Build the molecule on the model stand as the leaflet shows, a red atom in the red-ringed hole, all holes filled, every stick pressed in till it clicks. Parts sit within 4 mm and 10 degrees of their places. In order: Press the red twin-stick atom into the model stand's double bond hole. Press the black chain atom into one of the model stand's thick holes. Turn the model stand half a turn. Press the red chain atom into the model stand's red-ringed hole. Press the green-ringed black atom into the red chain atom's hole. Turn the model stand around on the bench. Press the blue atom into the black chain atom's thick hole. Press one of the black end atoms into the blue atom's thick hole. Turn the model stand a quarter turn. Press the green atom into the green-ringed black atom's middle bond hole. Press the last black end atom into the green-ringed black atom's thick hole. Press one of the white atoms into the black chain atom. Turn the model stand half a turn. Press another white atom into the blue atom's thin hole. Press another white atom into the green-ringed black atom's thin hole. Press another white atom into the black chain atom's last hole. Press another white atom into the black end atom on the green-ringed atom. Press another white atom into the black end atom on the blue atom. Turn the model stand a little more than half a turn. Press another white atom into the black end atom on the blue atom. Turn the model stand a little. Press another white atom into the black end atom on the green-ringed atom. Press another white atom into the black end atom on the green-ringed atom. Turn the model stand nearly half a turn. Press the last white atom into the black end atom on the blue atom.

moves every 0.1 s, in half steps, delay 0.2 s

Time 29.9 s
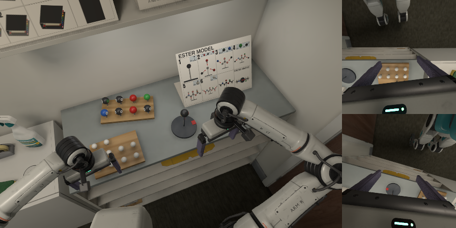C557 R534684331500600500412500452128e594639293 L428699305500600500412500452128e381635247

hold
R500494500 L500494500
R500480500e500480500 L500480500e500482500
R500464500e500464500 L500464500e500464500
R500456500e500458500 L500458500e500456500
R500462500e500462500 L500462500e500460500
R500474500e503470501 L500474500e498470501
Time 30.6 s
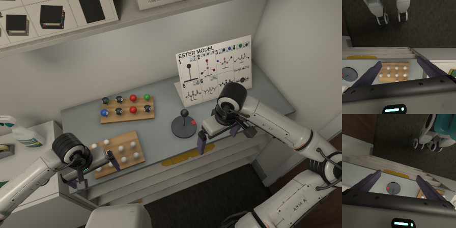C557 R534677331500600500412500452128e594632293 L428693305500600500412500452128e381629247

L500490500
hold
hold
hold
hold
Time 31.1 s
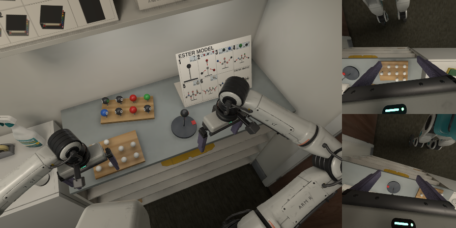C557 R534673331500600500412500452128e594628293 L428689305500600500412500452128e381625247

B500500499
B499500494
B499500485
B498500475
R503500501 B497500466
L503500501 B496500458
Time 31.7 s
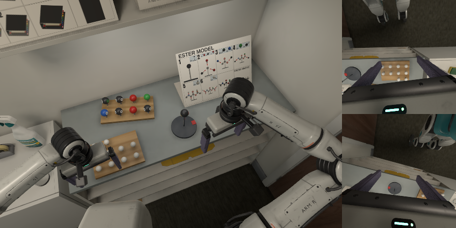C557 R539673329500600500410500456128e598628288 L432689307500600500410500456128e382625251

B495500450
R502500499 B495500443
B494501437
B494501431
B493500427
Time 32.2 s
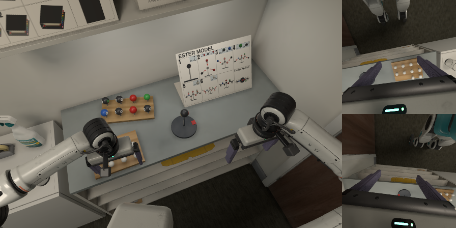C557 R562673314500600500403500474128e612629263 L453689314500600500403500474128e393625269

B493500423
R502500499 L503500501 B493501421
B493501419
B493500419
B493500421
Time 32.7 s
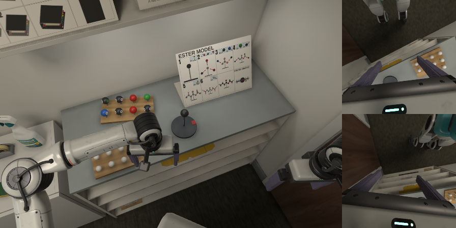C557 R590673284500600500400500504128e622629221 L485689316500600500400500504128e415625290

B493501423
B493501426
B493500430
B494500436
B495500442
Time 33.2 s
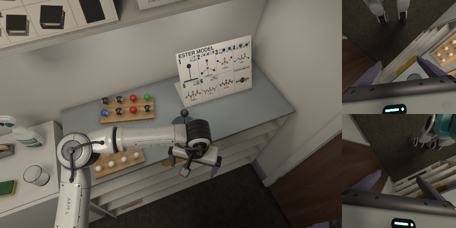C557 R607673249500600500405500532128e620629178 L516689309500600500405500532128e442625304

L498500501 B496500449
B496500456
B497501465
R498500501 B497500474
L498500501 B498500483
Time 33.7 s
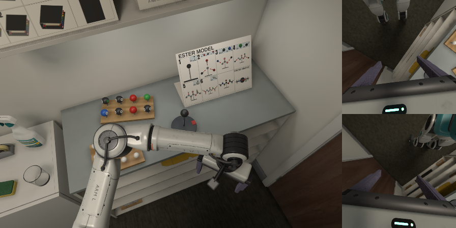C557 R613673224500600500413500549128e613629152 L535689300500600500413500549128e460625309

R499500503 L497500502 B500500492
B505500496
L499500503 B514500494
B525500488
B536499483
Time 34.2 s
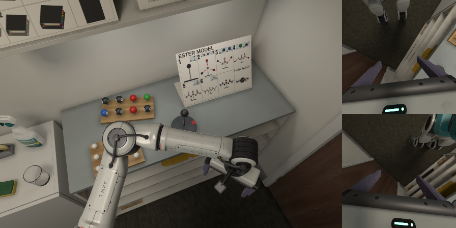C557 R614673221500600500415500553128e612628149 L539689300500600500415500553128e465625312

B546499479
L503502501 B554499475
B560499472
B564498470
R502500499 B565498469
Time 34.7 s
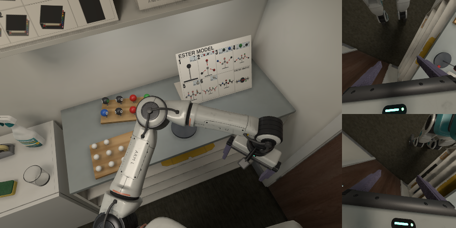C557 R630673232500600500420500560128e621628161 L562689317500600500420500559128e489625335

B565498469
B562498471
B558498473
B551499476
R499500498 B543499479
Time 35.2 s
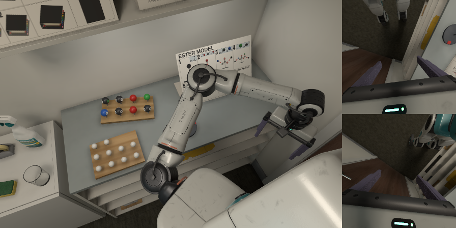C557 R653673244500600500427500568128e636628174 L595689336500600500427500568128e524625362

B534500484
L497498499 B523500489
B511500495
R497498499 B503500501
B500500509
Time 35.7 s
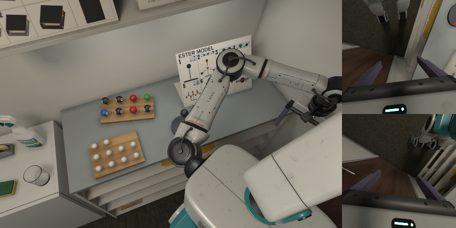C557 R664673249500600500431500572128e643628180 L611689344500600500431500572128e542625374

B501500517
B503500526
B505500535
R499500503 L498500501 B505500543
B505500549
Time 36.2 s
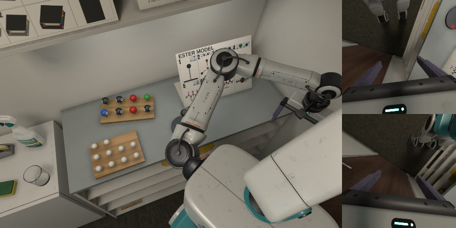C557 R665673259500600500425500566128e650628189 L604689350500600500425500566128e533625375

B506500556
B507501562
B507501568
R499500503 B507500572
L498500501 B508500576
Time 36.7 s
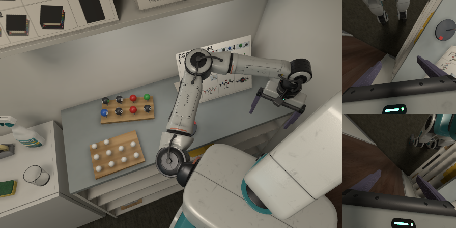C557 R664673290500600500413500548128e665628219 L585689366500600500412500548128e510625374

B508501578
B508501580
B508501581
B509500582
B509500581
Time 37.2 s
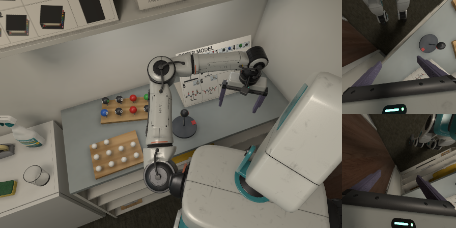C557 R652673331500600500402500520128e674627262 L555689379500600500402500520128e481625364

L500500500 B508501578
B507501575
B507501572
B507500567
B506500561
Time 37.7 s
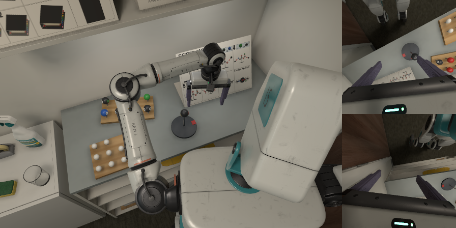C557 R630673365500600500400500491128e671627306 L522689382500600500400500491128e456625347

B506500555
B505500549
R502500499 B504500542
L503500501 B503500533
B503500525
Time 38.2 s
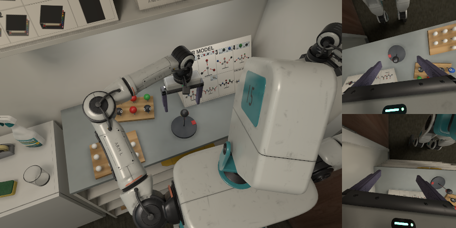C557 R609673384500600500404500471128e661628334 L500689379500600500404500471128e442625331

B502500517
R502500499 B501500508
hold
hold
hold
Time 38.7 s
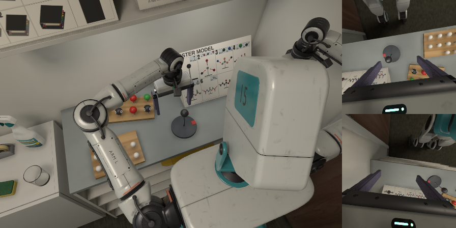C557 R604673388500600500406500466128e658628341 L495689378500600500406500466128e440625327

hold
L478506515504500499460
L456514532509500499460
L438524547516502499460
L428528558524504500460
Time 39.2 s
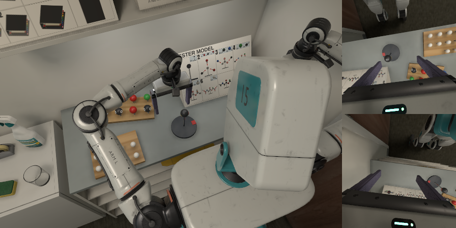C557 R604673388500600500406500466128e658628341 L491691381500600503406502466121e437627326

L425530565526504502460
L425532567524504503466
L428536568523506502500e470528484
L428536568521506503500e476524485
L426538566521506505500
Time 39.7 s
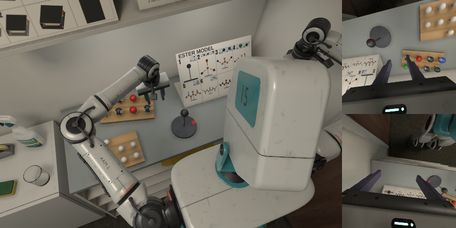C557 R604673388500600500406500466128e658628341 L471699398500597524405508471054e427634320

L428540565522506507500
L429544562522508507500
L429546560520508508500
L433552557521510510500
L438556554523510509500
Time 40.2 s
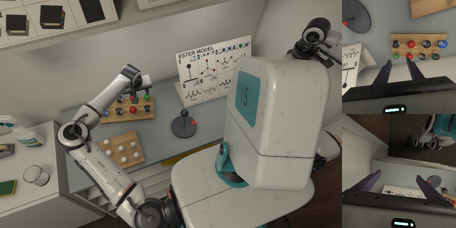C557 R604673388500600500406500466128e658628341 L451711415497591542402506479054e422643319

L451556542521510510500
L468550531518510509500
L485538520514508507500
L493526512509506506500
L499514506
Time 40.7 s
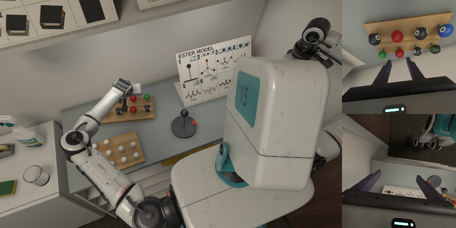C557 R604673388500600500406500466128e658628341 L439725426494582557401501489054e420653318

hold
hold
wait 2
L499512503502500499500
L499524506
L497536507
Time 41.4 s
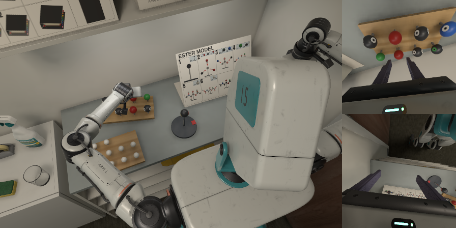C557 R604673388500600500406500466128e658628341 L439727427494581558400500490054e420655318

L498538511
L498536508
L500526507
L499518506
L499510503
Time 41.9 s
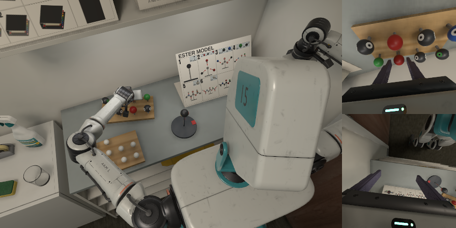C557 R604673388500600500406500466128e658628341 L438736429494581559400500490054e422660320

hold
L500502500
hold
L500500500500500500460
L500500500500500500460
L500500500500500500460
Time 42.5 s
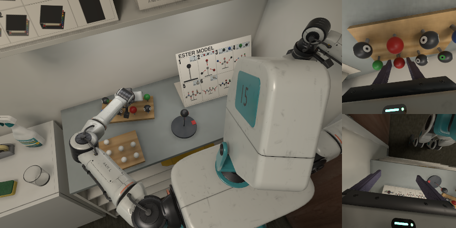C557 R604673388500600500406500466128e658628341 L438738429494581559400500490054e422660321

hold
L500500500499500498461
hold
L500496500
L500492500
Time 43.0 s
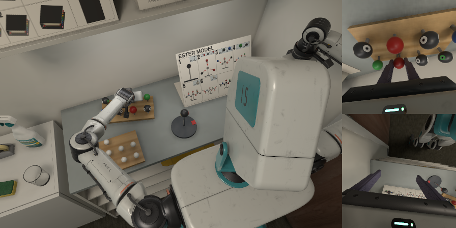C557 R604673388500600500406500466128e658628341 L438738429495581558400501490038e423660321

L500486500
L500480500
L500474500
L500472500
L500478500e496484498
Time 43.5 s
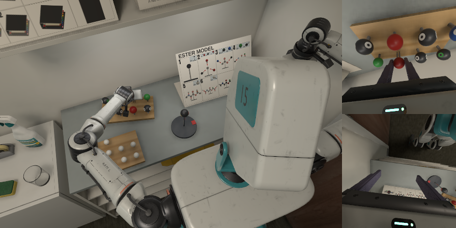C557 R604673388500600500406500466128e658628341 L438734429495581558400501490038e422658320

Le499490498
hold
hold
hold
L510474493
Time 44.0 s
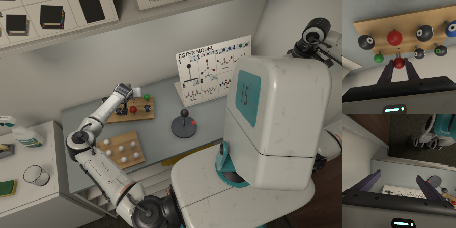C557 R604673388500600500406500466128e658628341 L438731429495581558400501490038e422657320

L524450486
L548438475499496498500
L571442462498494497500
L582446454498494497500
L586454452496494498500
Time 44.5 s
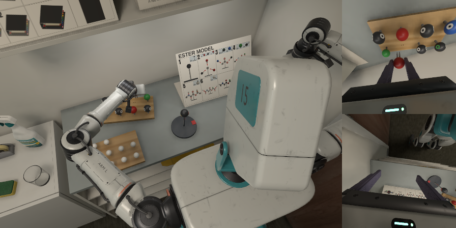C557 R604673388500600500406500466128e658628341 L448719424494581558401502488038e420649318

L589460452496492498500e521458513
L590462451496492498500e526460517
L592464450496492498500
L592464450496494498500
L591466449497492499500
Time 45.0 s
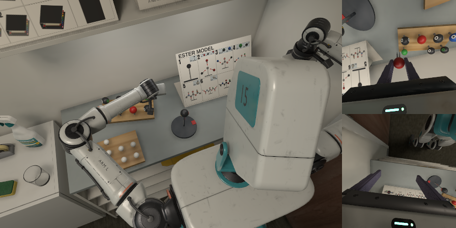C557 R604673388500600500406500466128e658628341 L473707411492582556402503481038e425639321

L591468449498492501500
L590470447498492501500
L587472446498490501500
L577478453501488502500
L561488461504490502500
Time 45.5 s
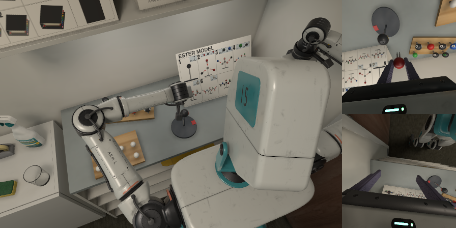C557 R604673388500600500406500466128e658628341 L497699396487583554404503473038e438631329

L540500473504490502500
L522508485504492502500
L508508494
L503504498
hold
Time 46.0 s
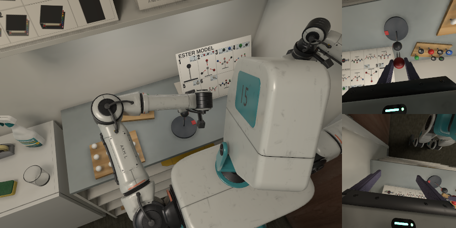C557 R604673388500600500406500466128e658628341 L507698390481581556406502465038e449628333

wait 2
L500504500500498500500
L500510500
L500512500
L498512501499500498500
L498510501
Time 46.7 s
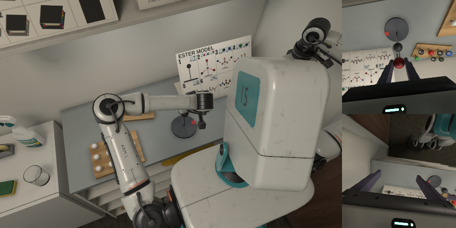C557 R604673388500600500406500466128e658628341 L507700390480581555407502464038e449629334

L498510501
L500508500
L500506500
L500504500
hold
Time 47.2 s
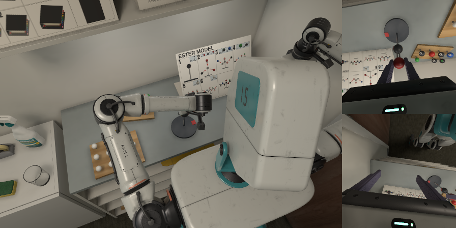C557 R604673388500600500406500466128e658628341 L507702390481581555407502464038e449630334

hold
L500504500
L499506498
L499508498
L499508498
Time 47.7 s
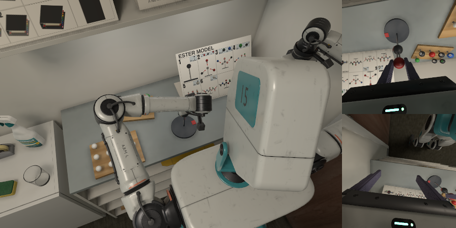C557 R604673388500600500406500466128e658628341 L507703390481581555407502464038e449630335

L499510498
hold
hold
L500504500
L500498500
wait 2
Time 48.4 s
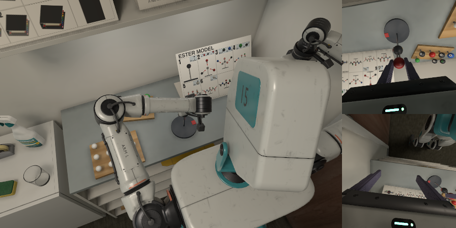C557 R604673388500600500406500466128e658628341 L507703390481581555407502464038e449631335

hold
L500496500500500500516
hold
hold
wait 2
L500502500
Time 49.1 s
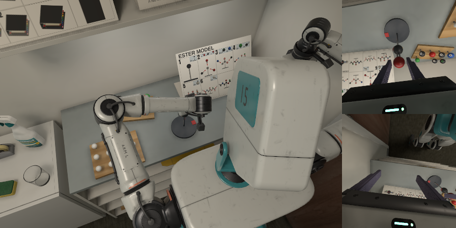C557 R604673388500600500406500466128e658628341 L507703390481581555407503464054e449630334

R498512501501500504460 L501494494499496498500
R498530504502502513460 L503478483499486496500
R496550508504502524460 L506466477499476491500
R491564511507504532460 L507460474498470489500
R483570511508506533460 L500462478497466488500
R476570511510510532500 L492468484497464488500
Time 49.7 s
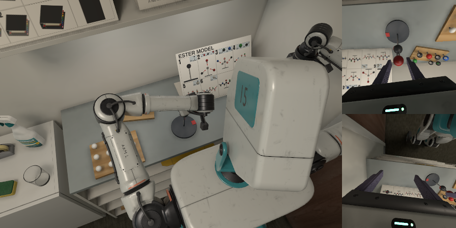C557 R603681389487599502406489467091e664647340 L507698386478582552412507453054e451627334

R468568514512512533500e484662487 L485478488497464488500
R463566517514514532500e480632467 L479486495497464488500
R461562517512516528500e483604453 L474494501497464485500
R456556520512520525500e477588455 L469502504497464485500
R444548528513524523500e477570465 L462508508497464488500
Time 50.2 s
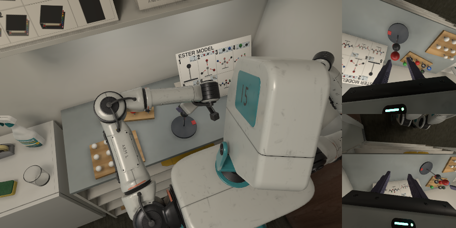C557 R595700393458590516411463474062e661686334 L504691383473587541434514426054e450626333

R433540533512526521500 L458512513497464488500
R427526535504526514500e481522515 L458516516497464488500
R426506533493524504500e491480562 L456518517498466489500
R434496527484520498500e496444587 L456522517498470489500
R455492518479518495500e491440583 L457524519499472488500
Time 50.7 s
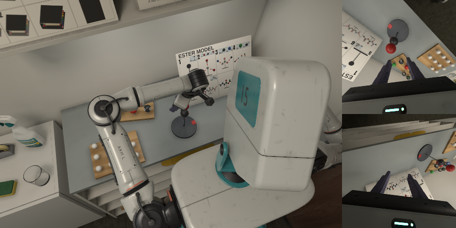C557 R578710401449580532414449491062e656695335 L494694386472591529465518408054e445630332

R472488509477516491500e472466577 L459524518499472488500
R479484502475514488500e451492578 L457526522498470489500
R482480498472514487500e441492581 L453532527498468489500
R484476494473516485500e446476575 L450538529498466487500
R487472492473518482500e452456568 L448538530498464487500
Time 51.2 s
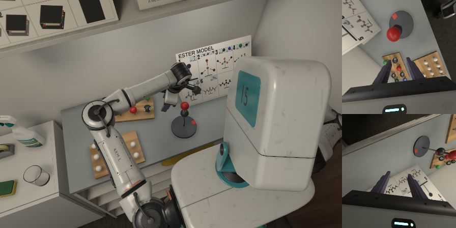C557 R567708404461589522411457515062e646687358 L482701392475595519495518402054e440636332

R488468489475518481500e455448562 L451538531498464487500
R489464488477518480500e453446556 L455540530499464488500
R489460488478520478500e450444551 L458542531499464488500
R486456486480520477500e455424545 L464540532498464487500
R482452483483520478500e461402536 L467540530498466487500
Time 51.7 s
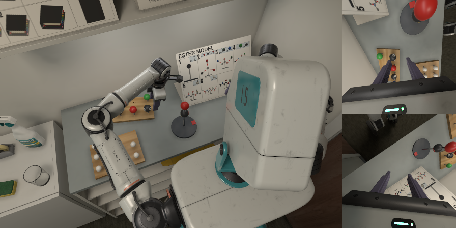C557 R564699401480598504410480538062e633673375 L468711400482598509530515406054e437644332

R479448483486522476500 L473538528499466488500
R469446480489524476500e451388521 L478536524499464488500
R458444477492524477500e441388513 L483534521498464487500
R447446475497526478500e430396506 L488528518499468488500
R437452470500528478500e421406500 L493520512499474491500
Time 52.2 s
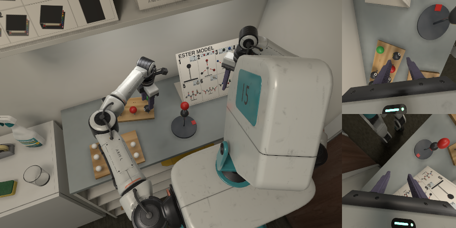C557 R557685396503600492419507558062e619645382 L460722407492600502562506422054e441652335

R426466465502530484500e421412490 L496516505500480493500
R415480463505530489500e418420483 L499510503499484496500
R410496467507530496500e421428476 L501506502
R404514473507530500500e427444474 L501502502500498500500
R405530484510528508500e436470483
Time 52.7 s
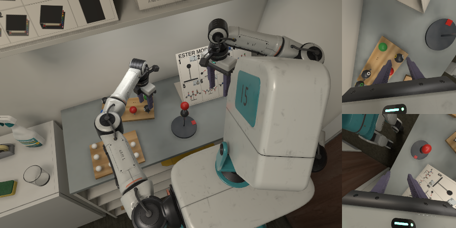C557 R537676387517598490440518578062e596621379 L459727409500600500577500436054e443655337

R406542496512526514500
R418546507511524517500
R435544515510518518500
R452536518507512514500
R468526517507506510500e495522511
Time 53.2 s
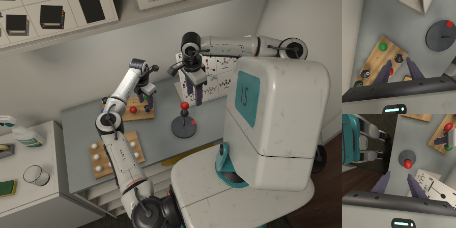C557 R513685385507600496461507592062e583619377 L459727410499600500577500436054e442655337

R481514511506502508500e500514507
hold
hold
R500500500500500500500
hold
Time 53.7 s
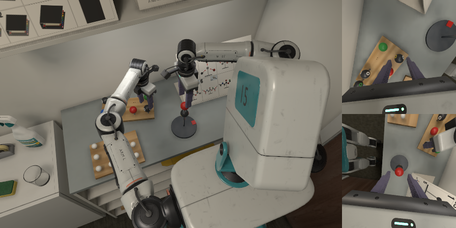C557 R507690388500600500465500594062e582622378 L459727410499600500577500436054e442655337

hold
R501506502 L500502500
R501538502 L502512499501500497500
R501574502 L502524499
R498592501 L500534500
R498592501 L500538500
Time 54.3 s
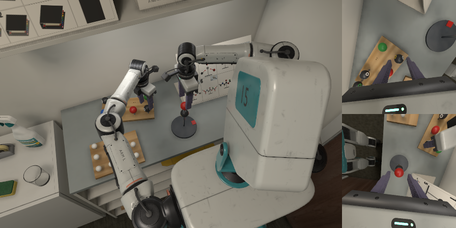C557 R507698388500600500465500594062e582626380 L459730409501600500577500436054e442657336

R500586500 L500536500
R502576499 L500526500
R500552500 L500518500
R500530500 L500512500
R500512500
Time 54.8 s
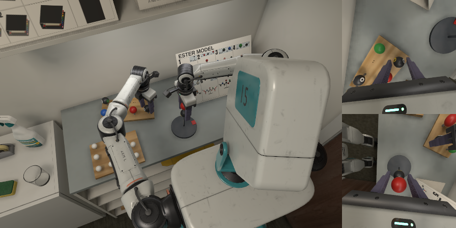C557 R507719388500600500465500594062e580636383 L459738409501600500577499436054e443661337

hold
hold
R500500500500502500460 L500500500500500500460
R500500500500502500460 L500500500500500500460
R500500500500500500460 L500500500500500500460
R500500500500500500460
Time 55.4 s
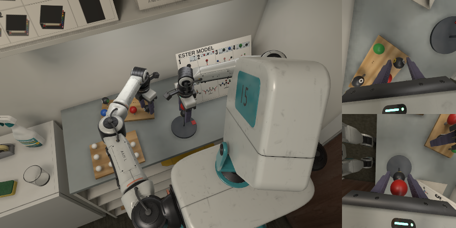C557 R507721388500600500465500594060e580636383 L459738409501600500577500436054e443661337

R500500500500500500490
R500500500500500500490 L500500500500500500461
R500500500500500500490
hold
L500500500500512500500
R500502500 L500500500500534500500
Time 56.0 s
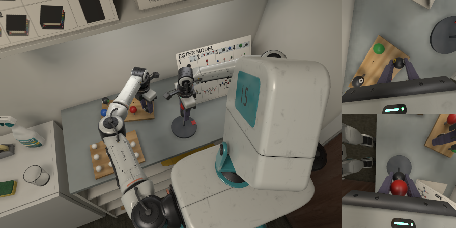C557 R507721388500600500466500594040e580636383 L459738409501600500577500436038e443661337

R500504500 L500500500500558500500
L500500500500580500500
L500500500500594500500
L500500500500598500500
L500500500500598500500
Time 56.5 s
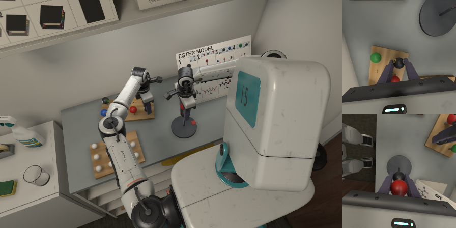C557 R507721388500600500466500594040e580636383 L459738409501600500528500404038e443661337

L500500500500598500500
L500500500500598500500
L500500500502598499500
L500500500502598499500
L500500500500598500500
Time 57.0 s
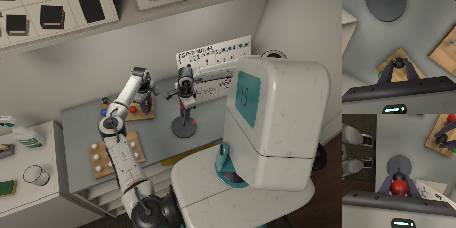C557 R507721388500600500466500594040e580636383 L459738409501600500440501420038e442662336

L500500500500588500500
L500500500500572500500
L500500500500554500500
L500500500501534502500
L500500500500518500516
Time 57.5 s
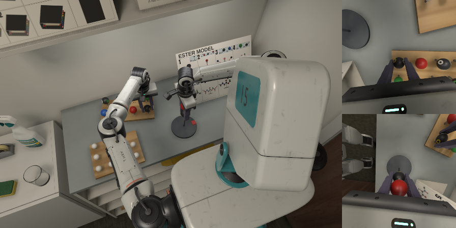C557 R507721388500600500466500594040e580636383 L459738409501600500402501482038e442662336

hold
hold
L500502500500500500500
hold
hold
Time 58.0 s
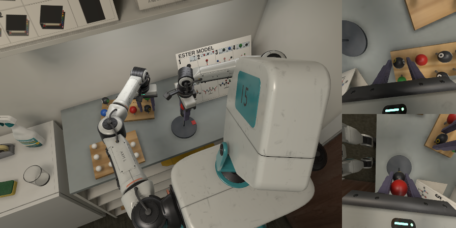C557 R507721388500600500466500594040e580636383 L459738409501600500400501490054e442662336

L498500501506500501500
L499500503513500501500
L498500504521500503500e452488467
L498500504529500504500
L499500503536500503500
L499500503537500502500
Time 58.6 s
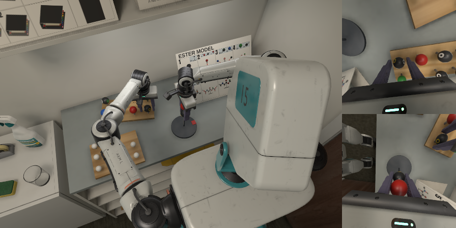C557 R507721388500600500466500594040e580636384 L459738410499599512400500491054e433660330

L501498504537500502500
L501498504536500503500
L499500503536500503500
L499500503536500503500
L499500503533500502500
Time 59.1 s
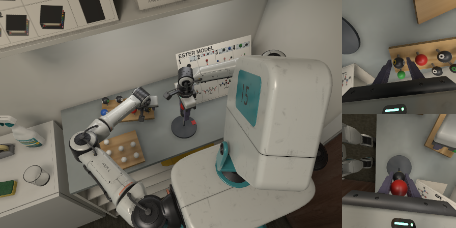C557 R507721388500600500466500594040e580636384 L459738411496589546400500491054e420662318

L501498504528500503500
L499498503520500501500
L501498502513500501500
L498500501507500500500
L500502500503500501500
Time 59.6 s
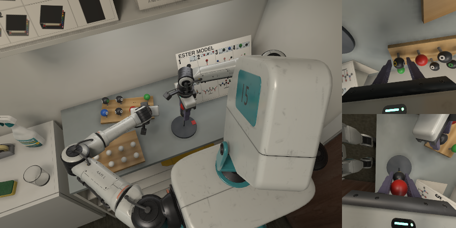C557 R507721388500600500466500594040e580636384 L459737411494574566400501490054e416667311

hold
hold
L498500501500500500460
L498500501500500500460
L500500500500500500460
hold
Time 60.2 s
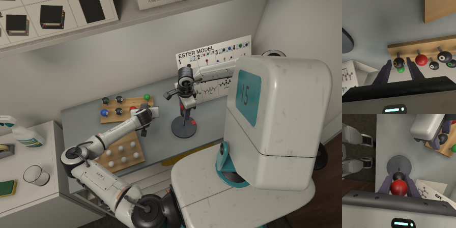C557 R507721388500600500466500594040e580636384 L459737411494573568400501490054e416667311

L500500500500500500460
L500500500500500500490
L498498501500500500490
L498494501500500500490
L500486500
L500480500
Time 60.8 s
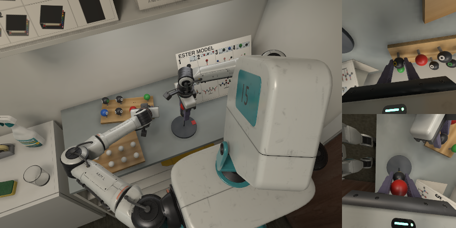C557 R507721388500600500466500594040e580636384 L459737411494573568400501491038e416667311

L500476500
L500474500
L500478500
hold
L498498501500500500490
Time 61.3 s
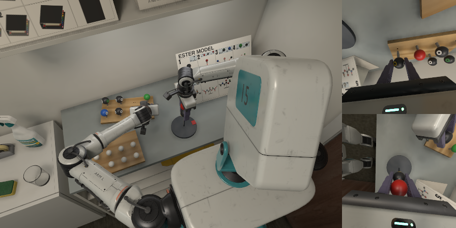C557 R507721388500600500466500594040e580636384 L459731411494573568400501490039e415664310

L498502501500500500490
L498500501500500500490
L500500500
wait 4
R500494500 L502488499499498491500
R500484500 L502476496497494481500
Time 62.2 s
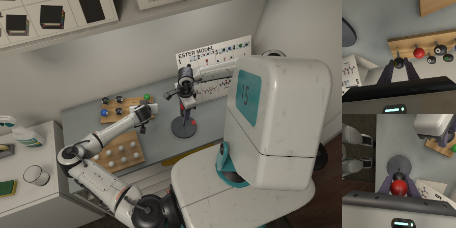C557 R507721388500600500466500594040e580636384 L459730411494573568400501491038e415664310

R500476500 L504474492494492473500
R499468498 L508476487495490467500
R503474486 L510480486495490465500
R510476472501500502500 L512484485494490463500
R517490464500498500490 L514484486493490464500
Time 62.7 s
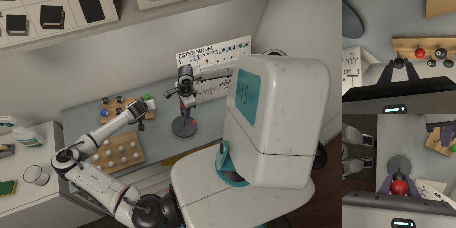C557 R507718388500600500466500594041e581634383 L460725409506575565404522483038e411662305

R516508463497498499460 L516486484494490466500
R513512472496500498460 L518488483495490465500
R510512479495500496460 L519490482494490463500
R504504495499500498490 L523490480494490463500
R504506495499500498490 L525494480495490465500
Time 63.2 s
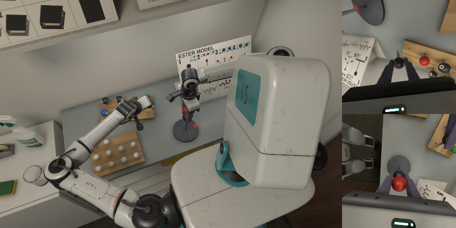C557 R510716382499600501465499594040e584632383 L464721405525573563419552472038e408663298

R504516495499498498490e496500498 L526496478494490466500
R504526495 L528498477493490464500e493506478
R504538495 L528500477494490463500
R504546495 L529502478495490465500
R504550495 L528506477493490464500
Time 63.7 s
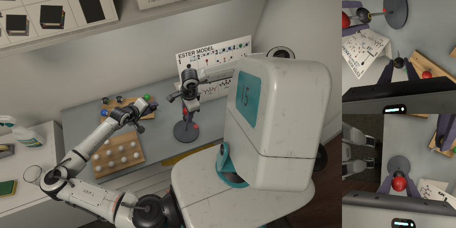C557 R510716382499600500465499594040e584632383 L471719399543565562444574462038e406666291

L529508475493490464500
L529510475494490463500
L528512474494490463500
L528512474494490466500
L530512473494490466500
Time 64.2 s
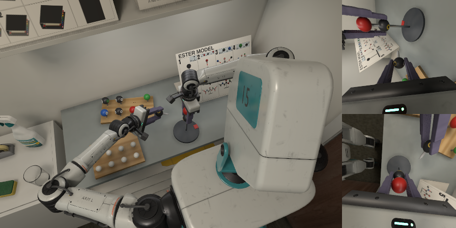C557 R510717382499600500465499594040e584632383 L480721392557551564476585453038e405672284

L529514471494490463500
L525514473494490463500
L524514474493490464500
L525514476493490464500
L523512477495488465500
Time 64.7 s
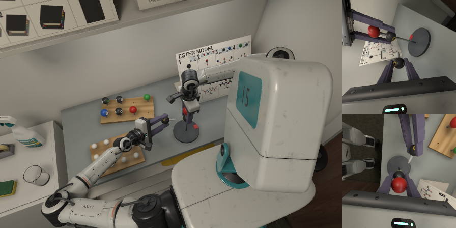C557 R510717382499600500465499594040e584632383 L487724384565534568510585448038e407684275

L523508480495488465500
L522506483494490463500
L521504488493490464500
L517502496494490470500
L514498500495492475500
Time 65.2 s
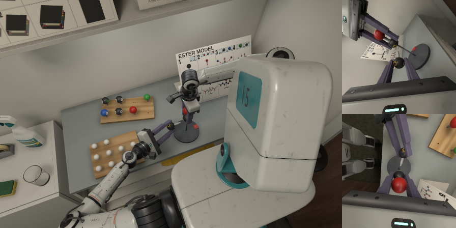C557 R510717382499600500465499594040e584632383 L494727378566516573543572446038e417702262

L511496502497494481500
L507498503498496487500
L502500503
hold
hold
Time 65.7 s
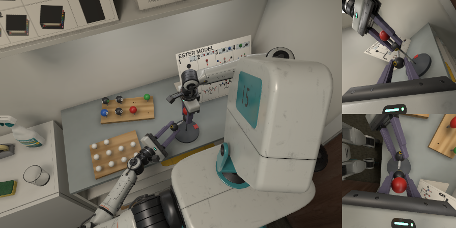C557 R510717382499600500465499594040e584632383 L497726377564506577558561447038e424710258

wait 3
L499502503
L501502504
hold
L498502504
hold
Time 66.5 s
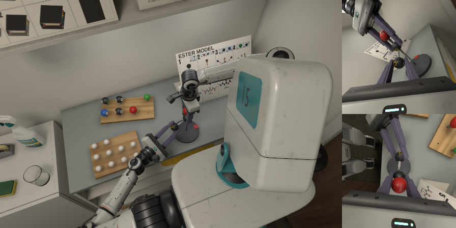C557 R510717382499600500465499594040e584632383 L497726378564506577558561447038e424710258

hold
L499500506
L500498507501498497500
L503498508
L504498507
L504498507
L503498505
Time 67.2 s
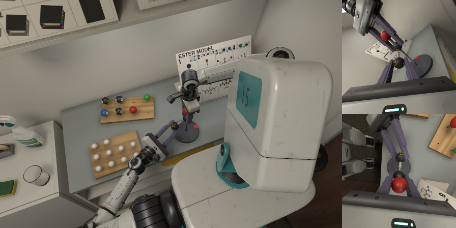C557 R510717382499600500465499594040e584632383 L497725378563505577560561448038e425711259

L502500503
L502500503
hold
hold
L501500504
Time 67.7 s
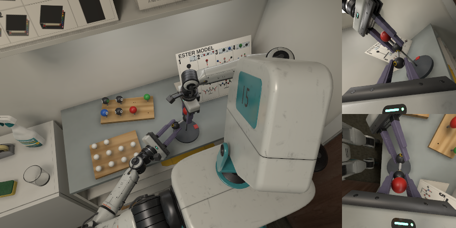C557 R510717382499600500465499594040e584632383 L498724379563505577559561448038e424710260

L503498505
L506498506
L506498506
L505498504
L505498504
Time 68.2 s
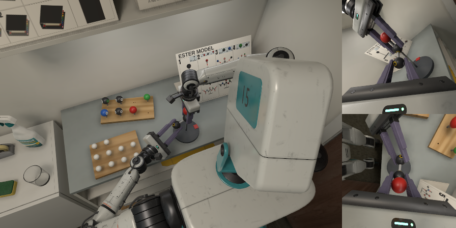C557 R510717382499600500465499594040e584632383 L499724379563505577560561448038e424710260

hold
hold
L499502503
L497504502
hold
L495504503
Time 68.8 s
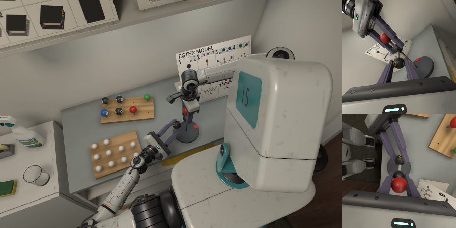C557 R510717382499600500465499594040e584632383 L500724379563505577560561448038e424710260

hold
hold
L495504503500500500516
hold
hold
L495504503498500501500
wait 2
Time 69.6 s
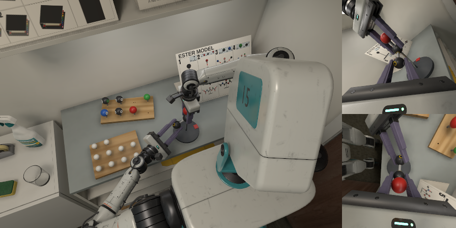C557 R510717382499600500465499594040e583632383 L500723379563504577560561448038e424710260

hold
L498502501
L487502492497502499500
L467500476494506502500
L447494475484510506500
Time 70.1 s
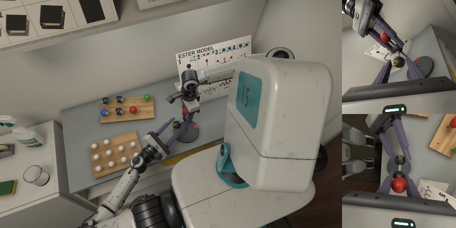C557 R510717382499600500465499594040e584632383 L499724379563505577559561447054e423709259

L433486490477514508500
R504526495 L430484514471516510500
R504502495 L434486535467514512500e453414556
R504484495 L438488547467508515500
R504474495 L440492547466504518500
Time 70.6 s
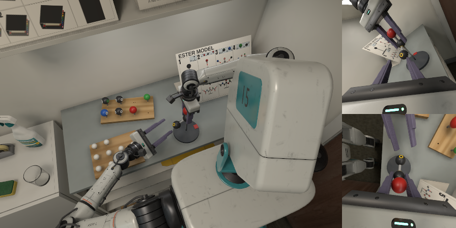C557 R510717382499600500465499594040e584632383 L483721377570523567549553430054e408686265

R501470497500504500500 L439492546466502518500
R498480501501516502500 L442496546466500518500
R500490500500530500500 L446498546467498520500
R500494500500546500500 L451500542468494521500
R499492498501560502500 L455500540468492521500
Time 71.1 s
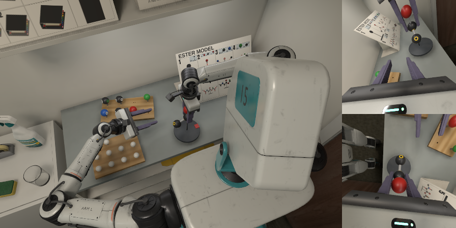C557 R510714381500600500473500596040e584630382 L467719390566554552539535415054e406676283

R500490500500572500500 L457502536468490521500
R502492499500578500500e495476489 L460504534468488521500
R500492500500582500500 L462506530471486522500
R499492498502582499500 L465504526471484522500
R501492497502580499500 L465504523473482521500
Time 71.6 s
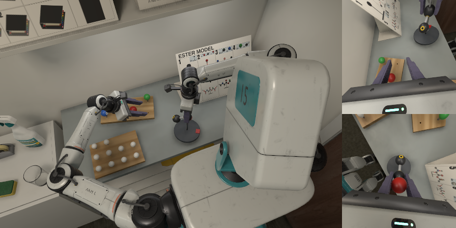C557 R510715381500600500536500593040e583626380 L455720400550578537542515410054e411668303

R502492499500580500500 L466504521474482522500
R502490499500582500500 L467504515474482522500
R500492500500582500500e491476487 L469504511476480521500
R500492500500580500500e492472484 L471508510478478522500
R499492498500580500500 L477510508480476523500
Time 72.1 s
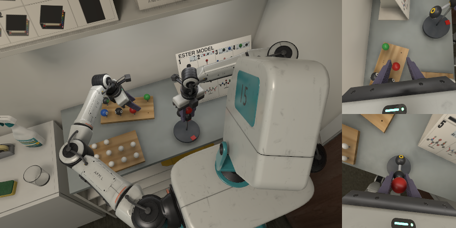C557 R511714381500600500591500541040e581621378 L445721406528594520555501416054e420660318

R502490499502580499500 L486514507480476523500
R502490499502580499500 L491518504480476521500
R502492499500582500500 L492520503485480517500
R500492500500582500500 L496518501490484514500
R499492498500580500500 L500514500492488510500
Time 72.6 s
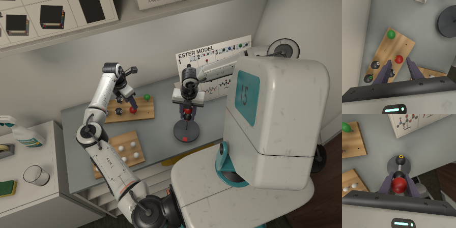C557 R511714381500600500594500465040e579615374 L440724408507600505572498431054e432657330

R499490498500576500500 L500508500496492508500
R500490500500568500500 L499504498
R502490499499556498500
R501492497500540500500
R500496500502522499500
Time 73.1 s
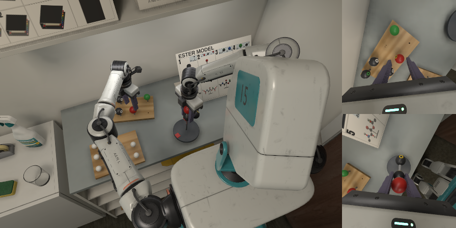C557 R510714381500600500548500412040e575611370 L440727408499600500577500437054e436657333

R500506500500508500500
R502514499500502500500
R502518499
R502504499
hold
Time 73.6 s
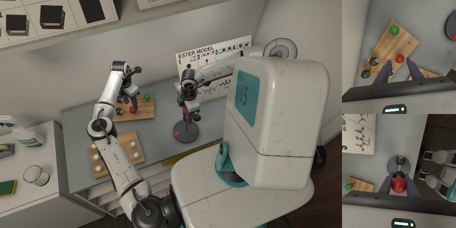C557 R510717381500600500534500406040e573611369 L440727408500600500577500436054e436657333

R503504498
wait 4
L502498499
hold
hold
hold
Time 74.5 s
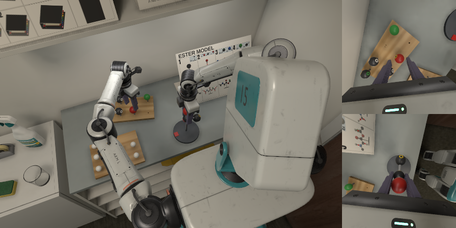C557 R510717381500600500534500406040e573611369 L440727408500600500577500436054e436657333

R503512498500500500514 L503510498499500498500
R503512498500500500507 L503520498
L502532499
L500538500
L500536500
R500502500 L500526500
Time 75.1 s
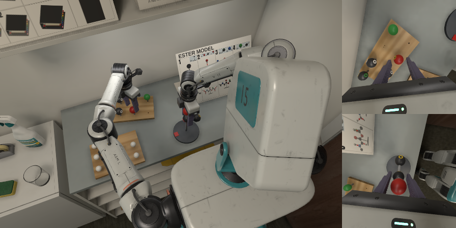C557 R510719381500600500534500406054e573612370 L440732407500600500577500436054e436660333

R501508502 L500518500
R501514502 L500512500
R502510499
hold
R500500500
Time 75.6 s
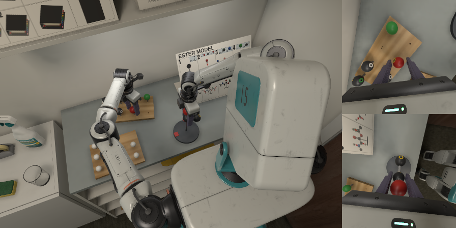C557 R511721381500600500534500406047e573613370 L441738407500600500577499436054e437662333

R498500501500500500460 L500500500500500500460
R498500501500500500460 L500500500500500500460
R500500500500500500460 L500500500500500500460
hold
R502500499500500500490
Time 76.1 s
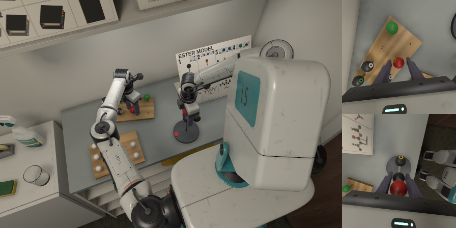C557 R510721381500600500534500406040e572613370 L441738407500600500577500436054e437662333

R502500499500500500490 L499500498500500500461
R502500499500500500490 L499500498500504500500
R502502499 L500500500500520500500
R502504499 L500500500500542500500
L500500500500566500500
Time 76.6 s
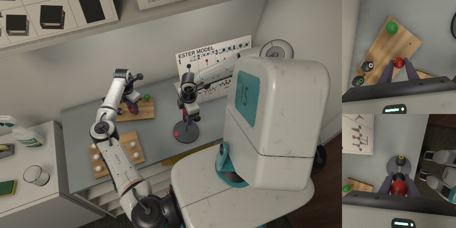C557 R510721381500600500534500406040e573613370 L441738407501600500575499434038e436662333

L500500500500582500500
L500500500500588500500
L500500500500590500500
L500500500500590500500
L500500500500590500500
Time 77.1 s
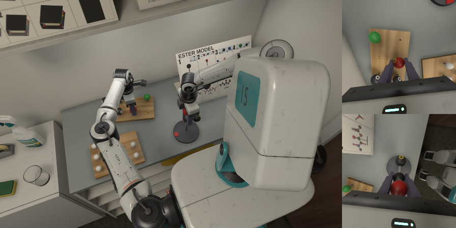C557 R510721381500600500534500406040e572613370 L440738407500600500516500401038e437663333

L500500500500590500500
L501500502500588500500
L503500501500576500500
L503500501502560499500
L503500501501540497500
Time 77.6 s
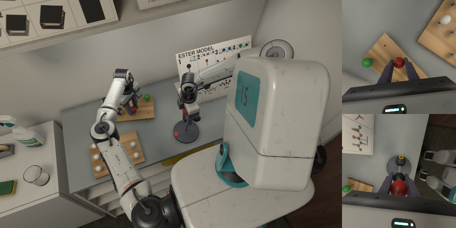C557 R510721381500600500534500406040e573613370 L440738407500600500437499422038e437663333

L500500500499524498516
hold
L502500499500502500500
hold
hold
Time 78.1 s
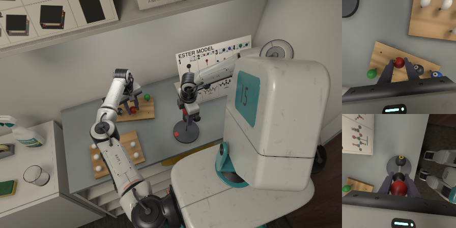C557 R510721381500600500534500406040e573613370 L440738407500600500419500442038e437663333

hold
L498500501501500502500
L498500501506500506500
L498498501514500510500
L497498502523500516500
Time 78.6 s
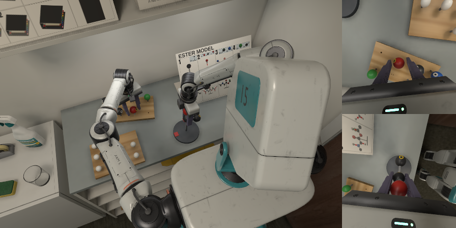C557 R510721381500600500534500406040e572613370 L440738407499600501419500442054e435663332

L498500504528500520500
L499500503529500519500
L499500503529500519500
L497500502529500522500
L498498504529500522500e482494481
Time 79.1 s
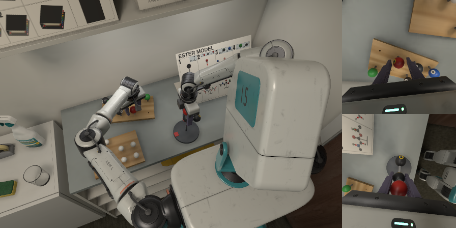C557 R510721381500600500534500406040e573613370 L440738408483596524419500442054e424661322

L499498503531500520500
L499498503531500520500
L498500501524500518500
L497498502519500514500
L498498501513500508500
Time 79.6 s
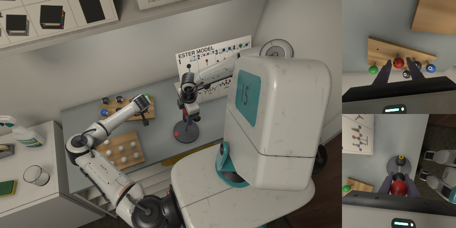C557 R510721381500600500534500406040e572612370 L440737409466580549419500442054e420661318

L500500500508500504500
L501500502
L501500502501500502500
hold
L500500500500500500460
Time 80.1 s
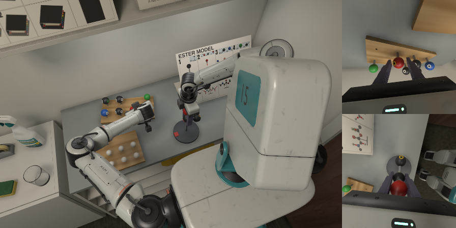C557 R510721381500600500534500406040e572612370 L439737409461574555419501442054e420663317

L500500500500500500460
L500500500500500500460
hold
L500500500500500500460
L500500500500500500490
L500500500500500500490
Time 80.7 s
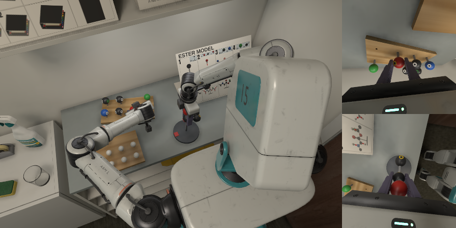C557 R510721381500600500534500406040e572612370 L439737409461573556419500442038e420663318

L500496500500500500490
L500490500
L500482500
L500476500
L500474500
L500476500
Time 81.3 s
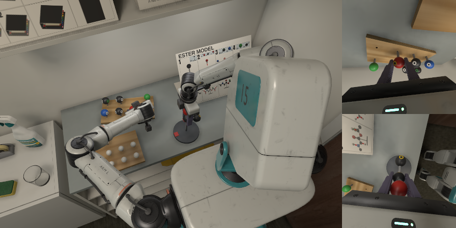C557 R510721381500600500534500406040e572612370 L439734409461573556419501442038e419661317

L500484500
hold
hold
hold
L502496499501498490500
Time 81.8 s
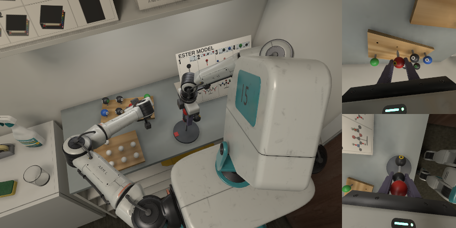C557 R510721381500600500534500406040e572612370 L439730409461573556419501442038e419659317

L507490496501498480500
L512486489503496472500
L520484484503494464500
L529486478503494462500
L535488474503496462500
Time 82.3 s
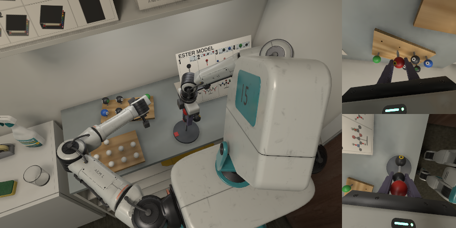C557 R510721381500600500534500406040e572612370 L442727407474579556423518439038e415659311

L540490470503494462500
L546490469503494462500
L550492467503494462500
L553494464505494461500
L556496465505494461500e485510460
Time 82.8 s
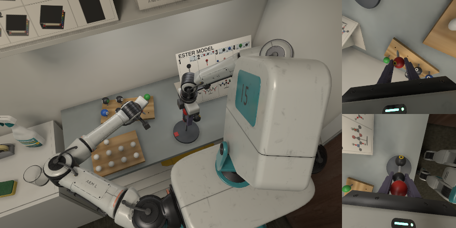C557 R510721381500600500534500406040e572612370 L454724399500581558438546436038e409660300

L557496466503496462500e486510461
L557498466503496462500e490514463
L557500466503494462500e490516463
L555500468503494462500
L555502470503496462500
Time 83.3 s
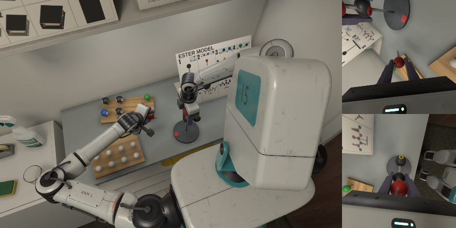C557 R510721381500600500534500406040e572612370 L469723389526574562462567436038e405664289

L550500474504496463500
L548504475503494462500
L545504477505494461500
L542504479505494461500
L538506482503496462500
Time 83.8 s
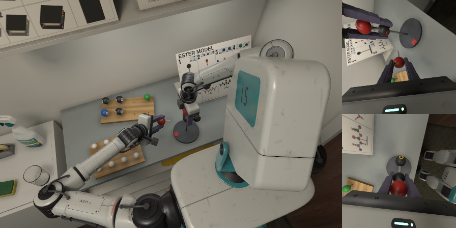C557 R510721381500600500534500406040e572613370 L483724382546559566492577437038e404671280

L533506485504494463500
L527506487504494463500
L523506487503494462500
L518506490503494462500
L514506493506494462500
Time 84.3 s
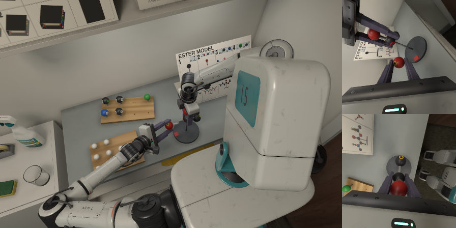C557 R510721381500600500534500406040e573613370 L491726378560537571524577440038e406680273

L511504495506494462500
L508504497504494463500
L506504498502496467500
L504504499502496474500
L511498505502496484500
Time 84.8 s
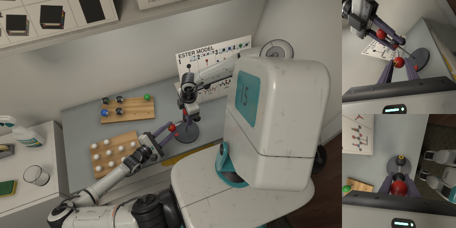C557 R510721381500600500534500406040e573613370 L494727376565512575552566445038e409688271

L517492508500498493500
hold
L504498502
hold
hold
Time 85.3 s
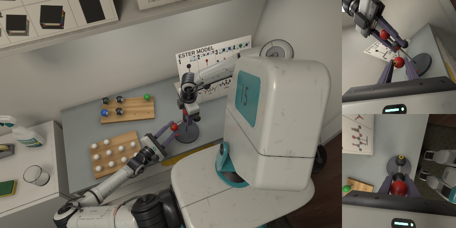C557 R510721381500600500534500406040e572613370 L496726377564507576557562446038e411692271

hold
L503496501502500499500
L507494503
L508496504
L508496504
L507496503
L507496503
hold
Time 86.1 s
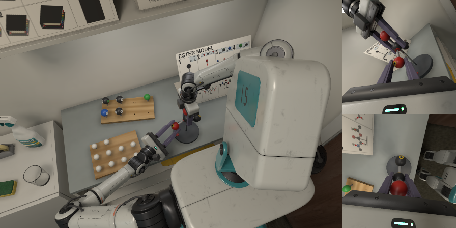C557 R510721381500600500534500406040e573613370 L498725378564506576558562447038e411693272

L507494503
hold
hold
L503496501
L502498499
L499500498
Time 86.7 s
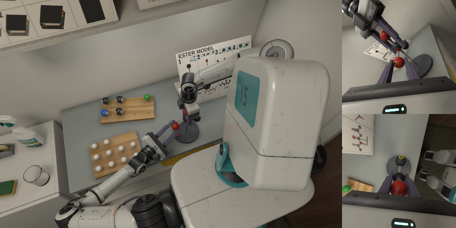C557 R510721381500600500534500406040e573613370 L498725378564507576557562447038e411693272

L496502498
L494504499
hold
hold
hold
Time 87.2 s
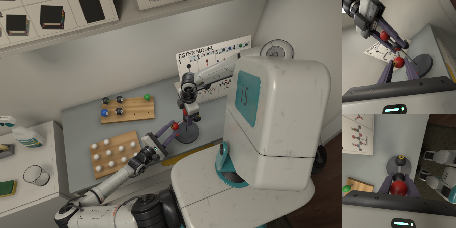C557 R510721381500600500534500406040e573613370 L497725378564506576558562447038e411693272

hold
L501498497500498500500
hold
L503498501
L507498503
L507496503
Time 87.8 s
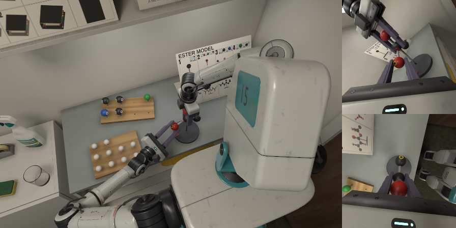C557 R510721381500600500534500406040e573613370 L497725378564506577558562447038e411693271

L506496501
hold
hold
L504498502
L507496503
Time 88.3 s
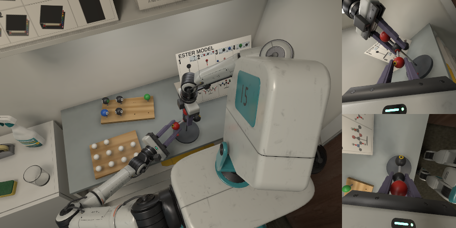C557 R510721381500600500534500406040e573613370 L498725378564506577558562447038e412694271

L507494503
L507494503
L507494503
L507494503
hold
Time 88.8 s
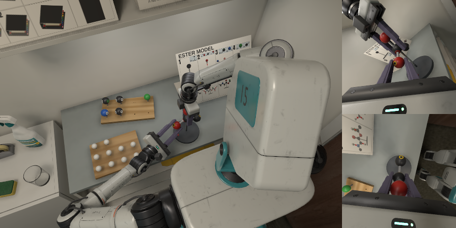C557 R510721381500600500534500406040e573613370 L499724378564506577558562447038e412695271

hold
L501498502
L497502499
hold
L497502499
hold
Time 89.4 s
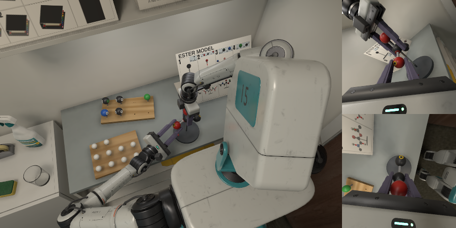C557 R510721381500600500534500406040e572613370 L500724378564506577558562447038e412695271

hold
L497502499500500500516
hold
hold
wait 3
L496500493499500506500
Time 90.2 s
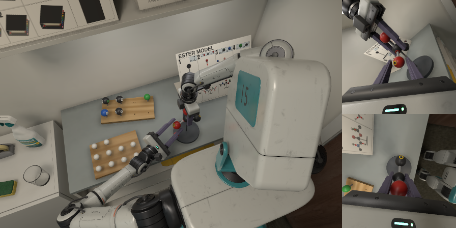C557 R510721381500600500534500406040e573613370 L499724378564506577558562447054e412695271

L484498484500500514500
L472492473501500523500
L463486467500502532500
L459482467500502536500
L456480474501502538500
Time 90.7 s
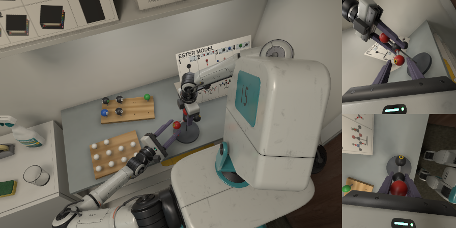C557 R510721381500600500534500406040e573613370 L495723374562514577549569447054e409688264

L454480478500504539500
L451478485500504539500
L445478494498504537500
L440478497498504537500
L432476502498504537500
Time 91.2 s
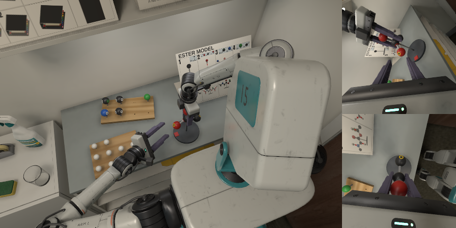C557 R510721381500600500534500406040e573613370 L482717368555536575520582446054e404671256

L427478506497504536500
L421478512496504537500
L417480517496506537500
L413484525496506537500
L413488532496506537500
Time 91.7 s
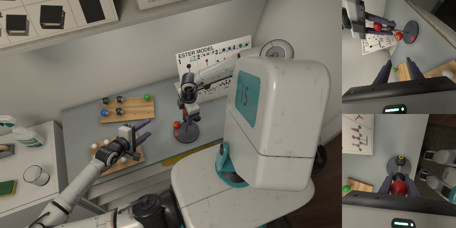C557 R510721381500600500534500406040e572613370 L462711369542556572488582443054e404662253

L413492539493504536500
L413496546493504536500e494508552
L415502552493506536500
L417506556492506534500
L420510561492506534500
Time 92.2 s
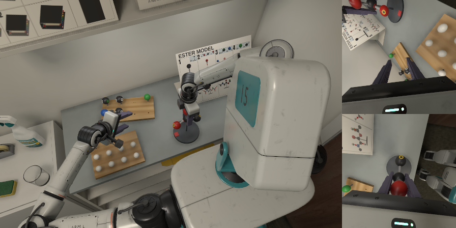C557 R510721381500600500534500406040e573613370 L438709379524571566459569440054e403664264

L423514569492506534500
L428518572489504534500
L432520575489504534500
L439522577489506534500
L444524578487506535500
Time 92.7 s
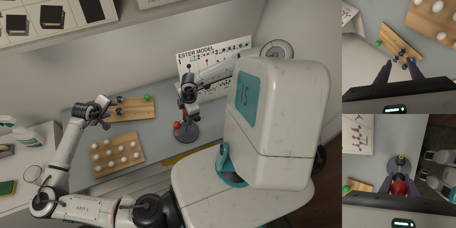C557 R510721381500600500534500406040e573613370 L417712397505582557437547438054e405667287

L450528577485506534500
L460532573485508534500
L469536562485508532500
L481536547489506527500
L488532529490504521500
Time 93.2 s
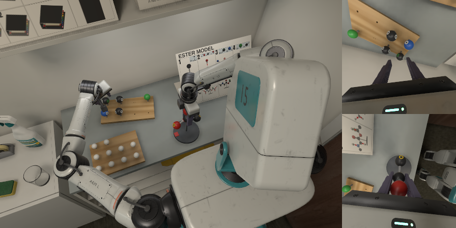C557 R510721381500600500534500406040e572613370 L404720417483588545422516440054e417666314

L493524514494504516500
L497514507497502509500
L497508502
hold
hold
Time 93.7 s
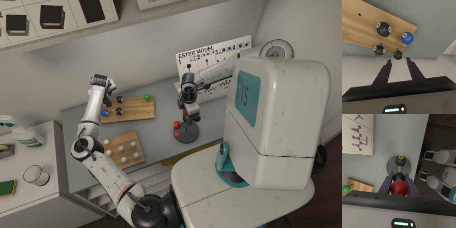C557 R510721381500600500534500406040e573613370 L401726422472588539419500442054e423667321

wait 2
L501514504
L500528507500498500500
L497538507
L496538505
L496534505
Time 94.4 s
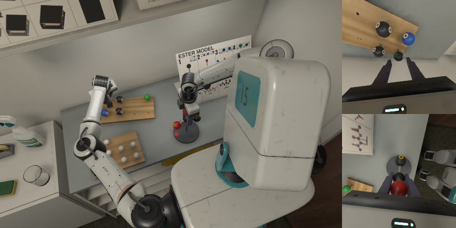C557 R510721381500600500534500406040e573613370 L401730424472587539419500441054e425669323

L496526505
L498518504
L499512503
hold
hold
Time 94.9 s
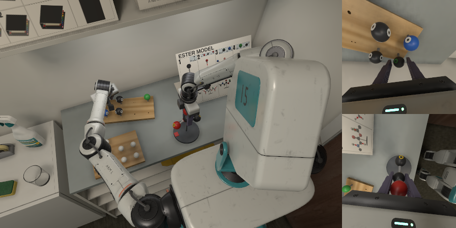C557 R510721381500600500534500406040e572613370 L400738425472588539419500441054e428672324

L500500500500500500460
L500500500500500500460
L500500500500500500460
hold
L500500500500500500460
L500500500500500500490
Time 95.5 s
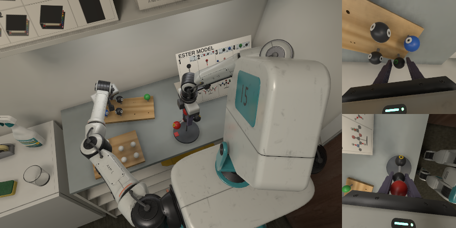C557 R510721381500600500534500406040e572613370 L400738425471587539419500441038e428672324

L500498500500500500490
L500494500500500500490
L500490500
L500482500
L500476500
L500474500
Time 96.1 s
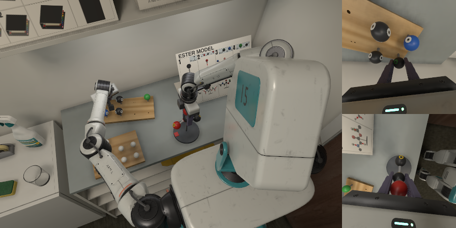C557 R510721381500600500534500406040e573613370 L400737425471587539419500441037e427671324

L502476499
L503484501
L500494500
hold
hold
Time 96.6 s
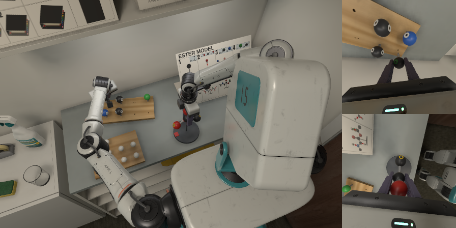C557 R510721381500600500534500406040e573613370 L400731425471587539419500441037e426669324

L501490497496492501500
L502476492489482502500
L508464483485474503500
L514456471482470502500
L521452459484466501500
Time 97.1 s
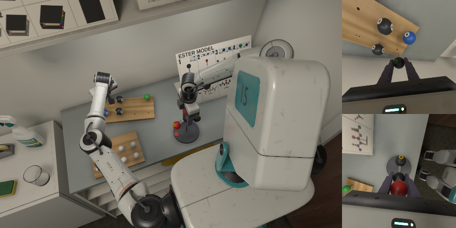C557 R510721381500600500534500406040e572613370 L400727423467589530427495432037e431665328

L527450451484464498500
L534452443486464497500
L541456439488464496500
L546458435491464497500
L552462434491464494500
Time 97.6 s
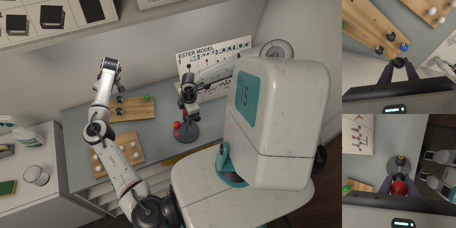C557 R511721381500600500534500406040e572613370 L409713409462592506452486413037e433657330

L559466434492464491500
L562470434493464490500e487478487
L566474437496464491500e485462488
L570478439495464489500e488458486
L572482442496464486500e490462485
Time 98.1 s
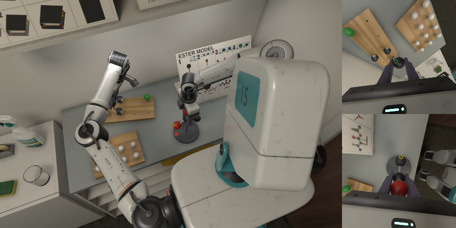C557 R511721381500600500534500406040e572613370 L424704392468594490483484403037e429651327

L574488445497464485500e489468483
L574492453499464484500e489470483
L576498459500464483500e490474485
L575504461499464481500e490472482
L576506466499466481500e490484485
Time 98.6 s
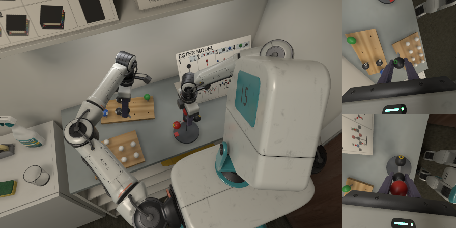C557 R510721381500600500534500406040e572613370 L444701379485597481514483402037e426642322

L575510471500466478500e486502486
L571514476502466477500
L567516481502466477500
L563516486502468477500
L558518490500470476500
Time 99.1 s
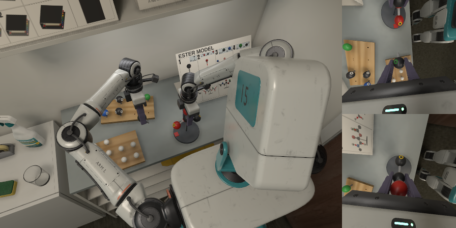C557 R510721381500600500534500406040e572613370 L463704371509598481540479411037e422642318

L556520494500470476500
L553522496500470476500
L548522499503472476500
L542520501502476477500
L537520504499480481500
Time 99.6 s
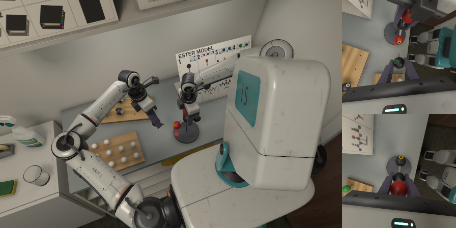C557 R510721381500600500534500406040e572613370 L478710370534593488558469425037e417650313

L531520506501486487500
L524518508502492492500
L513510505
hold
hold
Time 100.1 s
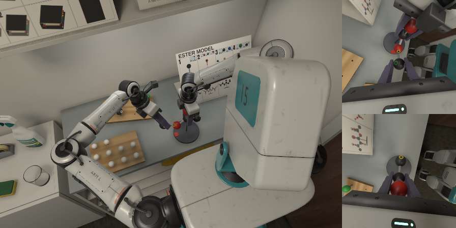C557 R510721381500600500534500406040e572613370 L485714371546589493562462432037e415655312

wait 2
L507500503501500497500
L513500505504500495500
L512504504
L507506500
L506506501
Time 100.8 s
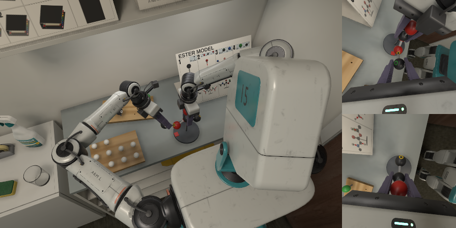C557 R511721381500600500534500406040e572613370 L487714372548588494562462431037e415655312

L507504503
hold
hold
hold
L500502500
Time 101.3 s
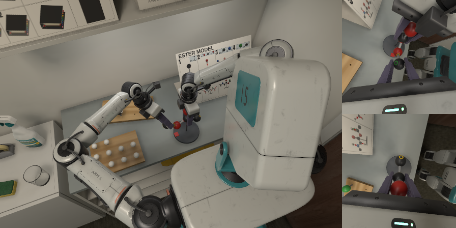C557 R511721381500600500534500406040e572613370 L489715372548588494562462431037e416656313

L503506501
L506506501
L506506501
hold
L504506499
hold
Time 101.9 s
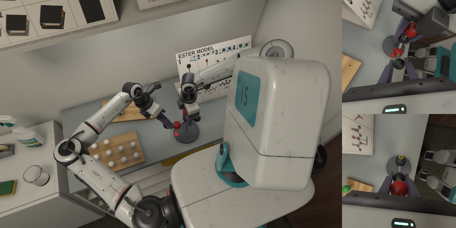C557 R511721381500600500534500406040e572613370 L489716372548588494561462431037e416656313

hold
L500502500
L497498499
hold
hold
L497498499500500500516
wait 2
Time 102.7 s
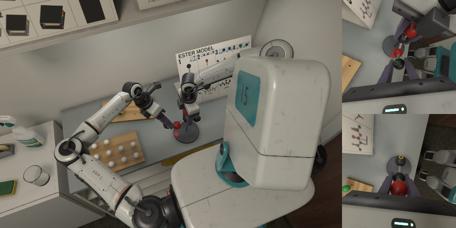C557 R510721381500600500534500406040e572613370 L489716372548588494561462431037e416656313

L498498501
L492488503502504503500
L479470505503510508500
L462458504505518511500
L443452502507526514500
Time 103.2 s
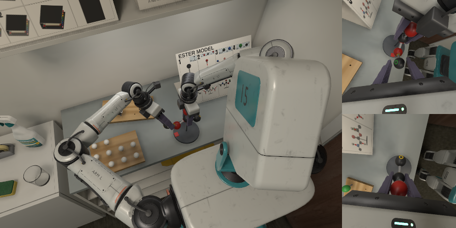C557 R510721381500600500534500406040e572613370 L488714372546588494560463429053e416654313

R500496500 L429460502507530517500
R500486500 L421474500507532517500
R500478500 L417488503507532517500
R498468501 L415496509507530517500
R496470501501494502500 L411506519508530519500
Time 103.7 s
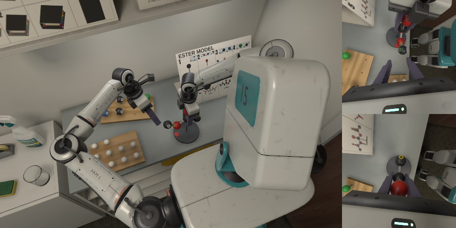C557 R511721381501600500534499406040e573612370 L470704373532594489544476414053e416648312

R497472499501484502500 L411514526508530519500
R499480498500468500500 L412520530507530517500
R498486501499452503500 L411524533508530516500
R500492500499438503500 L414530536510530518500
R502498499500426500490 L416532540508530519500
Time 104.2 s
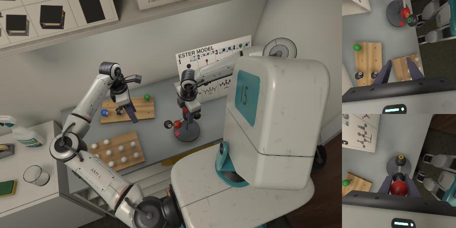C557 R511716381501600500551500414041e575612371 L445707380513599490520487403053e418648314

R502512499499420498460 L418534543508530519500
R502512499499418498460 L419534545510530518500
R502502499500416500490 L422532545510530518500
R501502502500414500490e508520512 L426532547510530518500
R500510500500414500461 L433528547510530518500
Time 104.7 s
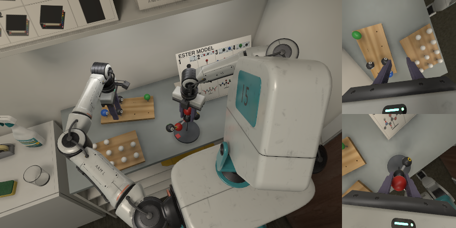C557 R511715381500600500594500467039e579618375 L423715390496600496493495400053e421651319

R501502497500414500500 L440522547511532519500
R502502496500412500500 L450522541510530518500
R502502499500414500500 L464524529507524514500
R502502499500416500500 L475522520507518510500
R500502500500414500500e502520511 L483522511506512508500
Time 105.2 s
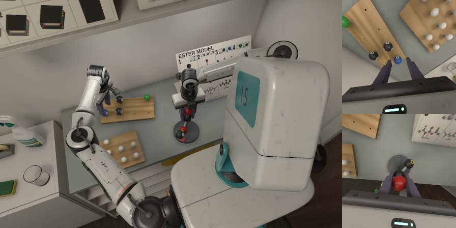C557 R510715381500600500590500544039e582623379 L406723401481598506466499406053e424654322

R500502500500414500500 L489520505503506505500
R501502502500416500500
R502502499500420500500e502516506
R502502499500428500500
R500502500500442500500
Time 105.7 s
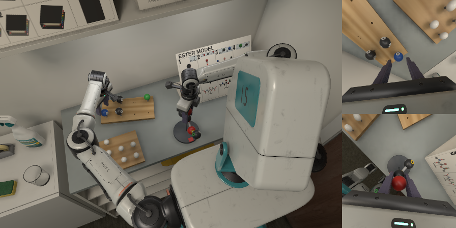C557 R510715381500600500533500594039e583628381 L403727403476597511459500409053e423656321

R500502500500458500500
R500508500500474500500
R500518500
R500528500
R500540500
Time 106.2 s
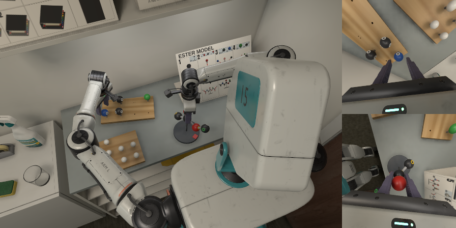C557 R510715381500600500495500600039e584630382 L403727403476597511459500409053e423656321

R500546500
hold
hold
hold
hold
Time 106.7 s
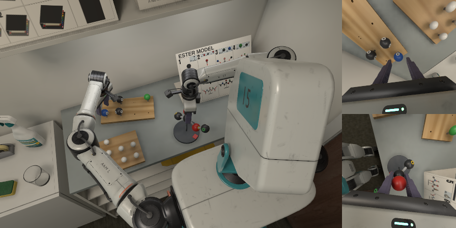C557 R510716381499600500495500600039e583631382 L403726403476597511459500409053e423656321

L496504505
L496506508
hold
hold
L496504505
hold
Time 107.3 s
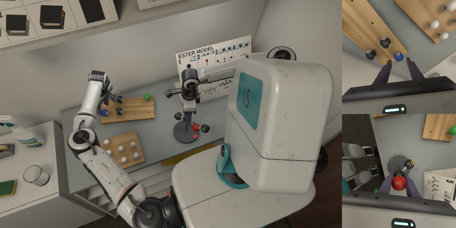C557 R510716381499600500495500600039e583631382 L403727404476597511459500409053e424656322

R500554500500498500514 L498506504
R500554500500498500508 L498516504
L496528505
R500554500501498497500 L494538506497500499500
L493542504
L498530501
R502496499 L500526500
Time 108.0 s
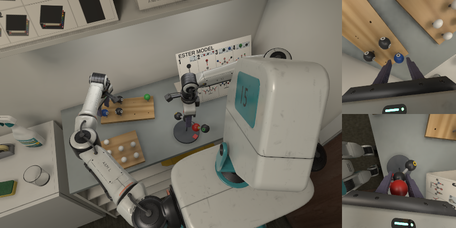C557 R510723381501600499493501600047e582634383 L402733405477597510459499409053e425660323

R499496503 L498522501
R499492503 L498514501
R500490500 L499506498
hold
L500502500
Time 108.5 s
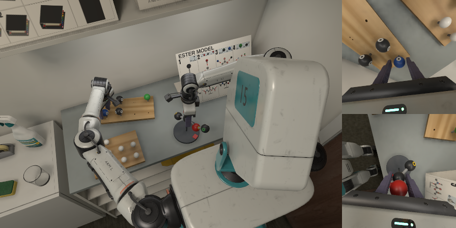C557 R510721381500600500493500600047e583633383 L402738405477597510459499409053e426662324

R500502500500500500460 L500502500500500500460
R500502500500500500460 L500500500500500500460
R500502500500500500460 L500500500500500500460
hold
R500500500500500500460 L501500502500500500490
R500500500500500500490 L500500500500500500490
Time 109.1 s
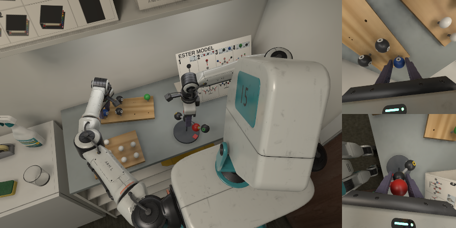C557 R511721381500600500493500600040e583633383 L402739404476597510459499409038e426662324

R500500500500500500490e499494498 L500500500500500500490
R500502500500500500490e499494498 L500496500
R500504500 L500492500
L500484500
L500478500
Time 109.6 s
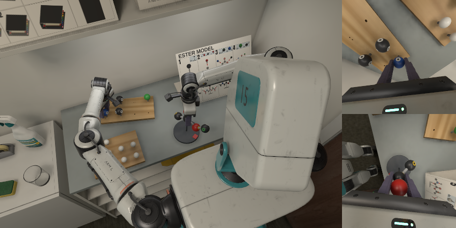C557 R511721381500600500493500600039e583632382 L402738404476597510459499409038e426661324

L500474500
L498474501
L501484502
hold
hold
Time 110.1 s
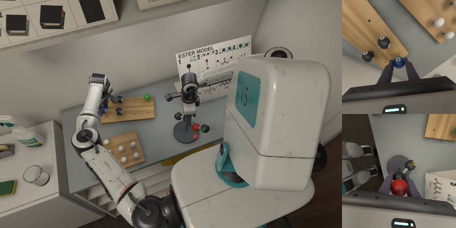C557 R511721381500600500493500600039e582632382 L402732404477597510459499409038e425658324

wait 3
L499500498
L501498497
L501498497
L502500499
hold
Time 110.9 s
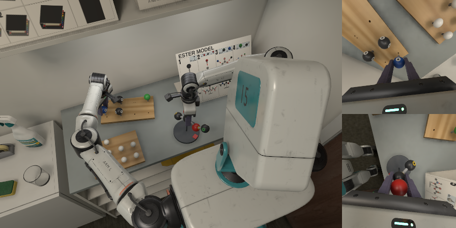C557 R511721381500600500493500600039e583632382 L402731404476597510459499409038e425658323

hold
L502488499498492497500
L504476495494484492500
L511468488489478488500
L516468477487472485500
L523472466487470485500
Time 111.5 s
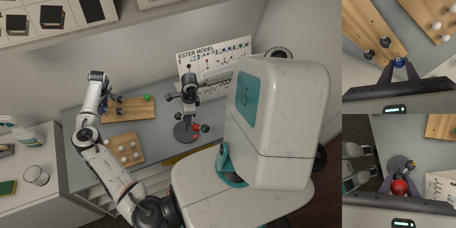C557 R511721381500600500493500600039e583632382 L403728403480598505467498406038e428657326

L530480456487470485500
L540486449487468485500
L549490448487468485500
L557490452486470483500
L566488458486470483500e488492489
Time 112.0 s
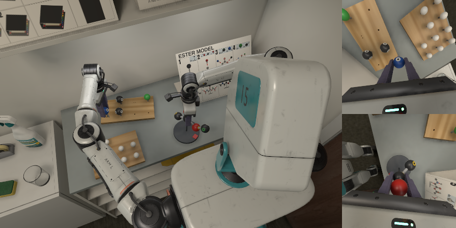C557 R511721381500600500493500600039e583632382 L411722392495599491494490401038e425654324

L575488464486470483500
L580488468486470483500
L584492470488470482500
L585492472486470483500
L584492475486470483500
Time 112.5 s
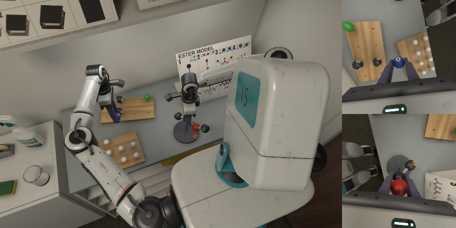C557 R511721381500600500493500600039e583632382 L431718382514597480520477405038e422654320

L586494478489470483500
L586494481489470483500
L584492485488470482500
L581492489486470483500
L578492494486468483500
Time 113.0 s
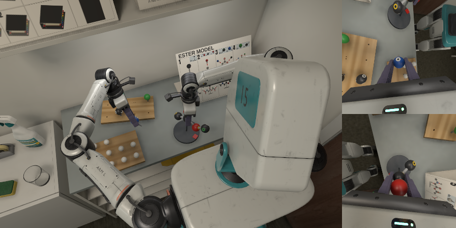C557 R511721381500600500493500600039e583632382 L454716376534591476541463417038e419657317

L573488504489468483500
L566486511489470483500
L558486514488470482500
L551490514489470483500
L543496510490474485500
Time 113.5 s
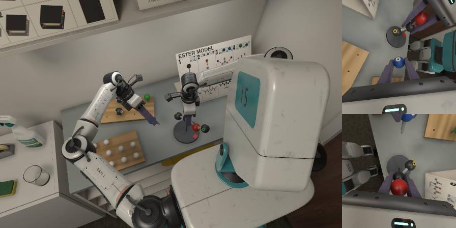C557 R511721381500600500493500600039e583632382 L474713376554581479556446437038e420661317

L534502504492478488500
L526508502494484492500
L522508500497490495500
L513506501498496497500
hold
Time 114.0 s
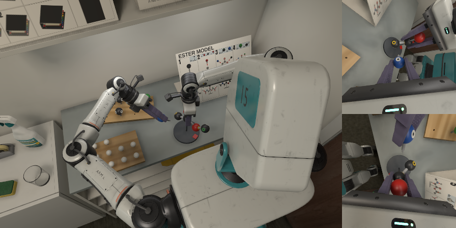C557 R511721381500600500493500600039e583632382 L484713378567573485561435454038e418664315

L500502500
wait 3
R500500500
R500496500500498500500
R500494500500486500500
R500494500500468500500
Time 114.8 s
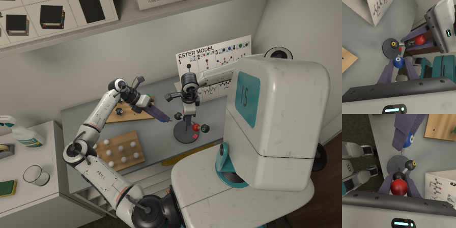C557 R511721381500600500493500600039e583632382 L485714378567572485560435455038e418665315

R500494500500446500500
R500494500500432500500
R500494500500430500500
R500494500500434500500e501502502
R499494498500450500500
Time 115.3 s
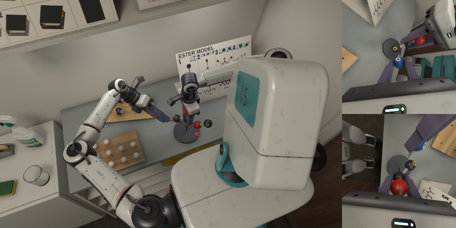C557 R511721381500600500452500588039e584635383 L485714378567572485561435455038e418665315

R499496498500468500500
R500500500500486500500
R500504500
R500504500500498500500
L500500500
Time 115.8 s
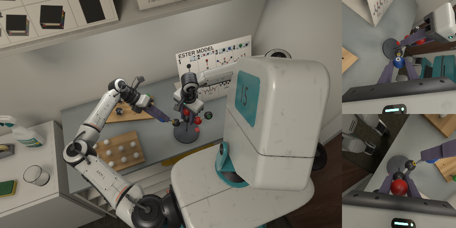C557 R510721381500600500427500568039e583635384 L485714378567572485561435455038e418665315

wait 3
L500502500498500501500
L503504501497498502500
L504506499497498502500
L506506498
L504506499
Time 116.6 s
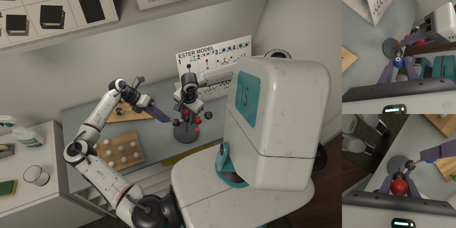C557 R510721381500600500427500568039e583636384 L485714378567573485562435456038e419665316

L506506501
hold
hold
hold
L500502500
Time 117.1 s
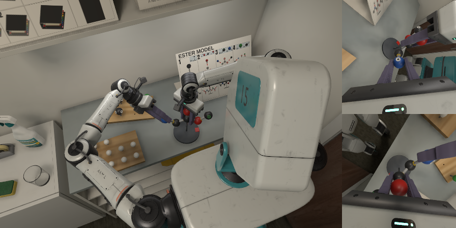C557 R510721381500600500427500568039e583636384 L487716378566573485562435456038e419665316

L504504499
L506506501
L506506501
L504504499
L504504499
hold
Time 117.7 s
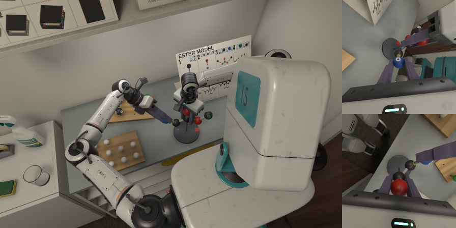C557 R510721381500600500427500568039e583636384 L488716378567573485562435456038e419666317

hold
L504504499
hold
hold
L501500502
L497498502
L497496502
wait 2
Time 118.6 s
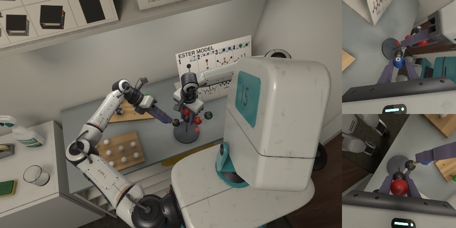C557 R510721381500600500427500568039e583636384 L488716378567573484562434456038e420666317

L497496502500500500516
hold
hold
L497498499
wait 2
R500504500500498500515 L488492503499498503500
R500504500500498500507 L468476507500496507500
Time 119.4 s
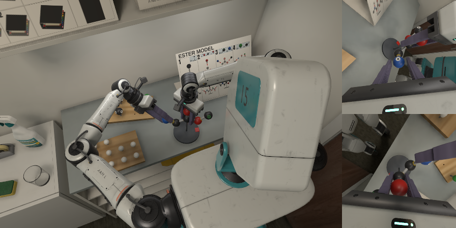C557 R510721381500600500427500568039e583636384 L487716378567573484562435456054e419665317

L444472514501494516500e492462491
L426480519501490526500
L411496526502486532500
L403510531502484532500
L399518536501486533500
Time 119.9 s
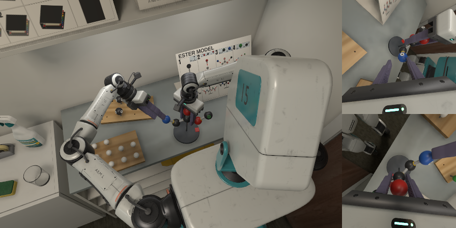C557 R510721381500600500426500567046e583635384 L474711381556582489573445460054e418657315

R500498500 L401526543502486532500
R500496500500510500500 L403532549501486531500
R500498500500526500500 L400534553501488531500
R500500500500544500500 L403532553503488529500
R500500500500562500500 L403530553504486531500
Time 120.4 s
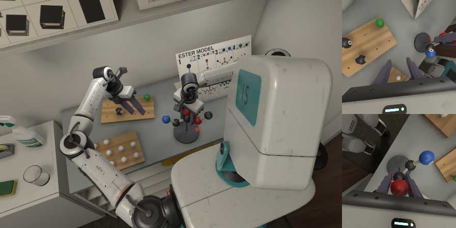C557 R510721381500600500430500571046e583635384 L446717392531595496591469471054e423654321

R500500500500568500500 L413526546502488532500
R500500500500564500500 L434522537502490528500
R501500502500550500500 L456522527503492522500
R500500500500534500500 L473522518503494515500
R499500498500518500500 L485518510501496509500
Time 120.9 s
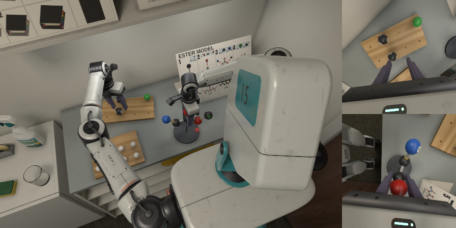C557 R511721381500600500478500598046e583633383 L424724404506600499598494482054e433654331

hold
R500500500
L500500500501500502500
R500500500500500500460
R500500500500500500460
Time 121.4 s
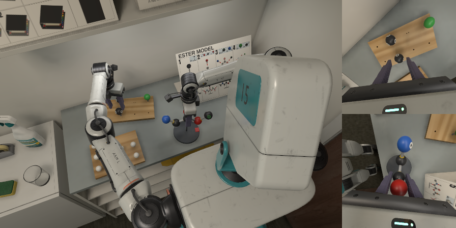C557 R510721381500600500490500599046e583633383 L421727406500600500599500484054e435655332

R500500500500500500460
hold
R501500502500500500490
R501500502500500500490
R501500502500500500490
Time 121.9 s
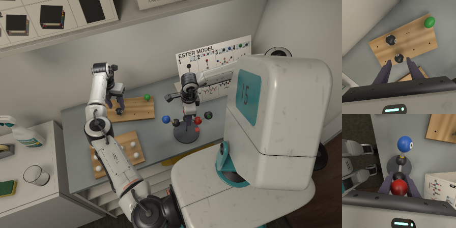C557 R510721381500600500490500599040e583633383 L421727405500600500599500484054e434655331

hold
hold
R500504500
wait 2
L501514502
L501528502
L501536502
L501538502
L500534500
L500528500
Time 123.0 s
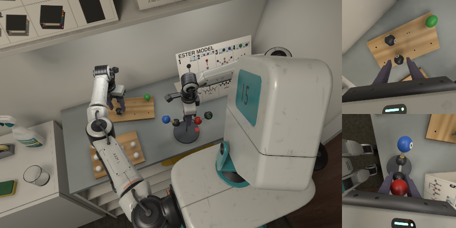C557 R510721381500600500490500599040e583633383 L422733406500600500599500484054e435659332

L501520502
L501512502
hold
hold
L500500500498500501460
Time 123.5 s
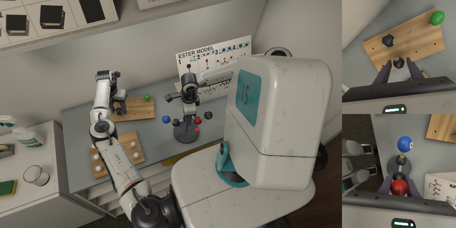C557 R510721381500600500490500599040e583633383 L422738406500600500599500484054e436661333

L498500501498500501460
L500500500500500500460
L500502500500500500460
L500500500500500500490
L500500500500500500490
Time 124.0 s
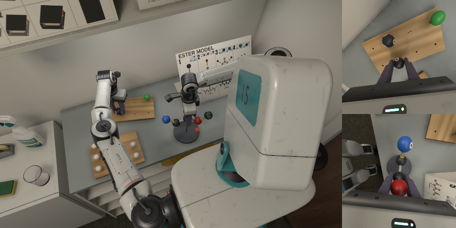C557 R510721381500600500490500599040e583633383 L422738406500600500599500484038e437661333

L500500500500502500490
L500500500499520498500
L500500500499540498500
L500502500500562500500
L500502500500578500500
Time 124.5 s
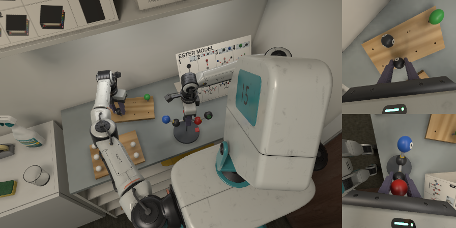C557 R510721381500600500490500599040e583633383 L422738406500600500596500474038e437661333

L498500501500586500500
L498500501500588500500
L500502500500586500500
L500500500500586500500
L500500500500588500500
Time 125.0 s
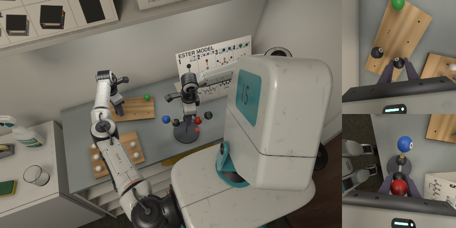C557 R510721381500600500490500599040e583633383 L422738406500600500552500415038e437662333

L500502500500588500500
L498502501500586500500
L498500501500584500500
L498502501500572500500
L498502501500556500500
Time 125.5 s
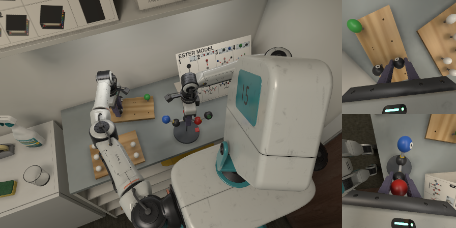C557 R510721381500600500490500599040e583633383 L422738406500600500473500404038e436662333

L501502502498538501500
L501502502498524501516
hold
hold
hold
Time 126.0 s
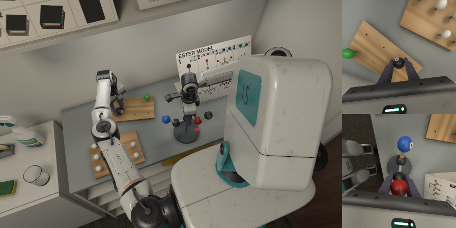C557 R510721381500600500490500599040e583633383 L422738406500600499437499422038e438662333

hold
L498500501
L498498501503500501500
L498500501507502507500
L497500502510500515500
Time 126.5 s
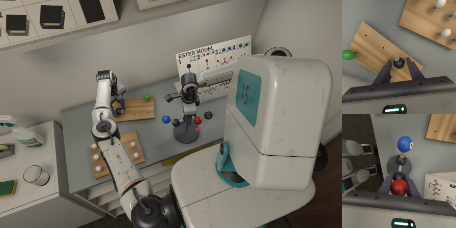C557 R510721381500600500490500599040e583633383 L422739406500600499437499422054e437662333

L497500502516500520500
Re499502498 L497500502521500524500e450476459
L497500499522500526500
L498500501522500526500
L499500503522500526500
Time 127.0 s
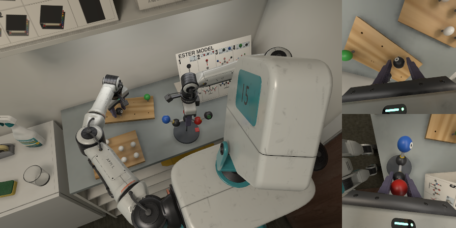C557 R510721381500600500490500599040e583633383 L421738406482597514437499422054e424657323

L499500503521500527500
L499500503522500529500
L497498502523500528500
L497498502523500528500
L497498502522500526500
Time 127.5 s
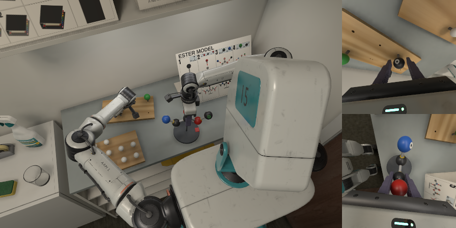C557 R510721381500600500490500599040e583633383 L421738407458584533437499422054e421655319

L499498503517500522500
L499498503515500519500
L501500502511500512500
L498502501504500507500
L498500501502500503500
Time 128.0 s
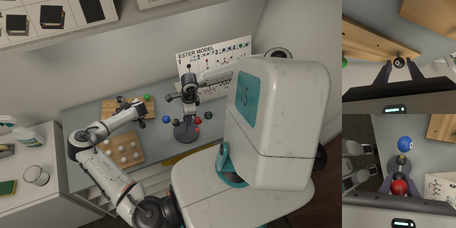C557 R510721381500600500490500599040e583633383 L420737407442567547437500422054e422657321

hold
hold
L500500500500500500460
L500500500500500500460
L500500500500500500460
L500500500500500500460
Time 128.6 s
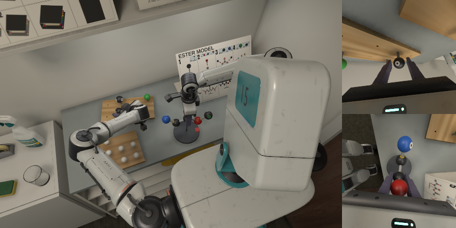C557 R510721381500600500490500599040e583633383 L420737407441564548437500422054e422658321

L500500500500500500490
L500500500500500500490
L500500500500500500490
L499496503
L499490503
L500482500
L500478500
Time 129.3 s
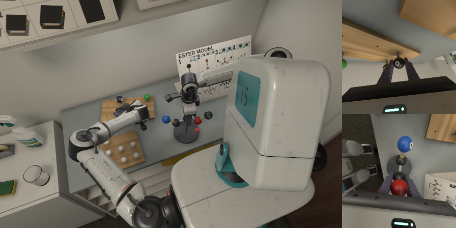C557 R510721381500600500490500599040e583633383 L420737407440564548437500422038e422657321

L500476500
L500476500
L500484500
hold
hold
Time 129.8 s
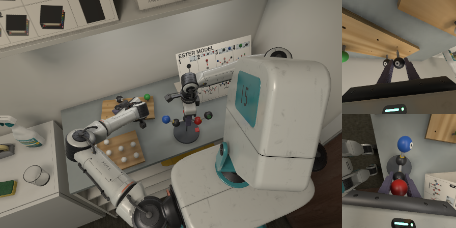C557 R510721381500600500490500599040e583633383 L420730407441564548437500422038e421654319

hold
L502498499499498491500
L504494499497498481500
L509490496494496470500
L515490490493494464500
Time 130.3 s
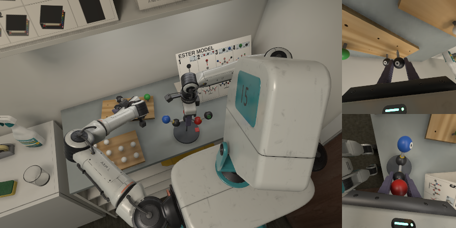C557 R510721381500600500490500599040e583633383 L421730407445569547438503422038e420653318

L521492488494496463500
L526494485494496463500
L529496483493494461500
L533498480493494461500
L535500477493494464500
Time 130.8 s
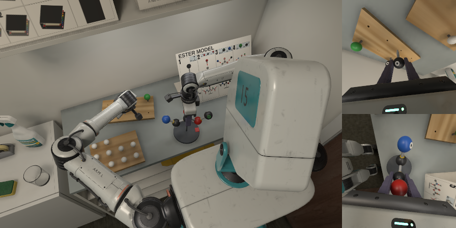C557 R510721381500600500490500599040e583633383 L426727403470587540446519418038e415651311

L535500474493494464500
L537500473493494461500
L537500473493494461500
L538500470494494463500
L538500470494496463500e487508473
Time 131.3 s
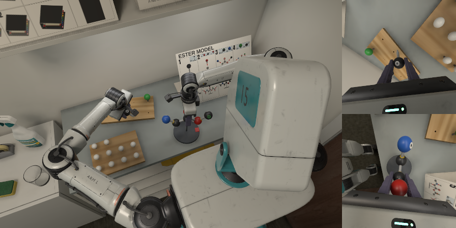C557 R510721381500600500490500599040e583633383 L436727396500594534460531414038e411653304

L539502472493496461500
L539500472493494461500
L537500473493494464500
L537500473493494464500
L537502473493494461500
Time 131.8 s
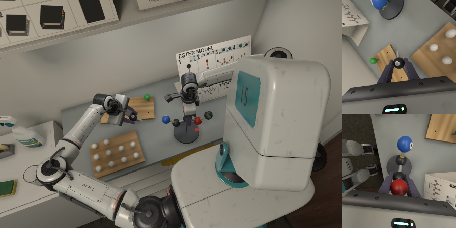C557 R510721381500600500490500599040e583633383 L447727388531590529477537410038e407657296

L535502474493494461500
L536500478494496463500
L535500481494496463500
L534500482494494463500
L535500484493494461500
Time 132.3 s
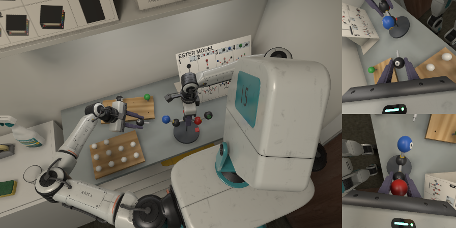C557 R510721381500600500490500599040e583633383 L457727382560576526495536407038e406664290

L534498487493494461500
L534498489494494463500
L533496492494494463500
L531494496494494463500
L528492498495496467500
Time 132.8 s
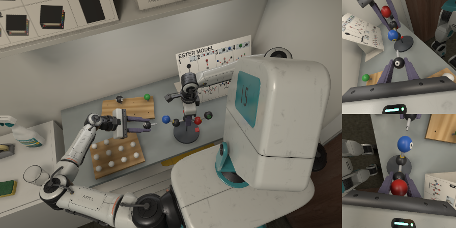C557 R510721381500600500490500599040e583633383 L466727378581552527513530405038e406673287

L521492498495496475500
L516492499497498481500
L510494501498498487500
L506498501
hold
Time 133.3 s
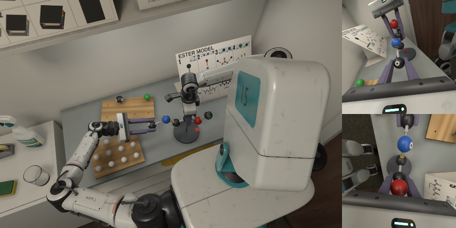C557 R510721381500600500490500599040e583633383 L471724378590533528522522405038e408679287

hold
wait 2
L504496499499500498500e498492501
L507492500
L508494502
L508498502
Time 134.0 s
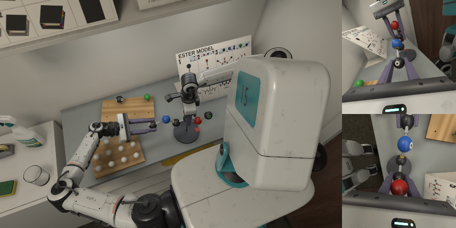C557 R510721381500600500490500599040e583633383 L472724378590533528522522405038e407678288

L508498502
L506498501
hold
L503500501
hold
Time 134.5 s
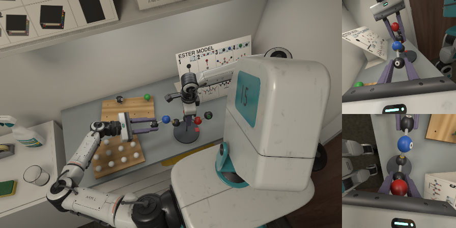C557 R510721381500600500490500599040e583633383 L474723378590532528522521405038e407678288

hold
L503498501
L506496501
L508496502
L508496502
hold
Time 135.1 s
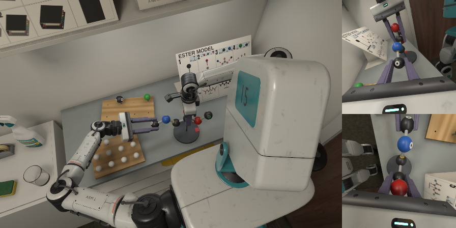C557 R510721381500600500490500599040e583633383 L475722378590533528522522405038e407678288

L508496502
hold
L508498502499500498500
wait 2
L503500501
L498502501
L497502499
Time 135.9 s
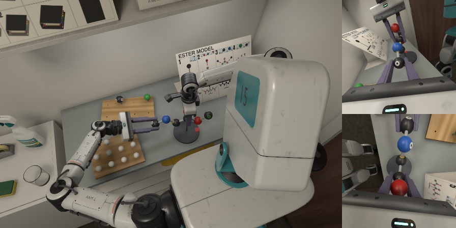C557 R510721381500600500490500599040e583633383 L475722378590533528522522405038e407678288

hold
hold
L497502499500500500516
hold
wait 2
L498500501
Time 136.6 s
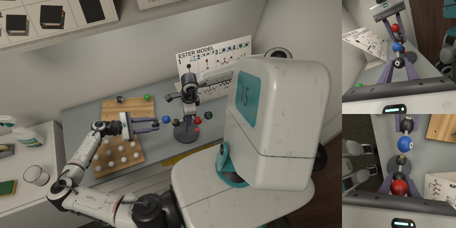C557 R510721381500600500490500599040e583633383 L475722378590532528522522405048e408678288

hold
L487494499
L465486495497498499500
L445476501496490501496
L433466516492482503500
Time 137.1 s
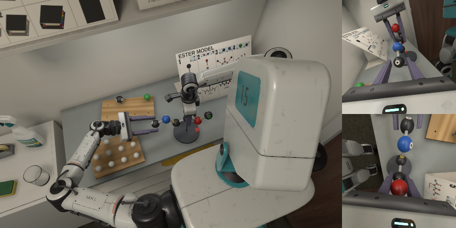C557 R510721381500600500490500599040e583633383 L471721377590532528522521405054e407677287

R500502500 L440466540488476503500
R500496500 L459478564485472503506
R500494500500506500500 L476494583485470503500
R500494500500516500500 L486506591486470504500e510488544
R500494500500532500500 L490514593488468503500e512488547
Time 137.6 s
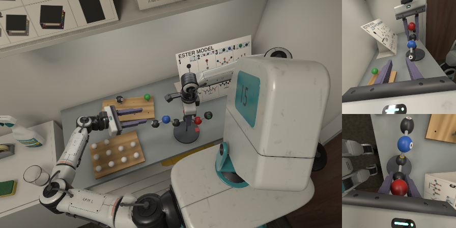C557 R511721381500600500491500600040e583633383 L458715390581539544543511410050e406672287

R500494500500550500500 L490520596489468502500
R500494500500564500500e497480492 L490526593489470502500
R498494501500574500500 L492526592489468502500
R500494500500580500500 L493526579491470504500
R500494500500582500500 L496524563492474503500
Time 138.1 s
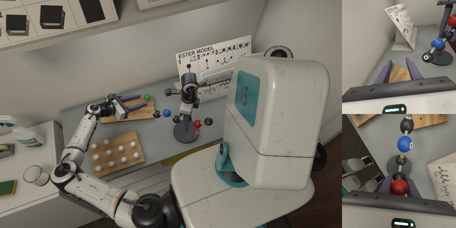C557 R510721381500600500539500592040e582629381 L456720416566546560566502425050e411671302

R500494500500580500500 L500524543494480502500
R499494498500580500500 L505524528498486501500
R501494497500578500500e494476487 L504518517498492501500
R502494499500568500500 L502510506
R500494500500554500500
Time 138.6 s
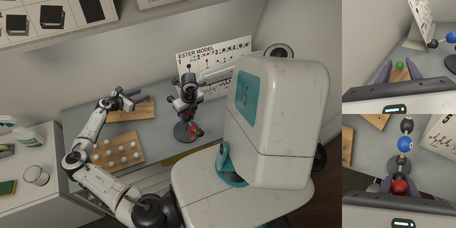C557 R510721381500600500592500540040e580625379 L456726427555550567577500436050e416672310

R500494500500538500500
R500496500500524500500
R502502499
R501504497
hold
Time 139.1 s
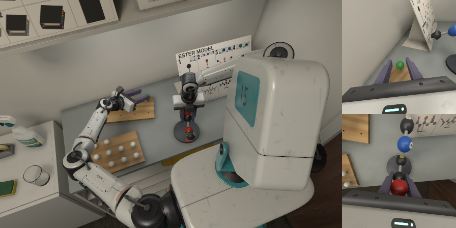C557 R511721381500600500599500510040e579623378 L456726427555550567577500437050e416672310

hold
L505512504
L510524508503500501500
L512534511
L509538513
L509534513
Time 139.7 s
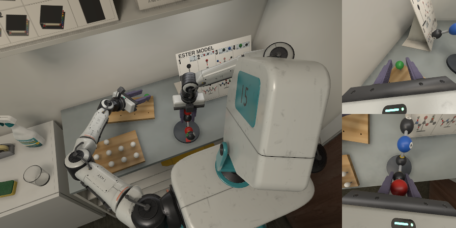C557 R511721381500600500599500510040e579623378 L457730428555550567577500437050e418675312

L507528510
L506518506
L502510503
L501504502
hold
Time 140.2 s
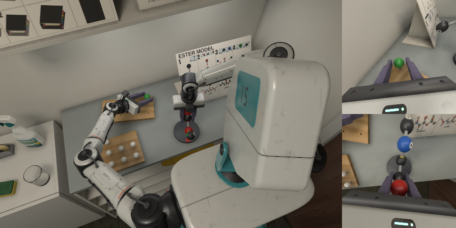C557 R511721381500600500599500510040e579623378 L459737431555549567577500437050e422680315

L500500500500500500460
L498500501500500500460
L500500500500500500460
hold
L500500500500500500460
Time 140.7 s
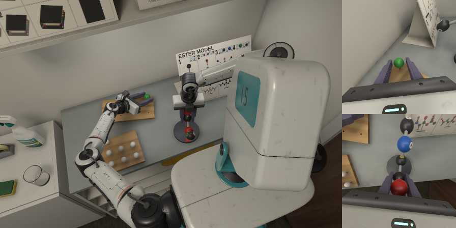C557 R511721381500600500599500510040e579623378 L459738431555549567577500437050e422680315

L498500501500500500490
L500500500500500500490
L500496500500500500490
L499490498
L499482498
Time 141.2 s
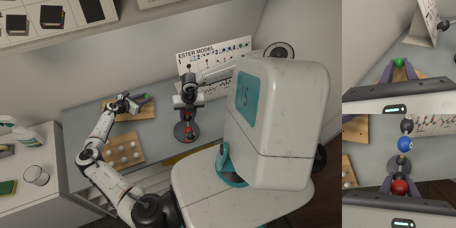C557 R511721381500600500599500510040e579623378 L459738431555550567577500437034e422680315

L500478500
L500474500
L500474500
L500484500
L500494500
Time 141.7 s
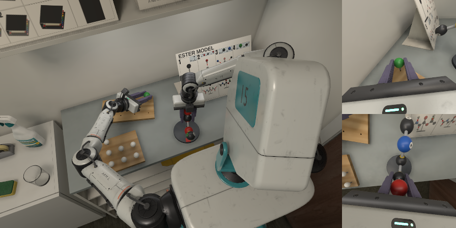C557 R511721381500600500599500510040e579623378 L459732431555550567577501437034e420676314

hold
hold
L507480486500502493500
L518458469502504484500
L533450449504504478500e467492455
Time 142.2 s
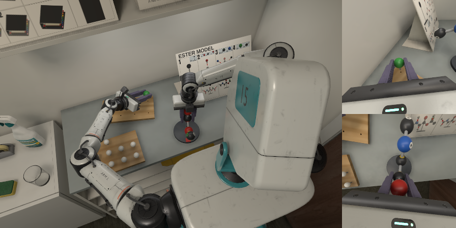C557 R511721381500600500599500510040e579623378 L460729430556548567577499436034e419675313

L549454433503506472500e467504440
L556458422504508471500e470516434
L557462416505508472500e474522433
L555464413504508473500
L553466411504508473500
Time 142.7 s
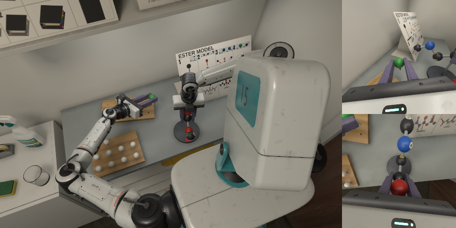C557 R511721381500600500599500510040e579623378 L472717412568531566572484433034e410677297

L552470409504506473500
L550472409504506473500
L550474409503508472500
L548474410504508471500
L545476409506508469500
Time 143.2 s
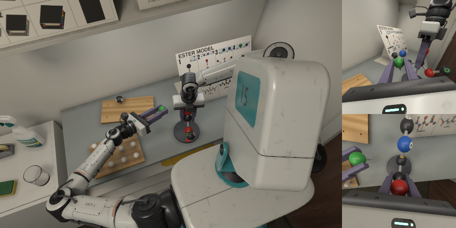C557 R511721381500600500599500510040e579623378 L486709387577512562563469429034e407683277

L542478412505508468500e510526440
L535478416504508466500
L526480424505508465500
L518486444506508469500
L514492464505506475500
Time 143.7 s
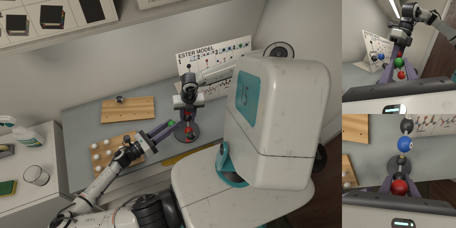C557 R511721381500600500599500510040e579623378 L496703364581485557546455423034e410690261

L517500479502504482500
L518504488502502489500
hold
L503502498499502498500
hold
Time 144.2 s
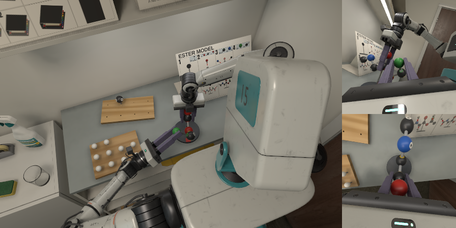C557 R511721381500600500599500510040e579623378 L500702358579472554537452421034e414697259

hold
hold
L506502498499500503500
L511504498
L509504499501500502500
L506504501
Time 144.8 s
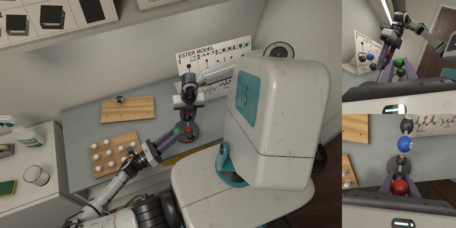C557 R511721381500600500599500510040e579623378 L502703358580473554537451421034e414697259

L504502502
L504500502
L503500501
hold
hold
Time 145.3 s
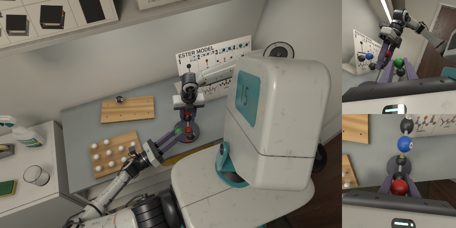C557 R511721381500600500599500510040e579623378 L503703358580473554537452421034e414698260

hold
hold
hold
L499498498
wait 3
L503502501
hold
hold
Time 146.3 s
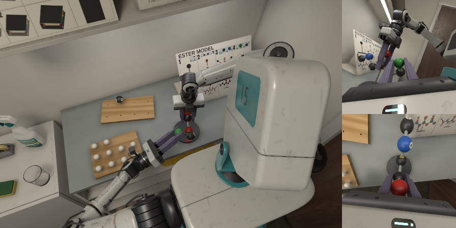C557 R511721381500600500599500510040e579623378 L503703358580473554537452421034e414698260

hold
L503502501500500500508
L507506500
hold
L503502501
L503502501
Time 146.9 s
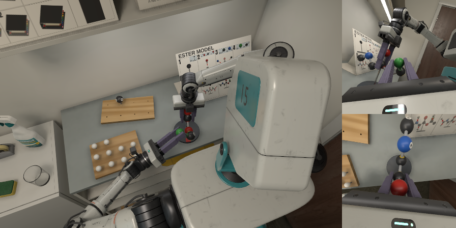C557 R511721381500600500599500510040e579623378 L504704358580472554537452421034e415699260

hold
L502500499501500502508
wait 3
L503502501
hold
hold
L500500500498500501500
L500498500
L499498498
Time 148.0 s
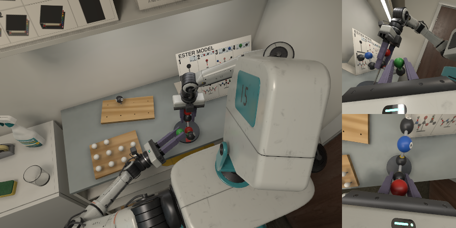C557 R511721381500600500599500510040e579623378 L504704358580473554537451421035e415699260

hold
hold
L499498498500500500515
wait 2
L498500501
L489502498496498498500
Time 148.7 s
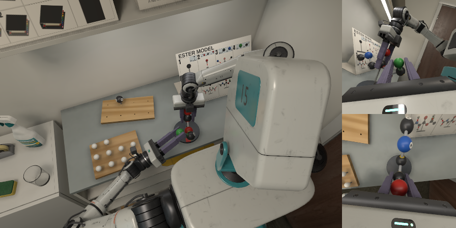C557 R511721381500600500599500510040e579623378 L504704358580473553537451421050e415698260

L472504487489494495500
L456502484481490489500
L445494494474486486500e482452462
L442482507472484483500e480448470
L445476518472484483500
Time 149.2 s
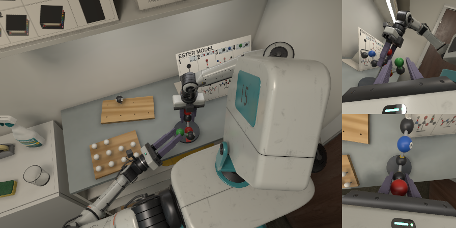C557 R511721381500600500599500510040e579623378 L497704356575475561538441429050e412691253

L449474527472484480504
L450472536472484480500
L449474542472484480500
L448478545471484478500
L449482546473484477500
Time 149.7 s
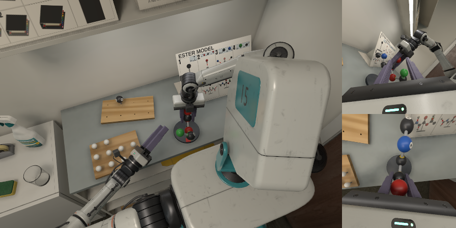C557 R511721381500600500599500510040e579623378 L482697363561482577535419453050e408680249

L449486549474484476500
L447490550474486476500
L446494548473486477500
L446498548474484479500
L447504547476484478500
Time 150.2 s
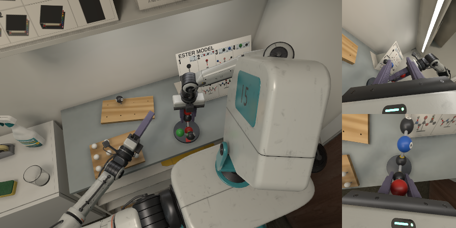C557 R511721381500600500599500510040e579623378 L468694376547492588519404481054e408679250

L446508548474486476500
L446510548473486475500
L446514546474486476500
L447518543474486476500
L447520543476486475500e511536527
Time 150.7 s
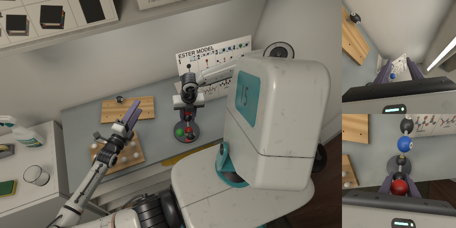C557 R511721381500600500599500510040e579623378 L454695389535506593498400507054e408684255

L449522542476486475500e511536531
L450522541476486475500e511532534
L452526540473486475500e510528539
L454526538475486473500
L455526537476486475500
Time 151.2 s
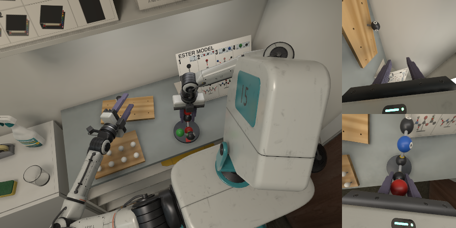C557 R511721381500600500599500510040e579623378 L440701400526520594472408528054e410692264

L459528535476488475500
L462528533476488475500
L465528531476486475500
L468528531475486473500
L471528529475486473500
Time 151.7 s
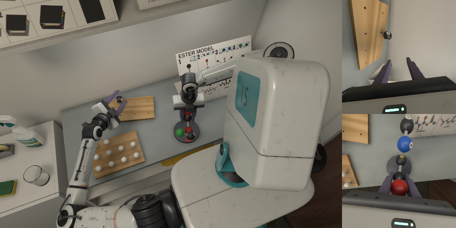C557 R511721381500600500599500510040e579623378 L429708410523536591447426542054e412695276

L473528528476486475500
L476528526478488474500
L480526523477488472500
L483524521477486472500
L486524519478486474500
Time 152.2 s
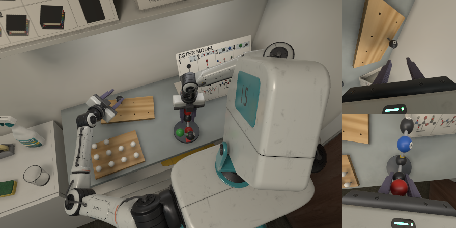C557 R511721381500600500599500510040e579623378 L422716418524550583426454549054e415695289

L490524517476488475500
L493524514478488474500
L496520512479488476500
L498518508481488479500
L499512506487492485500
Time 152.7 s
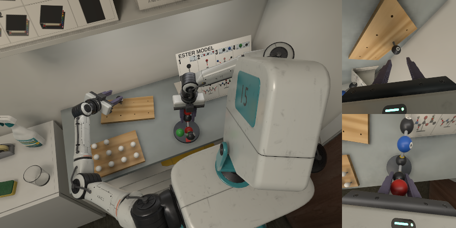C557 R511721381500600500599500510040e579623378 L419723422529561574412485546054e419692301

L499510503491494489500
L499504503494496494500
L500502500
hold
L500500500500500500500
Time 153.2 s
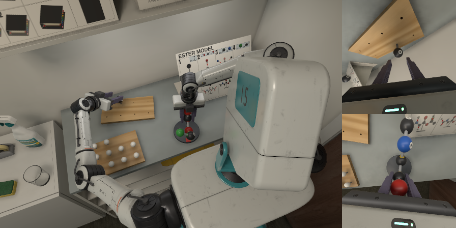C557 R511721381500600500599500510040e579623378 L419725424532564570409500541054e420690305

hold
L500500500
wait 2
L501514504
L504528509
L506536513
L504538514
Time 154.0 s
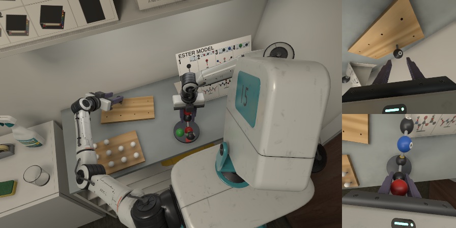C557 R511721381500600500599500510040e579623378 L419728425532564570409500542054e421691307

L505536511
L503528508500500500500
L502518506
L501510504
hold
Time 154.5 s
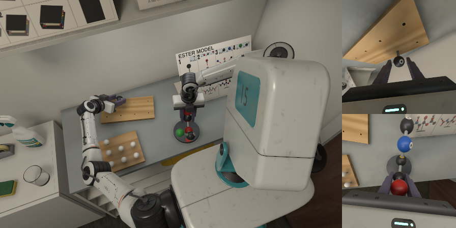C557 R511721381500600500599500510040e579623378 L420737427532564570409500542054e425693310

hold
L500500500500500500460
L500500500500500500460
L500500500500500500460
hold
L500500500500500500460
L500500500500500500490
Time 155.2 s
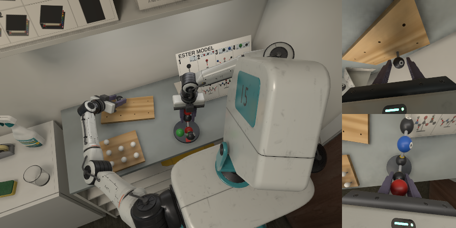C557 R511721381500600500599500510040e579623378 L420737428532564570409500542039e425693310

L500500500500498500490
L500500500500492500490
L497502499500482500500
L497502499500474500500
L497502499500470500500
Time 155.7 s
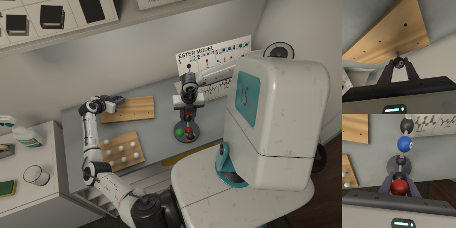C557 R511721381500600500599500510040e579623378 L420737428527564572406500535038e424695308

L497502499500468500500
L497502499499468498500e492504481
L497502499499468498500
L498502501499468498500
L498502501500468500500
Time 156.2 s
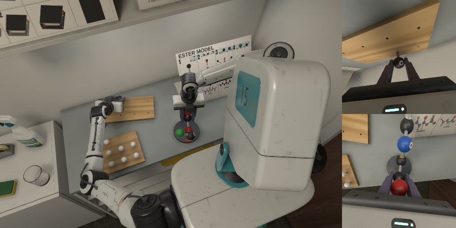C557 R511721381500600500599500510040e579623378 L420737428504564577400500506038e422697301

L500502500500468500500
L497502499499468498500
L497502499499468498500
L497500499500472500500
L499500498500478500516
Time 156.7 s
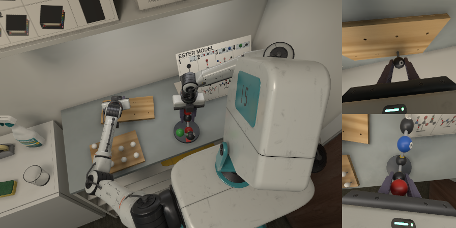C557 R511721381500600500599500510040e579623378 L419737428481564574403500475038e427702303

L500500500499486498500
hold
L500500500500500500500
hold
hold
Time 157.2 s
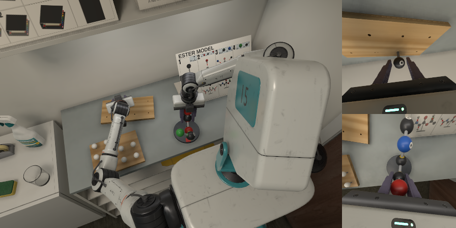C557 R511721381500600500599500510040e579623378 L419737428473564572406500465054e430704305

L500500500500502500500
L500500500500510500500
L501500502500518500500
L501500502500526500500
L503500501500532500500
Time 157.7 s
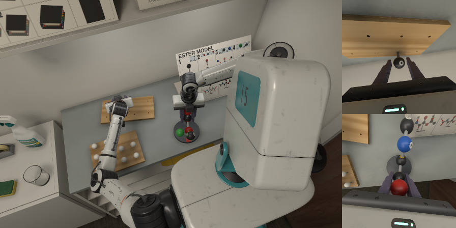C557 R511721381500600500599500510040e579623378 L419737428478564573404500472054e428703304

L504500499500532500500
L504500499499532498500
L502500499501534497500
L500500500502534499500
L502500499500532500500
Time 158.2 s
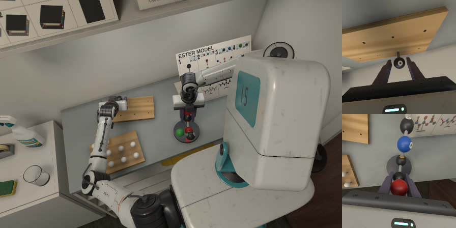C557 R511721381500600500599500510040e579623378 L420737428501564577400500501054e422698301

L503498501500532500500
L504500499500534500500
L504500499500532500500
L502500499501528502500
L503498501501522502500
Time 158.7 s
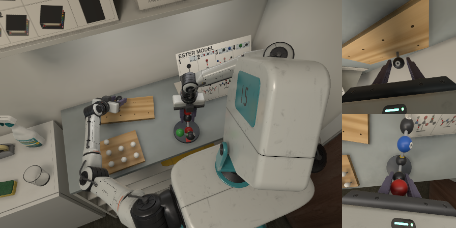C557 R511721381500600500599500510040e579623378 L420737428524564573405501531054e423694306

L502498499500512500500
hold
hold
L498500501500500500460
L500500500500500500460
L500500500500500500460
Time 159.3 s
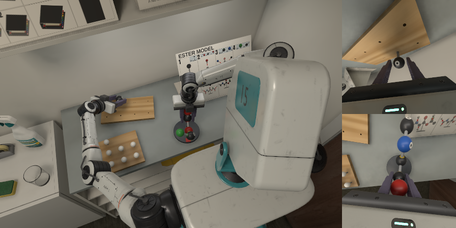C557 R511721381500600500599500510040e579623378 L420737428532564570409500541054e424692310

L500502500500500500460
L500502500500500500490
L500502500500500500490
L500500500498500501490
L500496500
L500490500
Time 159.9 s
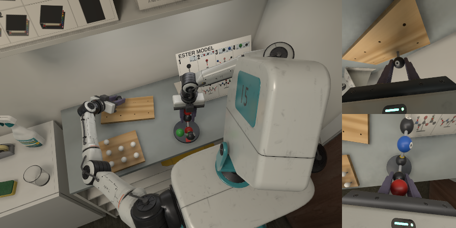C557 R511721381500600500599500510040e579623378 L421737428532564570409500542038e424692310

L499482498
L499476498
L500474500
L501476502
L500484500
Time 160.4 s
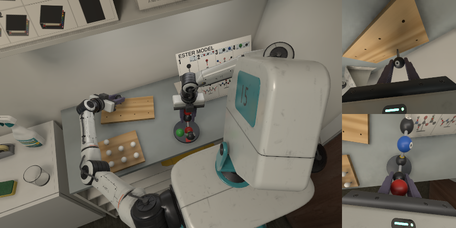C557 R511721381500600500599500510040e579623378 L420733427532564570409500541038e423691309

hold
hold
hold
L502492499507504507500
L502484496513506515500
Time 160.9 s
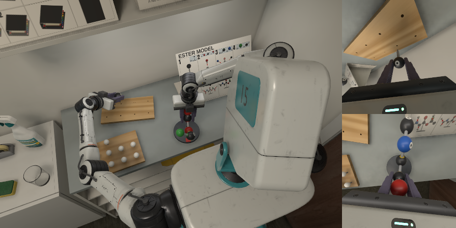C557 R511721381500600500599500510040e579623378 L420730428532564570409500542038e422690309

L504476488517508522500e477506458
L510472479520512525500
L517472467521514527500
L521470459522514526500
L527470451524516525500
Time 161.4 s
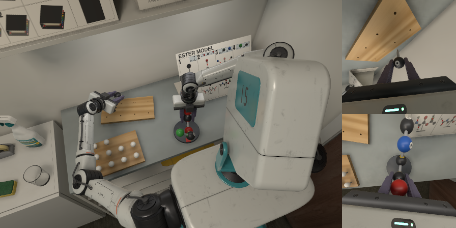C557 R511721381500600500599500510040e579623378 L423724423525559577416474547038e417692297

L534474443523518523500
L542476438523518523500
L546478433524518522500
L553482428525518519500
L556482426524518518500
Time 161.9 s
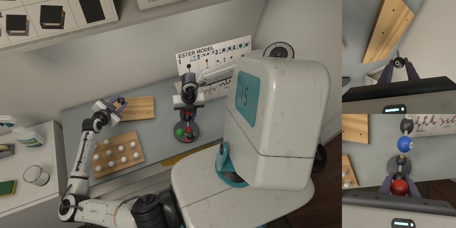C557 R511721381500600500599500510040e579623378 L432717407525547585433445550038e411692275

L561486425524518518500
L562490424526518517500
L564494423524518515500
L567494424526518514500
L572496425526518514500
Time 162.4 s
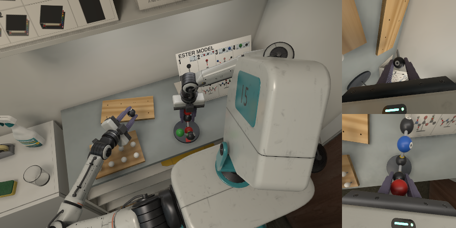C557 R511721381500600500600500510040e579623378 L449713386532531589452424544038e408683254

L576500427525518512500
L577504429527518511500
L577506429528516510500e514504467
L578508430528516510500e515514473
L580510432528518510500e514518481
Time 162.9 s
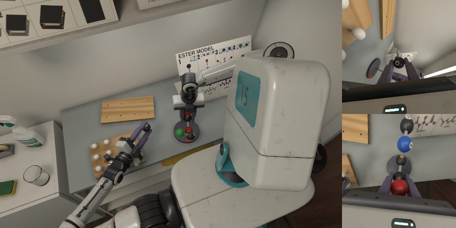C557 R511721381500600500600500510040e579623378 L469714366544513589467410529038e410679242

L579512438530518509500e514526488
L576514441532516508500e519538492
L575518447532516508500
L576518451532516508500
L570518458532516505500
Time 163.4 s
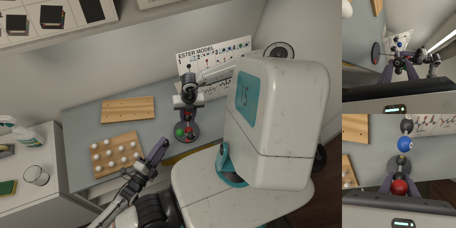C557 R511721381500600500600500510040e579623378 L490717350556492582478403505038e416689237

L566520463534514504500
L562518470535512505500
L556516476535512505500
L549514484536512503500
L542510491534510501500
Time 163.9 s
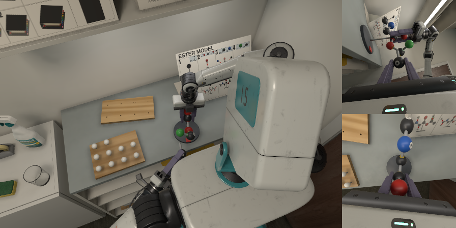C557 R511721381500600500600500510040e579623378 L508722340566469569481405475038e426705240

L533506499530506502500
L523502506526504502500
L515496512518504502500
L508492516510502501500
L503494512
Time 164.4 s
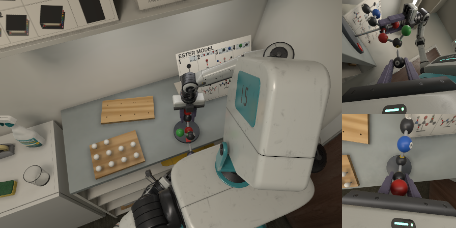C557 R511721381500600500600500510040e579623378 L516723340570453554480415452038e434717249

L501498504501500502500
hold
hold
hold
L498498504501498497500
L496496508
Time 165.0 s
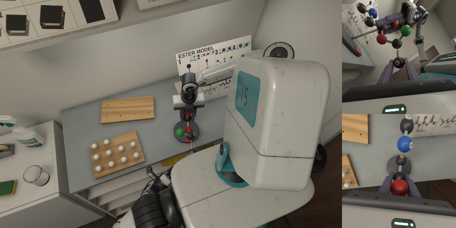C557 R511721381500600500600500510040e579623378 L517722342571453553481415450038e434717250

L498494508
L501494509500498500500
L503496508
L501498504
L498498504
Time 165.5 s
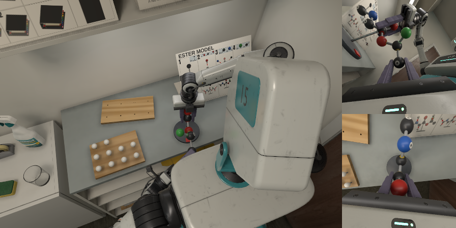C557 R511721381500600500600500510040e579623378 L517721344569452554481416450038e435718251

hold
hold
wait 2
L499498503
L501496504
L499496506
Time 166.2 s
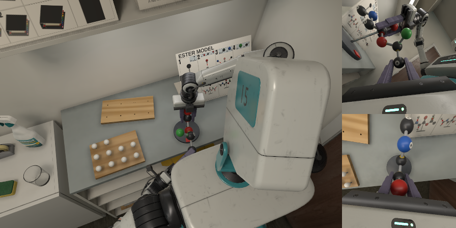C557 R511721381500600500600500510040e579623378 L517720344570452554481416450038e435718251

L499496506
L499496506
L499496506
hold
hold
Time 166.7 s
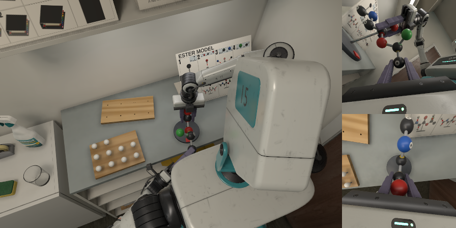C557 R511721381500600500600500510040e579623378 L517720345570452553480415450038e435718252

L500500500
L499502498
L501502497
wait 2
L501502497500500500516
Le493496504
hold
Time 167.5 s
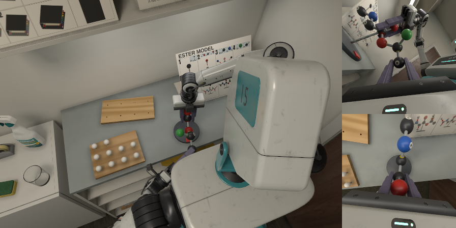C557 R510721381500600500600500510040e579623378 L517720345569452554480416450038e435718252

hold
hold
hold
L496500501
L481504493494494499500
L464506490489486498500
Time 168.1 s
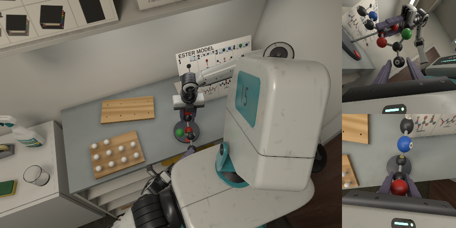C557 R511721381500600500600500510040e579623378 L517720345569452554480416450054e434718252

L455504497481480496500
L450498512477474494486
L444494524476472492500
L439492531474472491500
L431490541474472491500
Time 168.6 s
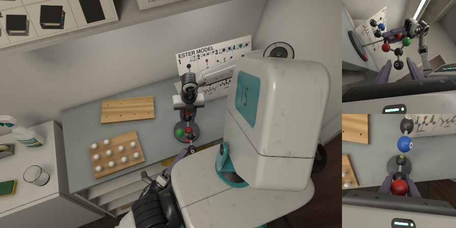C557 R511721381500600500600500510040e579623378 L506721345557460571485409461054e433712240

L424490544473472489500
L418492546475474488500
L412494545476476485500
L405494542476476485500
L405496538476476485500e519498475
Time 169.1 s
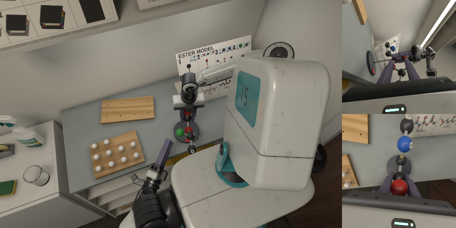C557 R511721381500600500600500510040e579623378 L485718357534475591483403480040e434707231

L408496528476476482500e532504472
L411496519477476480500e550514467
L413496508476476478500e569524466
L418496500476476478500e591534470
L423498494477478477500e607544483
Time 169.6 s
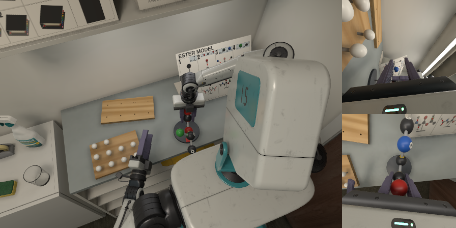C557 R511721381500600500600500510040e579623378 L460717364511494599470405498040e443709223

L425500488479478476500e608550502
L429500485479480476500e589546517
L432502481478482474500e564538527
L436504476481482472500e537526526
L439504474481482472500e513518523
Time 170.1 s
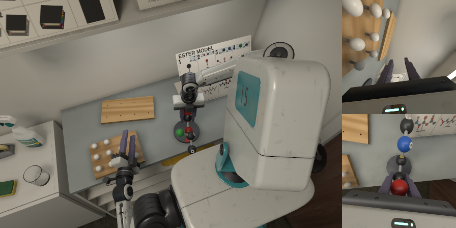C557 R511721381500600500600500510040e579623378 L440716362493515599448415509040e466719225

L442502471482484469500e495512521
L447502468483486468500
L452504465483486468500
L455502462483488468500
L462502461485490467500
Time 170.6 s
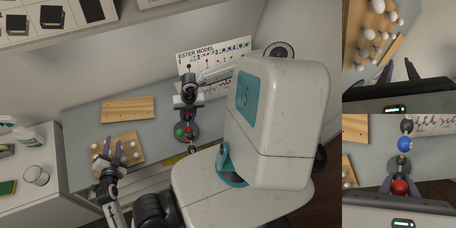C557 R511721381500600500600500510040e579623378 L424717353487534593424436513040e464721228

L465504459487492466500
L470504455488492465500
L478502452490494463500
L490498449492498462500
L496496447493502464500
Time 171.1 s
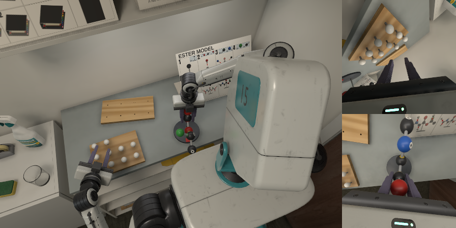C557 R511721381500600500600500510040e579623378 L415718342493550587407466512040e455717226

L490506446491504465500e486486490
L481518447493506468500
L471536464498506479500
L466548482499504491500
L473546496
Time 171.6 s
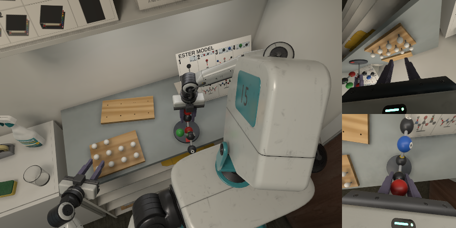C557 R511721381500600500600500510040e579623378 L411720327512554583401498516040e452713223

L488536503
L495520503498498501500
hold
hold
hold
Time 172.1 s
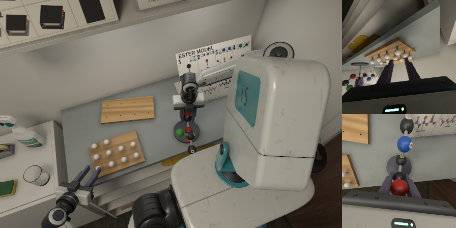C557 R511721381500600500600500510040e579623378 L406729327514554583401500517040e452714224

hold
L503512505
L506526508500498500500
L504534514
L504538517
L502534513
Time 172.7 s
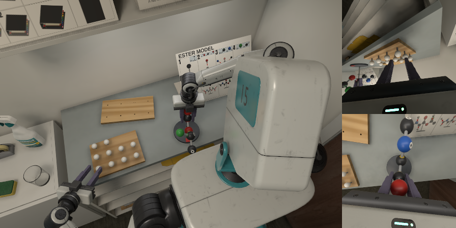C557 R511721381500600500600500510040e579623378 L407733328513555583401500516040e453716225

L502528511
L502518506
L501510504
hold
L500502500
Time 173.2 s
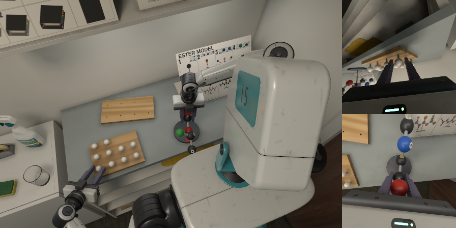C557 R511721381500600500600500510040e579623378 L408740331513554583401500516040e455718227

L500500500500500500460
hold
L500500500
hold
hold
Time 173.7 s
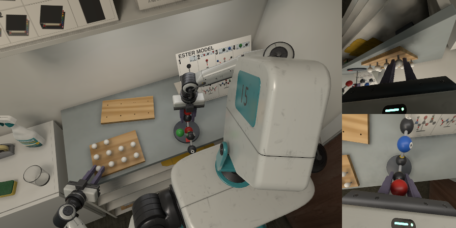C557 R511721381500600500600500510040e579623378 L408740331513554583401500516024e455718227

L500496500
L500490500
L500482500
L500476500
L500474500
L500476500
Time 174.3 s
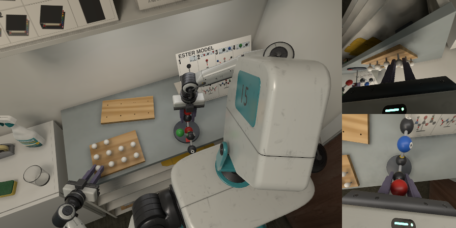C557 R511721381500600500600500510040e579623378 L408737331513555583401500516024e453717227

L500484500
hold
hold
hold
L503490501496496493500
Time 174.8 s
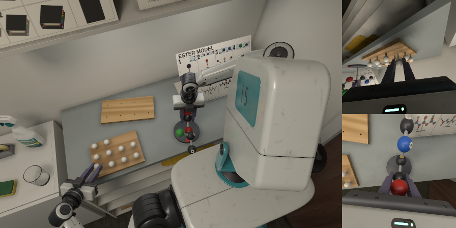C557 R511721381500600500600500510040e579623378 L408733331513555583401500516024e452716226

L504478502488494486500
L511472505483492478500
L521470510479490473500
L532472515478488471500
L538474520477488472500
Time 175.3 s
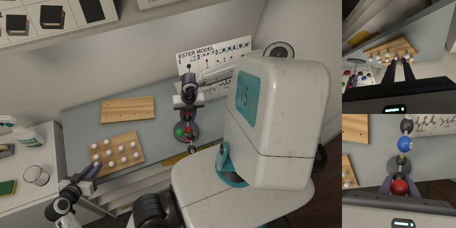C557 R511721381500600500600500510040e579623378 L410728332517562577402517508024e444712227

L543478524478488471500
L547484526477488470500
L552488530478488471500
L556490533478488471500
L558492536480488470500
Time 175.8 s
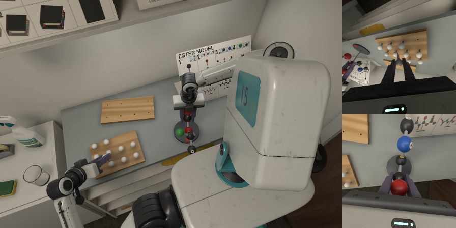C557 R511721381500600500600500510040e579623378 L422723339527571565410542491024e431705232

L560496539480488470500
L561500541478488471500
L561502541477488470500
L562504542480488470500
L562508545480488470500
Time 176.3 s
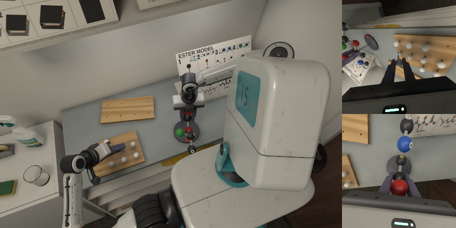C557 R511721381500600500600500510040e579623378 L439722350540575553426560470024e418698244

L564510549480488470500
L564510549480488470500
L565512550478488471500
L565512550478488471500
L563514551478488471500
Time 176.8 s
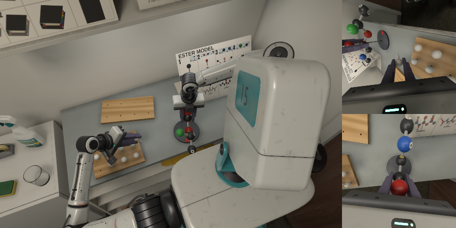C557 R511721381500600500600500510040e579623378 L456725363555572543449569449024e416701263

L562516550479488473500
L562516550479486473500
L561516551478486471500
L560516549480488470500
L558514547479488473500
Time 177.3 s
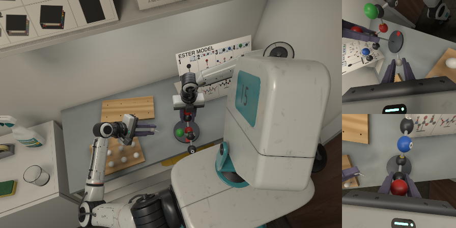C557 R511721381500600500600500510040e579623378 L473729377569564535475566430024e424710281

L556514544479486473500
L553512544479486473500
L551510540478486471500
L546508536478488471500
L542506530478488471500
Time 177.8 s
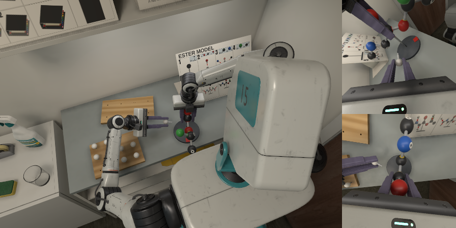C557 R511721381500600500600500510040e579623378 L489733389580550532500553415024e435715294

L538502525479488473500
L528498517482488476500
L519496511485490481500
L512496507488494486500
L507496503492496491500
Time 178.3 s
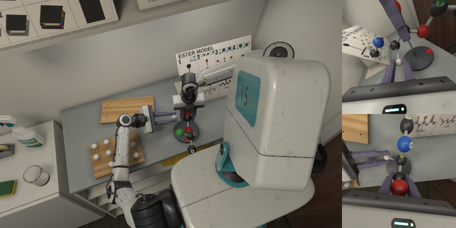C557 R511721381500600500600500510040e579623378 L498733395587536533520535408024e442718298

L503498501497496495500
hold
hold
hold
hold
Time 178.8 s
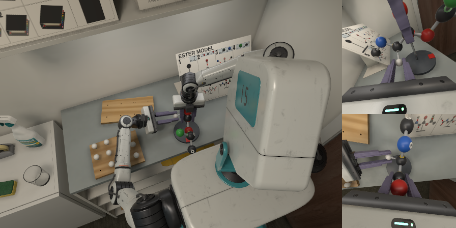C557 R511721381500600500600500510040e579623378 L499733395588533534524530408024e443719298

L503498498500502500500
L506496498
L509496499
L508496502
L507496500
L506496501
hold
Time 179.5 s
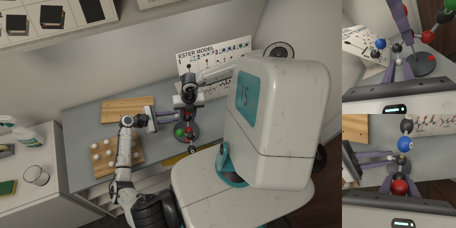C557 R511721381500600500600500510040e579623378 L501732395588533533523530408024e444719298

hold
hold
L502498499
L504496499
L507496500
L507496500
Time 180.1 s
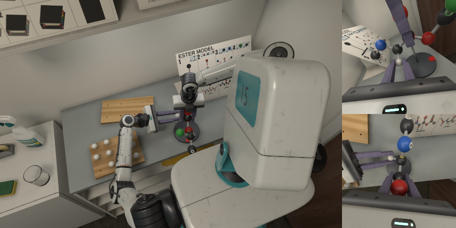C557 R511721381500600500600500510040e579623378 L501731395588533533523530408024e444719298

L506496498
L506496498500502500500
hold
hold
L502500499
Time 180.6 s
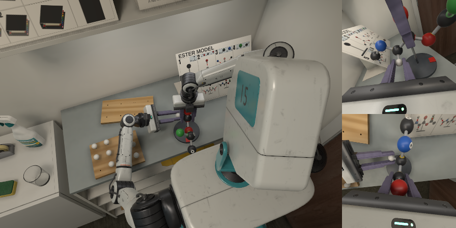C557 R511721381500600500600500510040e579623378 L502731395588534533523530407024e444719299

L497502499
hold
hold
L497502499501500502516
hold
hold
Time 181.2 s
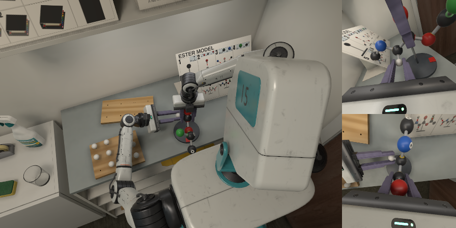C557 R511721381500600500600500510040e579623378 L502731395588533533523530408024e444719298

hold
hold
hold
L497498499
L491496497505506504500
L483494492511512509500
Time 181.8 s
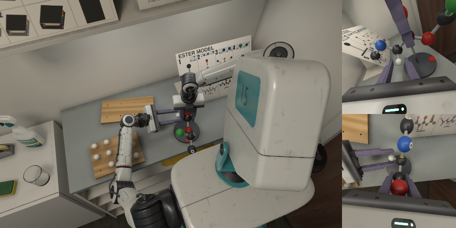C557 R511721381500600500600500510040e579623378 L501731395588534533523531408040e444719298

L475490488517518515500
L470488484522522519500
L469488482522524519500
L471490478522524519500
L472492476523522520500
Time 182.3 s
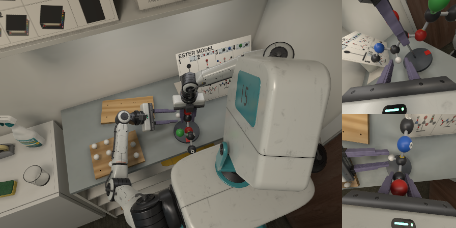C557 R511721381500600500600500510040e579623378 L495729392588540525505546411040e439714301

L472494473523522520500
L474494472522524519500
L474496472522524519500
L474498472522524519500
L471500471522522519500
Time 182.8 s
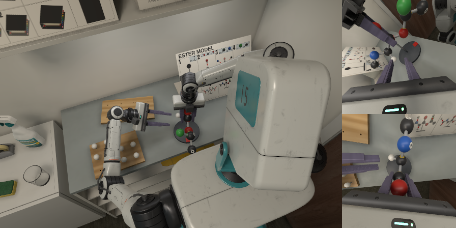C557 R511721381500600500600500510040e579623378 L488727385584552517477562425040e433710301

L470500474522522519500
L468500478522524519500
R499500498 L467500479522524519500
R499496498500498500500 L467500479522524519500
R499494498500490500500 L465500480523522520500
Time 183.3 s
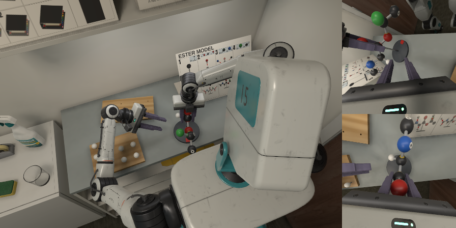C557 R511721381500600500600500510040e579623378 L479727378576563512450569448040e428706298

R500494500500476500500 L465500480523522520500
R502494499500458500500 L466502477522524519500
R500494500500444500500 L467504479522524519500
R500494500500432500500 L466504482522522519500
R500494500500422500500 L466502482522522519500
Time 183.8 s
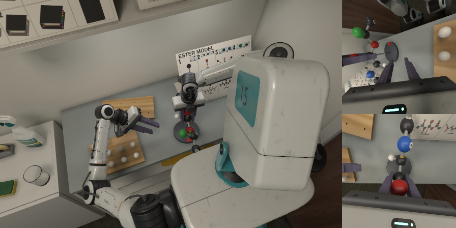C557 R511721381500600500595500532040e580625379 L470727372566574511429567477040e422703294

R502494499500418500500 L466502482522524519500
R502496499500418500500 L468502481522524519500
R496496501499418503500e506510506 L468502481522522519500
R502496503502420499500 L469502482523522520500
R496496498498418501500 L468502485523522520500
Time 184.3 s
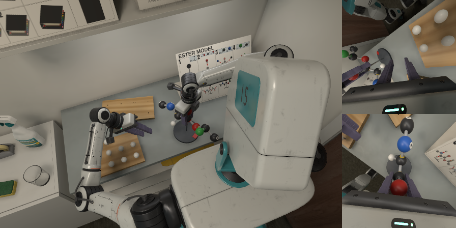C557 R511721381500600500548500588040e582629381 L461728367555582515416554507040e418700287

R501496502502418499500 L468502485522522519500
R499496496498418501500 L471500486522524519500
R498496501501420502500 L474498486522524519500
R503496501499420498500 L475498488522522519500
R497496502501418502500e504506502 L476496492522522519500
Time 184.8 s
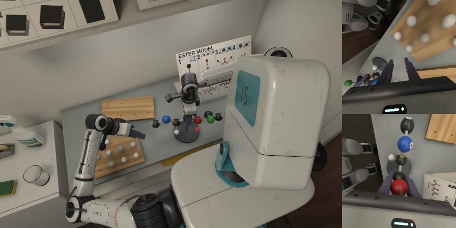C557 R510721381499600499473501596040e583634383 L452728363543587523413533536040e414697278

R502496499499418498500 L477494494522522519500
R497496499501418502500 L480496492522522519500
R504496499499418498500 L481498489520520515500
R497496499499420503500 L482504488516516513500
R503496501501428497500 L486512486510510508500
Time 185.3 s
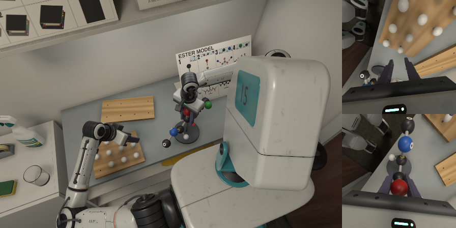C557 R511721382500600501413499550040e584637384 L446727361533588534419508558040e411693267

R494496499501438502500 L488518486
R501496497499454498500e499496498 L493512490
R497496499501470502500
R503500501500486500500
R499504503
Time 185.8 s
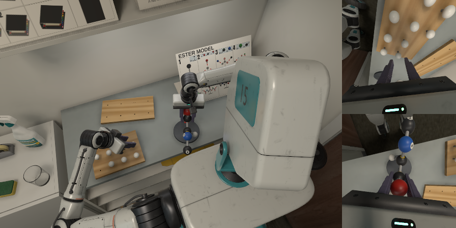C557 R510721381500600499400500494040e584639385 L443730358531587537423500563040e410691261

R500506500500500500500
hold
hold
hold
L503512505501500502500
L506526508
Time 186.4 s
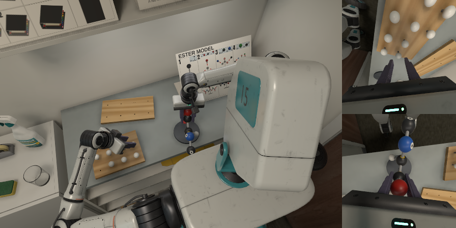C557 R510721381500600500400500491040e584639385 L443730358531587537422500563040e411691262

L506536508
L504540507
L504536507
L503526505
L502518503
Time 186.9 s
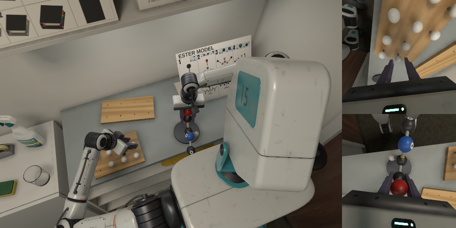C557 R510721381500600500400500491040e584639385 L444738360530587538423500563040e413695262

L501510502
L500506500
L500502500
hold
L500500500500500500460
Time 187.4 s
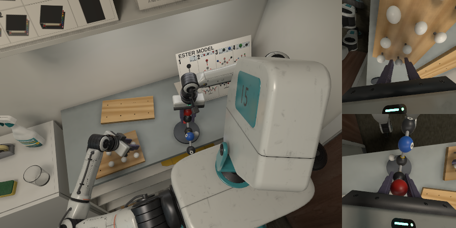C557 R510721381500600500400500491040e584639385 L445741360530587538422500563040e413696262

hold
hold
hold
hold
hold
L498498501
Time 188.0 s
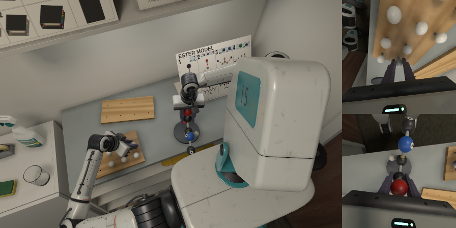C557 R510721381500600500400500491040e584639385 L445741360530587538422500563024e413696262

L498494501
L500490500
L500484500
L500478500
L501474502
L501474502
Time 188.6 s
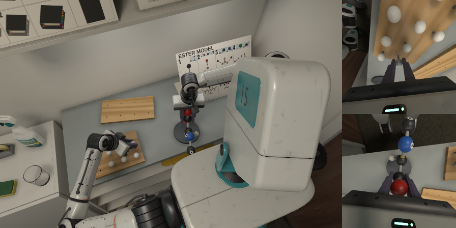C557 R510721381500600500400500491040e584639385 L445738360530587538422499563024e412695262

L498486501
L498496501
L500500500
hold
L502498499502502499500
L506490501503504491500
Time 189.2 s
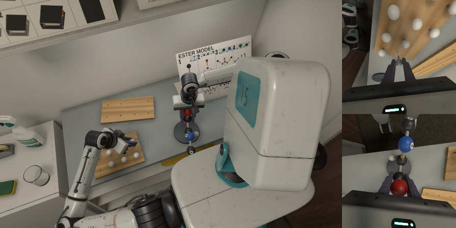C557 R510721381500600500400500491040e584639385 L445734360530587538422499563024e412694263

L514478500505508482500
L532464498505512475500
L552456494507514471500
L567450491509516467500
L575446490508516466500e514526500
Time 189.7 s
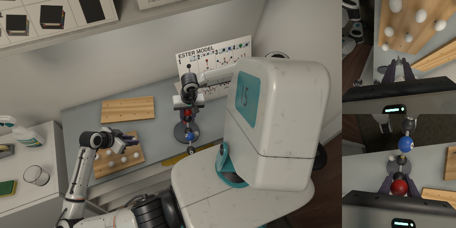C557 R510721381500600500400500491040e584639385 L452727359548579539429509570024e412695262

L579446488508516466500
L581446489509516467500
L583446490509516467500
L581448491509516467500
L579454492509516467500
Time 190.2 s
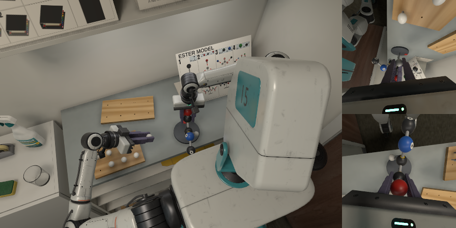C557 R510721381500600500400500491040e584639385 L473712356575556535445522581024e417702263

L577464496508516466500
L575476500508516466500
L570488504509514467500
L560500503507512471500
L545508503506510477500
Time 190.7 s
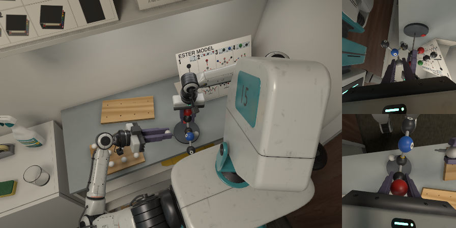C557 R510721381500600500400500491040e584639385 L494703356593527526466529590024e427714269

L533510502504508485500
L520510501503504491500
L510506501501502494500
L503502501
hold
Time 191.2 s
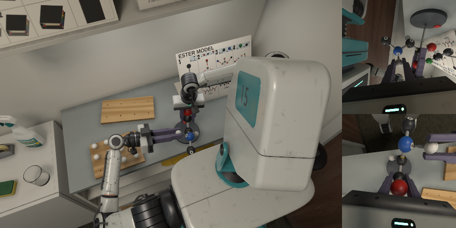C557 R510721381500600500400500491040e584639385 L503705356597512521476530592024e434720270

hold
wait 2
L501504502498504501500
L501506502499508503500
L502504503
L504504502
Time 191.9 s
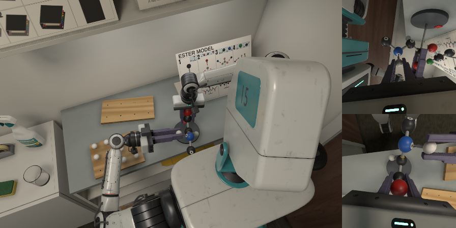C557 R510721381500600500400500491040e584639385 L503706356597513518479530593024e434720273

L504502502
L503502501
L503500501
hold
hold
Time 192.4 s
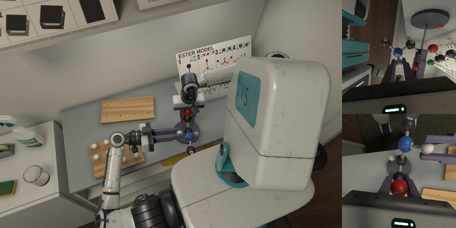C557 R510721381500600500400500491040e584639385 L504706356598514517479530593024e434720273

hold
L500502500
hold
L501502502
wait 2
L500500500
L500502500500500500508
L503504501
L506504501
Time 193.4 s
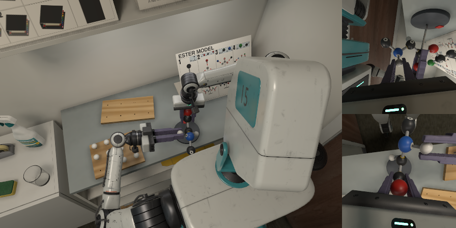C557 R510721381500600500400500491040e584639385 L504707356598514517479530593024e434720273

L504504499
L504504499
hold
hold
hold
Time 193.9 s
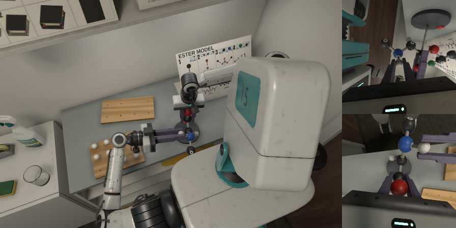C557 R510721381500600500400500490040e584639385 L505707356598513517479530593024e435720273

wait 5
L501502502
hold
hold
hold
L503502501
hold
hold
hold
L500500500
L498500501
hold
hold
L498498501
L496498501
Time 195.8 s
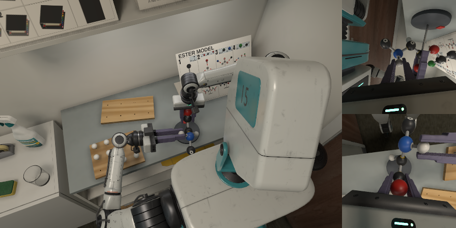C557 R510721381500600500400500490040e584639385 L505708356598514517479530593024e435720273

hold
hold
L496498501500500500515
hold
hold
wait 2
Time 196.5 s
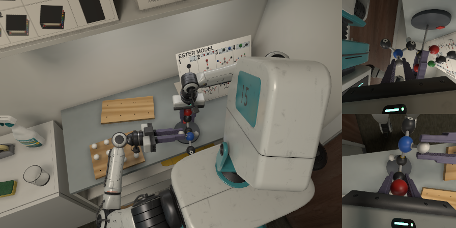C557 R510721381500600500400500491040e584639385 L505707356597514517479530593039e435720273

L501500502
L488498496
L464496490499498506500
L445500479498494516500
L436506469500490524500
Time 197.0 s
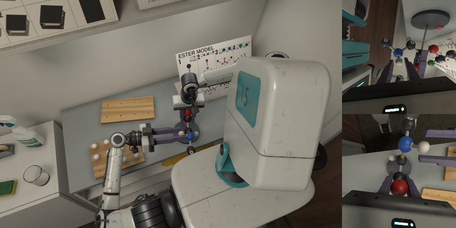C557 R510721381500600500400500491040e584639385 L501707355597516518478530593039e433719272

L429516466500488529500
L424524466501490531500
L421532469500490532500
L417538474498490530500
L414542480500490529500
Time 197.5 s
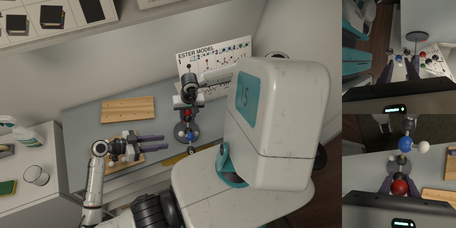C557 R510721381500600500400500491040e584639385 L481712346587541528461521590039e422708256

L412544487500490529500
L412544494498488530500
L412542499500488532500
L423534501500490529500
L440526504500490524500
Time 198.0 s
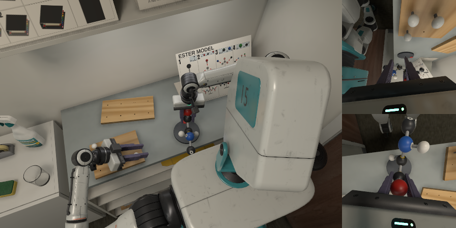C557 R510721381500600500400500491040e584639385 L457723343569563536448509585039e418699246

L460524505499492520500
L479522505498496516500
L492516503498498508500
L498508504
hold
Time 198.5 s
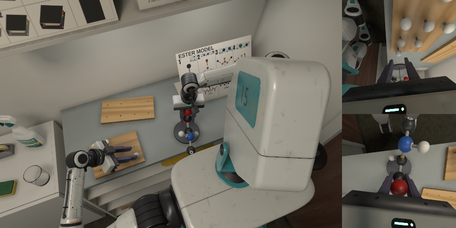C557 R510721381500600500400500491040e584639385 L448729344556573539442500582039e417696244

hold
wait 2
L504512502500498500500
L509526506
L512536507
L510538508
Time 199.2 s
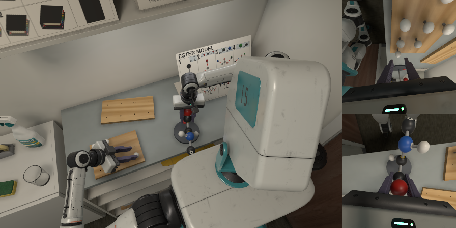C557 R510721381500600500400500491040e584639385 L448731344555573540441500581039e418697244

L509534506
L506526506
L503518505
L502512503
hold
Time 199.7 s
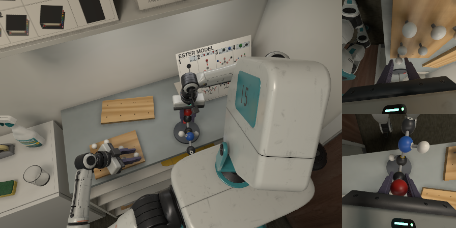C557 R510721381500600500400500491040e584639385 L451740346555573540442500581039e420700245

L500502500
L500500500500500500460
L500500500
hold
hold
hold
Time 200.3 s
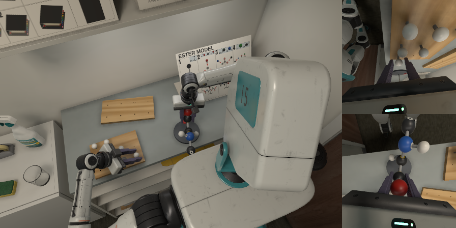C557 R510721381500600500400500491040e584639385 L451741346555573540442500581027e420701245

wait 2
L500496500
L500490500
L500482500
L500478500
L500474500
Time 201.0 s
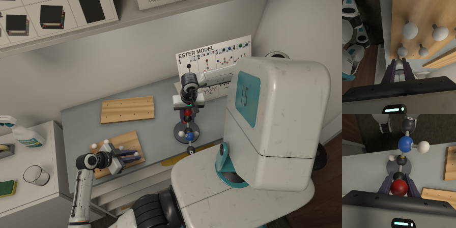C557 R510721381500600500400500491040e584639385 L451739346555573540441500581024e419700245

L501474502
L499484503
hold
hold
hold
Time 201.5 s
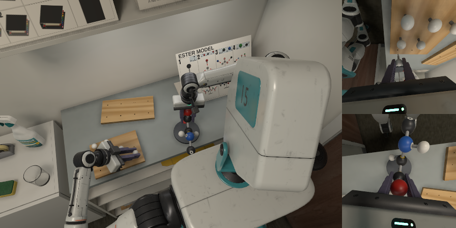C557 R510721381500600500400500491040e584639385 L451734346555573540441500581024e418698246

L511478505500498493500
L524456510500498483500
L546450525501496473500
L566452537501494466500
L576452552503494464500
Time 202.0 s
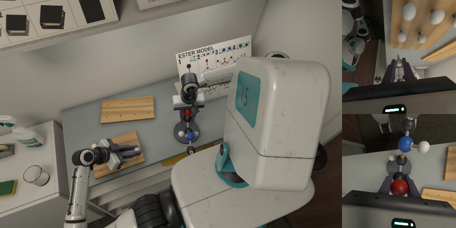C557 R510721381500600500400500491040e584639385 L456726349563566541440507580024e418700248

L578454563503494464500
L575458572502494467500
L570462578502494467500
L566468583502494467500
L562472589502494470500
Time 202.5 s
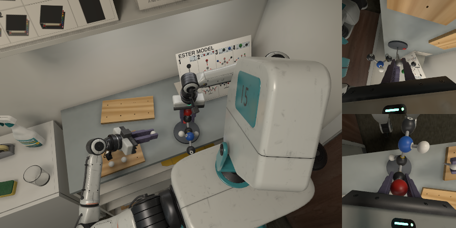C557 R510721381500600500400500491040e584639385 L477714366578543545442525577024e424711265

L558474594502494470500
L552476595500492468500
L542478595501492466500
L531478593502492467500
L524486575502492470500
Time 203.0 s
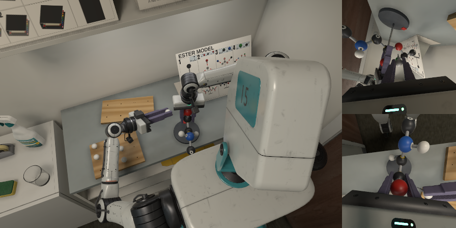C557 R510721381500600500400500491040e584639385 L492707391585517549448541575024e437719287

L520494554500492476500
L517502537499494481500
L516504523501496487500
L509504511501498494500
hold
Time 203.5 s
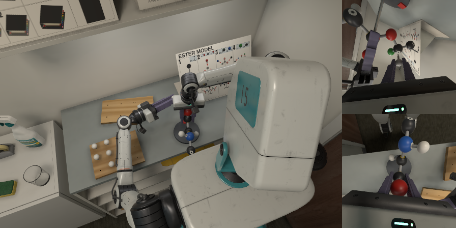C557 R510721381500600500400500491040e584639385 L498705405585498553455551573024e448722296

hold
L498502501
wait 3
L503502501
L506506501
L507506503
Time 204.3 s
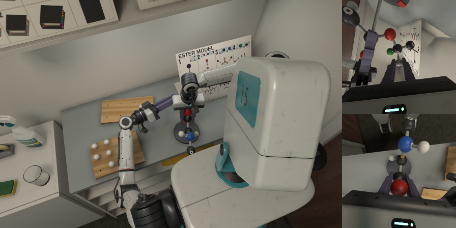C557 R510721381500600500400500491040e584639385 L499705405585498553455551573024e449723296

L505504504
L504502502
L503500501
L503500501
hold
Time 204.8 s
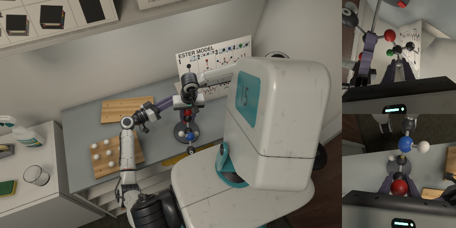C557 R510721381500600500400500491040e584639385 L500706406584498553455551573024e449723296

hold
hold
L501502502
L503504501
hold
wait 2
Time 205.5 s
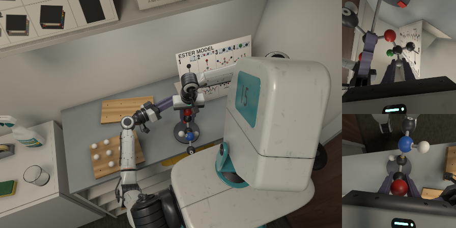C557 R510721381500600500400500491040e584639385 L500706406585498553455551573024e450723296

hold
L503502501500498500508
L506504501
hold
L504502502
hold
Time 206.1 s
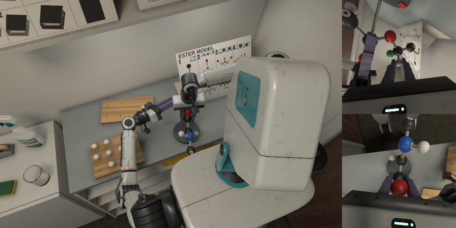C557 R510721381500600500400500491040e584639385 L501707406584498554454551573024e450723296

L501502502500500500508
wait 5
L503502501
hold
hold
L503502501
L503502501
hold
hold
L500500500
L498498501
hold
L497498502
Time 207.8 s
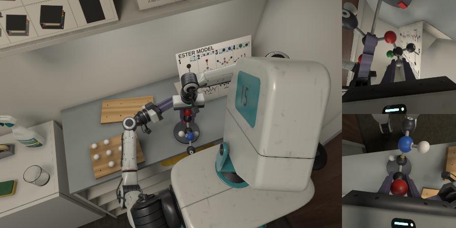C557 R510721381500600500400500491040e584639385 L502707406584498554454551573025e451724296

L497498502500500500500
hold
L498498501500500500515
hold
hold
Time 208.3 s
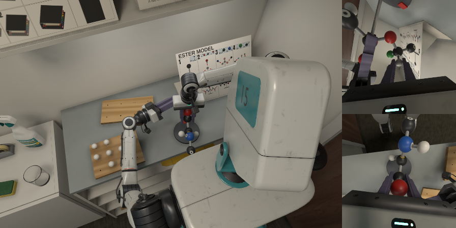C557 R510721381500600500400500491040e584639385 L502707406584498554455551573025e450723296

hold
L496502498
L477504487500496507500
L455504472498492516500
L433506458497488521500
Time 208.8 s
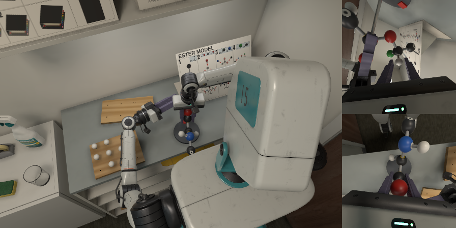C557 R510721381500600500400500491040e584639385 L499707405584500555453550573040e449723295

L420510445497488524500
L415514439495488525500
L417516438497488524500
L418516435498490523500
L417518433497490521500
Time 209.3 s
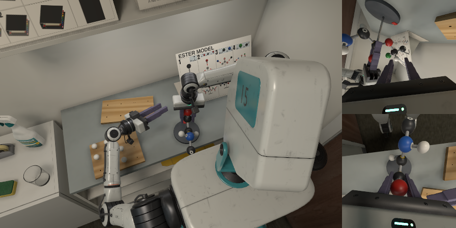C557 R510721381500600500400500491040e584639385 L478710390574519564434540564040e434720275

L418520432497490521500
L422522430497492521500
L420524428496492519500
L422524427498490518500
L424524426498490518500
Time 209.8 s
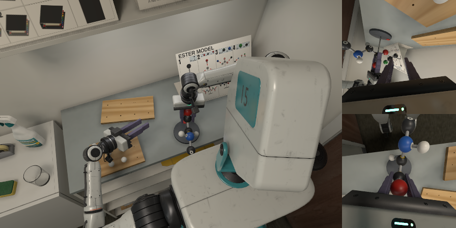C557 R510721381500600500400500491040e584639385 L456715371562535570422527556040e427712252

L423526424496492519500
L424526423497492521500
L426524422497490521500
L426524422497488521500
L427526424497488521500
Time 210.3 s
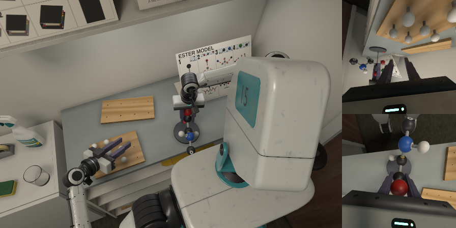C557 R510721381500600500400500491040e584639385 L436721349547547574413512548040e432706232

L437526431498492518500
L449524445496494512500
L467524465497496507500
L479524480
L490516492
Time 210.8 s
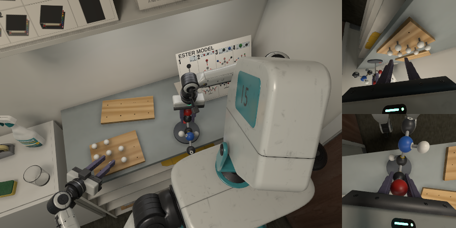C557 R510721381500600500400500491040e584639385 L421727333535555576409500542040e441706222

hold
hold
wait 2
L505514504
L507526507
L508534512502500499500e507506503
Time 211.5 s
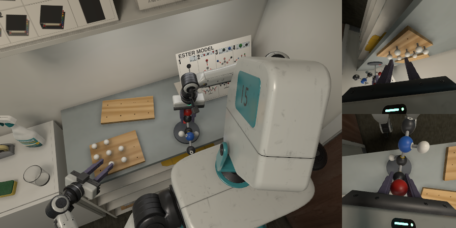C557 R510721381500600500400500490040e584639385 L420729332535555576409500541040e442706222

L507538514
L504536514
L505528511
L503518508
L501510504
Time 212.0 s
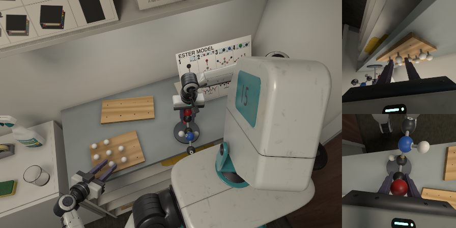C557 R510721381500600500400500490040e584639385 L422738336535554577409500542040e443709224

L501506502
L501502502
hold
L500500500500500500460
hold
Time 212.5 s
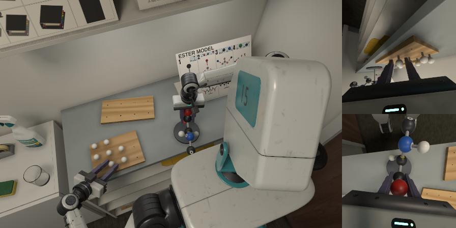C557 R510721381500600500400500490040e584639385 L422740336535554577409500542040e443709224

hold
L498500501
hold
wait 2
L500494500
L500490500
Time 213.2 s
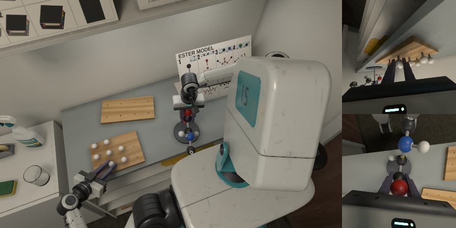C557 R510721381500600500400500490040e584639385 L422741336535554577409500542024e443709224

L500484500
L500478500
L501474502
L501476502
L500484500
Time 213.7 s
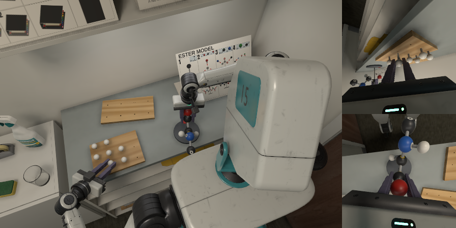C557 R510721381500600500400500490040e584639385 L422735336535554577409500541024e442708224

hold
hold
hold
L503492501493496493500
L507482500486492486500
L512480499482490481500
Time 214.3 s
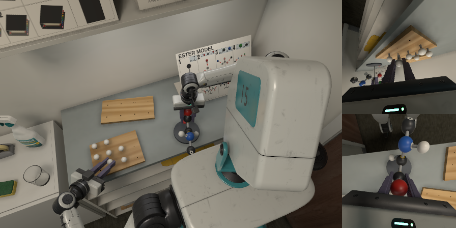C557 R510721381500600500400500490040e584639385 L422733336535554576409501541024e441707224

L516484499479488476500
L520486501478486474500
L521486503478486474500
L526488502477488472500
L529488504477488472500
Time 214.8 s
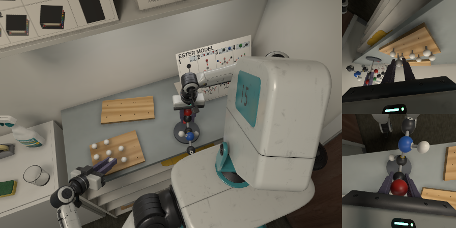C557 R510721381500600500400500490040e584639385 L427728336538560570408527528024e434701224

L531490506475486473500
L533492507476486475500e471474510
L537492509478488474500e472476509
L538494510477486472500
L541496514477486472500
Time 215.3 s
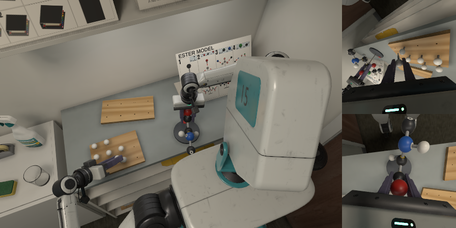C557 R510721381500600500400500490040e584639385 L435726337546565561416553507024e426695227

L543498514478486474500
L544500516478486474500
L547502519477488472500
L548506521477488472500
L548506521478486474500
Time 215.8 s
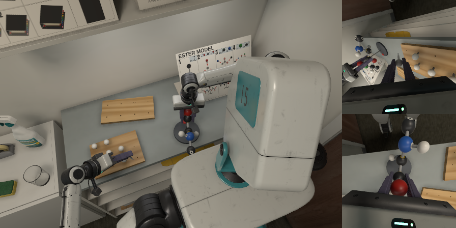C557 R510721381500600500400500490040e584639385 L447725341555564553432572483024e419690233

L549508523478486474500
L550510524478486474500
L551510526478486474500
L552512528478486474500
L551514529478486474500
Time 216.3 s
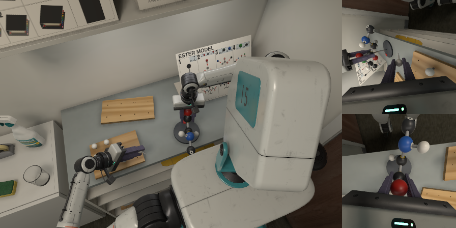C557 R510721381500600500400500490040e584639385 L461727347564561547455579458024e413687242

L551516529478486474500
L552516528477486472500
L552516528477486472500
L551514529478486474500
L551514529476486475500
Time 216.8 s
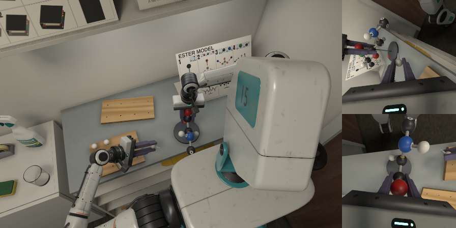C557 R510721381500600500400500490040e584639385 L475731355573553543482575437024e416698253

L549514527476486475500
L546512525478486474500
L544510523478486474500
L543506521478486474500
L544500519476486475500
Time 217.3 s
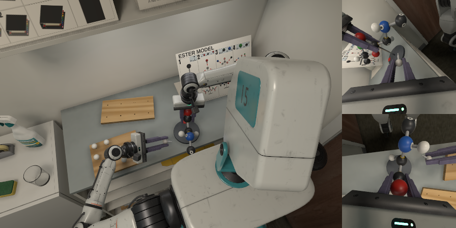C557 R510721381500600500400500490040e584639385 L488735362580543542509560421024e422708261

L539498515476486475500
L532494512481488479500
L526492507485490481500
L518492505488492486500
L511494502492494491500
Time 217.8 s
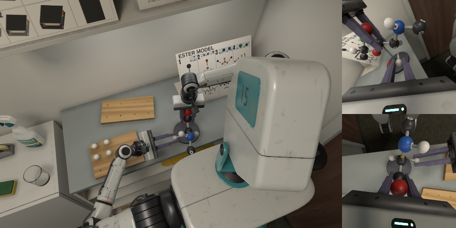C557 R510721381500600500400500490040e584639385 L499734367583534544530539413024e427713263

L506496501
L501498502499500498500
hold
hold
hold
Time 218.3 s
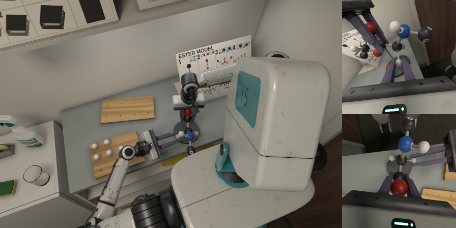C557 R510721381500600500400500490040e584639385 L501733367584531545535532412024e427714264

L503496501
L506492501
L507494503
L508496502
L508496502
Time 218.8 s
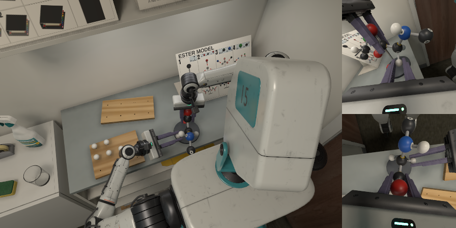C557 R510721381500600500400500490040e584639385 L502732367584531545535532412024e427714264

L506496501
L503498501
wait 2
L503498501
L506496501
L507496500
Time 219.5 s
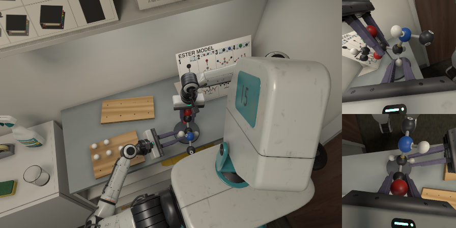C557 R510721381500600500400500490040e584639385 L503731367584531545535532412024e427714265

L506496501
L504496499
L504496499
hold
hold
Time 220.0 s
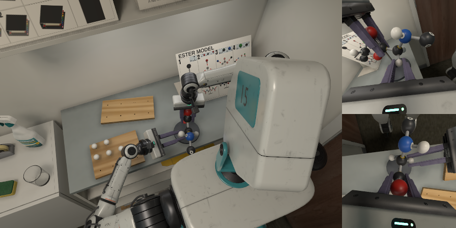C557 R510721381500600500400500490040e584639385 L504731367583532545536532412024e427714265

L500500500
L497502499
L496502501
hold
R501506502
hold
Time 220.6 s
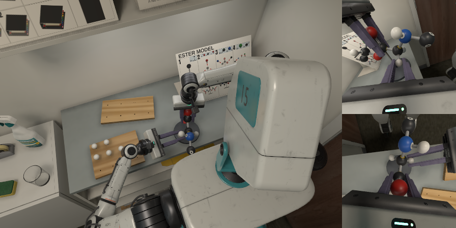C557 R510721381500600500400500490040e584639385 L504731367584531545536532412024e427714265

L496504501500500500516
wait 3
L497502499
hold
L497500499
L474492491497494499500
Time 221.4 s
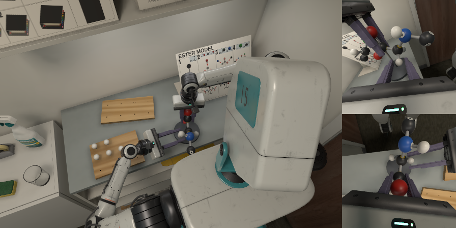C557 R510721381500600500400500490040e584639385 L504731367584531545536532412040e427714265

L449482481493488497500
L423472475489484495500
L406470472488482493500
L398472470488480493500
L396478471488480493500
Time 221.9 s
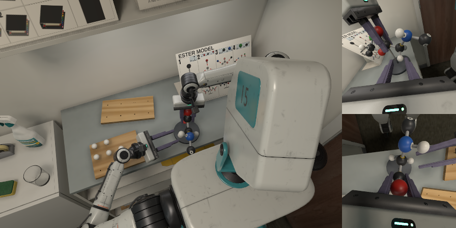C557 R510721381500600500400500490040e584639385 L491726363580532551545526414040e421705253

L394488468488480493500
L393496463488480493500
L396502459490480492500
L398506455490480492500
L399510450487480492500
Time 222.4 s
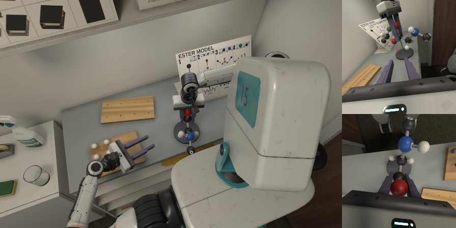C557 R510721381500600500400500490040e584639385 L462722353571534562562514422040e418690235

L404514447486480493500
L417516452488482493500
L434518460491484494500
L456522474493490497500
L477524487497496499500
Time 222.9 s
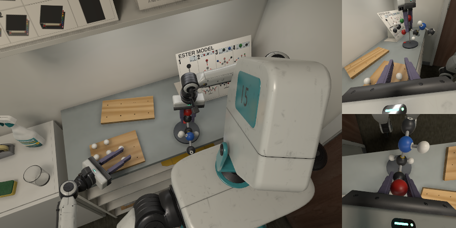C557 R510721381500600500400500490040e584639385 L438725340561536570575502434040e425688223

L489516495
hold
hold
hold
hold
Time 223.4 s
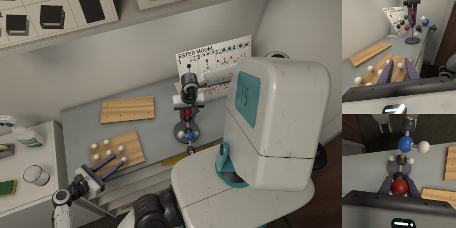C557 R510721381500600500400500490040e584639385 L433729337559537572577500436040e426689223

L504512507
L509524513498498501500
L513534515
L513538515
L512536514
L508528512
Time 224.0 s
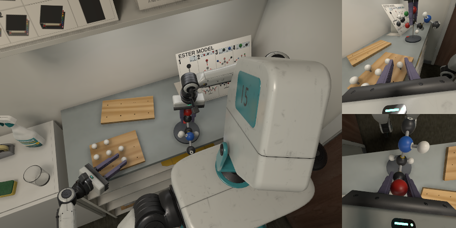C557 R510721381500600500400500490040e584639385 L435735340559538572577500437040e426692225

L504518507e496502508
L503512505
hold
hold
hold
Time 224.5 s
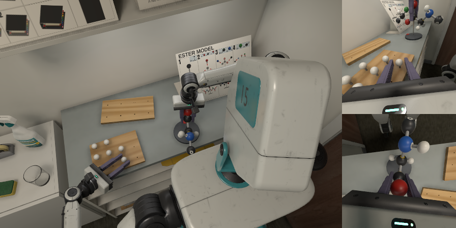C557 R510721381500600500400500490040e584639385 L437740342558538572578500437040e425693227

L500500500500500500460
hold
hold
hold
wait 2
L500498500
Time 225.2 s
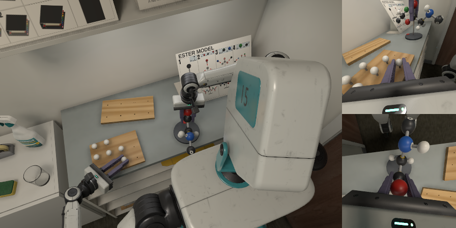C557 R510721381500600500400500490040e584639385 L437740342558538572578500437024e425693227

L500494500
L498488501
L498480501
L501476502
L503474501
L500478500
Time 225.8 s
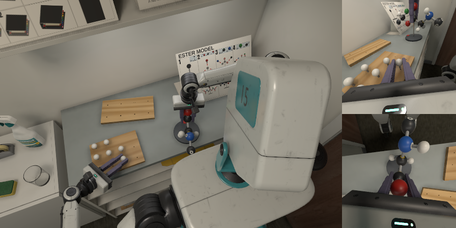C557 R510721381500600500400500490040e584639385 L437736342558538572578500437024e425691226

hold
hold
hold
hold
hold
L498500501
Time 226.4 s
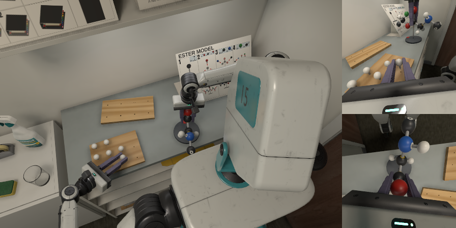C557 R510721381500600500400500490040e584639385 L437733342558538572578500437024e425690225

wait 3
L499494503508504504500
L502486506516506509500
L507478510522508514500
L510474515527510518500
L515474522531512520500
L518474527531512520500
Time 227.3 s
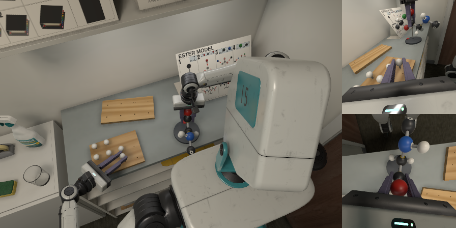C557 R510721381500600500400500490040e584639385 L437729343559533574574515434024e427694226

L521474532531512520500
L523474535529512519500
L525476537528512520500
L527476540529512522500e497520531
L529478543529512522500
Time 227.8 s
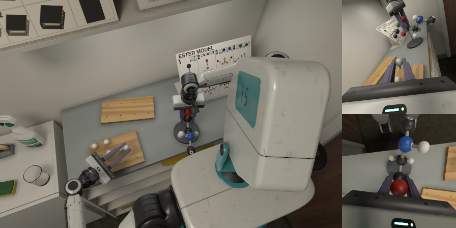C557 R510721381500600500400500490040e584639385 L443722351562524575560547435024e428702232

L529480543529512522500
L530480545528510520500
L533480545528510520500
L533484545529512522500
L531486546529512522500
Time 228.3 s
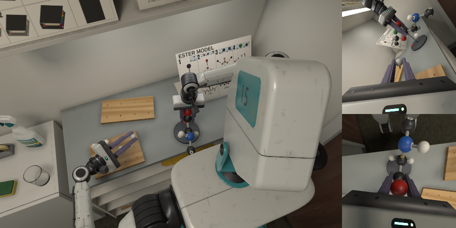C557 R510721381500600500400500490040e584639385 L451716363566516573541574446024e428709243

L533488545527512523500
L533488545527512523500
L530490545529512522500
L532494544528512520500
L532496544526512521500
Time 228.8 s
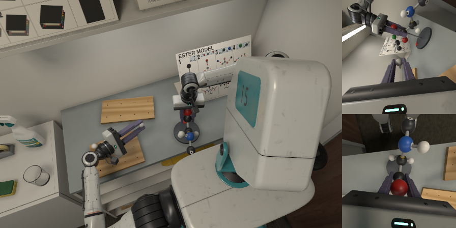C557 R510721381500600500400500490040e584639385 L460712376572511568518592466024e430716259

L531498542527512523500
L530500540527510523500
L530502540527510523500
L528504539527512523500
L527506540527512523500
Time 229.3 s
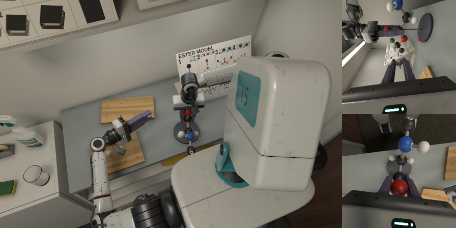C557 R510721381500600500400500490040e584639385 L469711387578510562495599491024e433719275

L527508537527512523500
L526510535527512523500
L525512534527512523500
L523512535527512523500
L524514532527512523500
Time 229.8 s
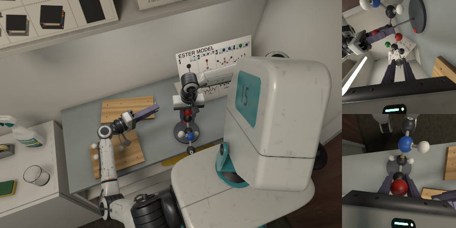C557 R510721381500600500400500490040e584639385 L476713397583511555474595519024e437718289

L523516530527512523500
L522518529526512521500
L519520528526512521500
L520520525527512523500
L520520525527512523500
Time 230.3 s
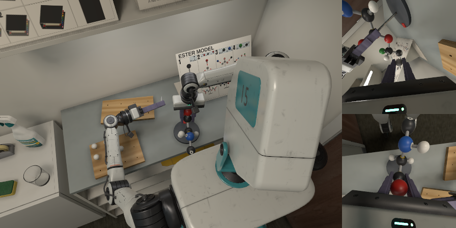C557 R510721381500600500400500490040e584639385 L483718405587515548461579547024e441716302

L517520525527512523500
L517520522527512523500
L516520520527512523500
L516522520527512523500
L513522520527514523500
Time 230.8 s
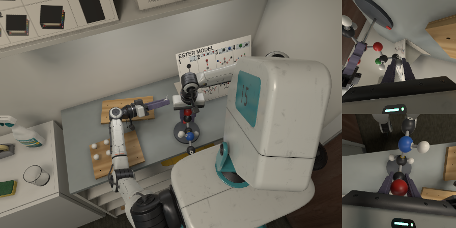C557 R510721381500600500400500490040e584639385 L488723412588521542454554570024e445711311

L514518517527514523500
L513518515526512524500
L514518514526512524500
L513516513527514523500
L512516511527514523500
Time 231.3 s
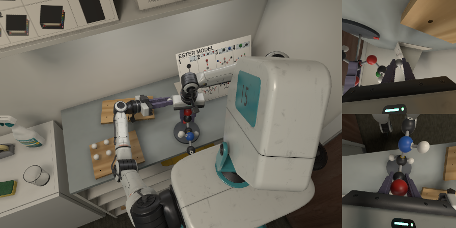C557 R510721381500600500400500490040e584639385 L492728416588530537455524586024e447707318

L511512509526514524500
L510510508526514524500
L512508507526514524500
L512504507524514522500
L509500503522512519500
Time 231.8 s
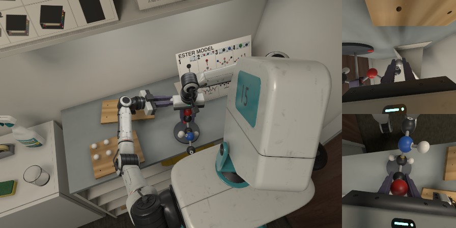C557 R510721381500600500400500490040e584639385 L495731419585540534466492594024e449704322

L507500503518510517500
L504500502512506511500
L504500502509504506500
L503502501505504504500
hold
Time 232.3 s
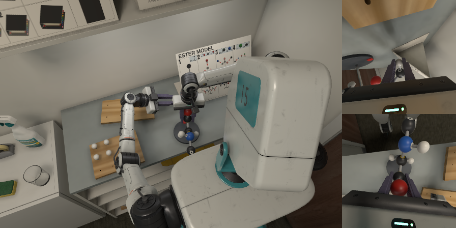C557 R510721381500600500400500490040e584639385 L497731420581547534478471593024e449704322

L500500500
hold
hold
L502498499
L506494498
L507496500
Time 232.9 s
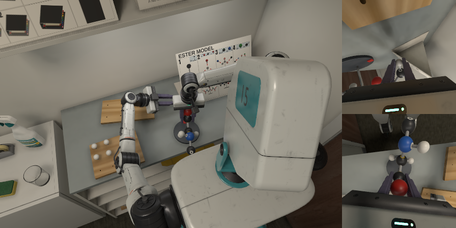C557 R510721381500600500400500490040e584639385 L498731420581548533479470593024e449704322

L507498500
L506500501
hold
L501500502
hold
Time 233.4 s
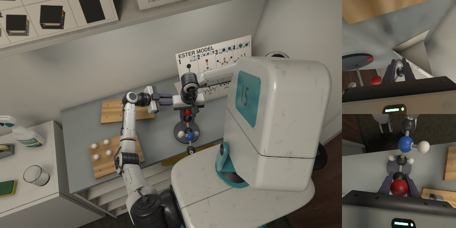C557 R510721381500600500400500490040e584639385 L499730419581548533479470593024e449704322

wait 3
Le492498498
L502502499
hold
hold
L503498501
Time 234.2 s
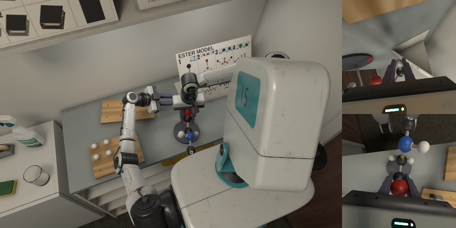C557 R510721381500600500400500490040e584639385 L499730419581548534479470593024e448704322

hold
L504498499
hold
hold
hold
L503500501498500501508
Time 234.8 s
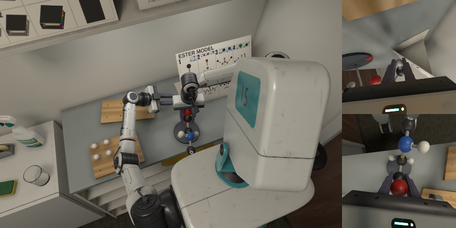C557 R510721381500600500400500490040e584639385 L500730419581548534479470593024e448704322

L504498502
L506496501
hold
hold
hold
hold
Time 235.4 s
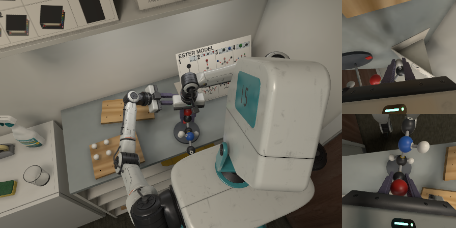C557 R510721381500600500400500490040e584639385 L501729419581548533479470593024e448704322

L504498502
L506496501
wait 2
L501500502
L498502501
hold
L498502501
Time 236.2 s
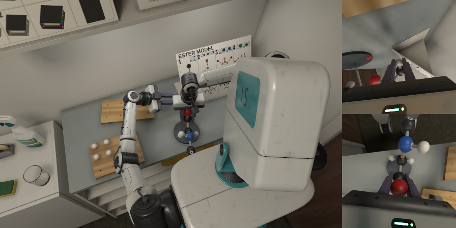C557 R510721381500600500400500490040e584639385 L501729419581548533479470593024e448704322

hold
hold
hold
hold
L498504501
hold
hold
L498504501500500500515
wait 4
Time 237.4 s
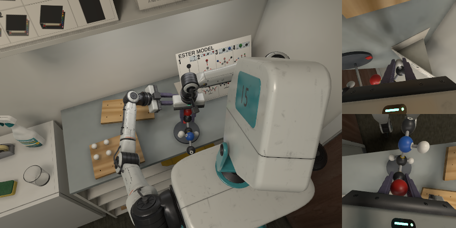C557 R510721381500600500400500490040e584639385 L500730419581548533479470593039e449704322

hold
L488494496498496501500
L467482486494490502500
L443474476489482505500
L423470465484478506500
L414470454483476507500
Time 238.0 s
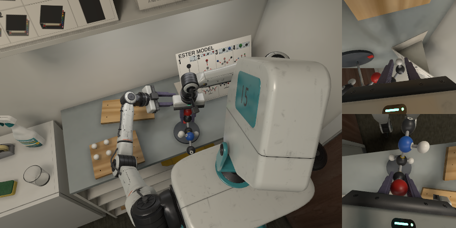C557 R510721381500600500400500490040e584639385 L493726417577551537473474593039e443705317

L411478447483476507500
L414486440483476507500
L415494434482478505500
L419498429484480506500
L421504425486480504500
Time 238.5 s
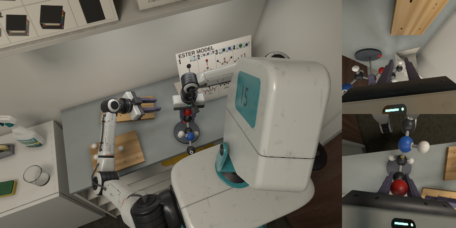C557 R510721381500600500400500490040e584639385 L470721401564563545452486587039e427705300

L421508423486482504500
L424510419484482506500
L427512417484480506500
L429514415484480506500
L430514414483480504500
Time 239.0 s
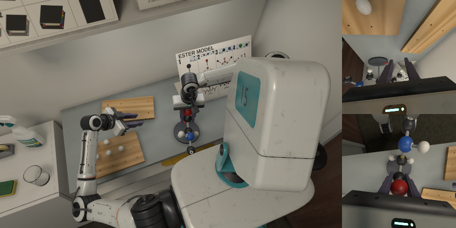C557 R510721381500600500400500490040e584639385 L449722379551572548437493577039e416701277

L433516415483480504500
L439518420486482504500
L450518433489484505500
L464518450492490503500
L477520470
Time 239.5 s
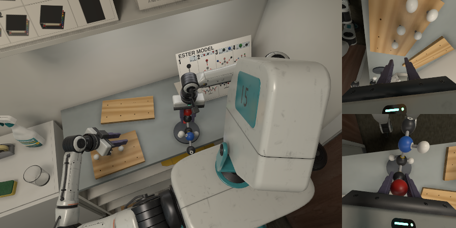C557 R510721381500600500400500490040e584639385 L432726357538580547424499565039e411691253

L487518485497500499500
hold
hold
hold
hold
hold
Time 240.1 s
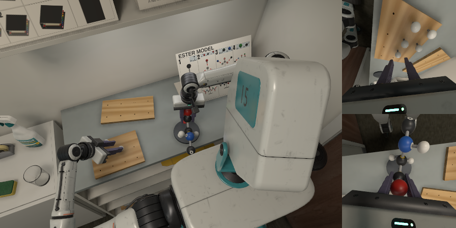C557 R510721381500600500400500490040e584639385 L429730353538581545423500563039e412689249

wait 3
L501500502
hold
hold
L500500500
L500502500
L504512502
L509524506
L508534509
L506540508
L506534508
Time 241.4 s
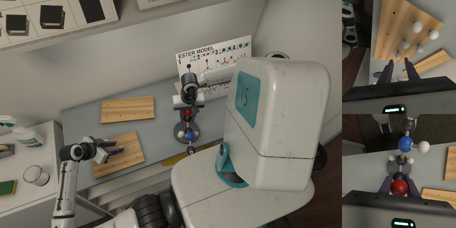C557 R510721381500600500400500490040e584639385 L430733353538581545423500564039e413692249

L506528506
L502518503
L501512502
hold
hold
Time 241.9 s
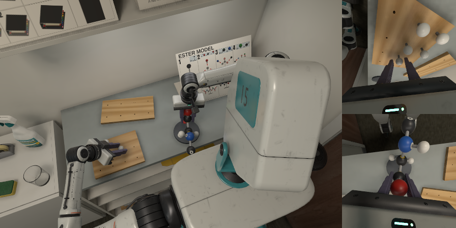C557 R510721381500600500400500490040e584639385 L431740355538581545423500564039e414695250

L500500500500500500460
hold
hold
hold
hold
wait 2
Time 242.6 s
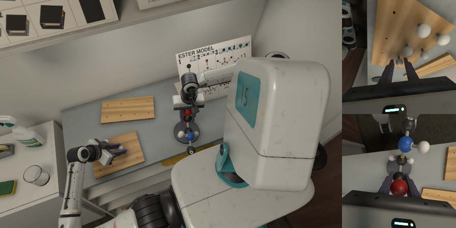C557 R510721381500600500400500490040e584639385 L431741355538581545423500564024e414695250

L498496501
L498490501
L501484502
L501478502
L500474500
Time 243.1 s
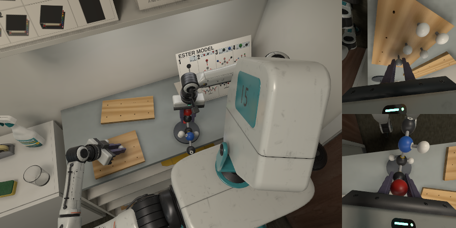C557 R510721381500600500400500490040e584639385 L431739355538581545423500564024e414694250

L500476500
L500486500
hold
hold
hold
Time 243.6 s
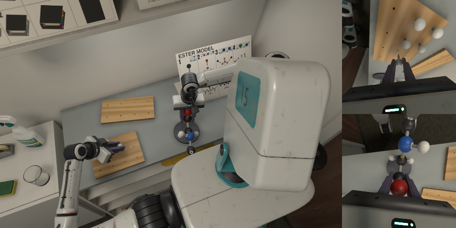C557 R510721381500600500400500490040e584639385 L431734355538581545423500564024e413692251

L501490502496498493500
L504480499492496484500
L513478494488492475500
L524480489484490470500
L535484484483490468500
L548490478482490466500
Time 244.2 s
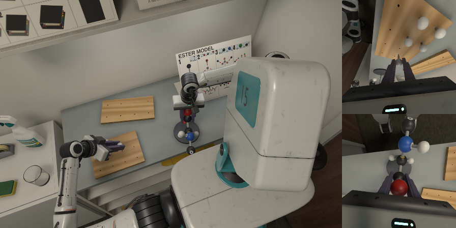C557 R510721381500600500400500490040e584639385 L433730354547578542421515559024e412692253

L559496470482490466500
L571500466483490468500
L579504466483492468500
L579504466485492467500
L575502471485490467500
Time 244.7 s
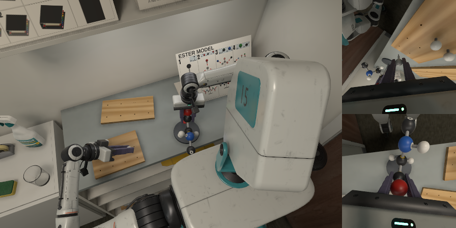C557 R510721381500600500400500490040e584639385 L449728347565567536426548546024e415695248

L569500478483490468500
L565500483483490468500
L565498485483490468500
L562498488482490466500
L560500489483490468500
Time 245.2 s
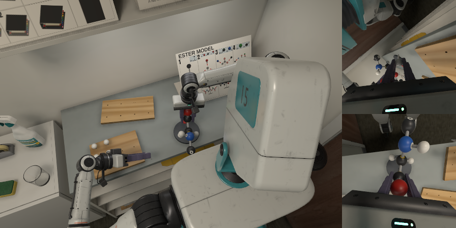C557 R510721381500600500400500490040e584639385 L469729340580549534441575530024e422702242

L559502491485490467500
L556502494485490467500
L552502494483490468500
L550502495483490468500
L548502499483490468500
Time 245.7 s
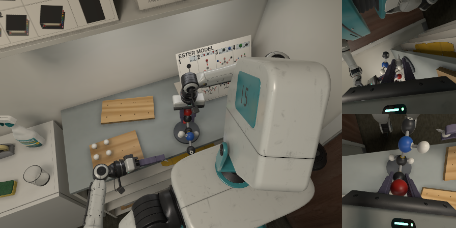C557 R510721381500600500400500490040e584639385 L485729337589528536466593513024e431709238

L543504500483490468500
L539502500483490468500
L534504501483490468500
L529504504483490468500
L523504506483490468500
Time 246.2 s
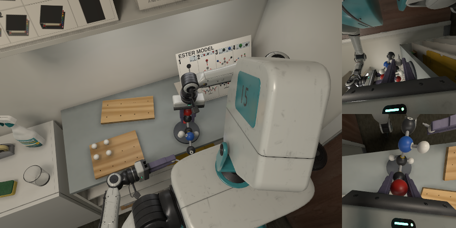C557 R510721381500600500400500490040e584639385 L497729337591506542495600495024e442716234

L509504511484490470500
L500504514483490468500
L494506516483490468500
L490506517483488468500
L491504516483488468500
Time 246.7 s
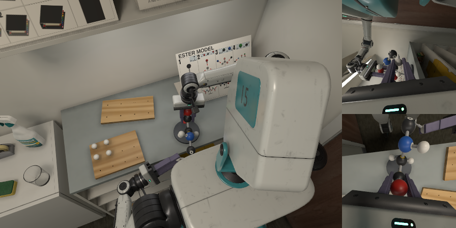C557 R510721381500600500400500490040e584639385 L500730339585486551527594481024e452720233

L496502512484490470500
L503500508487492473500
L509498503487492477500e522500490
L514494503492494484500
L516492502495496489500
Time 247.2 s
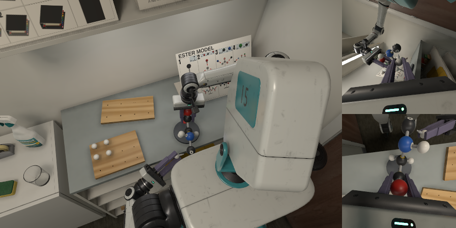C557 R510721381500600500400500490040e584639385 L500731342573472562554579472024e460722231

L510494501
L503498501
hold
hold
hold
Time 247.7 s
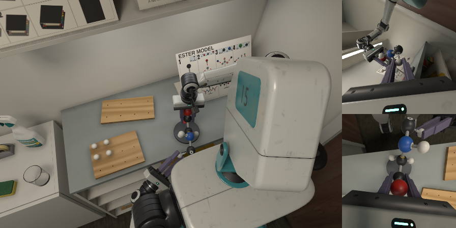C557 R510721381500600500400500490040e584639385 L502730343570469564560575471024e462722230

L504498502
L508496502498502501500
L509496503
L505498504
L504498502
L504498502
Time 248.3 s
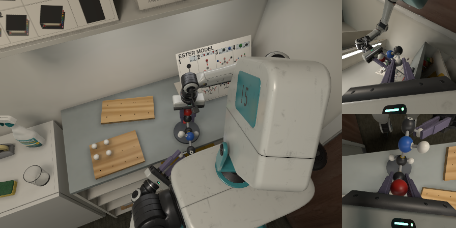C557 R510721381500600500400500490040e584639385 L504729343571470564559575470024e462722230

hold
hold
L501498502
L503496501
hold
hold
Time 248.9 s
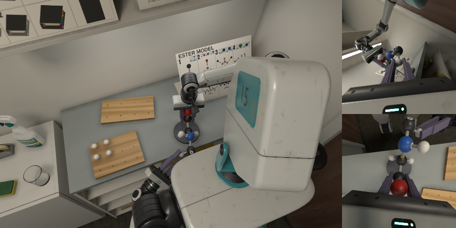C557 R510721381500600500400500490040e584639385 L504728343571469564559575470024e462722230

hold
L503500501500500500508
L504498502
L504498502
L504498502
hold
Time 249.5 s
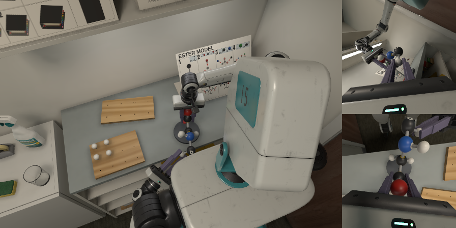C557 R510721381500600500400500490040e584639385 L505728343571469564559575470024e463722230

hold
hold
hold
L503498501
L503496501
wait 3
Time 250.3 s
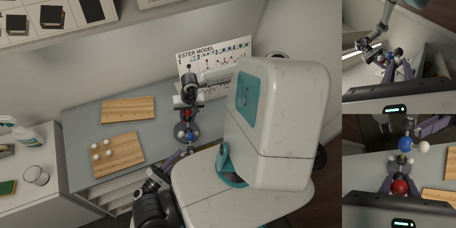C557 R510721381500600500400500490040e584639385 L505727343570470564559575470024e463722230

L498502501
L498504501
L498504501
hold
hold
L497502499498500501515
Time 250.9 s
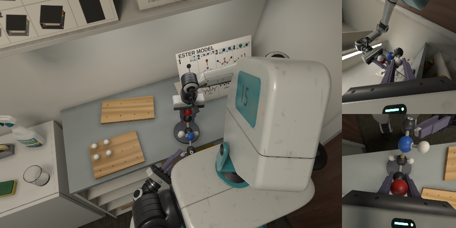C557 R510721381500600500400500490040e584639385 L505727343571469564560575470024e463722230

hold
hold
hold
hold
hold
L494504494502500503500
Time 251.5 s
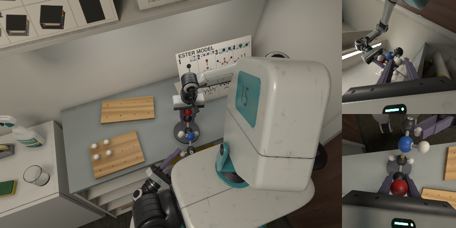C557 R510721381500600500400500490040e584639385 L505728343571470564559575470039e463722230

L482508483506502513500
L466512475507504522500
L456512470512506528500
R500502500 L451510470514506532500
R500498500 L451508473513506534500
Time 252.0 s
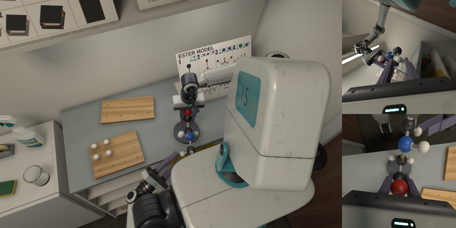C557 R510721381500600500400500490040e584639385 L498730338576477560547584473039e457719228

R501494502500506500500 L448502477513506534500
R501494502500516500500 L446498481512506533500
R500494500500534500500 L447496485512506533500
R500494500500552500500 L446494488514506532500e454470500
R500494500500568500500 L443492490515506533500
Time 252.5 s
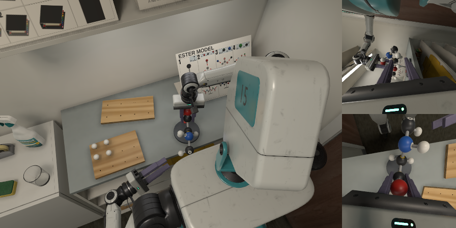C557 R511721381500600500400500502040e584639385 L484730332584496554516597482039e445711226

R500494500500578500500 L441490494513506534500
R499494498500582500500 L441490499512506533500
R499494498500584500500 L440490500514506532500
R500494500500586500500e496478493 L438490501514506532500
R500494500500586500500 L436490505512506533500
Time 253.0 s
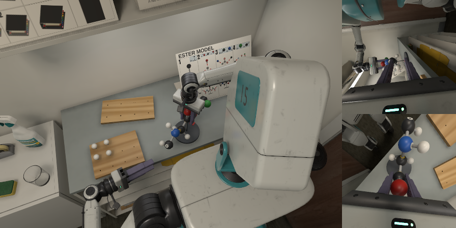C557 R510721381500600500427500568040e584636384 L468728331585516550484599495039e434704227

R500494500500584500500 L435490507513506534500
R500494500500584500500 L436490509513506534500
R500494500500584500500 L436490509512506533500
R499494498500584500500 L436494512512506533500
R499494498500586500500 L437494514515506533500e474476515
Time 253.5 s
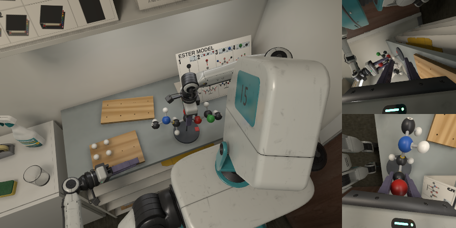C557 R510721381500600500498500600040e583632383 L450725333579537548454588508039e425697231

R502494499500586500500 L438496515515504533500
R502494499500584500500e493476490 L441498516513504534500
R502494499500584500500 L443498516512506533500
R500494500500586500500 L447498519512506533500
R500494500500586500500 L450502519513506534500
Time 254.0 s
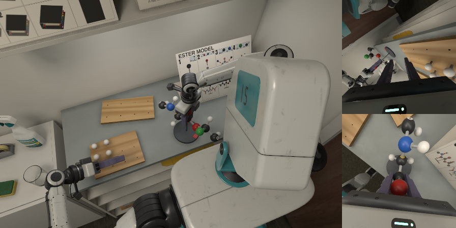C557 R511721381500600500571500571040e581627381 L433724337568554550430568522039e419692235

R500494500500584500500 L453504520513504534500
R502496499499584498500e488476486 L457506519513504534500
R500496500500586500500 L463508520513506534500
R498496494498584501500 L467508520513506534500
R503496498499580498500 L473510518512506533500
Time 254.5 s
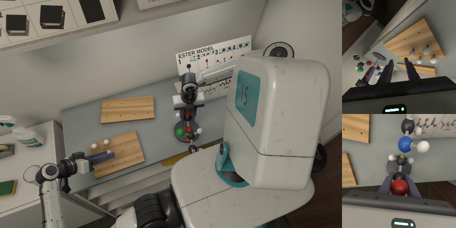C557 R510721381499600500600501498040e579622378 L421725342551567554414538533039e416689237

R496496498501572502500 L480512516512504533500
R502496499499556498500 L486514514513504530500
R497496499501538502500 L489512509511504527500
R503498501499522498500 L494508506509504520500e507502488
R499502498 L499506503507502514500
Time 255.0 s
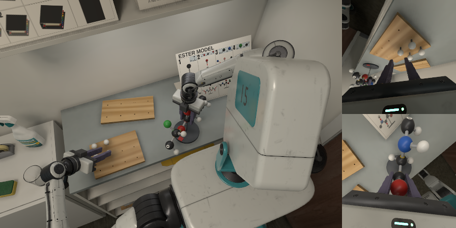C557 R511721381500600500581500442040e576618375 L415728347533573560409508540039e418690236

R502506499500502500500 L499504503504500509500
hold
hold
hold
hold
hold
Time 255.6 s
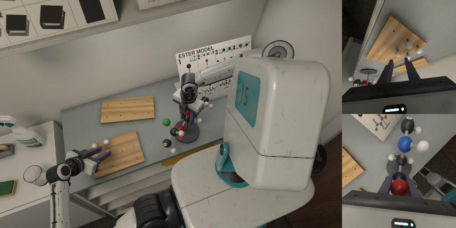C557 R510721381500600500579500439040e576618375 L415729347528573562409500542039e419691234

L501514502
L503528505
L506536508
L505538511
L504534509
L503526508
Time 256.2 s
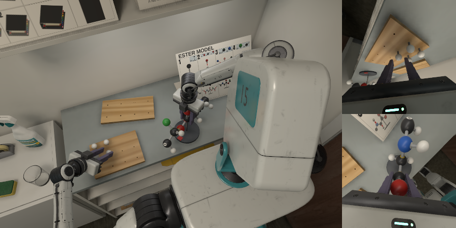C557 R510721381500600500579500439040e576618375 L416737349529573562409500542039e419693235

L502518503
L501510504
hold
L500502500
hold
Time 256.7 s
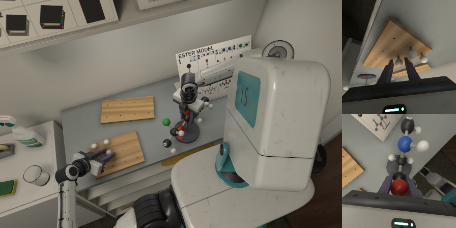C557 R510721381500600500579500439040e576618375 L417741350528573562409500542039e419694236

L500500500500500500460
hold
hold
hold
hold
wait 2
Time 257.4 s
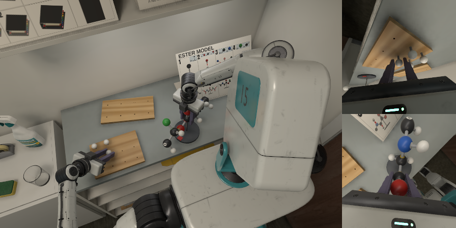C557 R510721381500600500579500439040e576618375 L417741350528573562409500542024e420694236

hold
L500498500
L500492500
L500486500
L500480500
L500476500
L500474500
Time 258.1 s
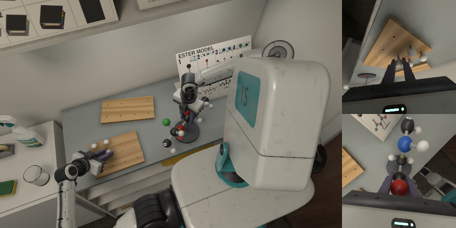C557 R510721381500600500579500439040e576618375 L417738350528573562409500541024e419693236

L500480500
L500490500
hold
hold
hold
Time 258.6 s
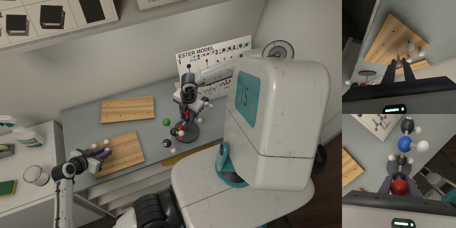C557 R510721381500600500579500438040e576618375 L417734350528573562409500542024e418692236

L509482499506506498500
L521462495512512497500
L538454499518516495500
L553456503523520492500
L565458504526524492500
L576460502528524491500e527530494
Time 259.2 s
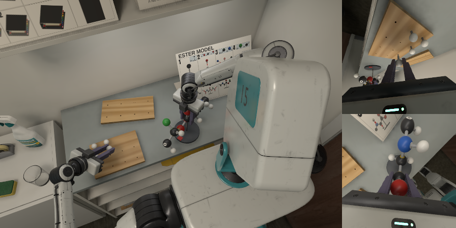C557 R510721381500600500579500438040e576618375 L424725350538563567414497552024e422696234

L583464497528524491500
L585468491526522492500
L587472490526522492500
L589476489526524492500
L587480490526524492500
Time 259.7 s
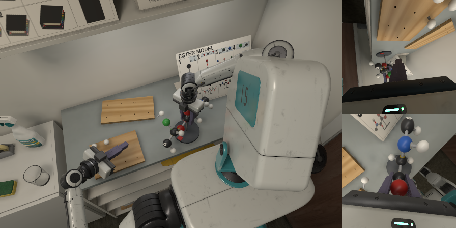C557 R510721381500600500579500438040e576618375 L447716349557542570427487567000e431705232

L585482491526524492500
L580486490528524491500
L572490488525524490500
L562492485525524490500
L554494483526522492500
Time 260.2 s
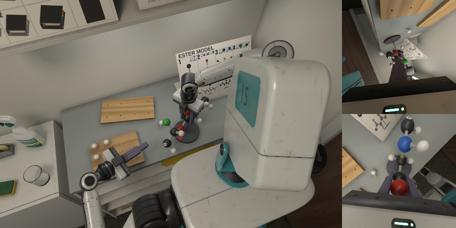C557 R510721381500600500579500438040e576618375 L469711346575520563442474577000e442715234

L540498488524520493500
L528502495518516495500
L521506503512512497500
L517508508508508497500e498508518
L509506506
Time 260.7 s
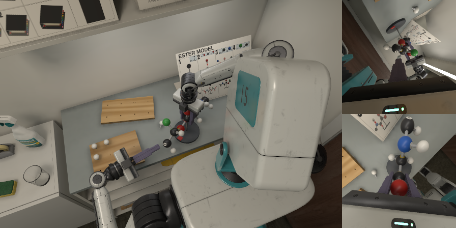C557 R510721381500600500579500438040e576618375 L480711344585504552453462579000e448721239

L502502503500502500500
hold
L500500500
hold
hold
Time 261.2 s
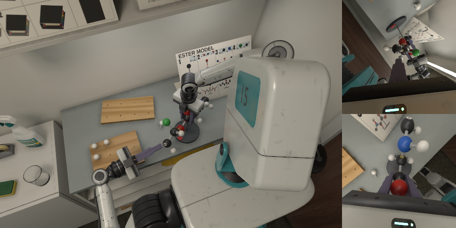C557 R510721381500600500579500438040e576618375 L481712344586503550455461580000e447722240

hold
hold
L500500500500500500540
hold
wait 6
L491498497502504503500
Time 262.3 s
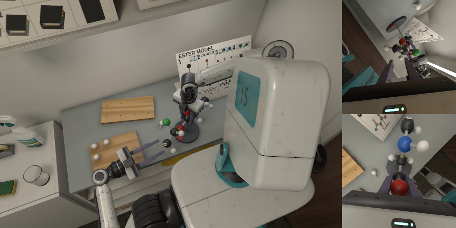C557 R510721381500600500579500438040e576618375 L481712344586503550455461580040e447722240

L476496490504510507500
L471492486508518512500
L477490484513524515500
R502502499 L486490486515528519500
R502496499 L492490484515530519500
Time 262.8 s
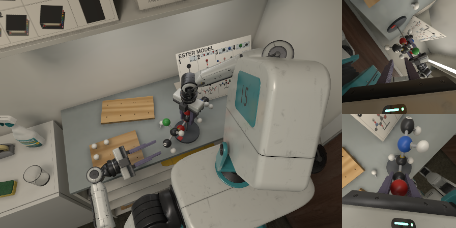C557 R510721381500600500579500438040e576618375 L476710342590507542465454582040e440719246

R502494499500494500500 L496490483515530519500
R502494499500486500500 L499490481518528519500
R500494500500474500500 L502490477518528519500
R500494500500458500500 L503492476518528519500e468478531
R500494500500446500500 L503492476519528518500e461466524
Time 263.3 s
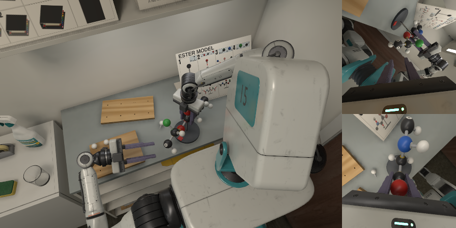C557 R511721381500600500583500444040e577619375 L475708337596519518497438579040e430716257

R502494499500438500500 L504492478518528517500e461464521
R499494498500434500500 L505492479520528515500e460460520
R499494503503434501500 L503494483521528517500e458454521
R502494499499436498500 L499494488521526517500e466460525
R498494504501444502500 L499494496523526516500e472464533
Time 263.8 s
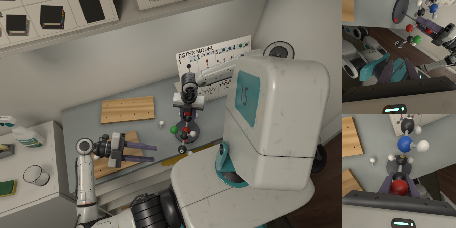C557 R510721381500600500600500495040e579623378 L476706332594534497528427563040e419705263

R501494502500456500500 L499494503523526516500e472462538
R497494499500468500500 L498496508523524516500e478464539
R498498501501482502500 L499496513524524515500e485472542
R499502498500492500500 L500498517524524515500e489474544
R502504499 L501502523527522515500e497484545
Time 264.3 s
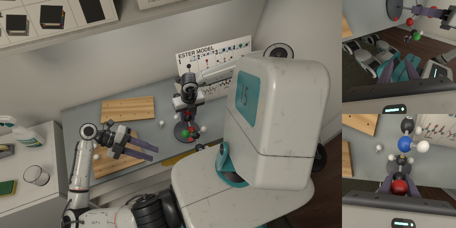C557 R510721381500600500593500537040e580626379 L476704332585550484553423536040e413696274

L502504528527522515500e497482543
L504506531527522515500e499482542
L505508535527520515500e505490543
L506514542529518514500e511500541
L507516546530516516500e505490535
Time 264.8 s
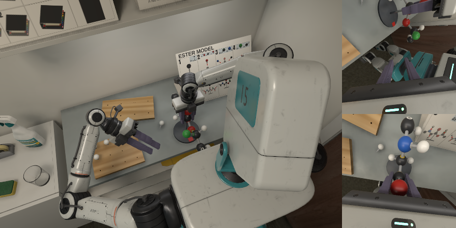C557 R510721381500600500592500538040e580625379 L476705339572567481568427504040e412691286

L510520551532516515500e501482531
L511524555532514515500
L510528561533512517500
L507532565534510518500
L506536570532506519500
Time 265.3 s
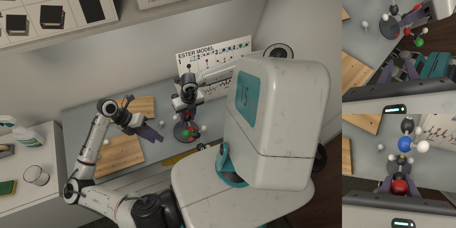C557 R510721381500600500592500538040e580625379 L478711353559580492576441473040e415690296

L505538576532504519500
L500536582532500519500
L495536585532498522500
L493538582530494523500
L490540574530490523500
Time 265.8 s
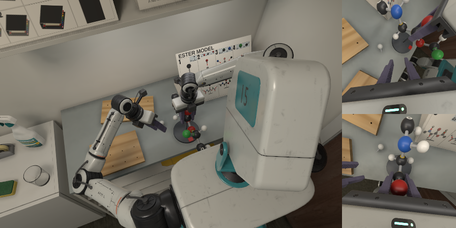C557 R510721381500600500592500538040e580625379 L479720373543589515583467455040e420692303

L490540560527488523500
L493540543521488520500
L497538528514490514500
L500536517508494509500
L501524509505496504500
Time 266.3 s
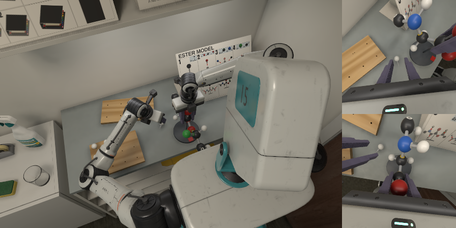C557 R510721381500600500592500538040e580625379 L477731390522590538591495458040e423695305

L499512503
hold
L500500500
hold
hold
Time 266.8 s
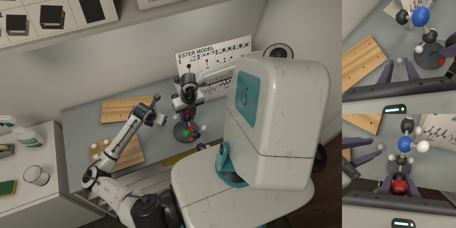C557 R510721381500600500592500538040e580625379 L477736392519589541592499460040e424697304

L502516503497490502500
L504530507494482502500
L506540508494486502500
L503540508
L502534506
L501526504
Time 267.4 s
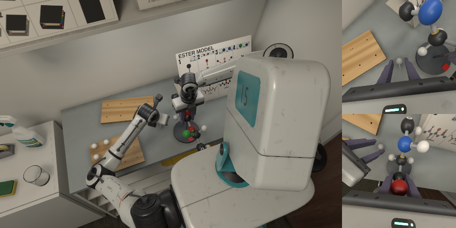C557 R510721381500600500592500538040e580625379 L478743393514591539595499468040e427699307

L502518503
L501512502
hold
hold
L500500500500500500460
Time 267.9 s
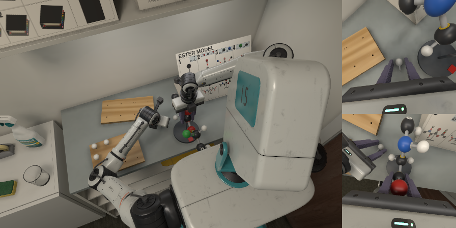C557 R510721381500600500592500538040e580625379 L478748394514591539595499468040e428701306

hold
hold
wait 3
L500498500
L500494500
L500490500
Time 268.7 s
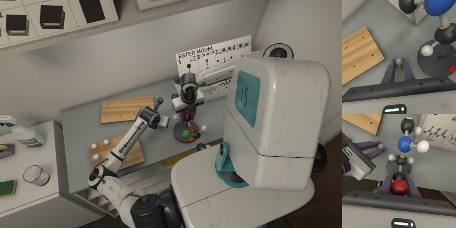C557 R510721381500600500592500538040e580625379 L478748394514591539595499468024e428701306

L500482500
L498476501
L500474500
L500476500
L500484500
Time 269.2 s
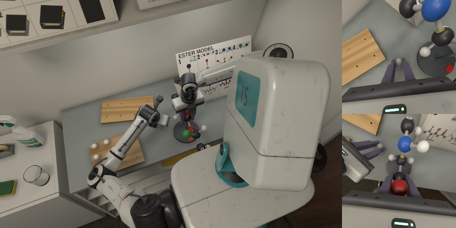C557 R510721381500600500592500538040e580625379 L478744394514591539595499468024e427699307

hold
hold
hold
L500496500499492496500
L499490498496484491500
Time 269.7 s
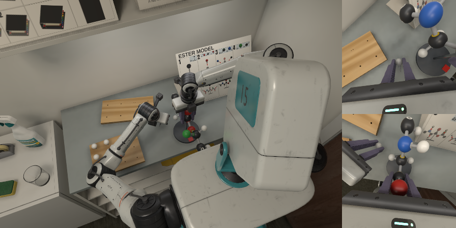C557 R510721381500600500592500538040e580625379 L478741394514591539595499468024e427698308

L497486495491476487500
L494486494490472485500
L491488494492470484500
L490492492492468484500
L489494491490468485500
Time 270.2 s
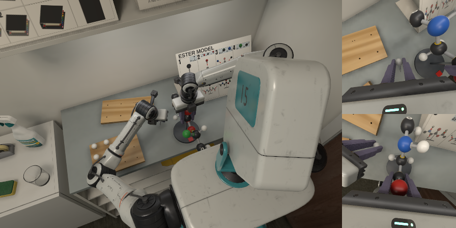C557 R510721381500600500592500538040e580625379 L477738393517591537599486491024e427699307

L486496490490468485500
L485500488489468483500
L486500490489470483500e503512491
L486498493490470485500
L487498495488468486500
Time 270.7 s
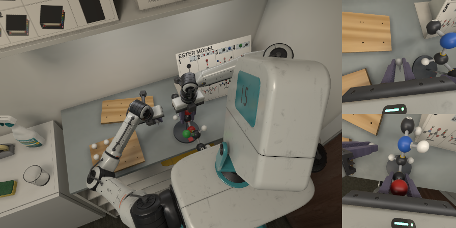C557 R510721381500600500592500538040e580625379 L473737390520592534593471522024e427701305

L485498496488468486500
L488500496490470485500
L488500501490470485500
L491500504488468486500
L493500507488468486500
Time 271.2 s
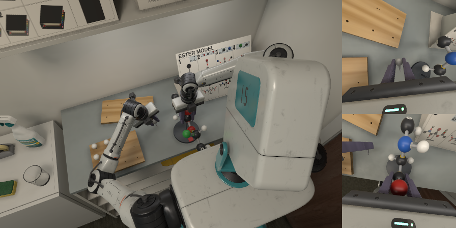C557 R510721381500600500592500538040e580625379 L469736389524592531577463551024e427702304

L494500509488470486500
L496500512488470486500
L498498516488468486500
L501500519488468486500
L503500522489468488500
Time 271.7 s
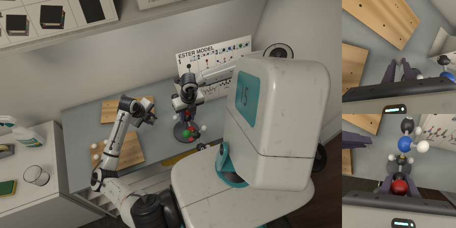C557 R510721381500600500592500538040e580625379 L468736392528592528553461576024e430703306

L505500525489470488500
L509500528488470486500
L513500530488468486500
L514500532487468487500
L518498534487470487500
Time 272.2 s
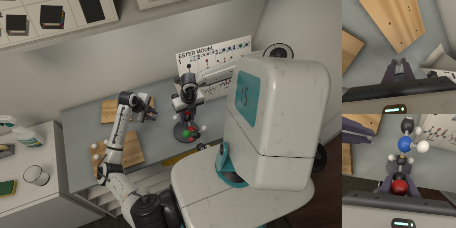C557 R510721381500600500592500538040e580625379 L470736399532591526523466591024e435703313

L521498534487470487500
L525496534487468487500
L530492533487468487500
L531490532488468489500
L533488528488470489500
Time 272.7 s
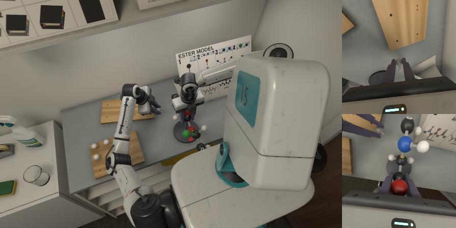C557 R510721381500600500592500538040e580625379 L476735408536590524491478597024e443700322

L532484522489474488500
L528484517492480491500
L521488510494484494500
L516490506495490496500
L509494503498494497500
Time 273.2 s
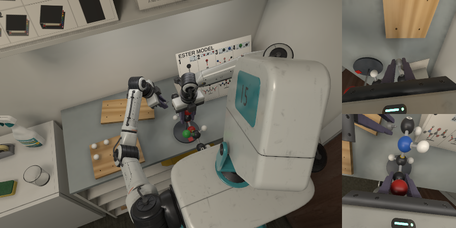C557 R510721381500600500592500538040e580625379 L484732414539589523467489594024e449697328

hold
hold
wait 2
L499498498498498501500
L501498497
L504498499498498501500
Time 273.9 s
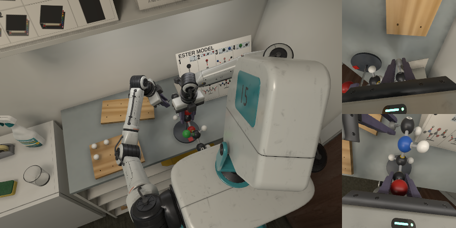C557 R510721381500600500592500538040e580625379 L485731414539589524465491593024e450697328

L506498501
L504498502
L503500501
L503500501
hold
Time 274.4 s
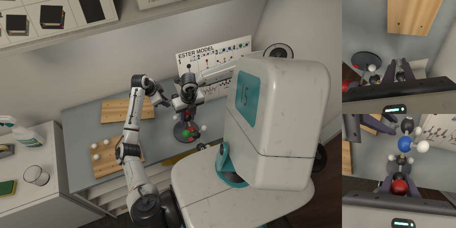C557 R510721381500600500592500538040e580625379 L486730414538589523463492593024e451697329

hold
L501498502
L503496501
hold
hold
L501500502
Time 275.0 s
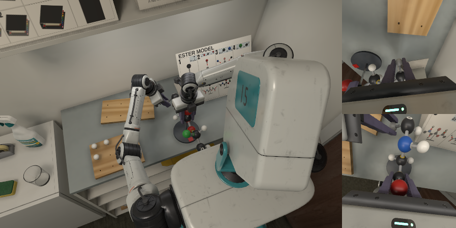C557 R510721381500600500592500538040e580625379 L486730414538590523463492593024e451696329

L497502499
L494504499
L493506497
hold
hold
hold
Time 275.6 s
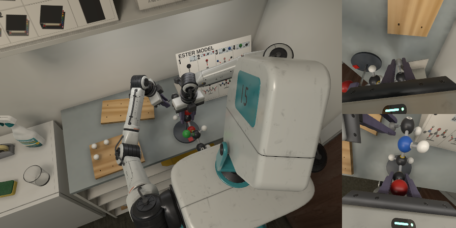C557 R510721381500600500592500538040e580625379 L485731414538589523463492593024e450697328

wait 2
L498498501498500504500
L498496501498500508500
L503498501498498508500
L506500501
hold
L503498501
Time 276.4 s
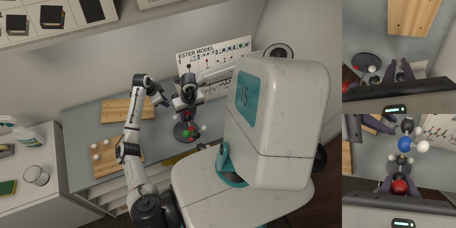C557 R510721381500600500592500538040e580625379 L486731414534591522463491592024e451696330

hold
L501500502
hold
hold
L502498499
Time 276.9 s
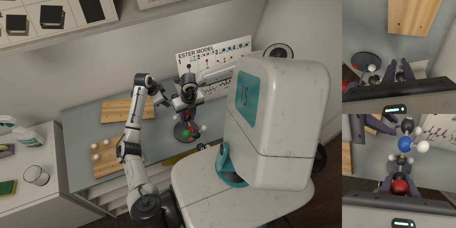C557 R510721381500600500592500538040e580625379 L486731414534591522463491592024e452695330

L503496501
hold
hold
L500500500
L497502499
L493504497
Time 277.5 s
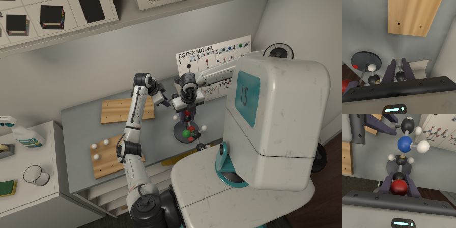C557 R510721381500600500592500538040e580625379 L486730414534592522463491593024e452695330

L492504498
L494504499
hold
hold
hold
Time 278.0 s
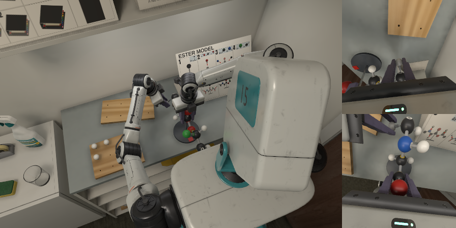C557 R510721381500600500592500538040e580625379 L485731414534591522463491592024e451696329

hold
L499498498
L499494498
L502494499
L504496502
L506498501
hold
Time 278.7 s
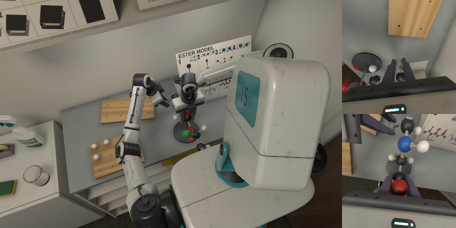C557 R510721381500600500592500538040e580625379 L485730414534591522463491592024e451696329

L503500501
hold
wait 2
L501498502
hold
L503498501
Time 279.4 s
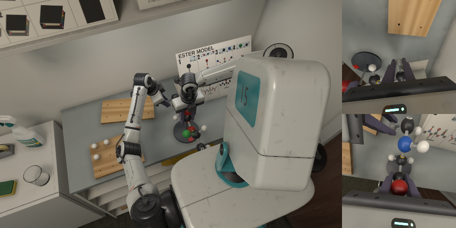C557 R510721381500600500592500538040e580625379 L486730414534591522463491592024e451695330

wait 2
L500500500
L496502498
L493504497
L492506498499500498500
hold
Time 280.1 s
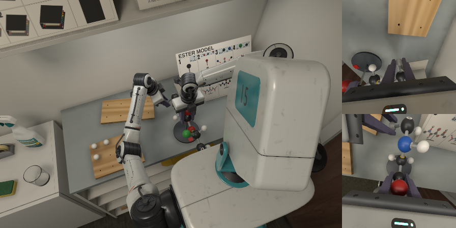C557 R510721381500600500592500538040e580625379 L485730413534591522463491592024e451696329

hold
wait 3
L502500499501500502500
L503498498
L504498499
L506498501498500501500
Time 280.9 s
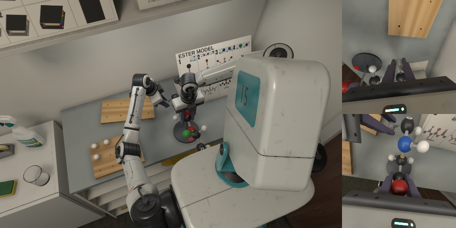C557 R510721381500600500592500538040e580625379 L485731413534591522463491592024e451696329

L506500501
L504500502
hold
hold
hold
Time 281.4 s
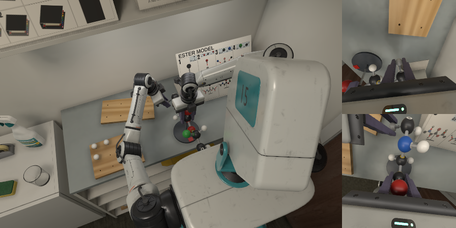C557 R510721381500600500592500538040e580625379 L486730413534592522463492593024e451695330

L500498500
L503496501
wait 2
L500500500
L497502499
L493504497
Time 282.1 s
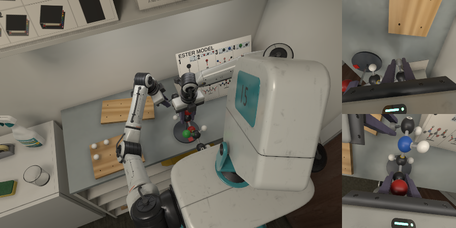C557 R510721381500600500592500538040e580625379 L486730413533592522463492593024e451695330

L491504497
L494504499
hold
hold
hold
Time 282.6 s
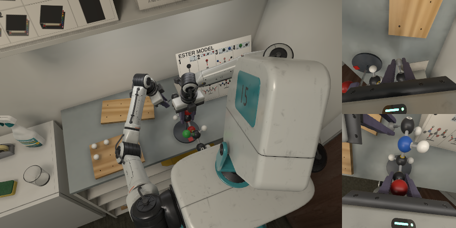C557 R510721381500600500592500538040e580625379 L485731413534592522463491593024e451696329

hold
L501498502500498500500
L501496504
L502496503
L504498502
L504500502
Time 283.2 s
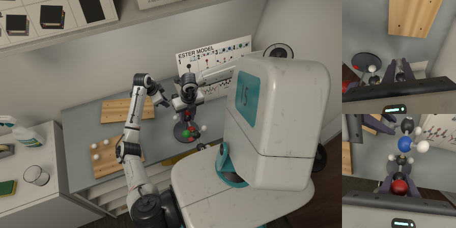C557 R510721381500600500592500538040e580625379 L485730414533592522462492592024e451695330

L504500502
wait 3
L501498502
L503498501
L503498501
hold
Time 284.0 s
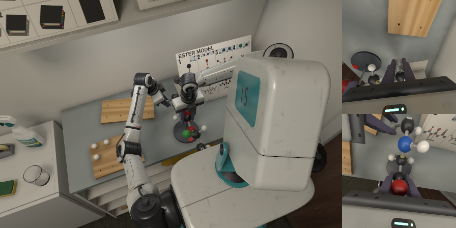C557 R510721381500600500592500538040e580625379 L486730414533592522462492592024e452695330

L503498501502500499500
hold
hold
L500500500
L496502498
L493504497
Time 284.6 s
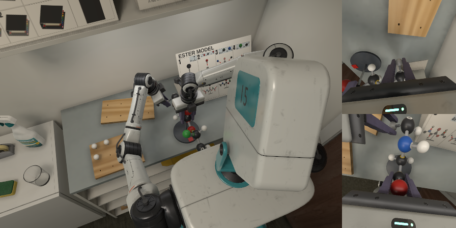C557 R510721381500600500593500538040e580625379 L486730414533592523462491592024e452695330

L492506498
L494504499
hold
hold
hold
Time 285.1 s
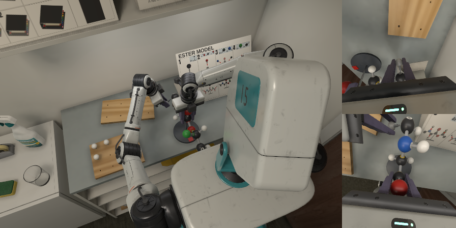C557 R510721381500600500593500538040e580625379 L485731414533591523462491592024e451696329

hold
L500500500498500504500
L499500498497502509500
L499500498498502511500
L499502498498500511500
L500502500497502509500
L500500500497502509500
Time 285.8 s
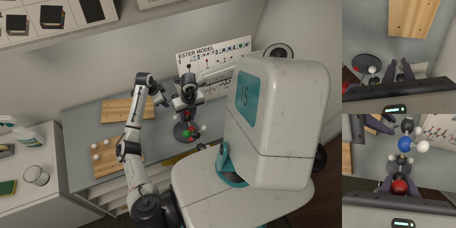C557 R510721381500600500593500538040e580625379 L485731413528594521463490593024e452694331

hold
L500500500499500503500
hold
L500500500
hold
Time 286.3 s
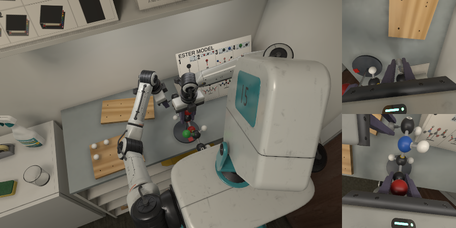C557 R510721381500600500593500538040e580625379 L484731413523596519465490593024e453693332

hold
L502498499
L503494501502502499500
L506496501
L507498503
L507498503
hold
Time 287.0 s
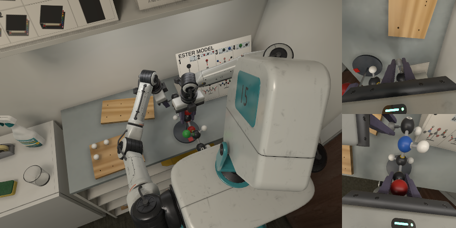C557 R510721381500600500593500538040e580625379 L486730413523595519465489593024e453693332

hold
hold
L503498501
L504498502
hold
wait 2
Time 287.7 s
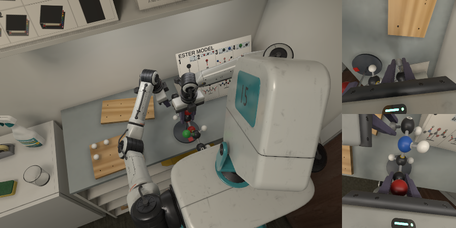C557 R510721381500600500593500538040e580625379 L486730414523595519465490593024e454692333

hold
hold
L502498499
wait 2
L503496501500500500508
L506496501
L506496501
L504496499
hold
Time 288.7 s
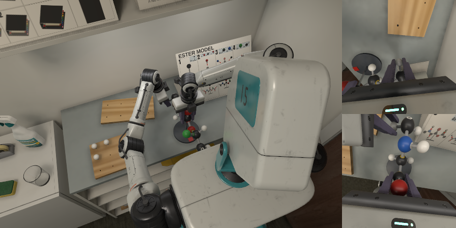C557 R510721381500600500593500538040e580625379 L487729414523595519465489593024e454692333

hold
L503498501
L506496501
hold
hold
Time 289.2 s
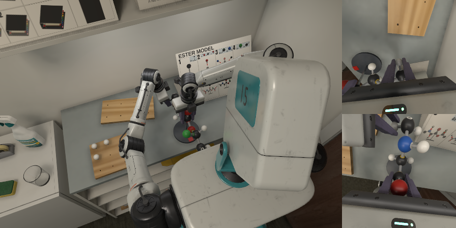C557 R510721381500600500593500538040e580625379 L487729414523595519465489593024e455691333

R502504499500500500500
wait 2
L499500498
L497500499
L497500499
hold
L497500499
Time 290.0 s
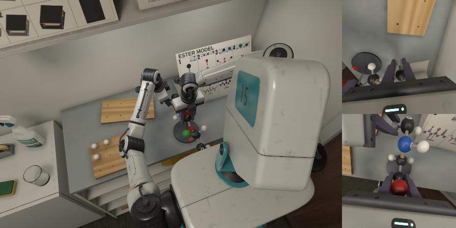C557 R510721381500600500593500538040e580625379 L488729414523595519465489593024e454692333

hold
L497500499500500500515
hold
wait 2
L499496498500498500500
L489480495503492498500
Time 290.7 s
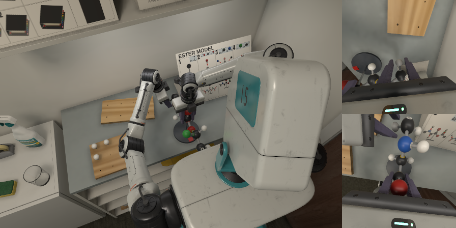C557 R510721381500600500593500538040e580625379 L487729414523595520465489593039e454692333

L477462487506484494500
L454454475506478491500
L435454464507474488500
R502500499 L421460457507472488500
R502496499500502500500 L414470454507472488500e428514440
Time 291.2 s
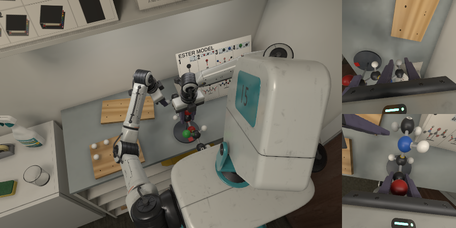C557 R510721381500600500593500538040e580625379 L478719409525592529450487586039e446695327

R502494499500508500500 L414480447507474488500e415504427
R502494499500520500500 L413484443506476491500e425508420
R502494499500536500500 L417490440506476491500
R500494500500548500500 L417494440507476488500
R497494499500558500500 L416500436507476488500
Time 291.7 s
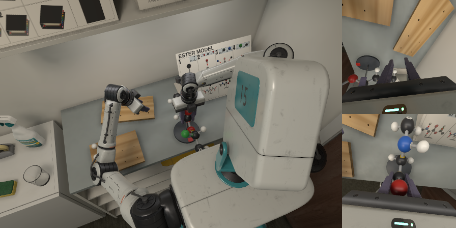C557 R511721381500600500597500525040e580625379 L454714395525587542429487569039e427699307

R497494499500566500500 L417504433506476491500
R499494498500568500500 L419508434506476491500
R500494500500566500500e488476486 L422512434508476490500
R500494500500562500500 L424518433508474490500e498518400
R500494500500554500500 L425524435507472488500e508522405
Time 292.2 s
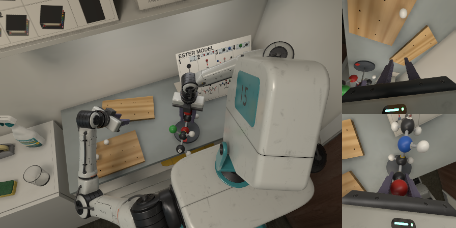C557 R511721381500600500594500466040e578620376 L432715377522581554414491550039e419704280

R499494498500538500500 L429532441507470488500e520526412
R500496500500526500500 L434536448508470490500e531528424
R500500500 L448538462508474490500
R502504499500504500500 L464538476506478491500
R502506499 L478534488504484495500
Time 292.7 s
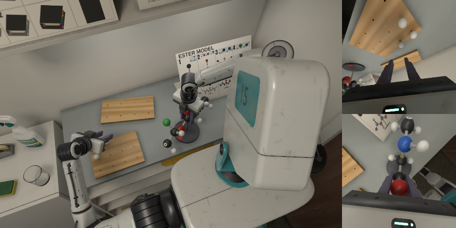C557 R510721381500600500579500438040e576618375 L414723362515575565403498525039e426711257

L489530498501490497500
L496518501
L498506501
hold
hold
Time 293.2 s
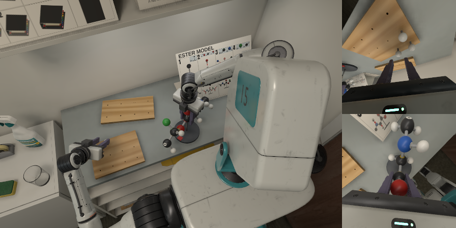C557 R510721381500600500579500438040e576618375 L410729360512573567401500517039e430715254

hold
L501514504
L499526510
L502536513
L502538513
L502536511
L501528509
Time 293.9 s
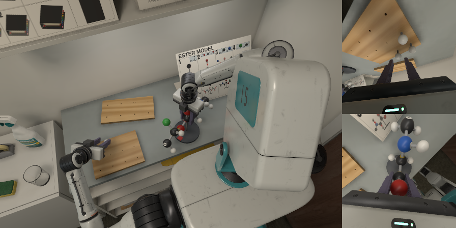C557 R510721381500600500579500438040e576618375 L411735363512573567401500517039e432716255

L502518506
L501510504
hold
L500502500
L500500500501500502460
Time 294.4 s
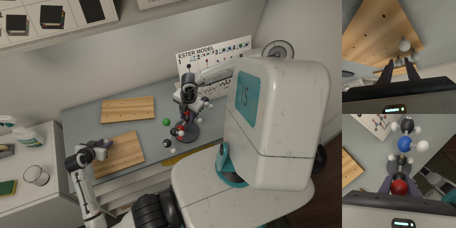C557 R510721381500600500579500438040e576618375 L411741364512573567401500517039e433717255

hold
hold
hold
hold
hold
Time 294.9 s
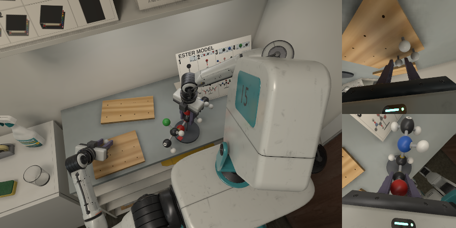C557 R510721381500600500579500438040e576618375 L411741364511573567401499517031e433718255

hold
L500496500
L500490500
L500482500
L500476500
L500474500
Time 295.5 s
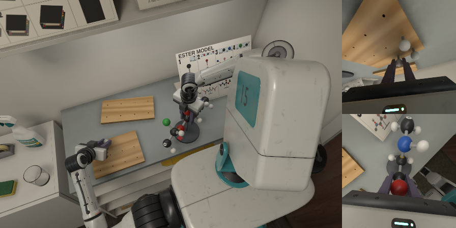C557 R510721381500600500578500438040e576618375 L411739364511573567401499517024e432717255

L500476500
L500484500
hold
hold
hold
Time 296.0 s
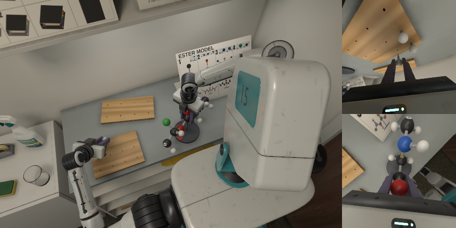C557 R510721381500600500578500438040e576618375 L411734364511573567401499517024e430716256

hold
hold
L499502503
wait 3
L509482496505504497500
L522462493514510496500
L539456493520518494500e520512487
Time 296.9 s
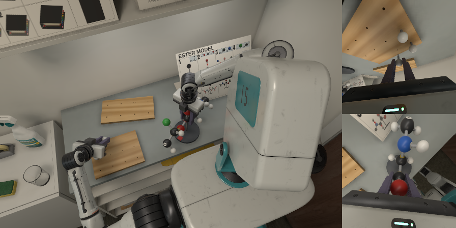C557 R510721381500600500578500438040e576618375 L411734364512573568401500517024e431716256

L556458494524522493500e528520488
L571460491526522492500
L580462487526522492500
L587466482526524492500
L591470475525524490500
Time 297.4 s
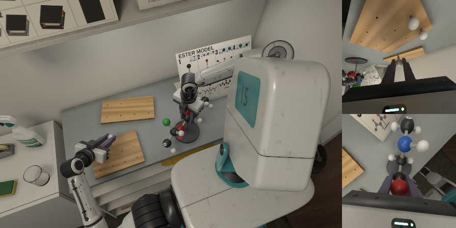C557 R510721381500600500578500438040e576618375 L426722362528556578406500534024e439721251

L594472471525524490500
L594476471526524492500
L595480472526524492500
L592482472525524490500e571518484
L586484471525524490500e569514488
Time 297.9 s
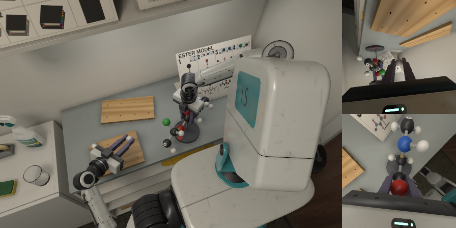C557 R510721381500600500578500438040e576618375 L451714355549534580415496553024e455726243

L581486470528524491500e560510486
L571490466528524491500
L561494466526524492500
L545498474522522493500
L533502488518518495500
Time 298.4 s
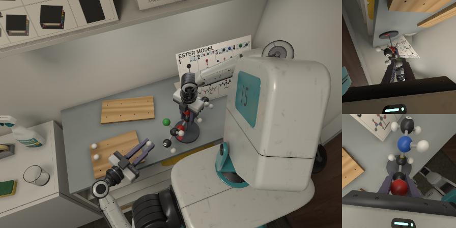C557 R510721381500600500578500438040e576618375 L473711346567510573428486568024e471729240

L525504498512512497500
L519506504508508497500
L511506505
hold
hold
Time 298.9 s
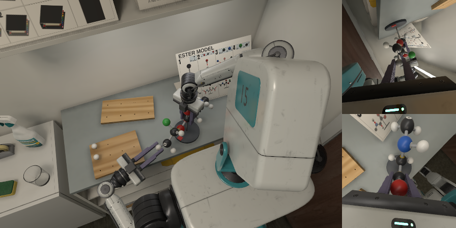C557 R510721381500600500578500438040e576618375 L481711344576497565436480574024e474730242

hold
hold
L502504503501498502500
L506506506
L506506506501498502500
L503504505
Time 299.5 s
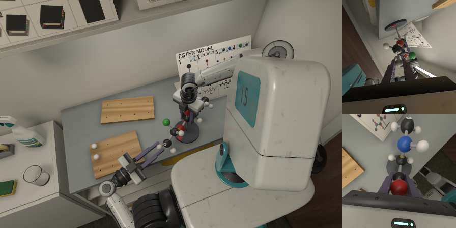C557 R510721381500600500578500438040e576618375 L481712345576497565436479574024e475730242

L502502503
L502500503
hold
hold
hold
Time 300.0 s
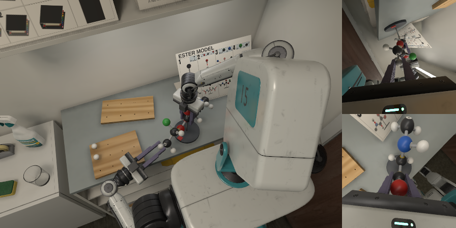C557 R510721381500600500578500438040e576618375 L482713346575498566435478573024e475730242

L501502502
L501504502
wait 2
L500500500
hold
L500502500500500500508
L502504503
L503504505
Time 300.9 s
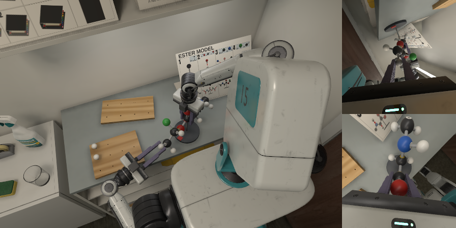C557 R510721381500600500578500438040e576618375 L482713346575498566435478573024e475730242

L503504505
hold
L501502502
hold
hold
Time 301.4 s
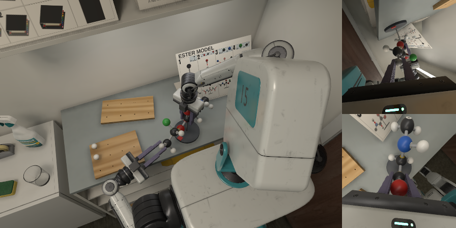C557 R510721381500600500578500438040e576618375 L483714347575497566435478573025e476730243

L500500500500500500508
L500500500
hold
hold
L501500502
L501502502
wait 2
L500500500
L497498499
hold
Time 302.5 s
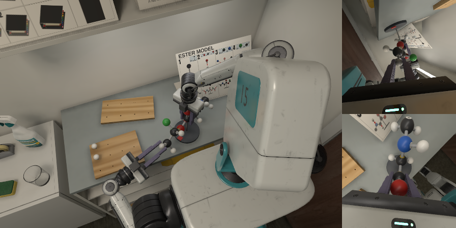C557 R510721381500600500578500438040e576618375 L483714347575497566435478573025e476730243

hold
hold
L499498498500500500515
hold
hold
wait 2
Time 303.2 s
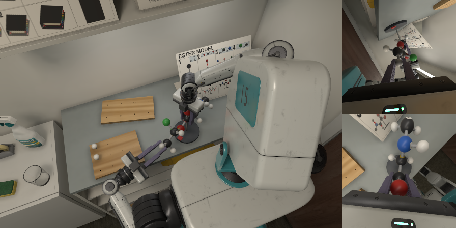C557 R510721381500600500578500438040e576618375 L483714347575498566436478573033e476730243

hold
L488500493498498501500
L467500479496494501500
L441498470488486501500
L420494474481478503500
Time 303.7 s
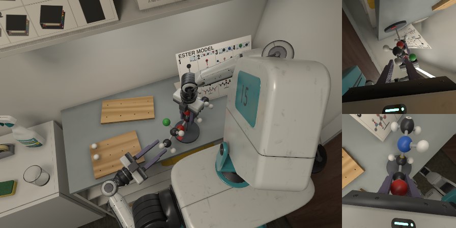C557 R510721381500600500578500438040e576618375 L480714344574499567434479572040e475729241

L407494483476474504500
L401498489478474503500
L396506493478474503500
L391514496478474503500
L388518498479476505500
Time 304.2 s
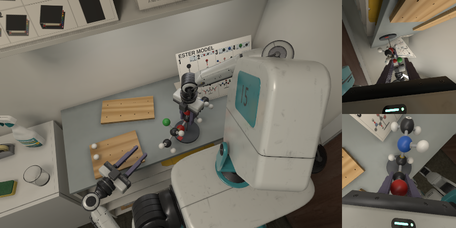C557 R510721381500600500578500438040e576618375 L454713339557516581420491559040e466725233

L387522501479476505500
L390526504479474505500
L394530507478474503500
L394532504478474503500
L396532500477474506500
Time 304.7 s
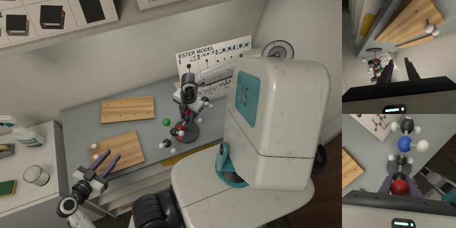C557 R510721381500600500578500438040e576618375 L424720339536535586408498540040e452720233

L412530499477474506500
L435524500481478503500
L456522503485482503500
L473522506489488502500
L486516507494492502500
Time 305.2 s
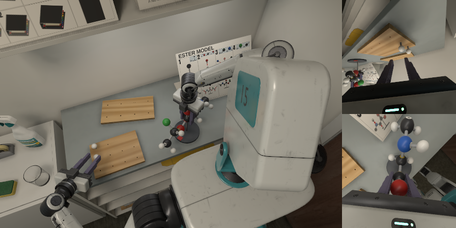C557 R510721381500600500578500438040e576618375 L403727340517552584402500520040e443715234

hold
L501502502
hold
hold
L500500500
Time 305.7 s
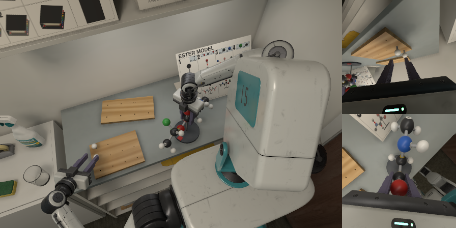C557 R510721381500600500578500438040e576618375 L401729340514554583401500517040e442715234

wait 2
L502512506
L503524512
L504534517
L504538517
L502534513
L502526511
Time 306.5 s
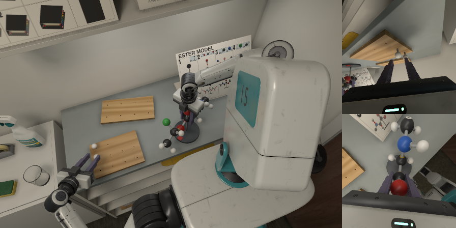C557 R510721381500600500578500438040e576618375 L402735343514554583401500517040e443717236

L503518508
L501512504
L499506503
hold
hold
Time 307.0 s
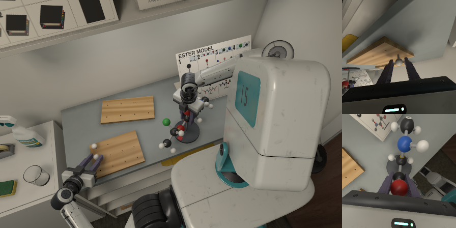C557 R510721381500600500578500438040e576618375 L402740345514554583401500517040e444719237

L500500500500500500460
hold
hold
hold
hold
hold
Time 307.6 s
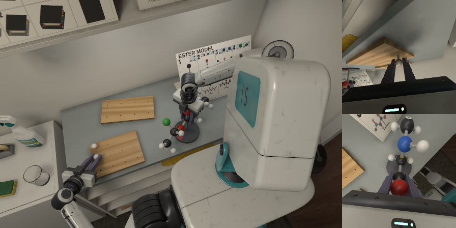C557 R510721381500600500578500438040e576618375 L402740345514554583401500517024e444719237

hold
L500496500
L500490500
L500482500
L500478500
L500474500
L500474500
L500484500
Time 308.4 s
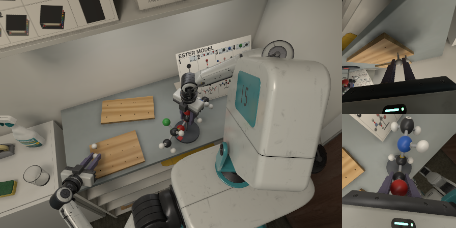C557 R510721381500600500578500438040e576618375 L402736345514554583401500516024e443717237

hold
hold
hold
L502474499498500497500
L507446496493500490500
L514434493485498481500
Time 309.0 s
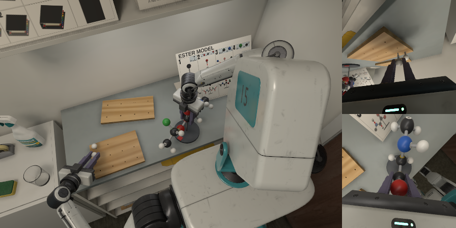C557 R510721381500600500578500438040e576618375 L402733345514554583401501517024e441716236

L520438491481498472500
L525444490479498468500
L528452491479498468500
L532460493479500468500
L534466497479500468500
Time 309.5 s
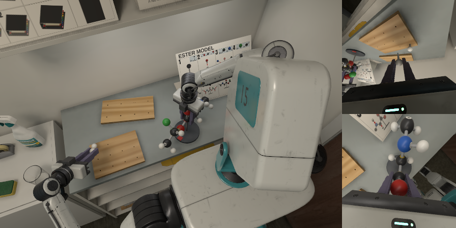C557 R510721381500600500578500438040e576618375 L407716343525562574404524512024e428706238

L535472498477498470500
L539476500475498471500
L541482504475500471500
L542486508475500471500
L544492511475500471500
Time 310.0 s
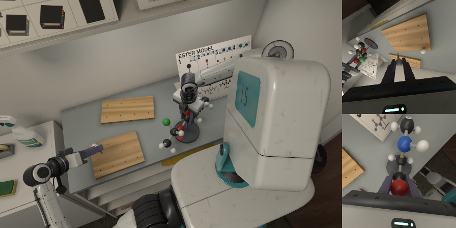C557 R510721381500600500578500438040e576618375 L417708342543567560415552502024e418696242

L546498515474498472500
L548504518474498472500
L549508520474500472500e481482537
L550512524475500473500
L551518526473500475500
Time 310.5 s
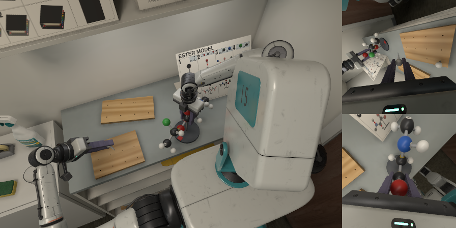C557 R510721381500600500578500438040e576618375 L430707346561566544432572486024e410687250

L554524526472500476500
L556530525472500476500
L556534525472500476500
L557536527472500476500
L558538526470500477500
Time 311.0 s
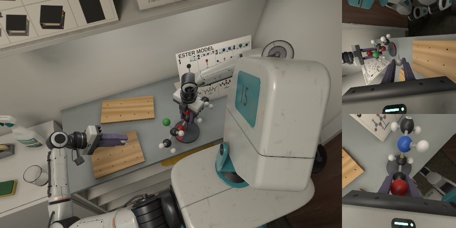C557 R510721381500600500578500438040e576618375 L445714353577559526451580465024e411693266

L557540524470500477500
L557542520469500480500
L556542518469500480500
L555538514469500480500
L554534509468500481500
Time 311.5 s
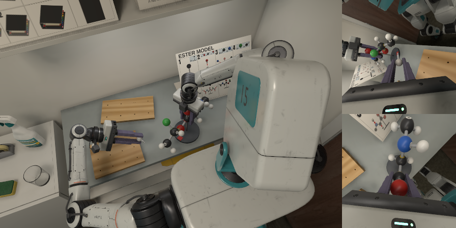C557 R510721381500600500578500438040e576618375 L460724359588546511468575443024e418702280

L553526503468500481500
L549518498469500482500
L540508495473500485500
L530500492477500487500
L519496492483500490500
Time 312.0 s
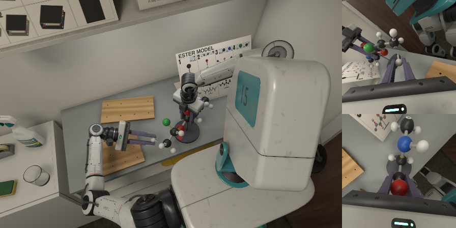C557 R510721381500600500578500438040e576618375 L475732360595530499480560422024e425709288

L513494494488500493500
hold
hold
L500500500
hold
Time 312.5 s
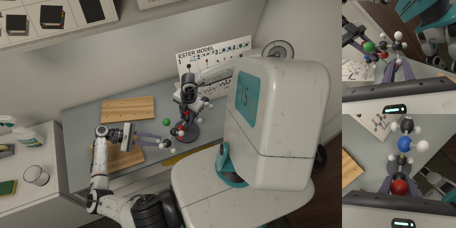C557 R510721381500600500578500438040e576618375 L479731359597523496484551416024e426710288

hold
L502498499
L505496497
L506496498
L506496498
hold
L502500499
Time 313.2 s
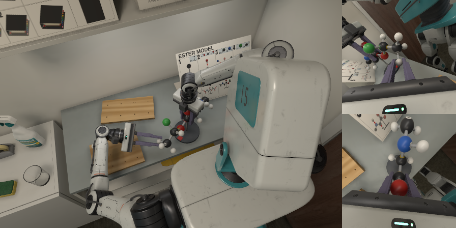C557 R510721381500600500578500438040e576618375 L480730358597523496484551416024e426710287

L502500499499500498500
hold
hold
L502498499
hold
L502498499
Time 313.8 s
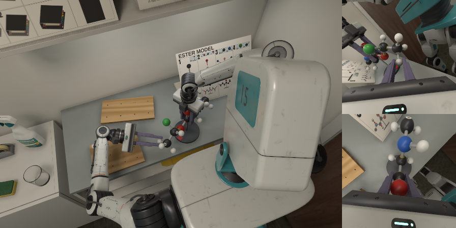C557 R510721381500600500578500438040e576618375 L480730358597523496484551415024e426710287

hold
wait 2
L502498499500500500508
L503496498
L504496499
L503498498
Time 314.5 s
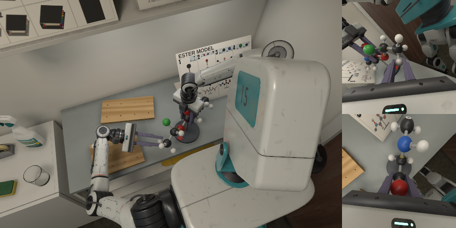C557 R510721381500600500578500438040e576618375 L481729358597523496484551415024e426710286

L502500499500500500508
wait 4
L503498501
hold
L503498501
hold
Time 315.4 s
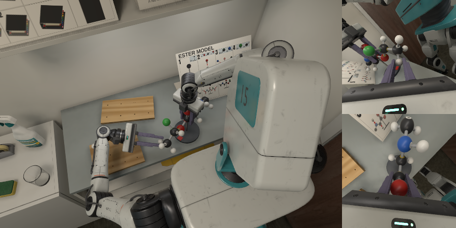C557 R510721381500600500578500438040e576618375 L481729357597523496484551416025e426710286

hold
L503498501
L504498499
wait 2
L500500500
L498502501
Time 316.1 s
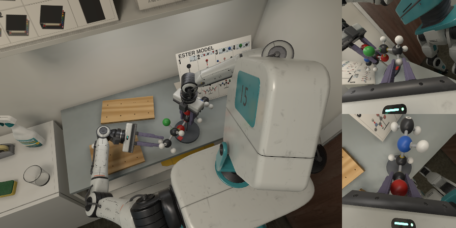C557 R510721381500600500578500438040e576618375 L481728357597523496484551416025e426710286

hold
L498502501
hold
hold
L498502501500500500515
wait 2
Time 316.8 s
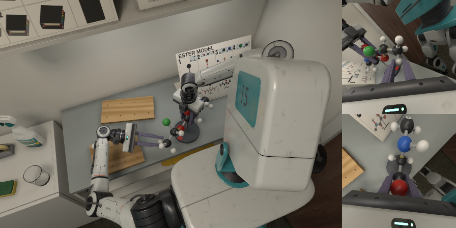C557 R510721381500600500578500438040e576618375 L481729357597522495484551416025e426710286

hold
L491498501503502505500
L477496501508504512500
L464494500513506520500
L453494502518508527500
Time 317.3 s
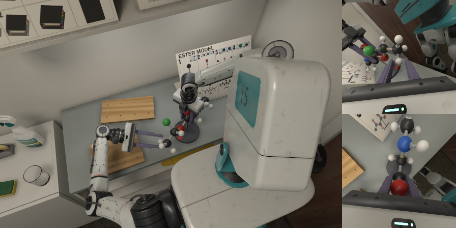C557 R510721381500600500578500438040e576618375 L479728357596527495481553417040e425709287

R502502499 L448496501519512528500
R502498499 L447502497520512530500
R502494499500494500500 L448506494520510530500
R502494499500484500500 L448508494520510530500
R500494500500468500500 L446510495520512530500
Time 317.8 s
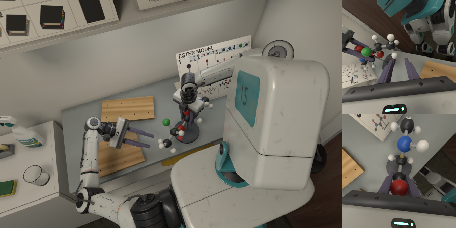C557 R510721381500600500579500439040e576618375 L465728357585552493459559430040e419701287

R498494501500450500500 L442510496520512530500
R498494501500434500500 L437508499518512531500
R498494501501422502500 L433504501518510531500
R503494501502416499500 L433502501520510530500
R502496499500414500500 L431502501521512532500
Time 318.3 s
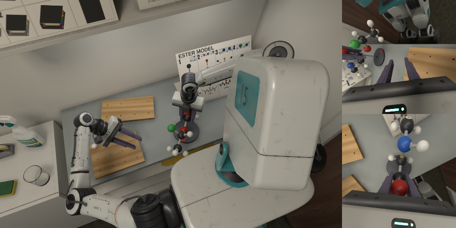C557 R510721381500600500599500484040e579622377 L448730356566575497435555447040e414694285

R498496504501414502500 L431504501521512532500
R501496497499414498500 L431504501520510530500
R497496502502416503500 L432500500520510530500
R502496499499416498500e504512507 L432498500520512530500
R498496504501414502500 L433498501520512530500
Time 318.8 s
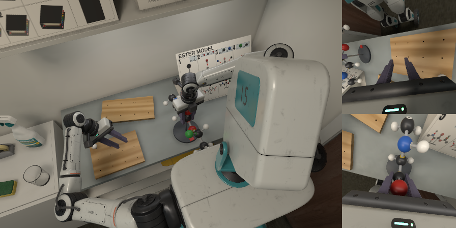C557 R511721381501600500580500560040e581628381 L429731357542590508417542464040e409688279

R502496499500414500500 L435498500520510530500
R494496499499414503500 L438496501520510530500
R501496502502414499500 L441492499520510530500
R494496499498418501500 L442488500520512530500
R504496502502428499500 L445486501520512530500
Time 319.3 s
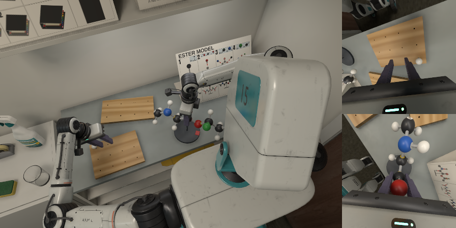C557 R510721381499600500511500599040e583632383 L412730357517596522404521480040e406682269

R497496499498444501500 L452488501519510528500
R503496501500460500500 L456492499517508522500
R498498501499476503500e502498499 L462502497513504515500
R499502498 L471514496506502508500
R497504499500498500500 L483516497
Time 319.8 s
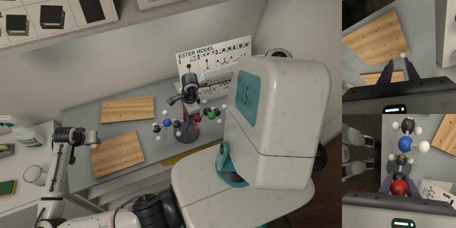C557 R511721381500600500465500594040e583634383 L399728357497593537400501490040e405675257

L493510500
hold
hold
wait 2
L498512504
L497526507
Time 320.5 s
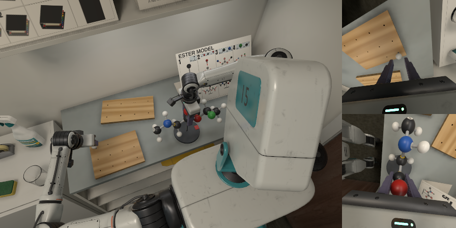C557 R511721381500600500464500593040e583634383 L397730356496593537400500491040e405675257

L499538506
L499540506
L499536506
L499528506
L499518503
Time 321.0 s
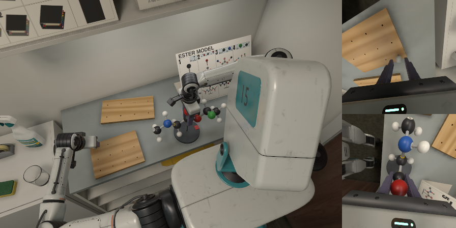C557 R511721381500600500464500593040e583634383 L397738358497593537400500491040e406679258

L498510501
L498506501
hold
hold
L500500500500498500460
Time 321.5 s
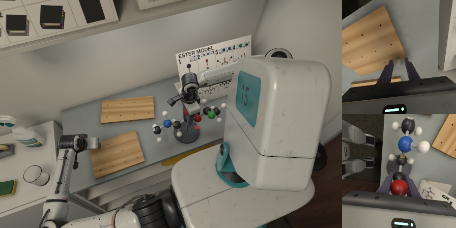C557 R511721381500600500464500593040e583634383 L397741358496593537400500491040e406680258

hold
hold
L498500501
hold
hold
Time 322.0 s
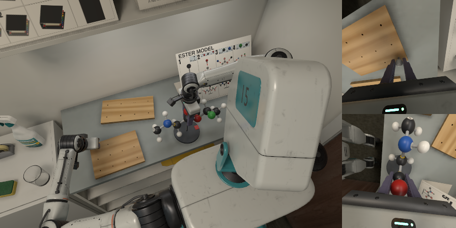C557 R511721381500600500464500593040e583634383 L397741358496593537401500490024e406680258

hold
L500496500
L500490500
L498482501
L498478501
L499476498e496484501
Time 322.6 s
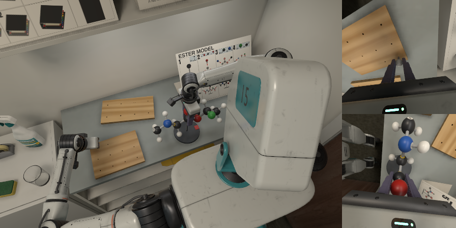C557 R511721381500600500464500593040e583634383 L397739358496593537401500490024e406680259

L499476498
L500484500
hold
hold
hold
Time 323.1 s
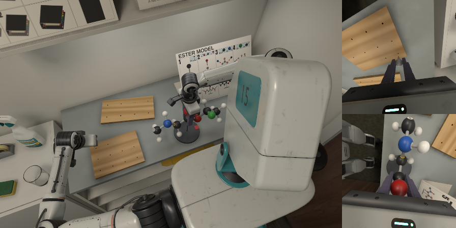C557 R511721381500600500464500593040e583634383 L397734358496593537401500490024e405677258

L510482501503504493500
L523464499508510487500
L546462500514514481500
L568468505517516474500
L584472506517516474500
L594472507517516474500
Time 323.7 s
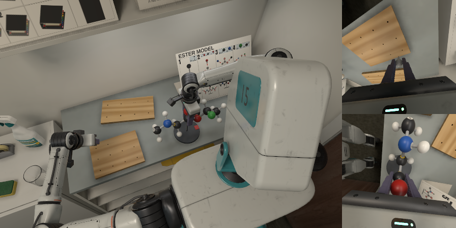C557 R511721381500600500464500593040e583634383 L404728358509589544401511498024e405672254

L600474505518518473500
L603476506518518473500
L603478510517516474500
L603478513517516474500
L598478513518518473500
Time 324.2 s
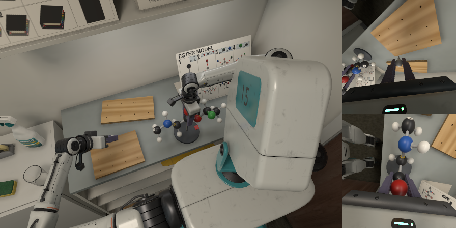C557 R511721381500600500464500593040e583634383 L431720360536576554407533517024e405667249

L594480514518518473500
L584476511518518473500
L572476507518516473500
L554482505516514477500e512544507
L539490505512512482500e512542511
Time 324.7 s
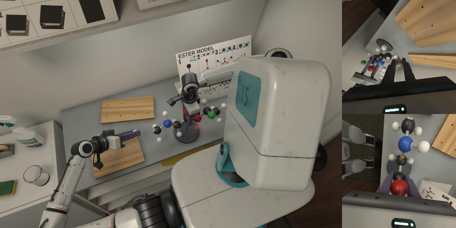C557 R511721381500600500464500593040e583634383 L456714363562555557422549538024e407678250

L529498507508510487500e511538512
L522504507506506491500
L511504505
L504504502
hold
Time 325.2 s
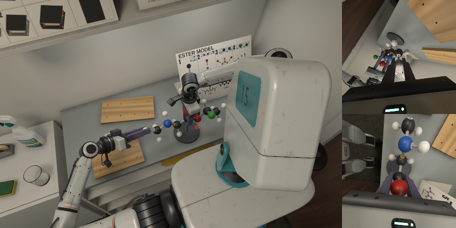C557 R511721381500600500464500593040e583634383 L466712365573540555432555549024e410687253

hold
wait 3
L497500499
hold
hold
hold
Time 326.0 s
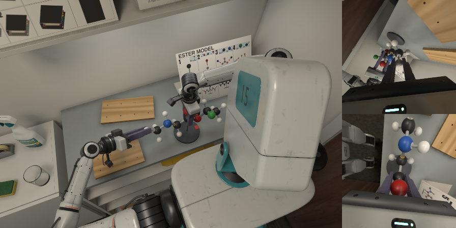C557 R511721381500600500464500593040e583634383 L466713365573541555432555549024e410687253

L501502504502504499500
L503504508502506499500
L504504507
L503504505
L504502502
L502502503
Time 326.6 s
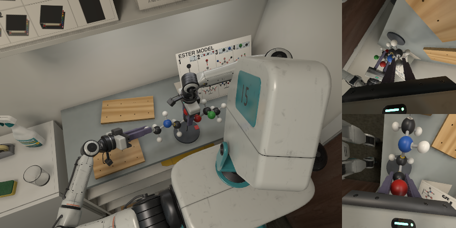C557 R511721381500600500464500593040e583634383 L466713366574540554434555551024e411690255

L501502502
hold
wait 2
L500502500
hold
hold
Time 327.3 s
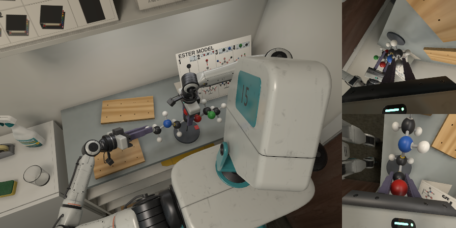C557 R511721381500600500464500593040e583634383 L467714367574540554434555551024e411690256

hold
L500502500
L502502499
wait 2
L501502502500502500508
L504504502
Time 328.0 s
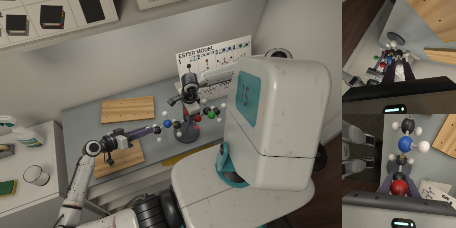C557 R511721381500600500464500593040e583634383 L467714367574540554434555551024e411690255

L504504502
L503504501
hold
hold
hold
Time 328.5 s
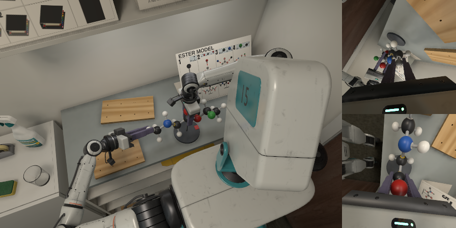C557 R511721381500600500464500593040e583634383 L468715367575540553434555551024e411691256

hold
hold
hold
L502502499
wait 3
L503502501
hold
hold
L500500500
L497498499
L496498501
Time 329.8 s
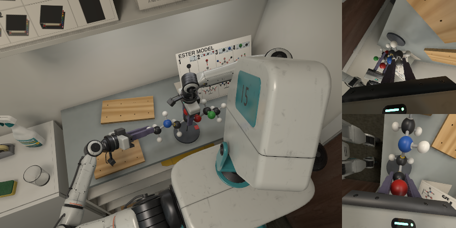C557 R511721381500600500464500593040e583634383 L468715367574540554434554551024e411691256

hold
hold
L497498499500500500515
hold
hold
hold
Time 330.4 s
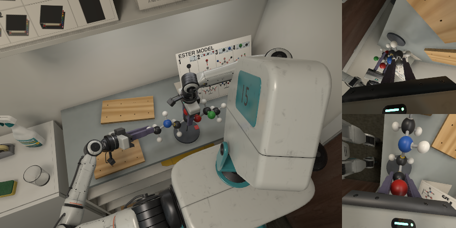C557 R511721381500600500464500593040e583634383 L468715367574540553434555551024e411691256

R497504499500500500514 L494498499
L478488488
R497500499 L457476476499498498500
R499472498 L439462466
R502436499 L429450463
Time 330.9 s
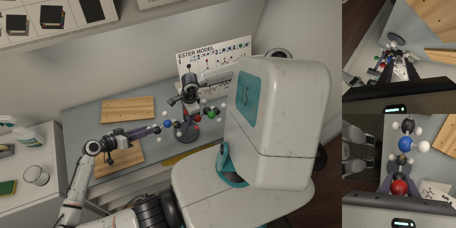C557 R510721381500600500464500593054e583634383 L465713365574540553434555551039e410687253

R502408499 L434452467500500500500
R503398501 L446462474e494458480
R516406499 L461472481500502500500e497474488
R532420498 L474482486e499488491
R547430495 L487490492503502501500e501498494
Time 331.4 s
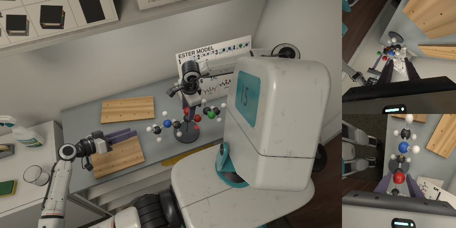C557 R511701381499600500464499593054e587624380 L448702357574540554433555550039e408675246

R559432494
R563432494 L500500500500500500500
R562436495 L500502500
R555444499
R545456503
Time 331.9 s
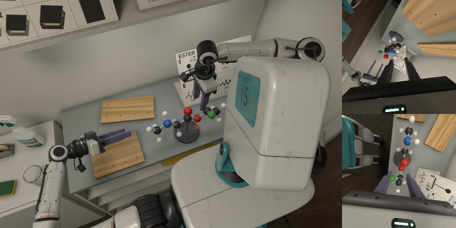C557 R525681380499600501464499593054e602617376 L446700355575540554434555552039e408675245

R535470505e527490487
R525482505
R512492504
hold
hold
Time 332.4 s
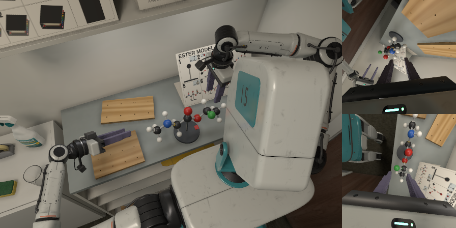C557 R535672381500600500464500593054e610616373 L446700355574540554434555551039e408675245

hold
R500500500
hold
hold
hold
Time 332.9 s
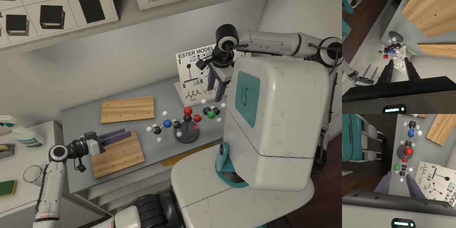C557 R535672381500600500464500593054e609616373 L446700355574540554434555551039e408675245

hold
hold
hold
hold
hold
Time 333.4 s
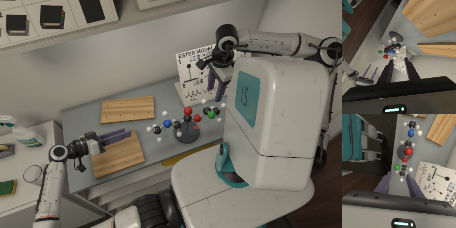C557 R535672381500600500464500593054e609616373 L446700355574540554434555551039e408675245

done
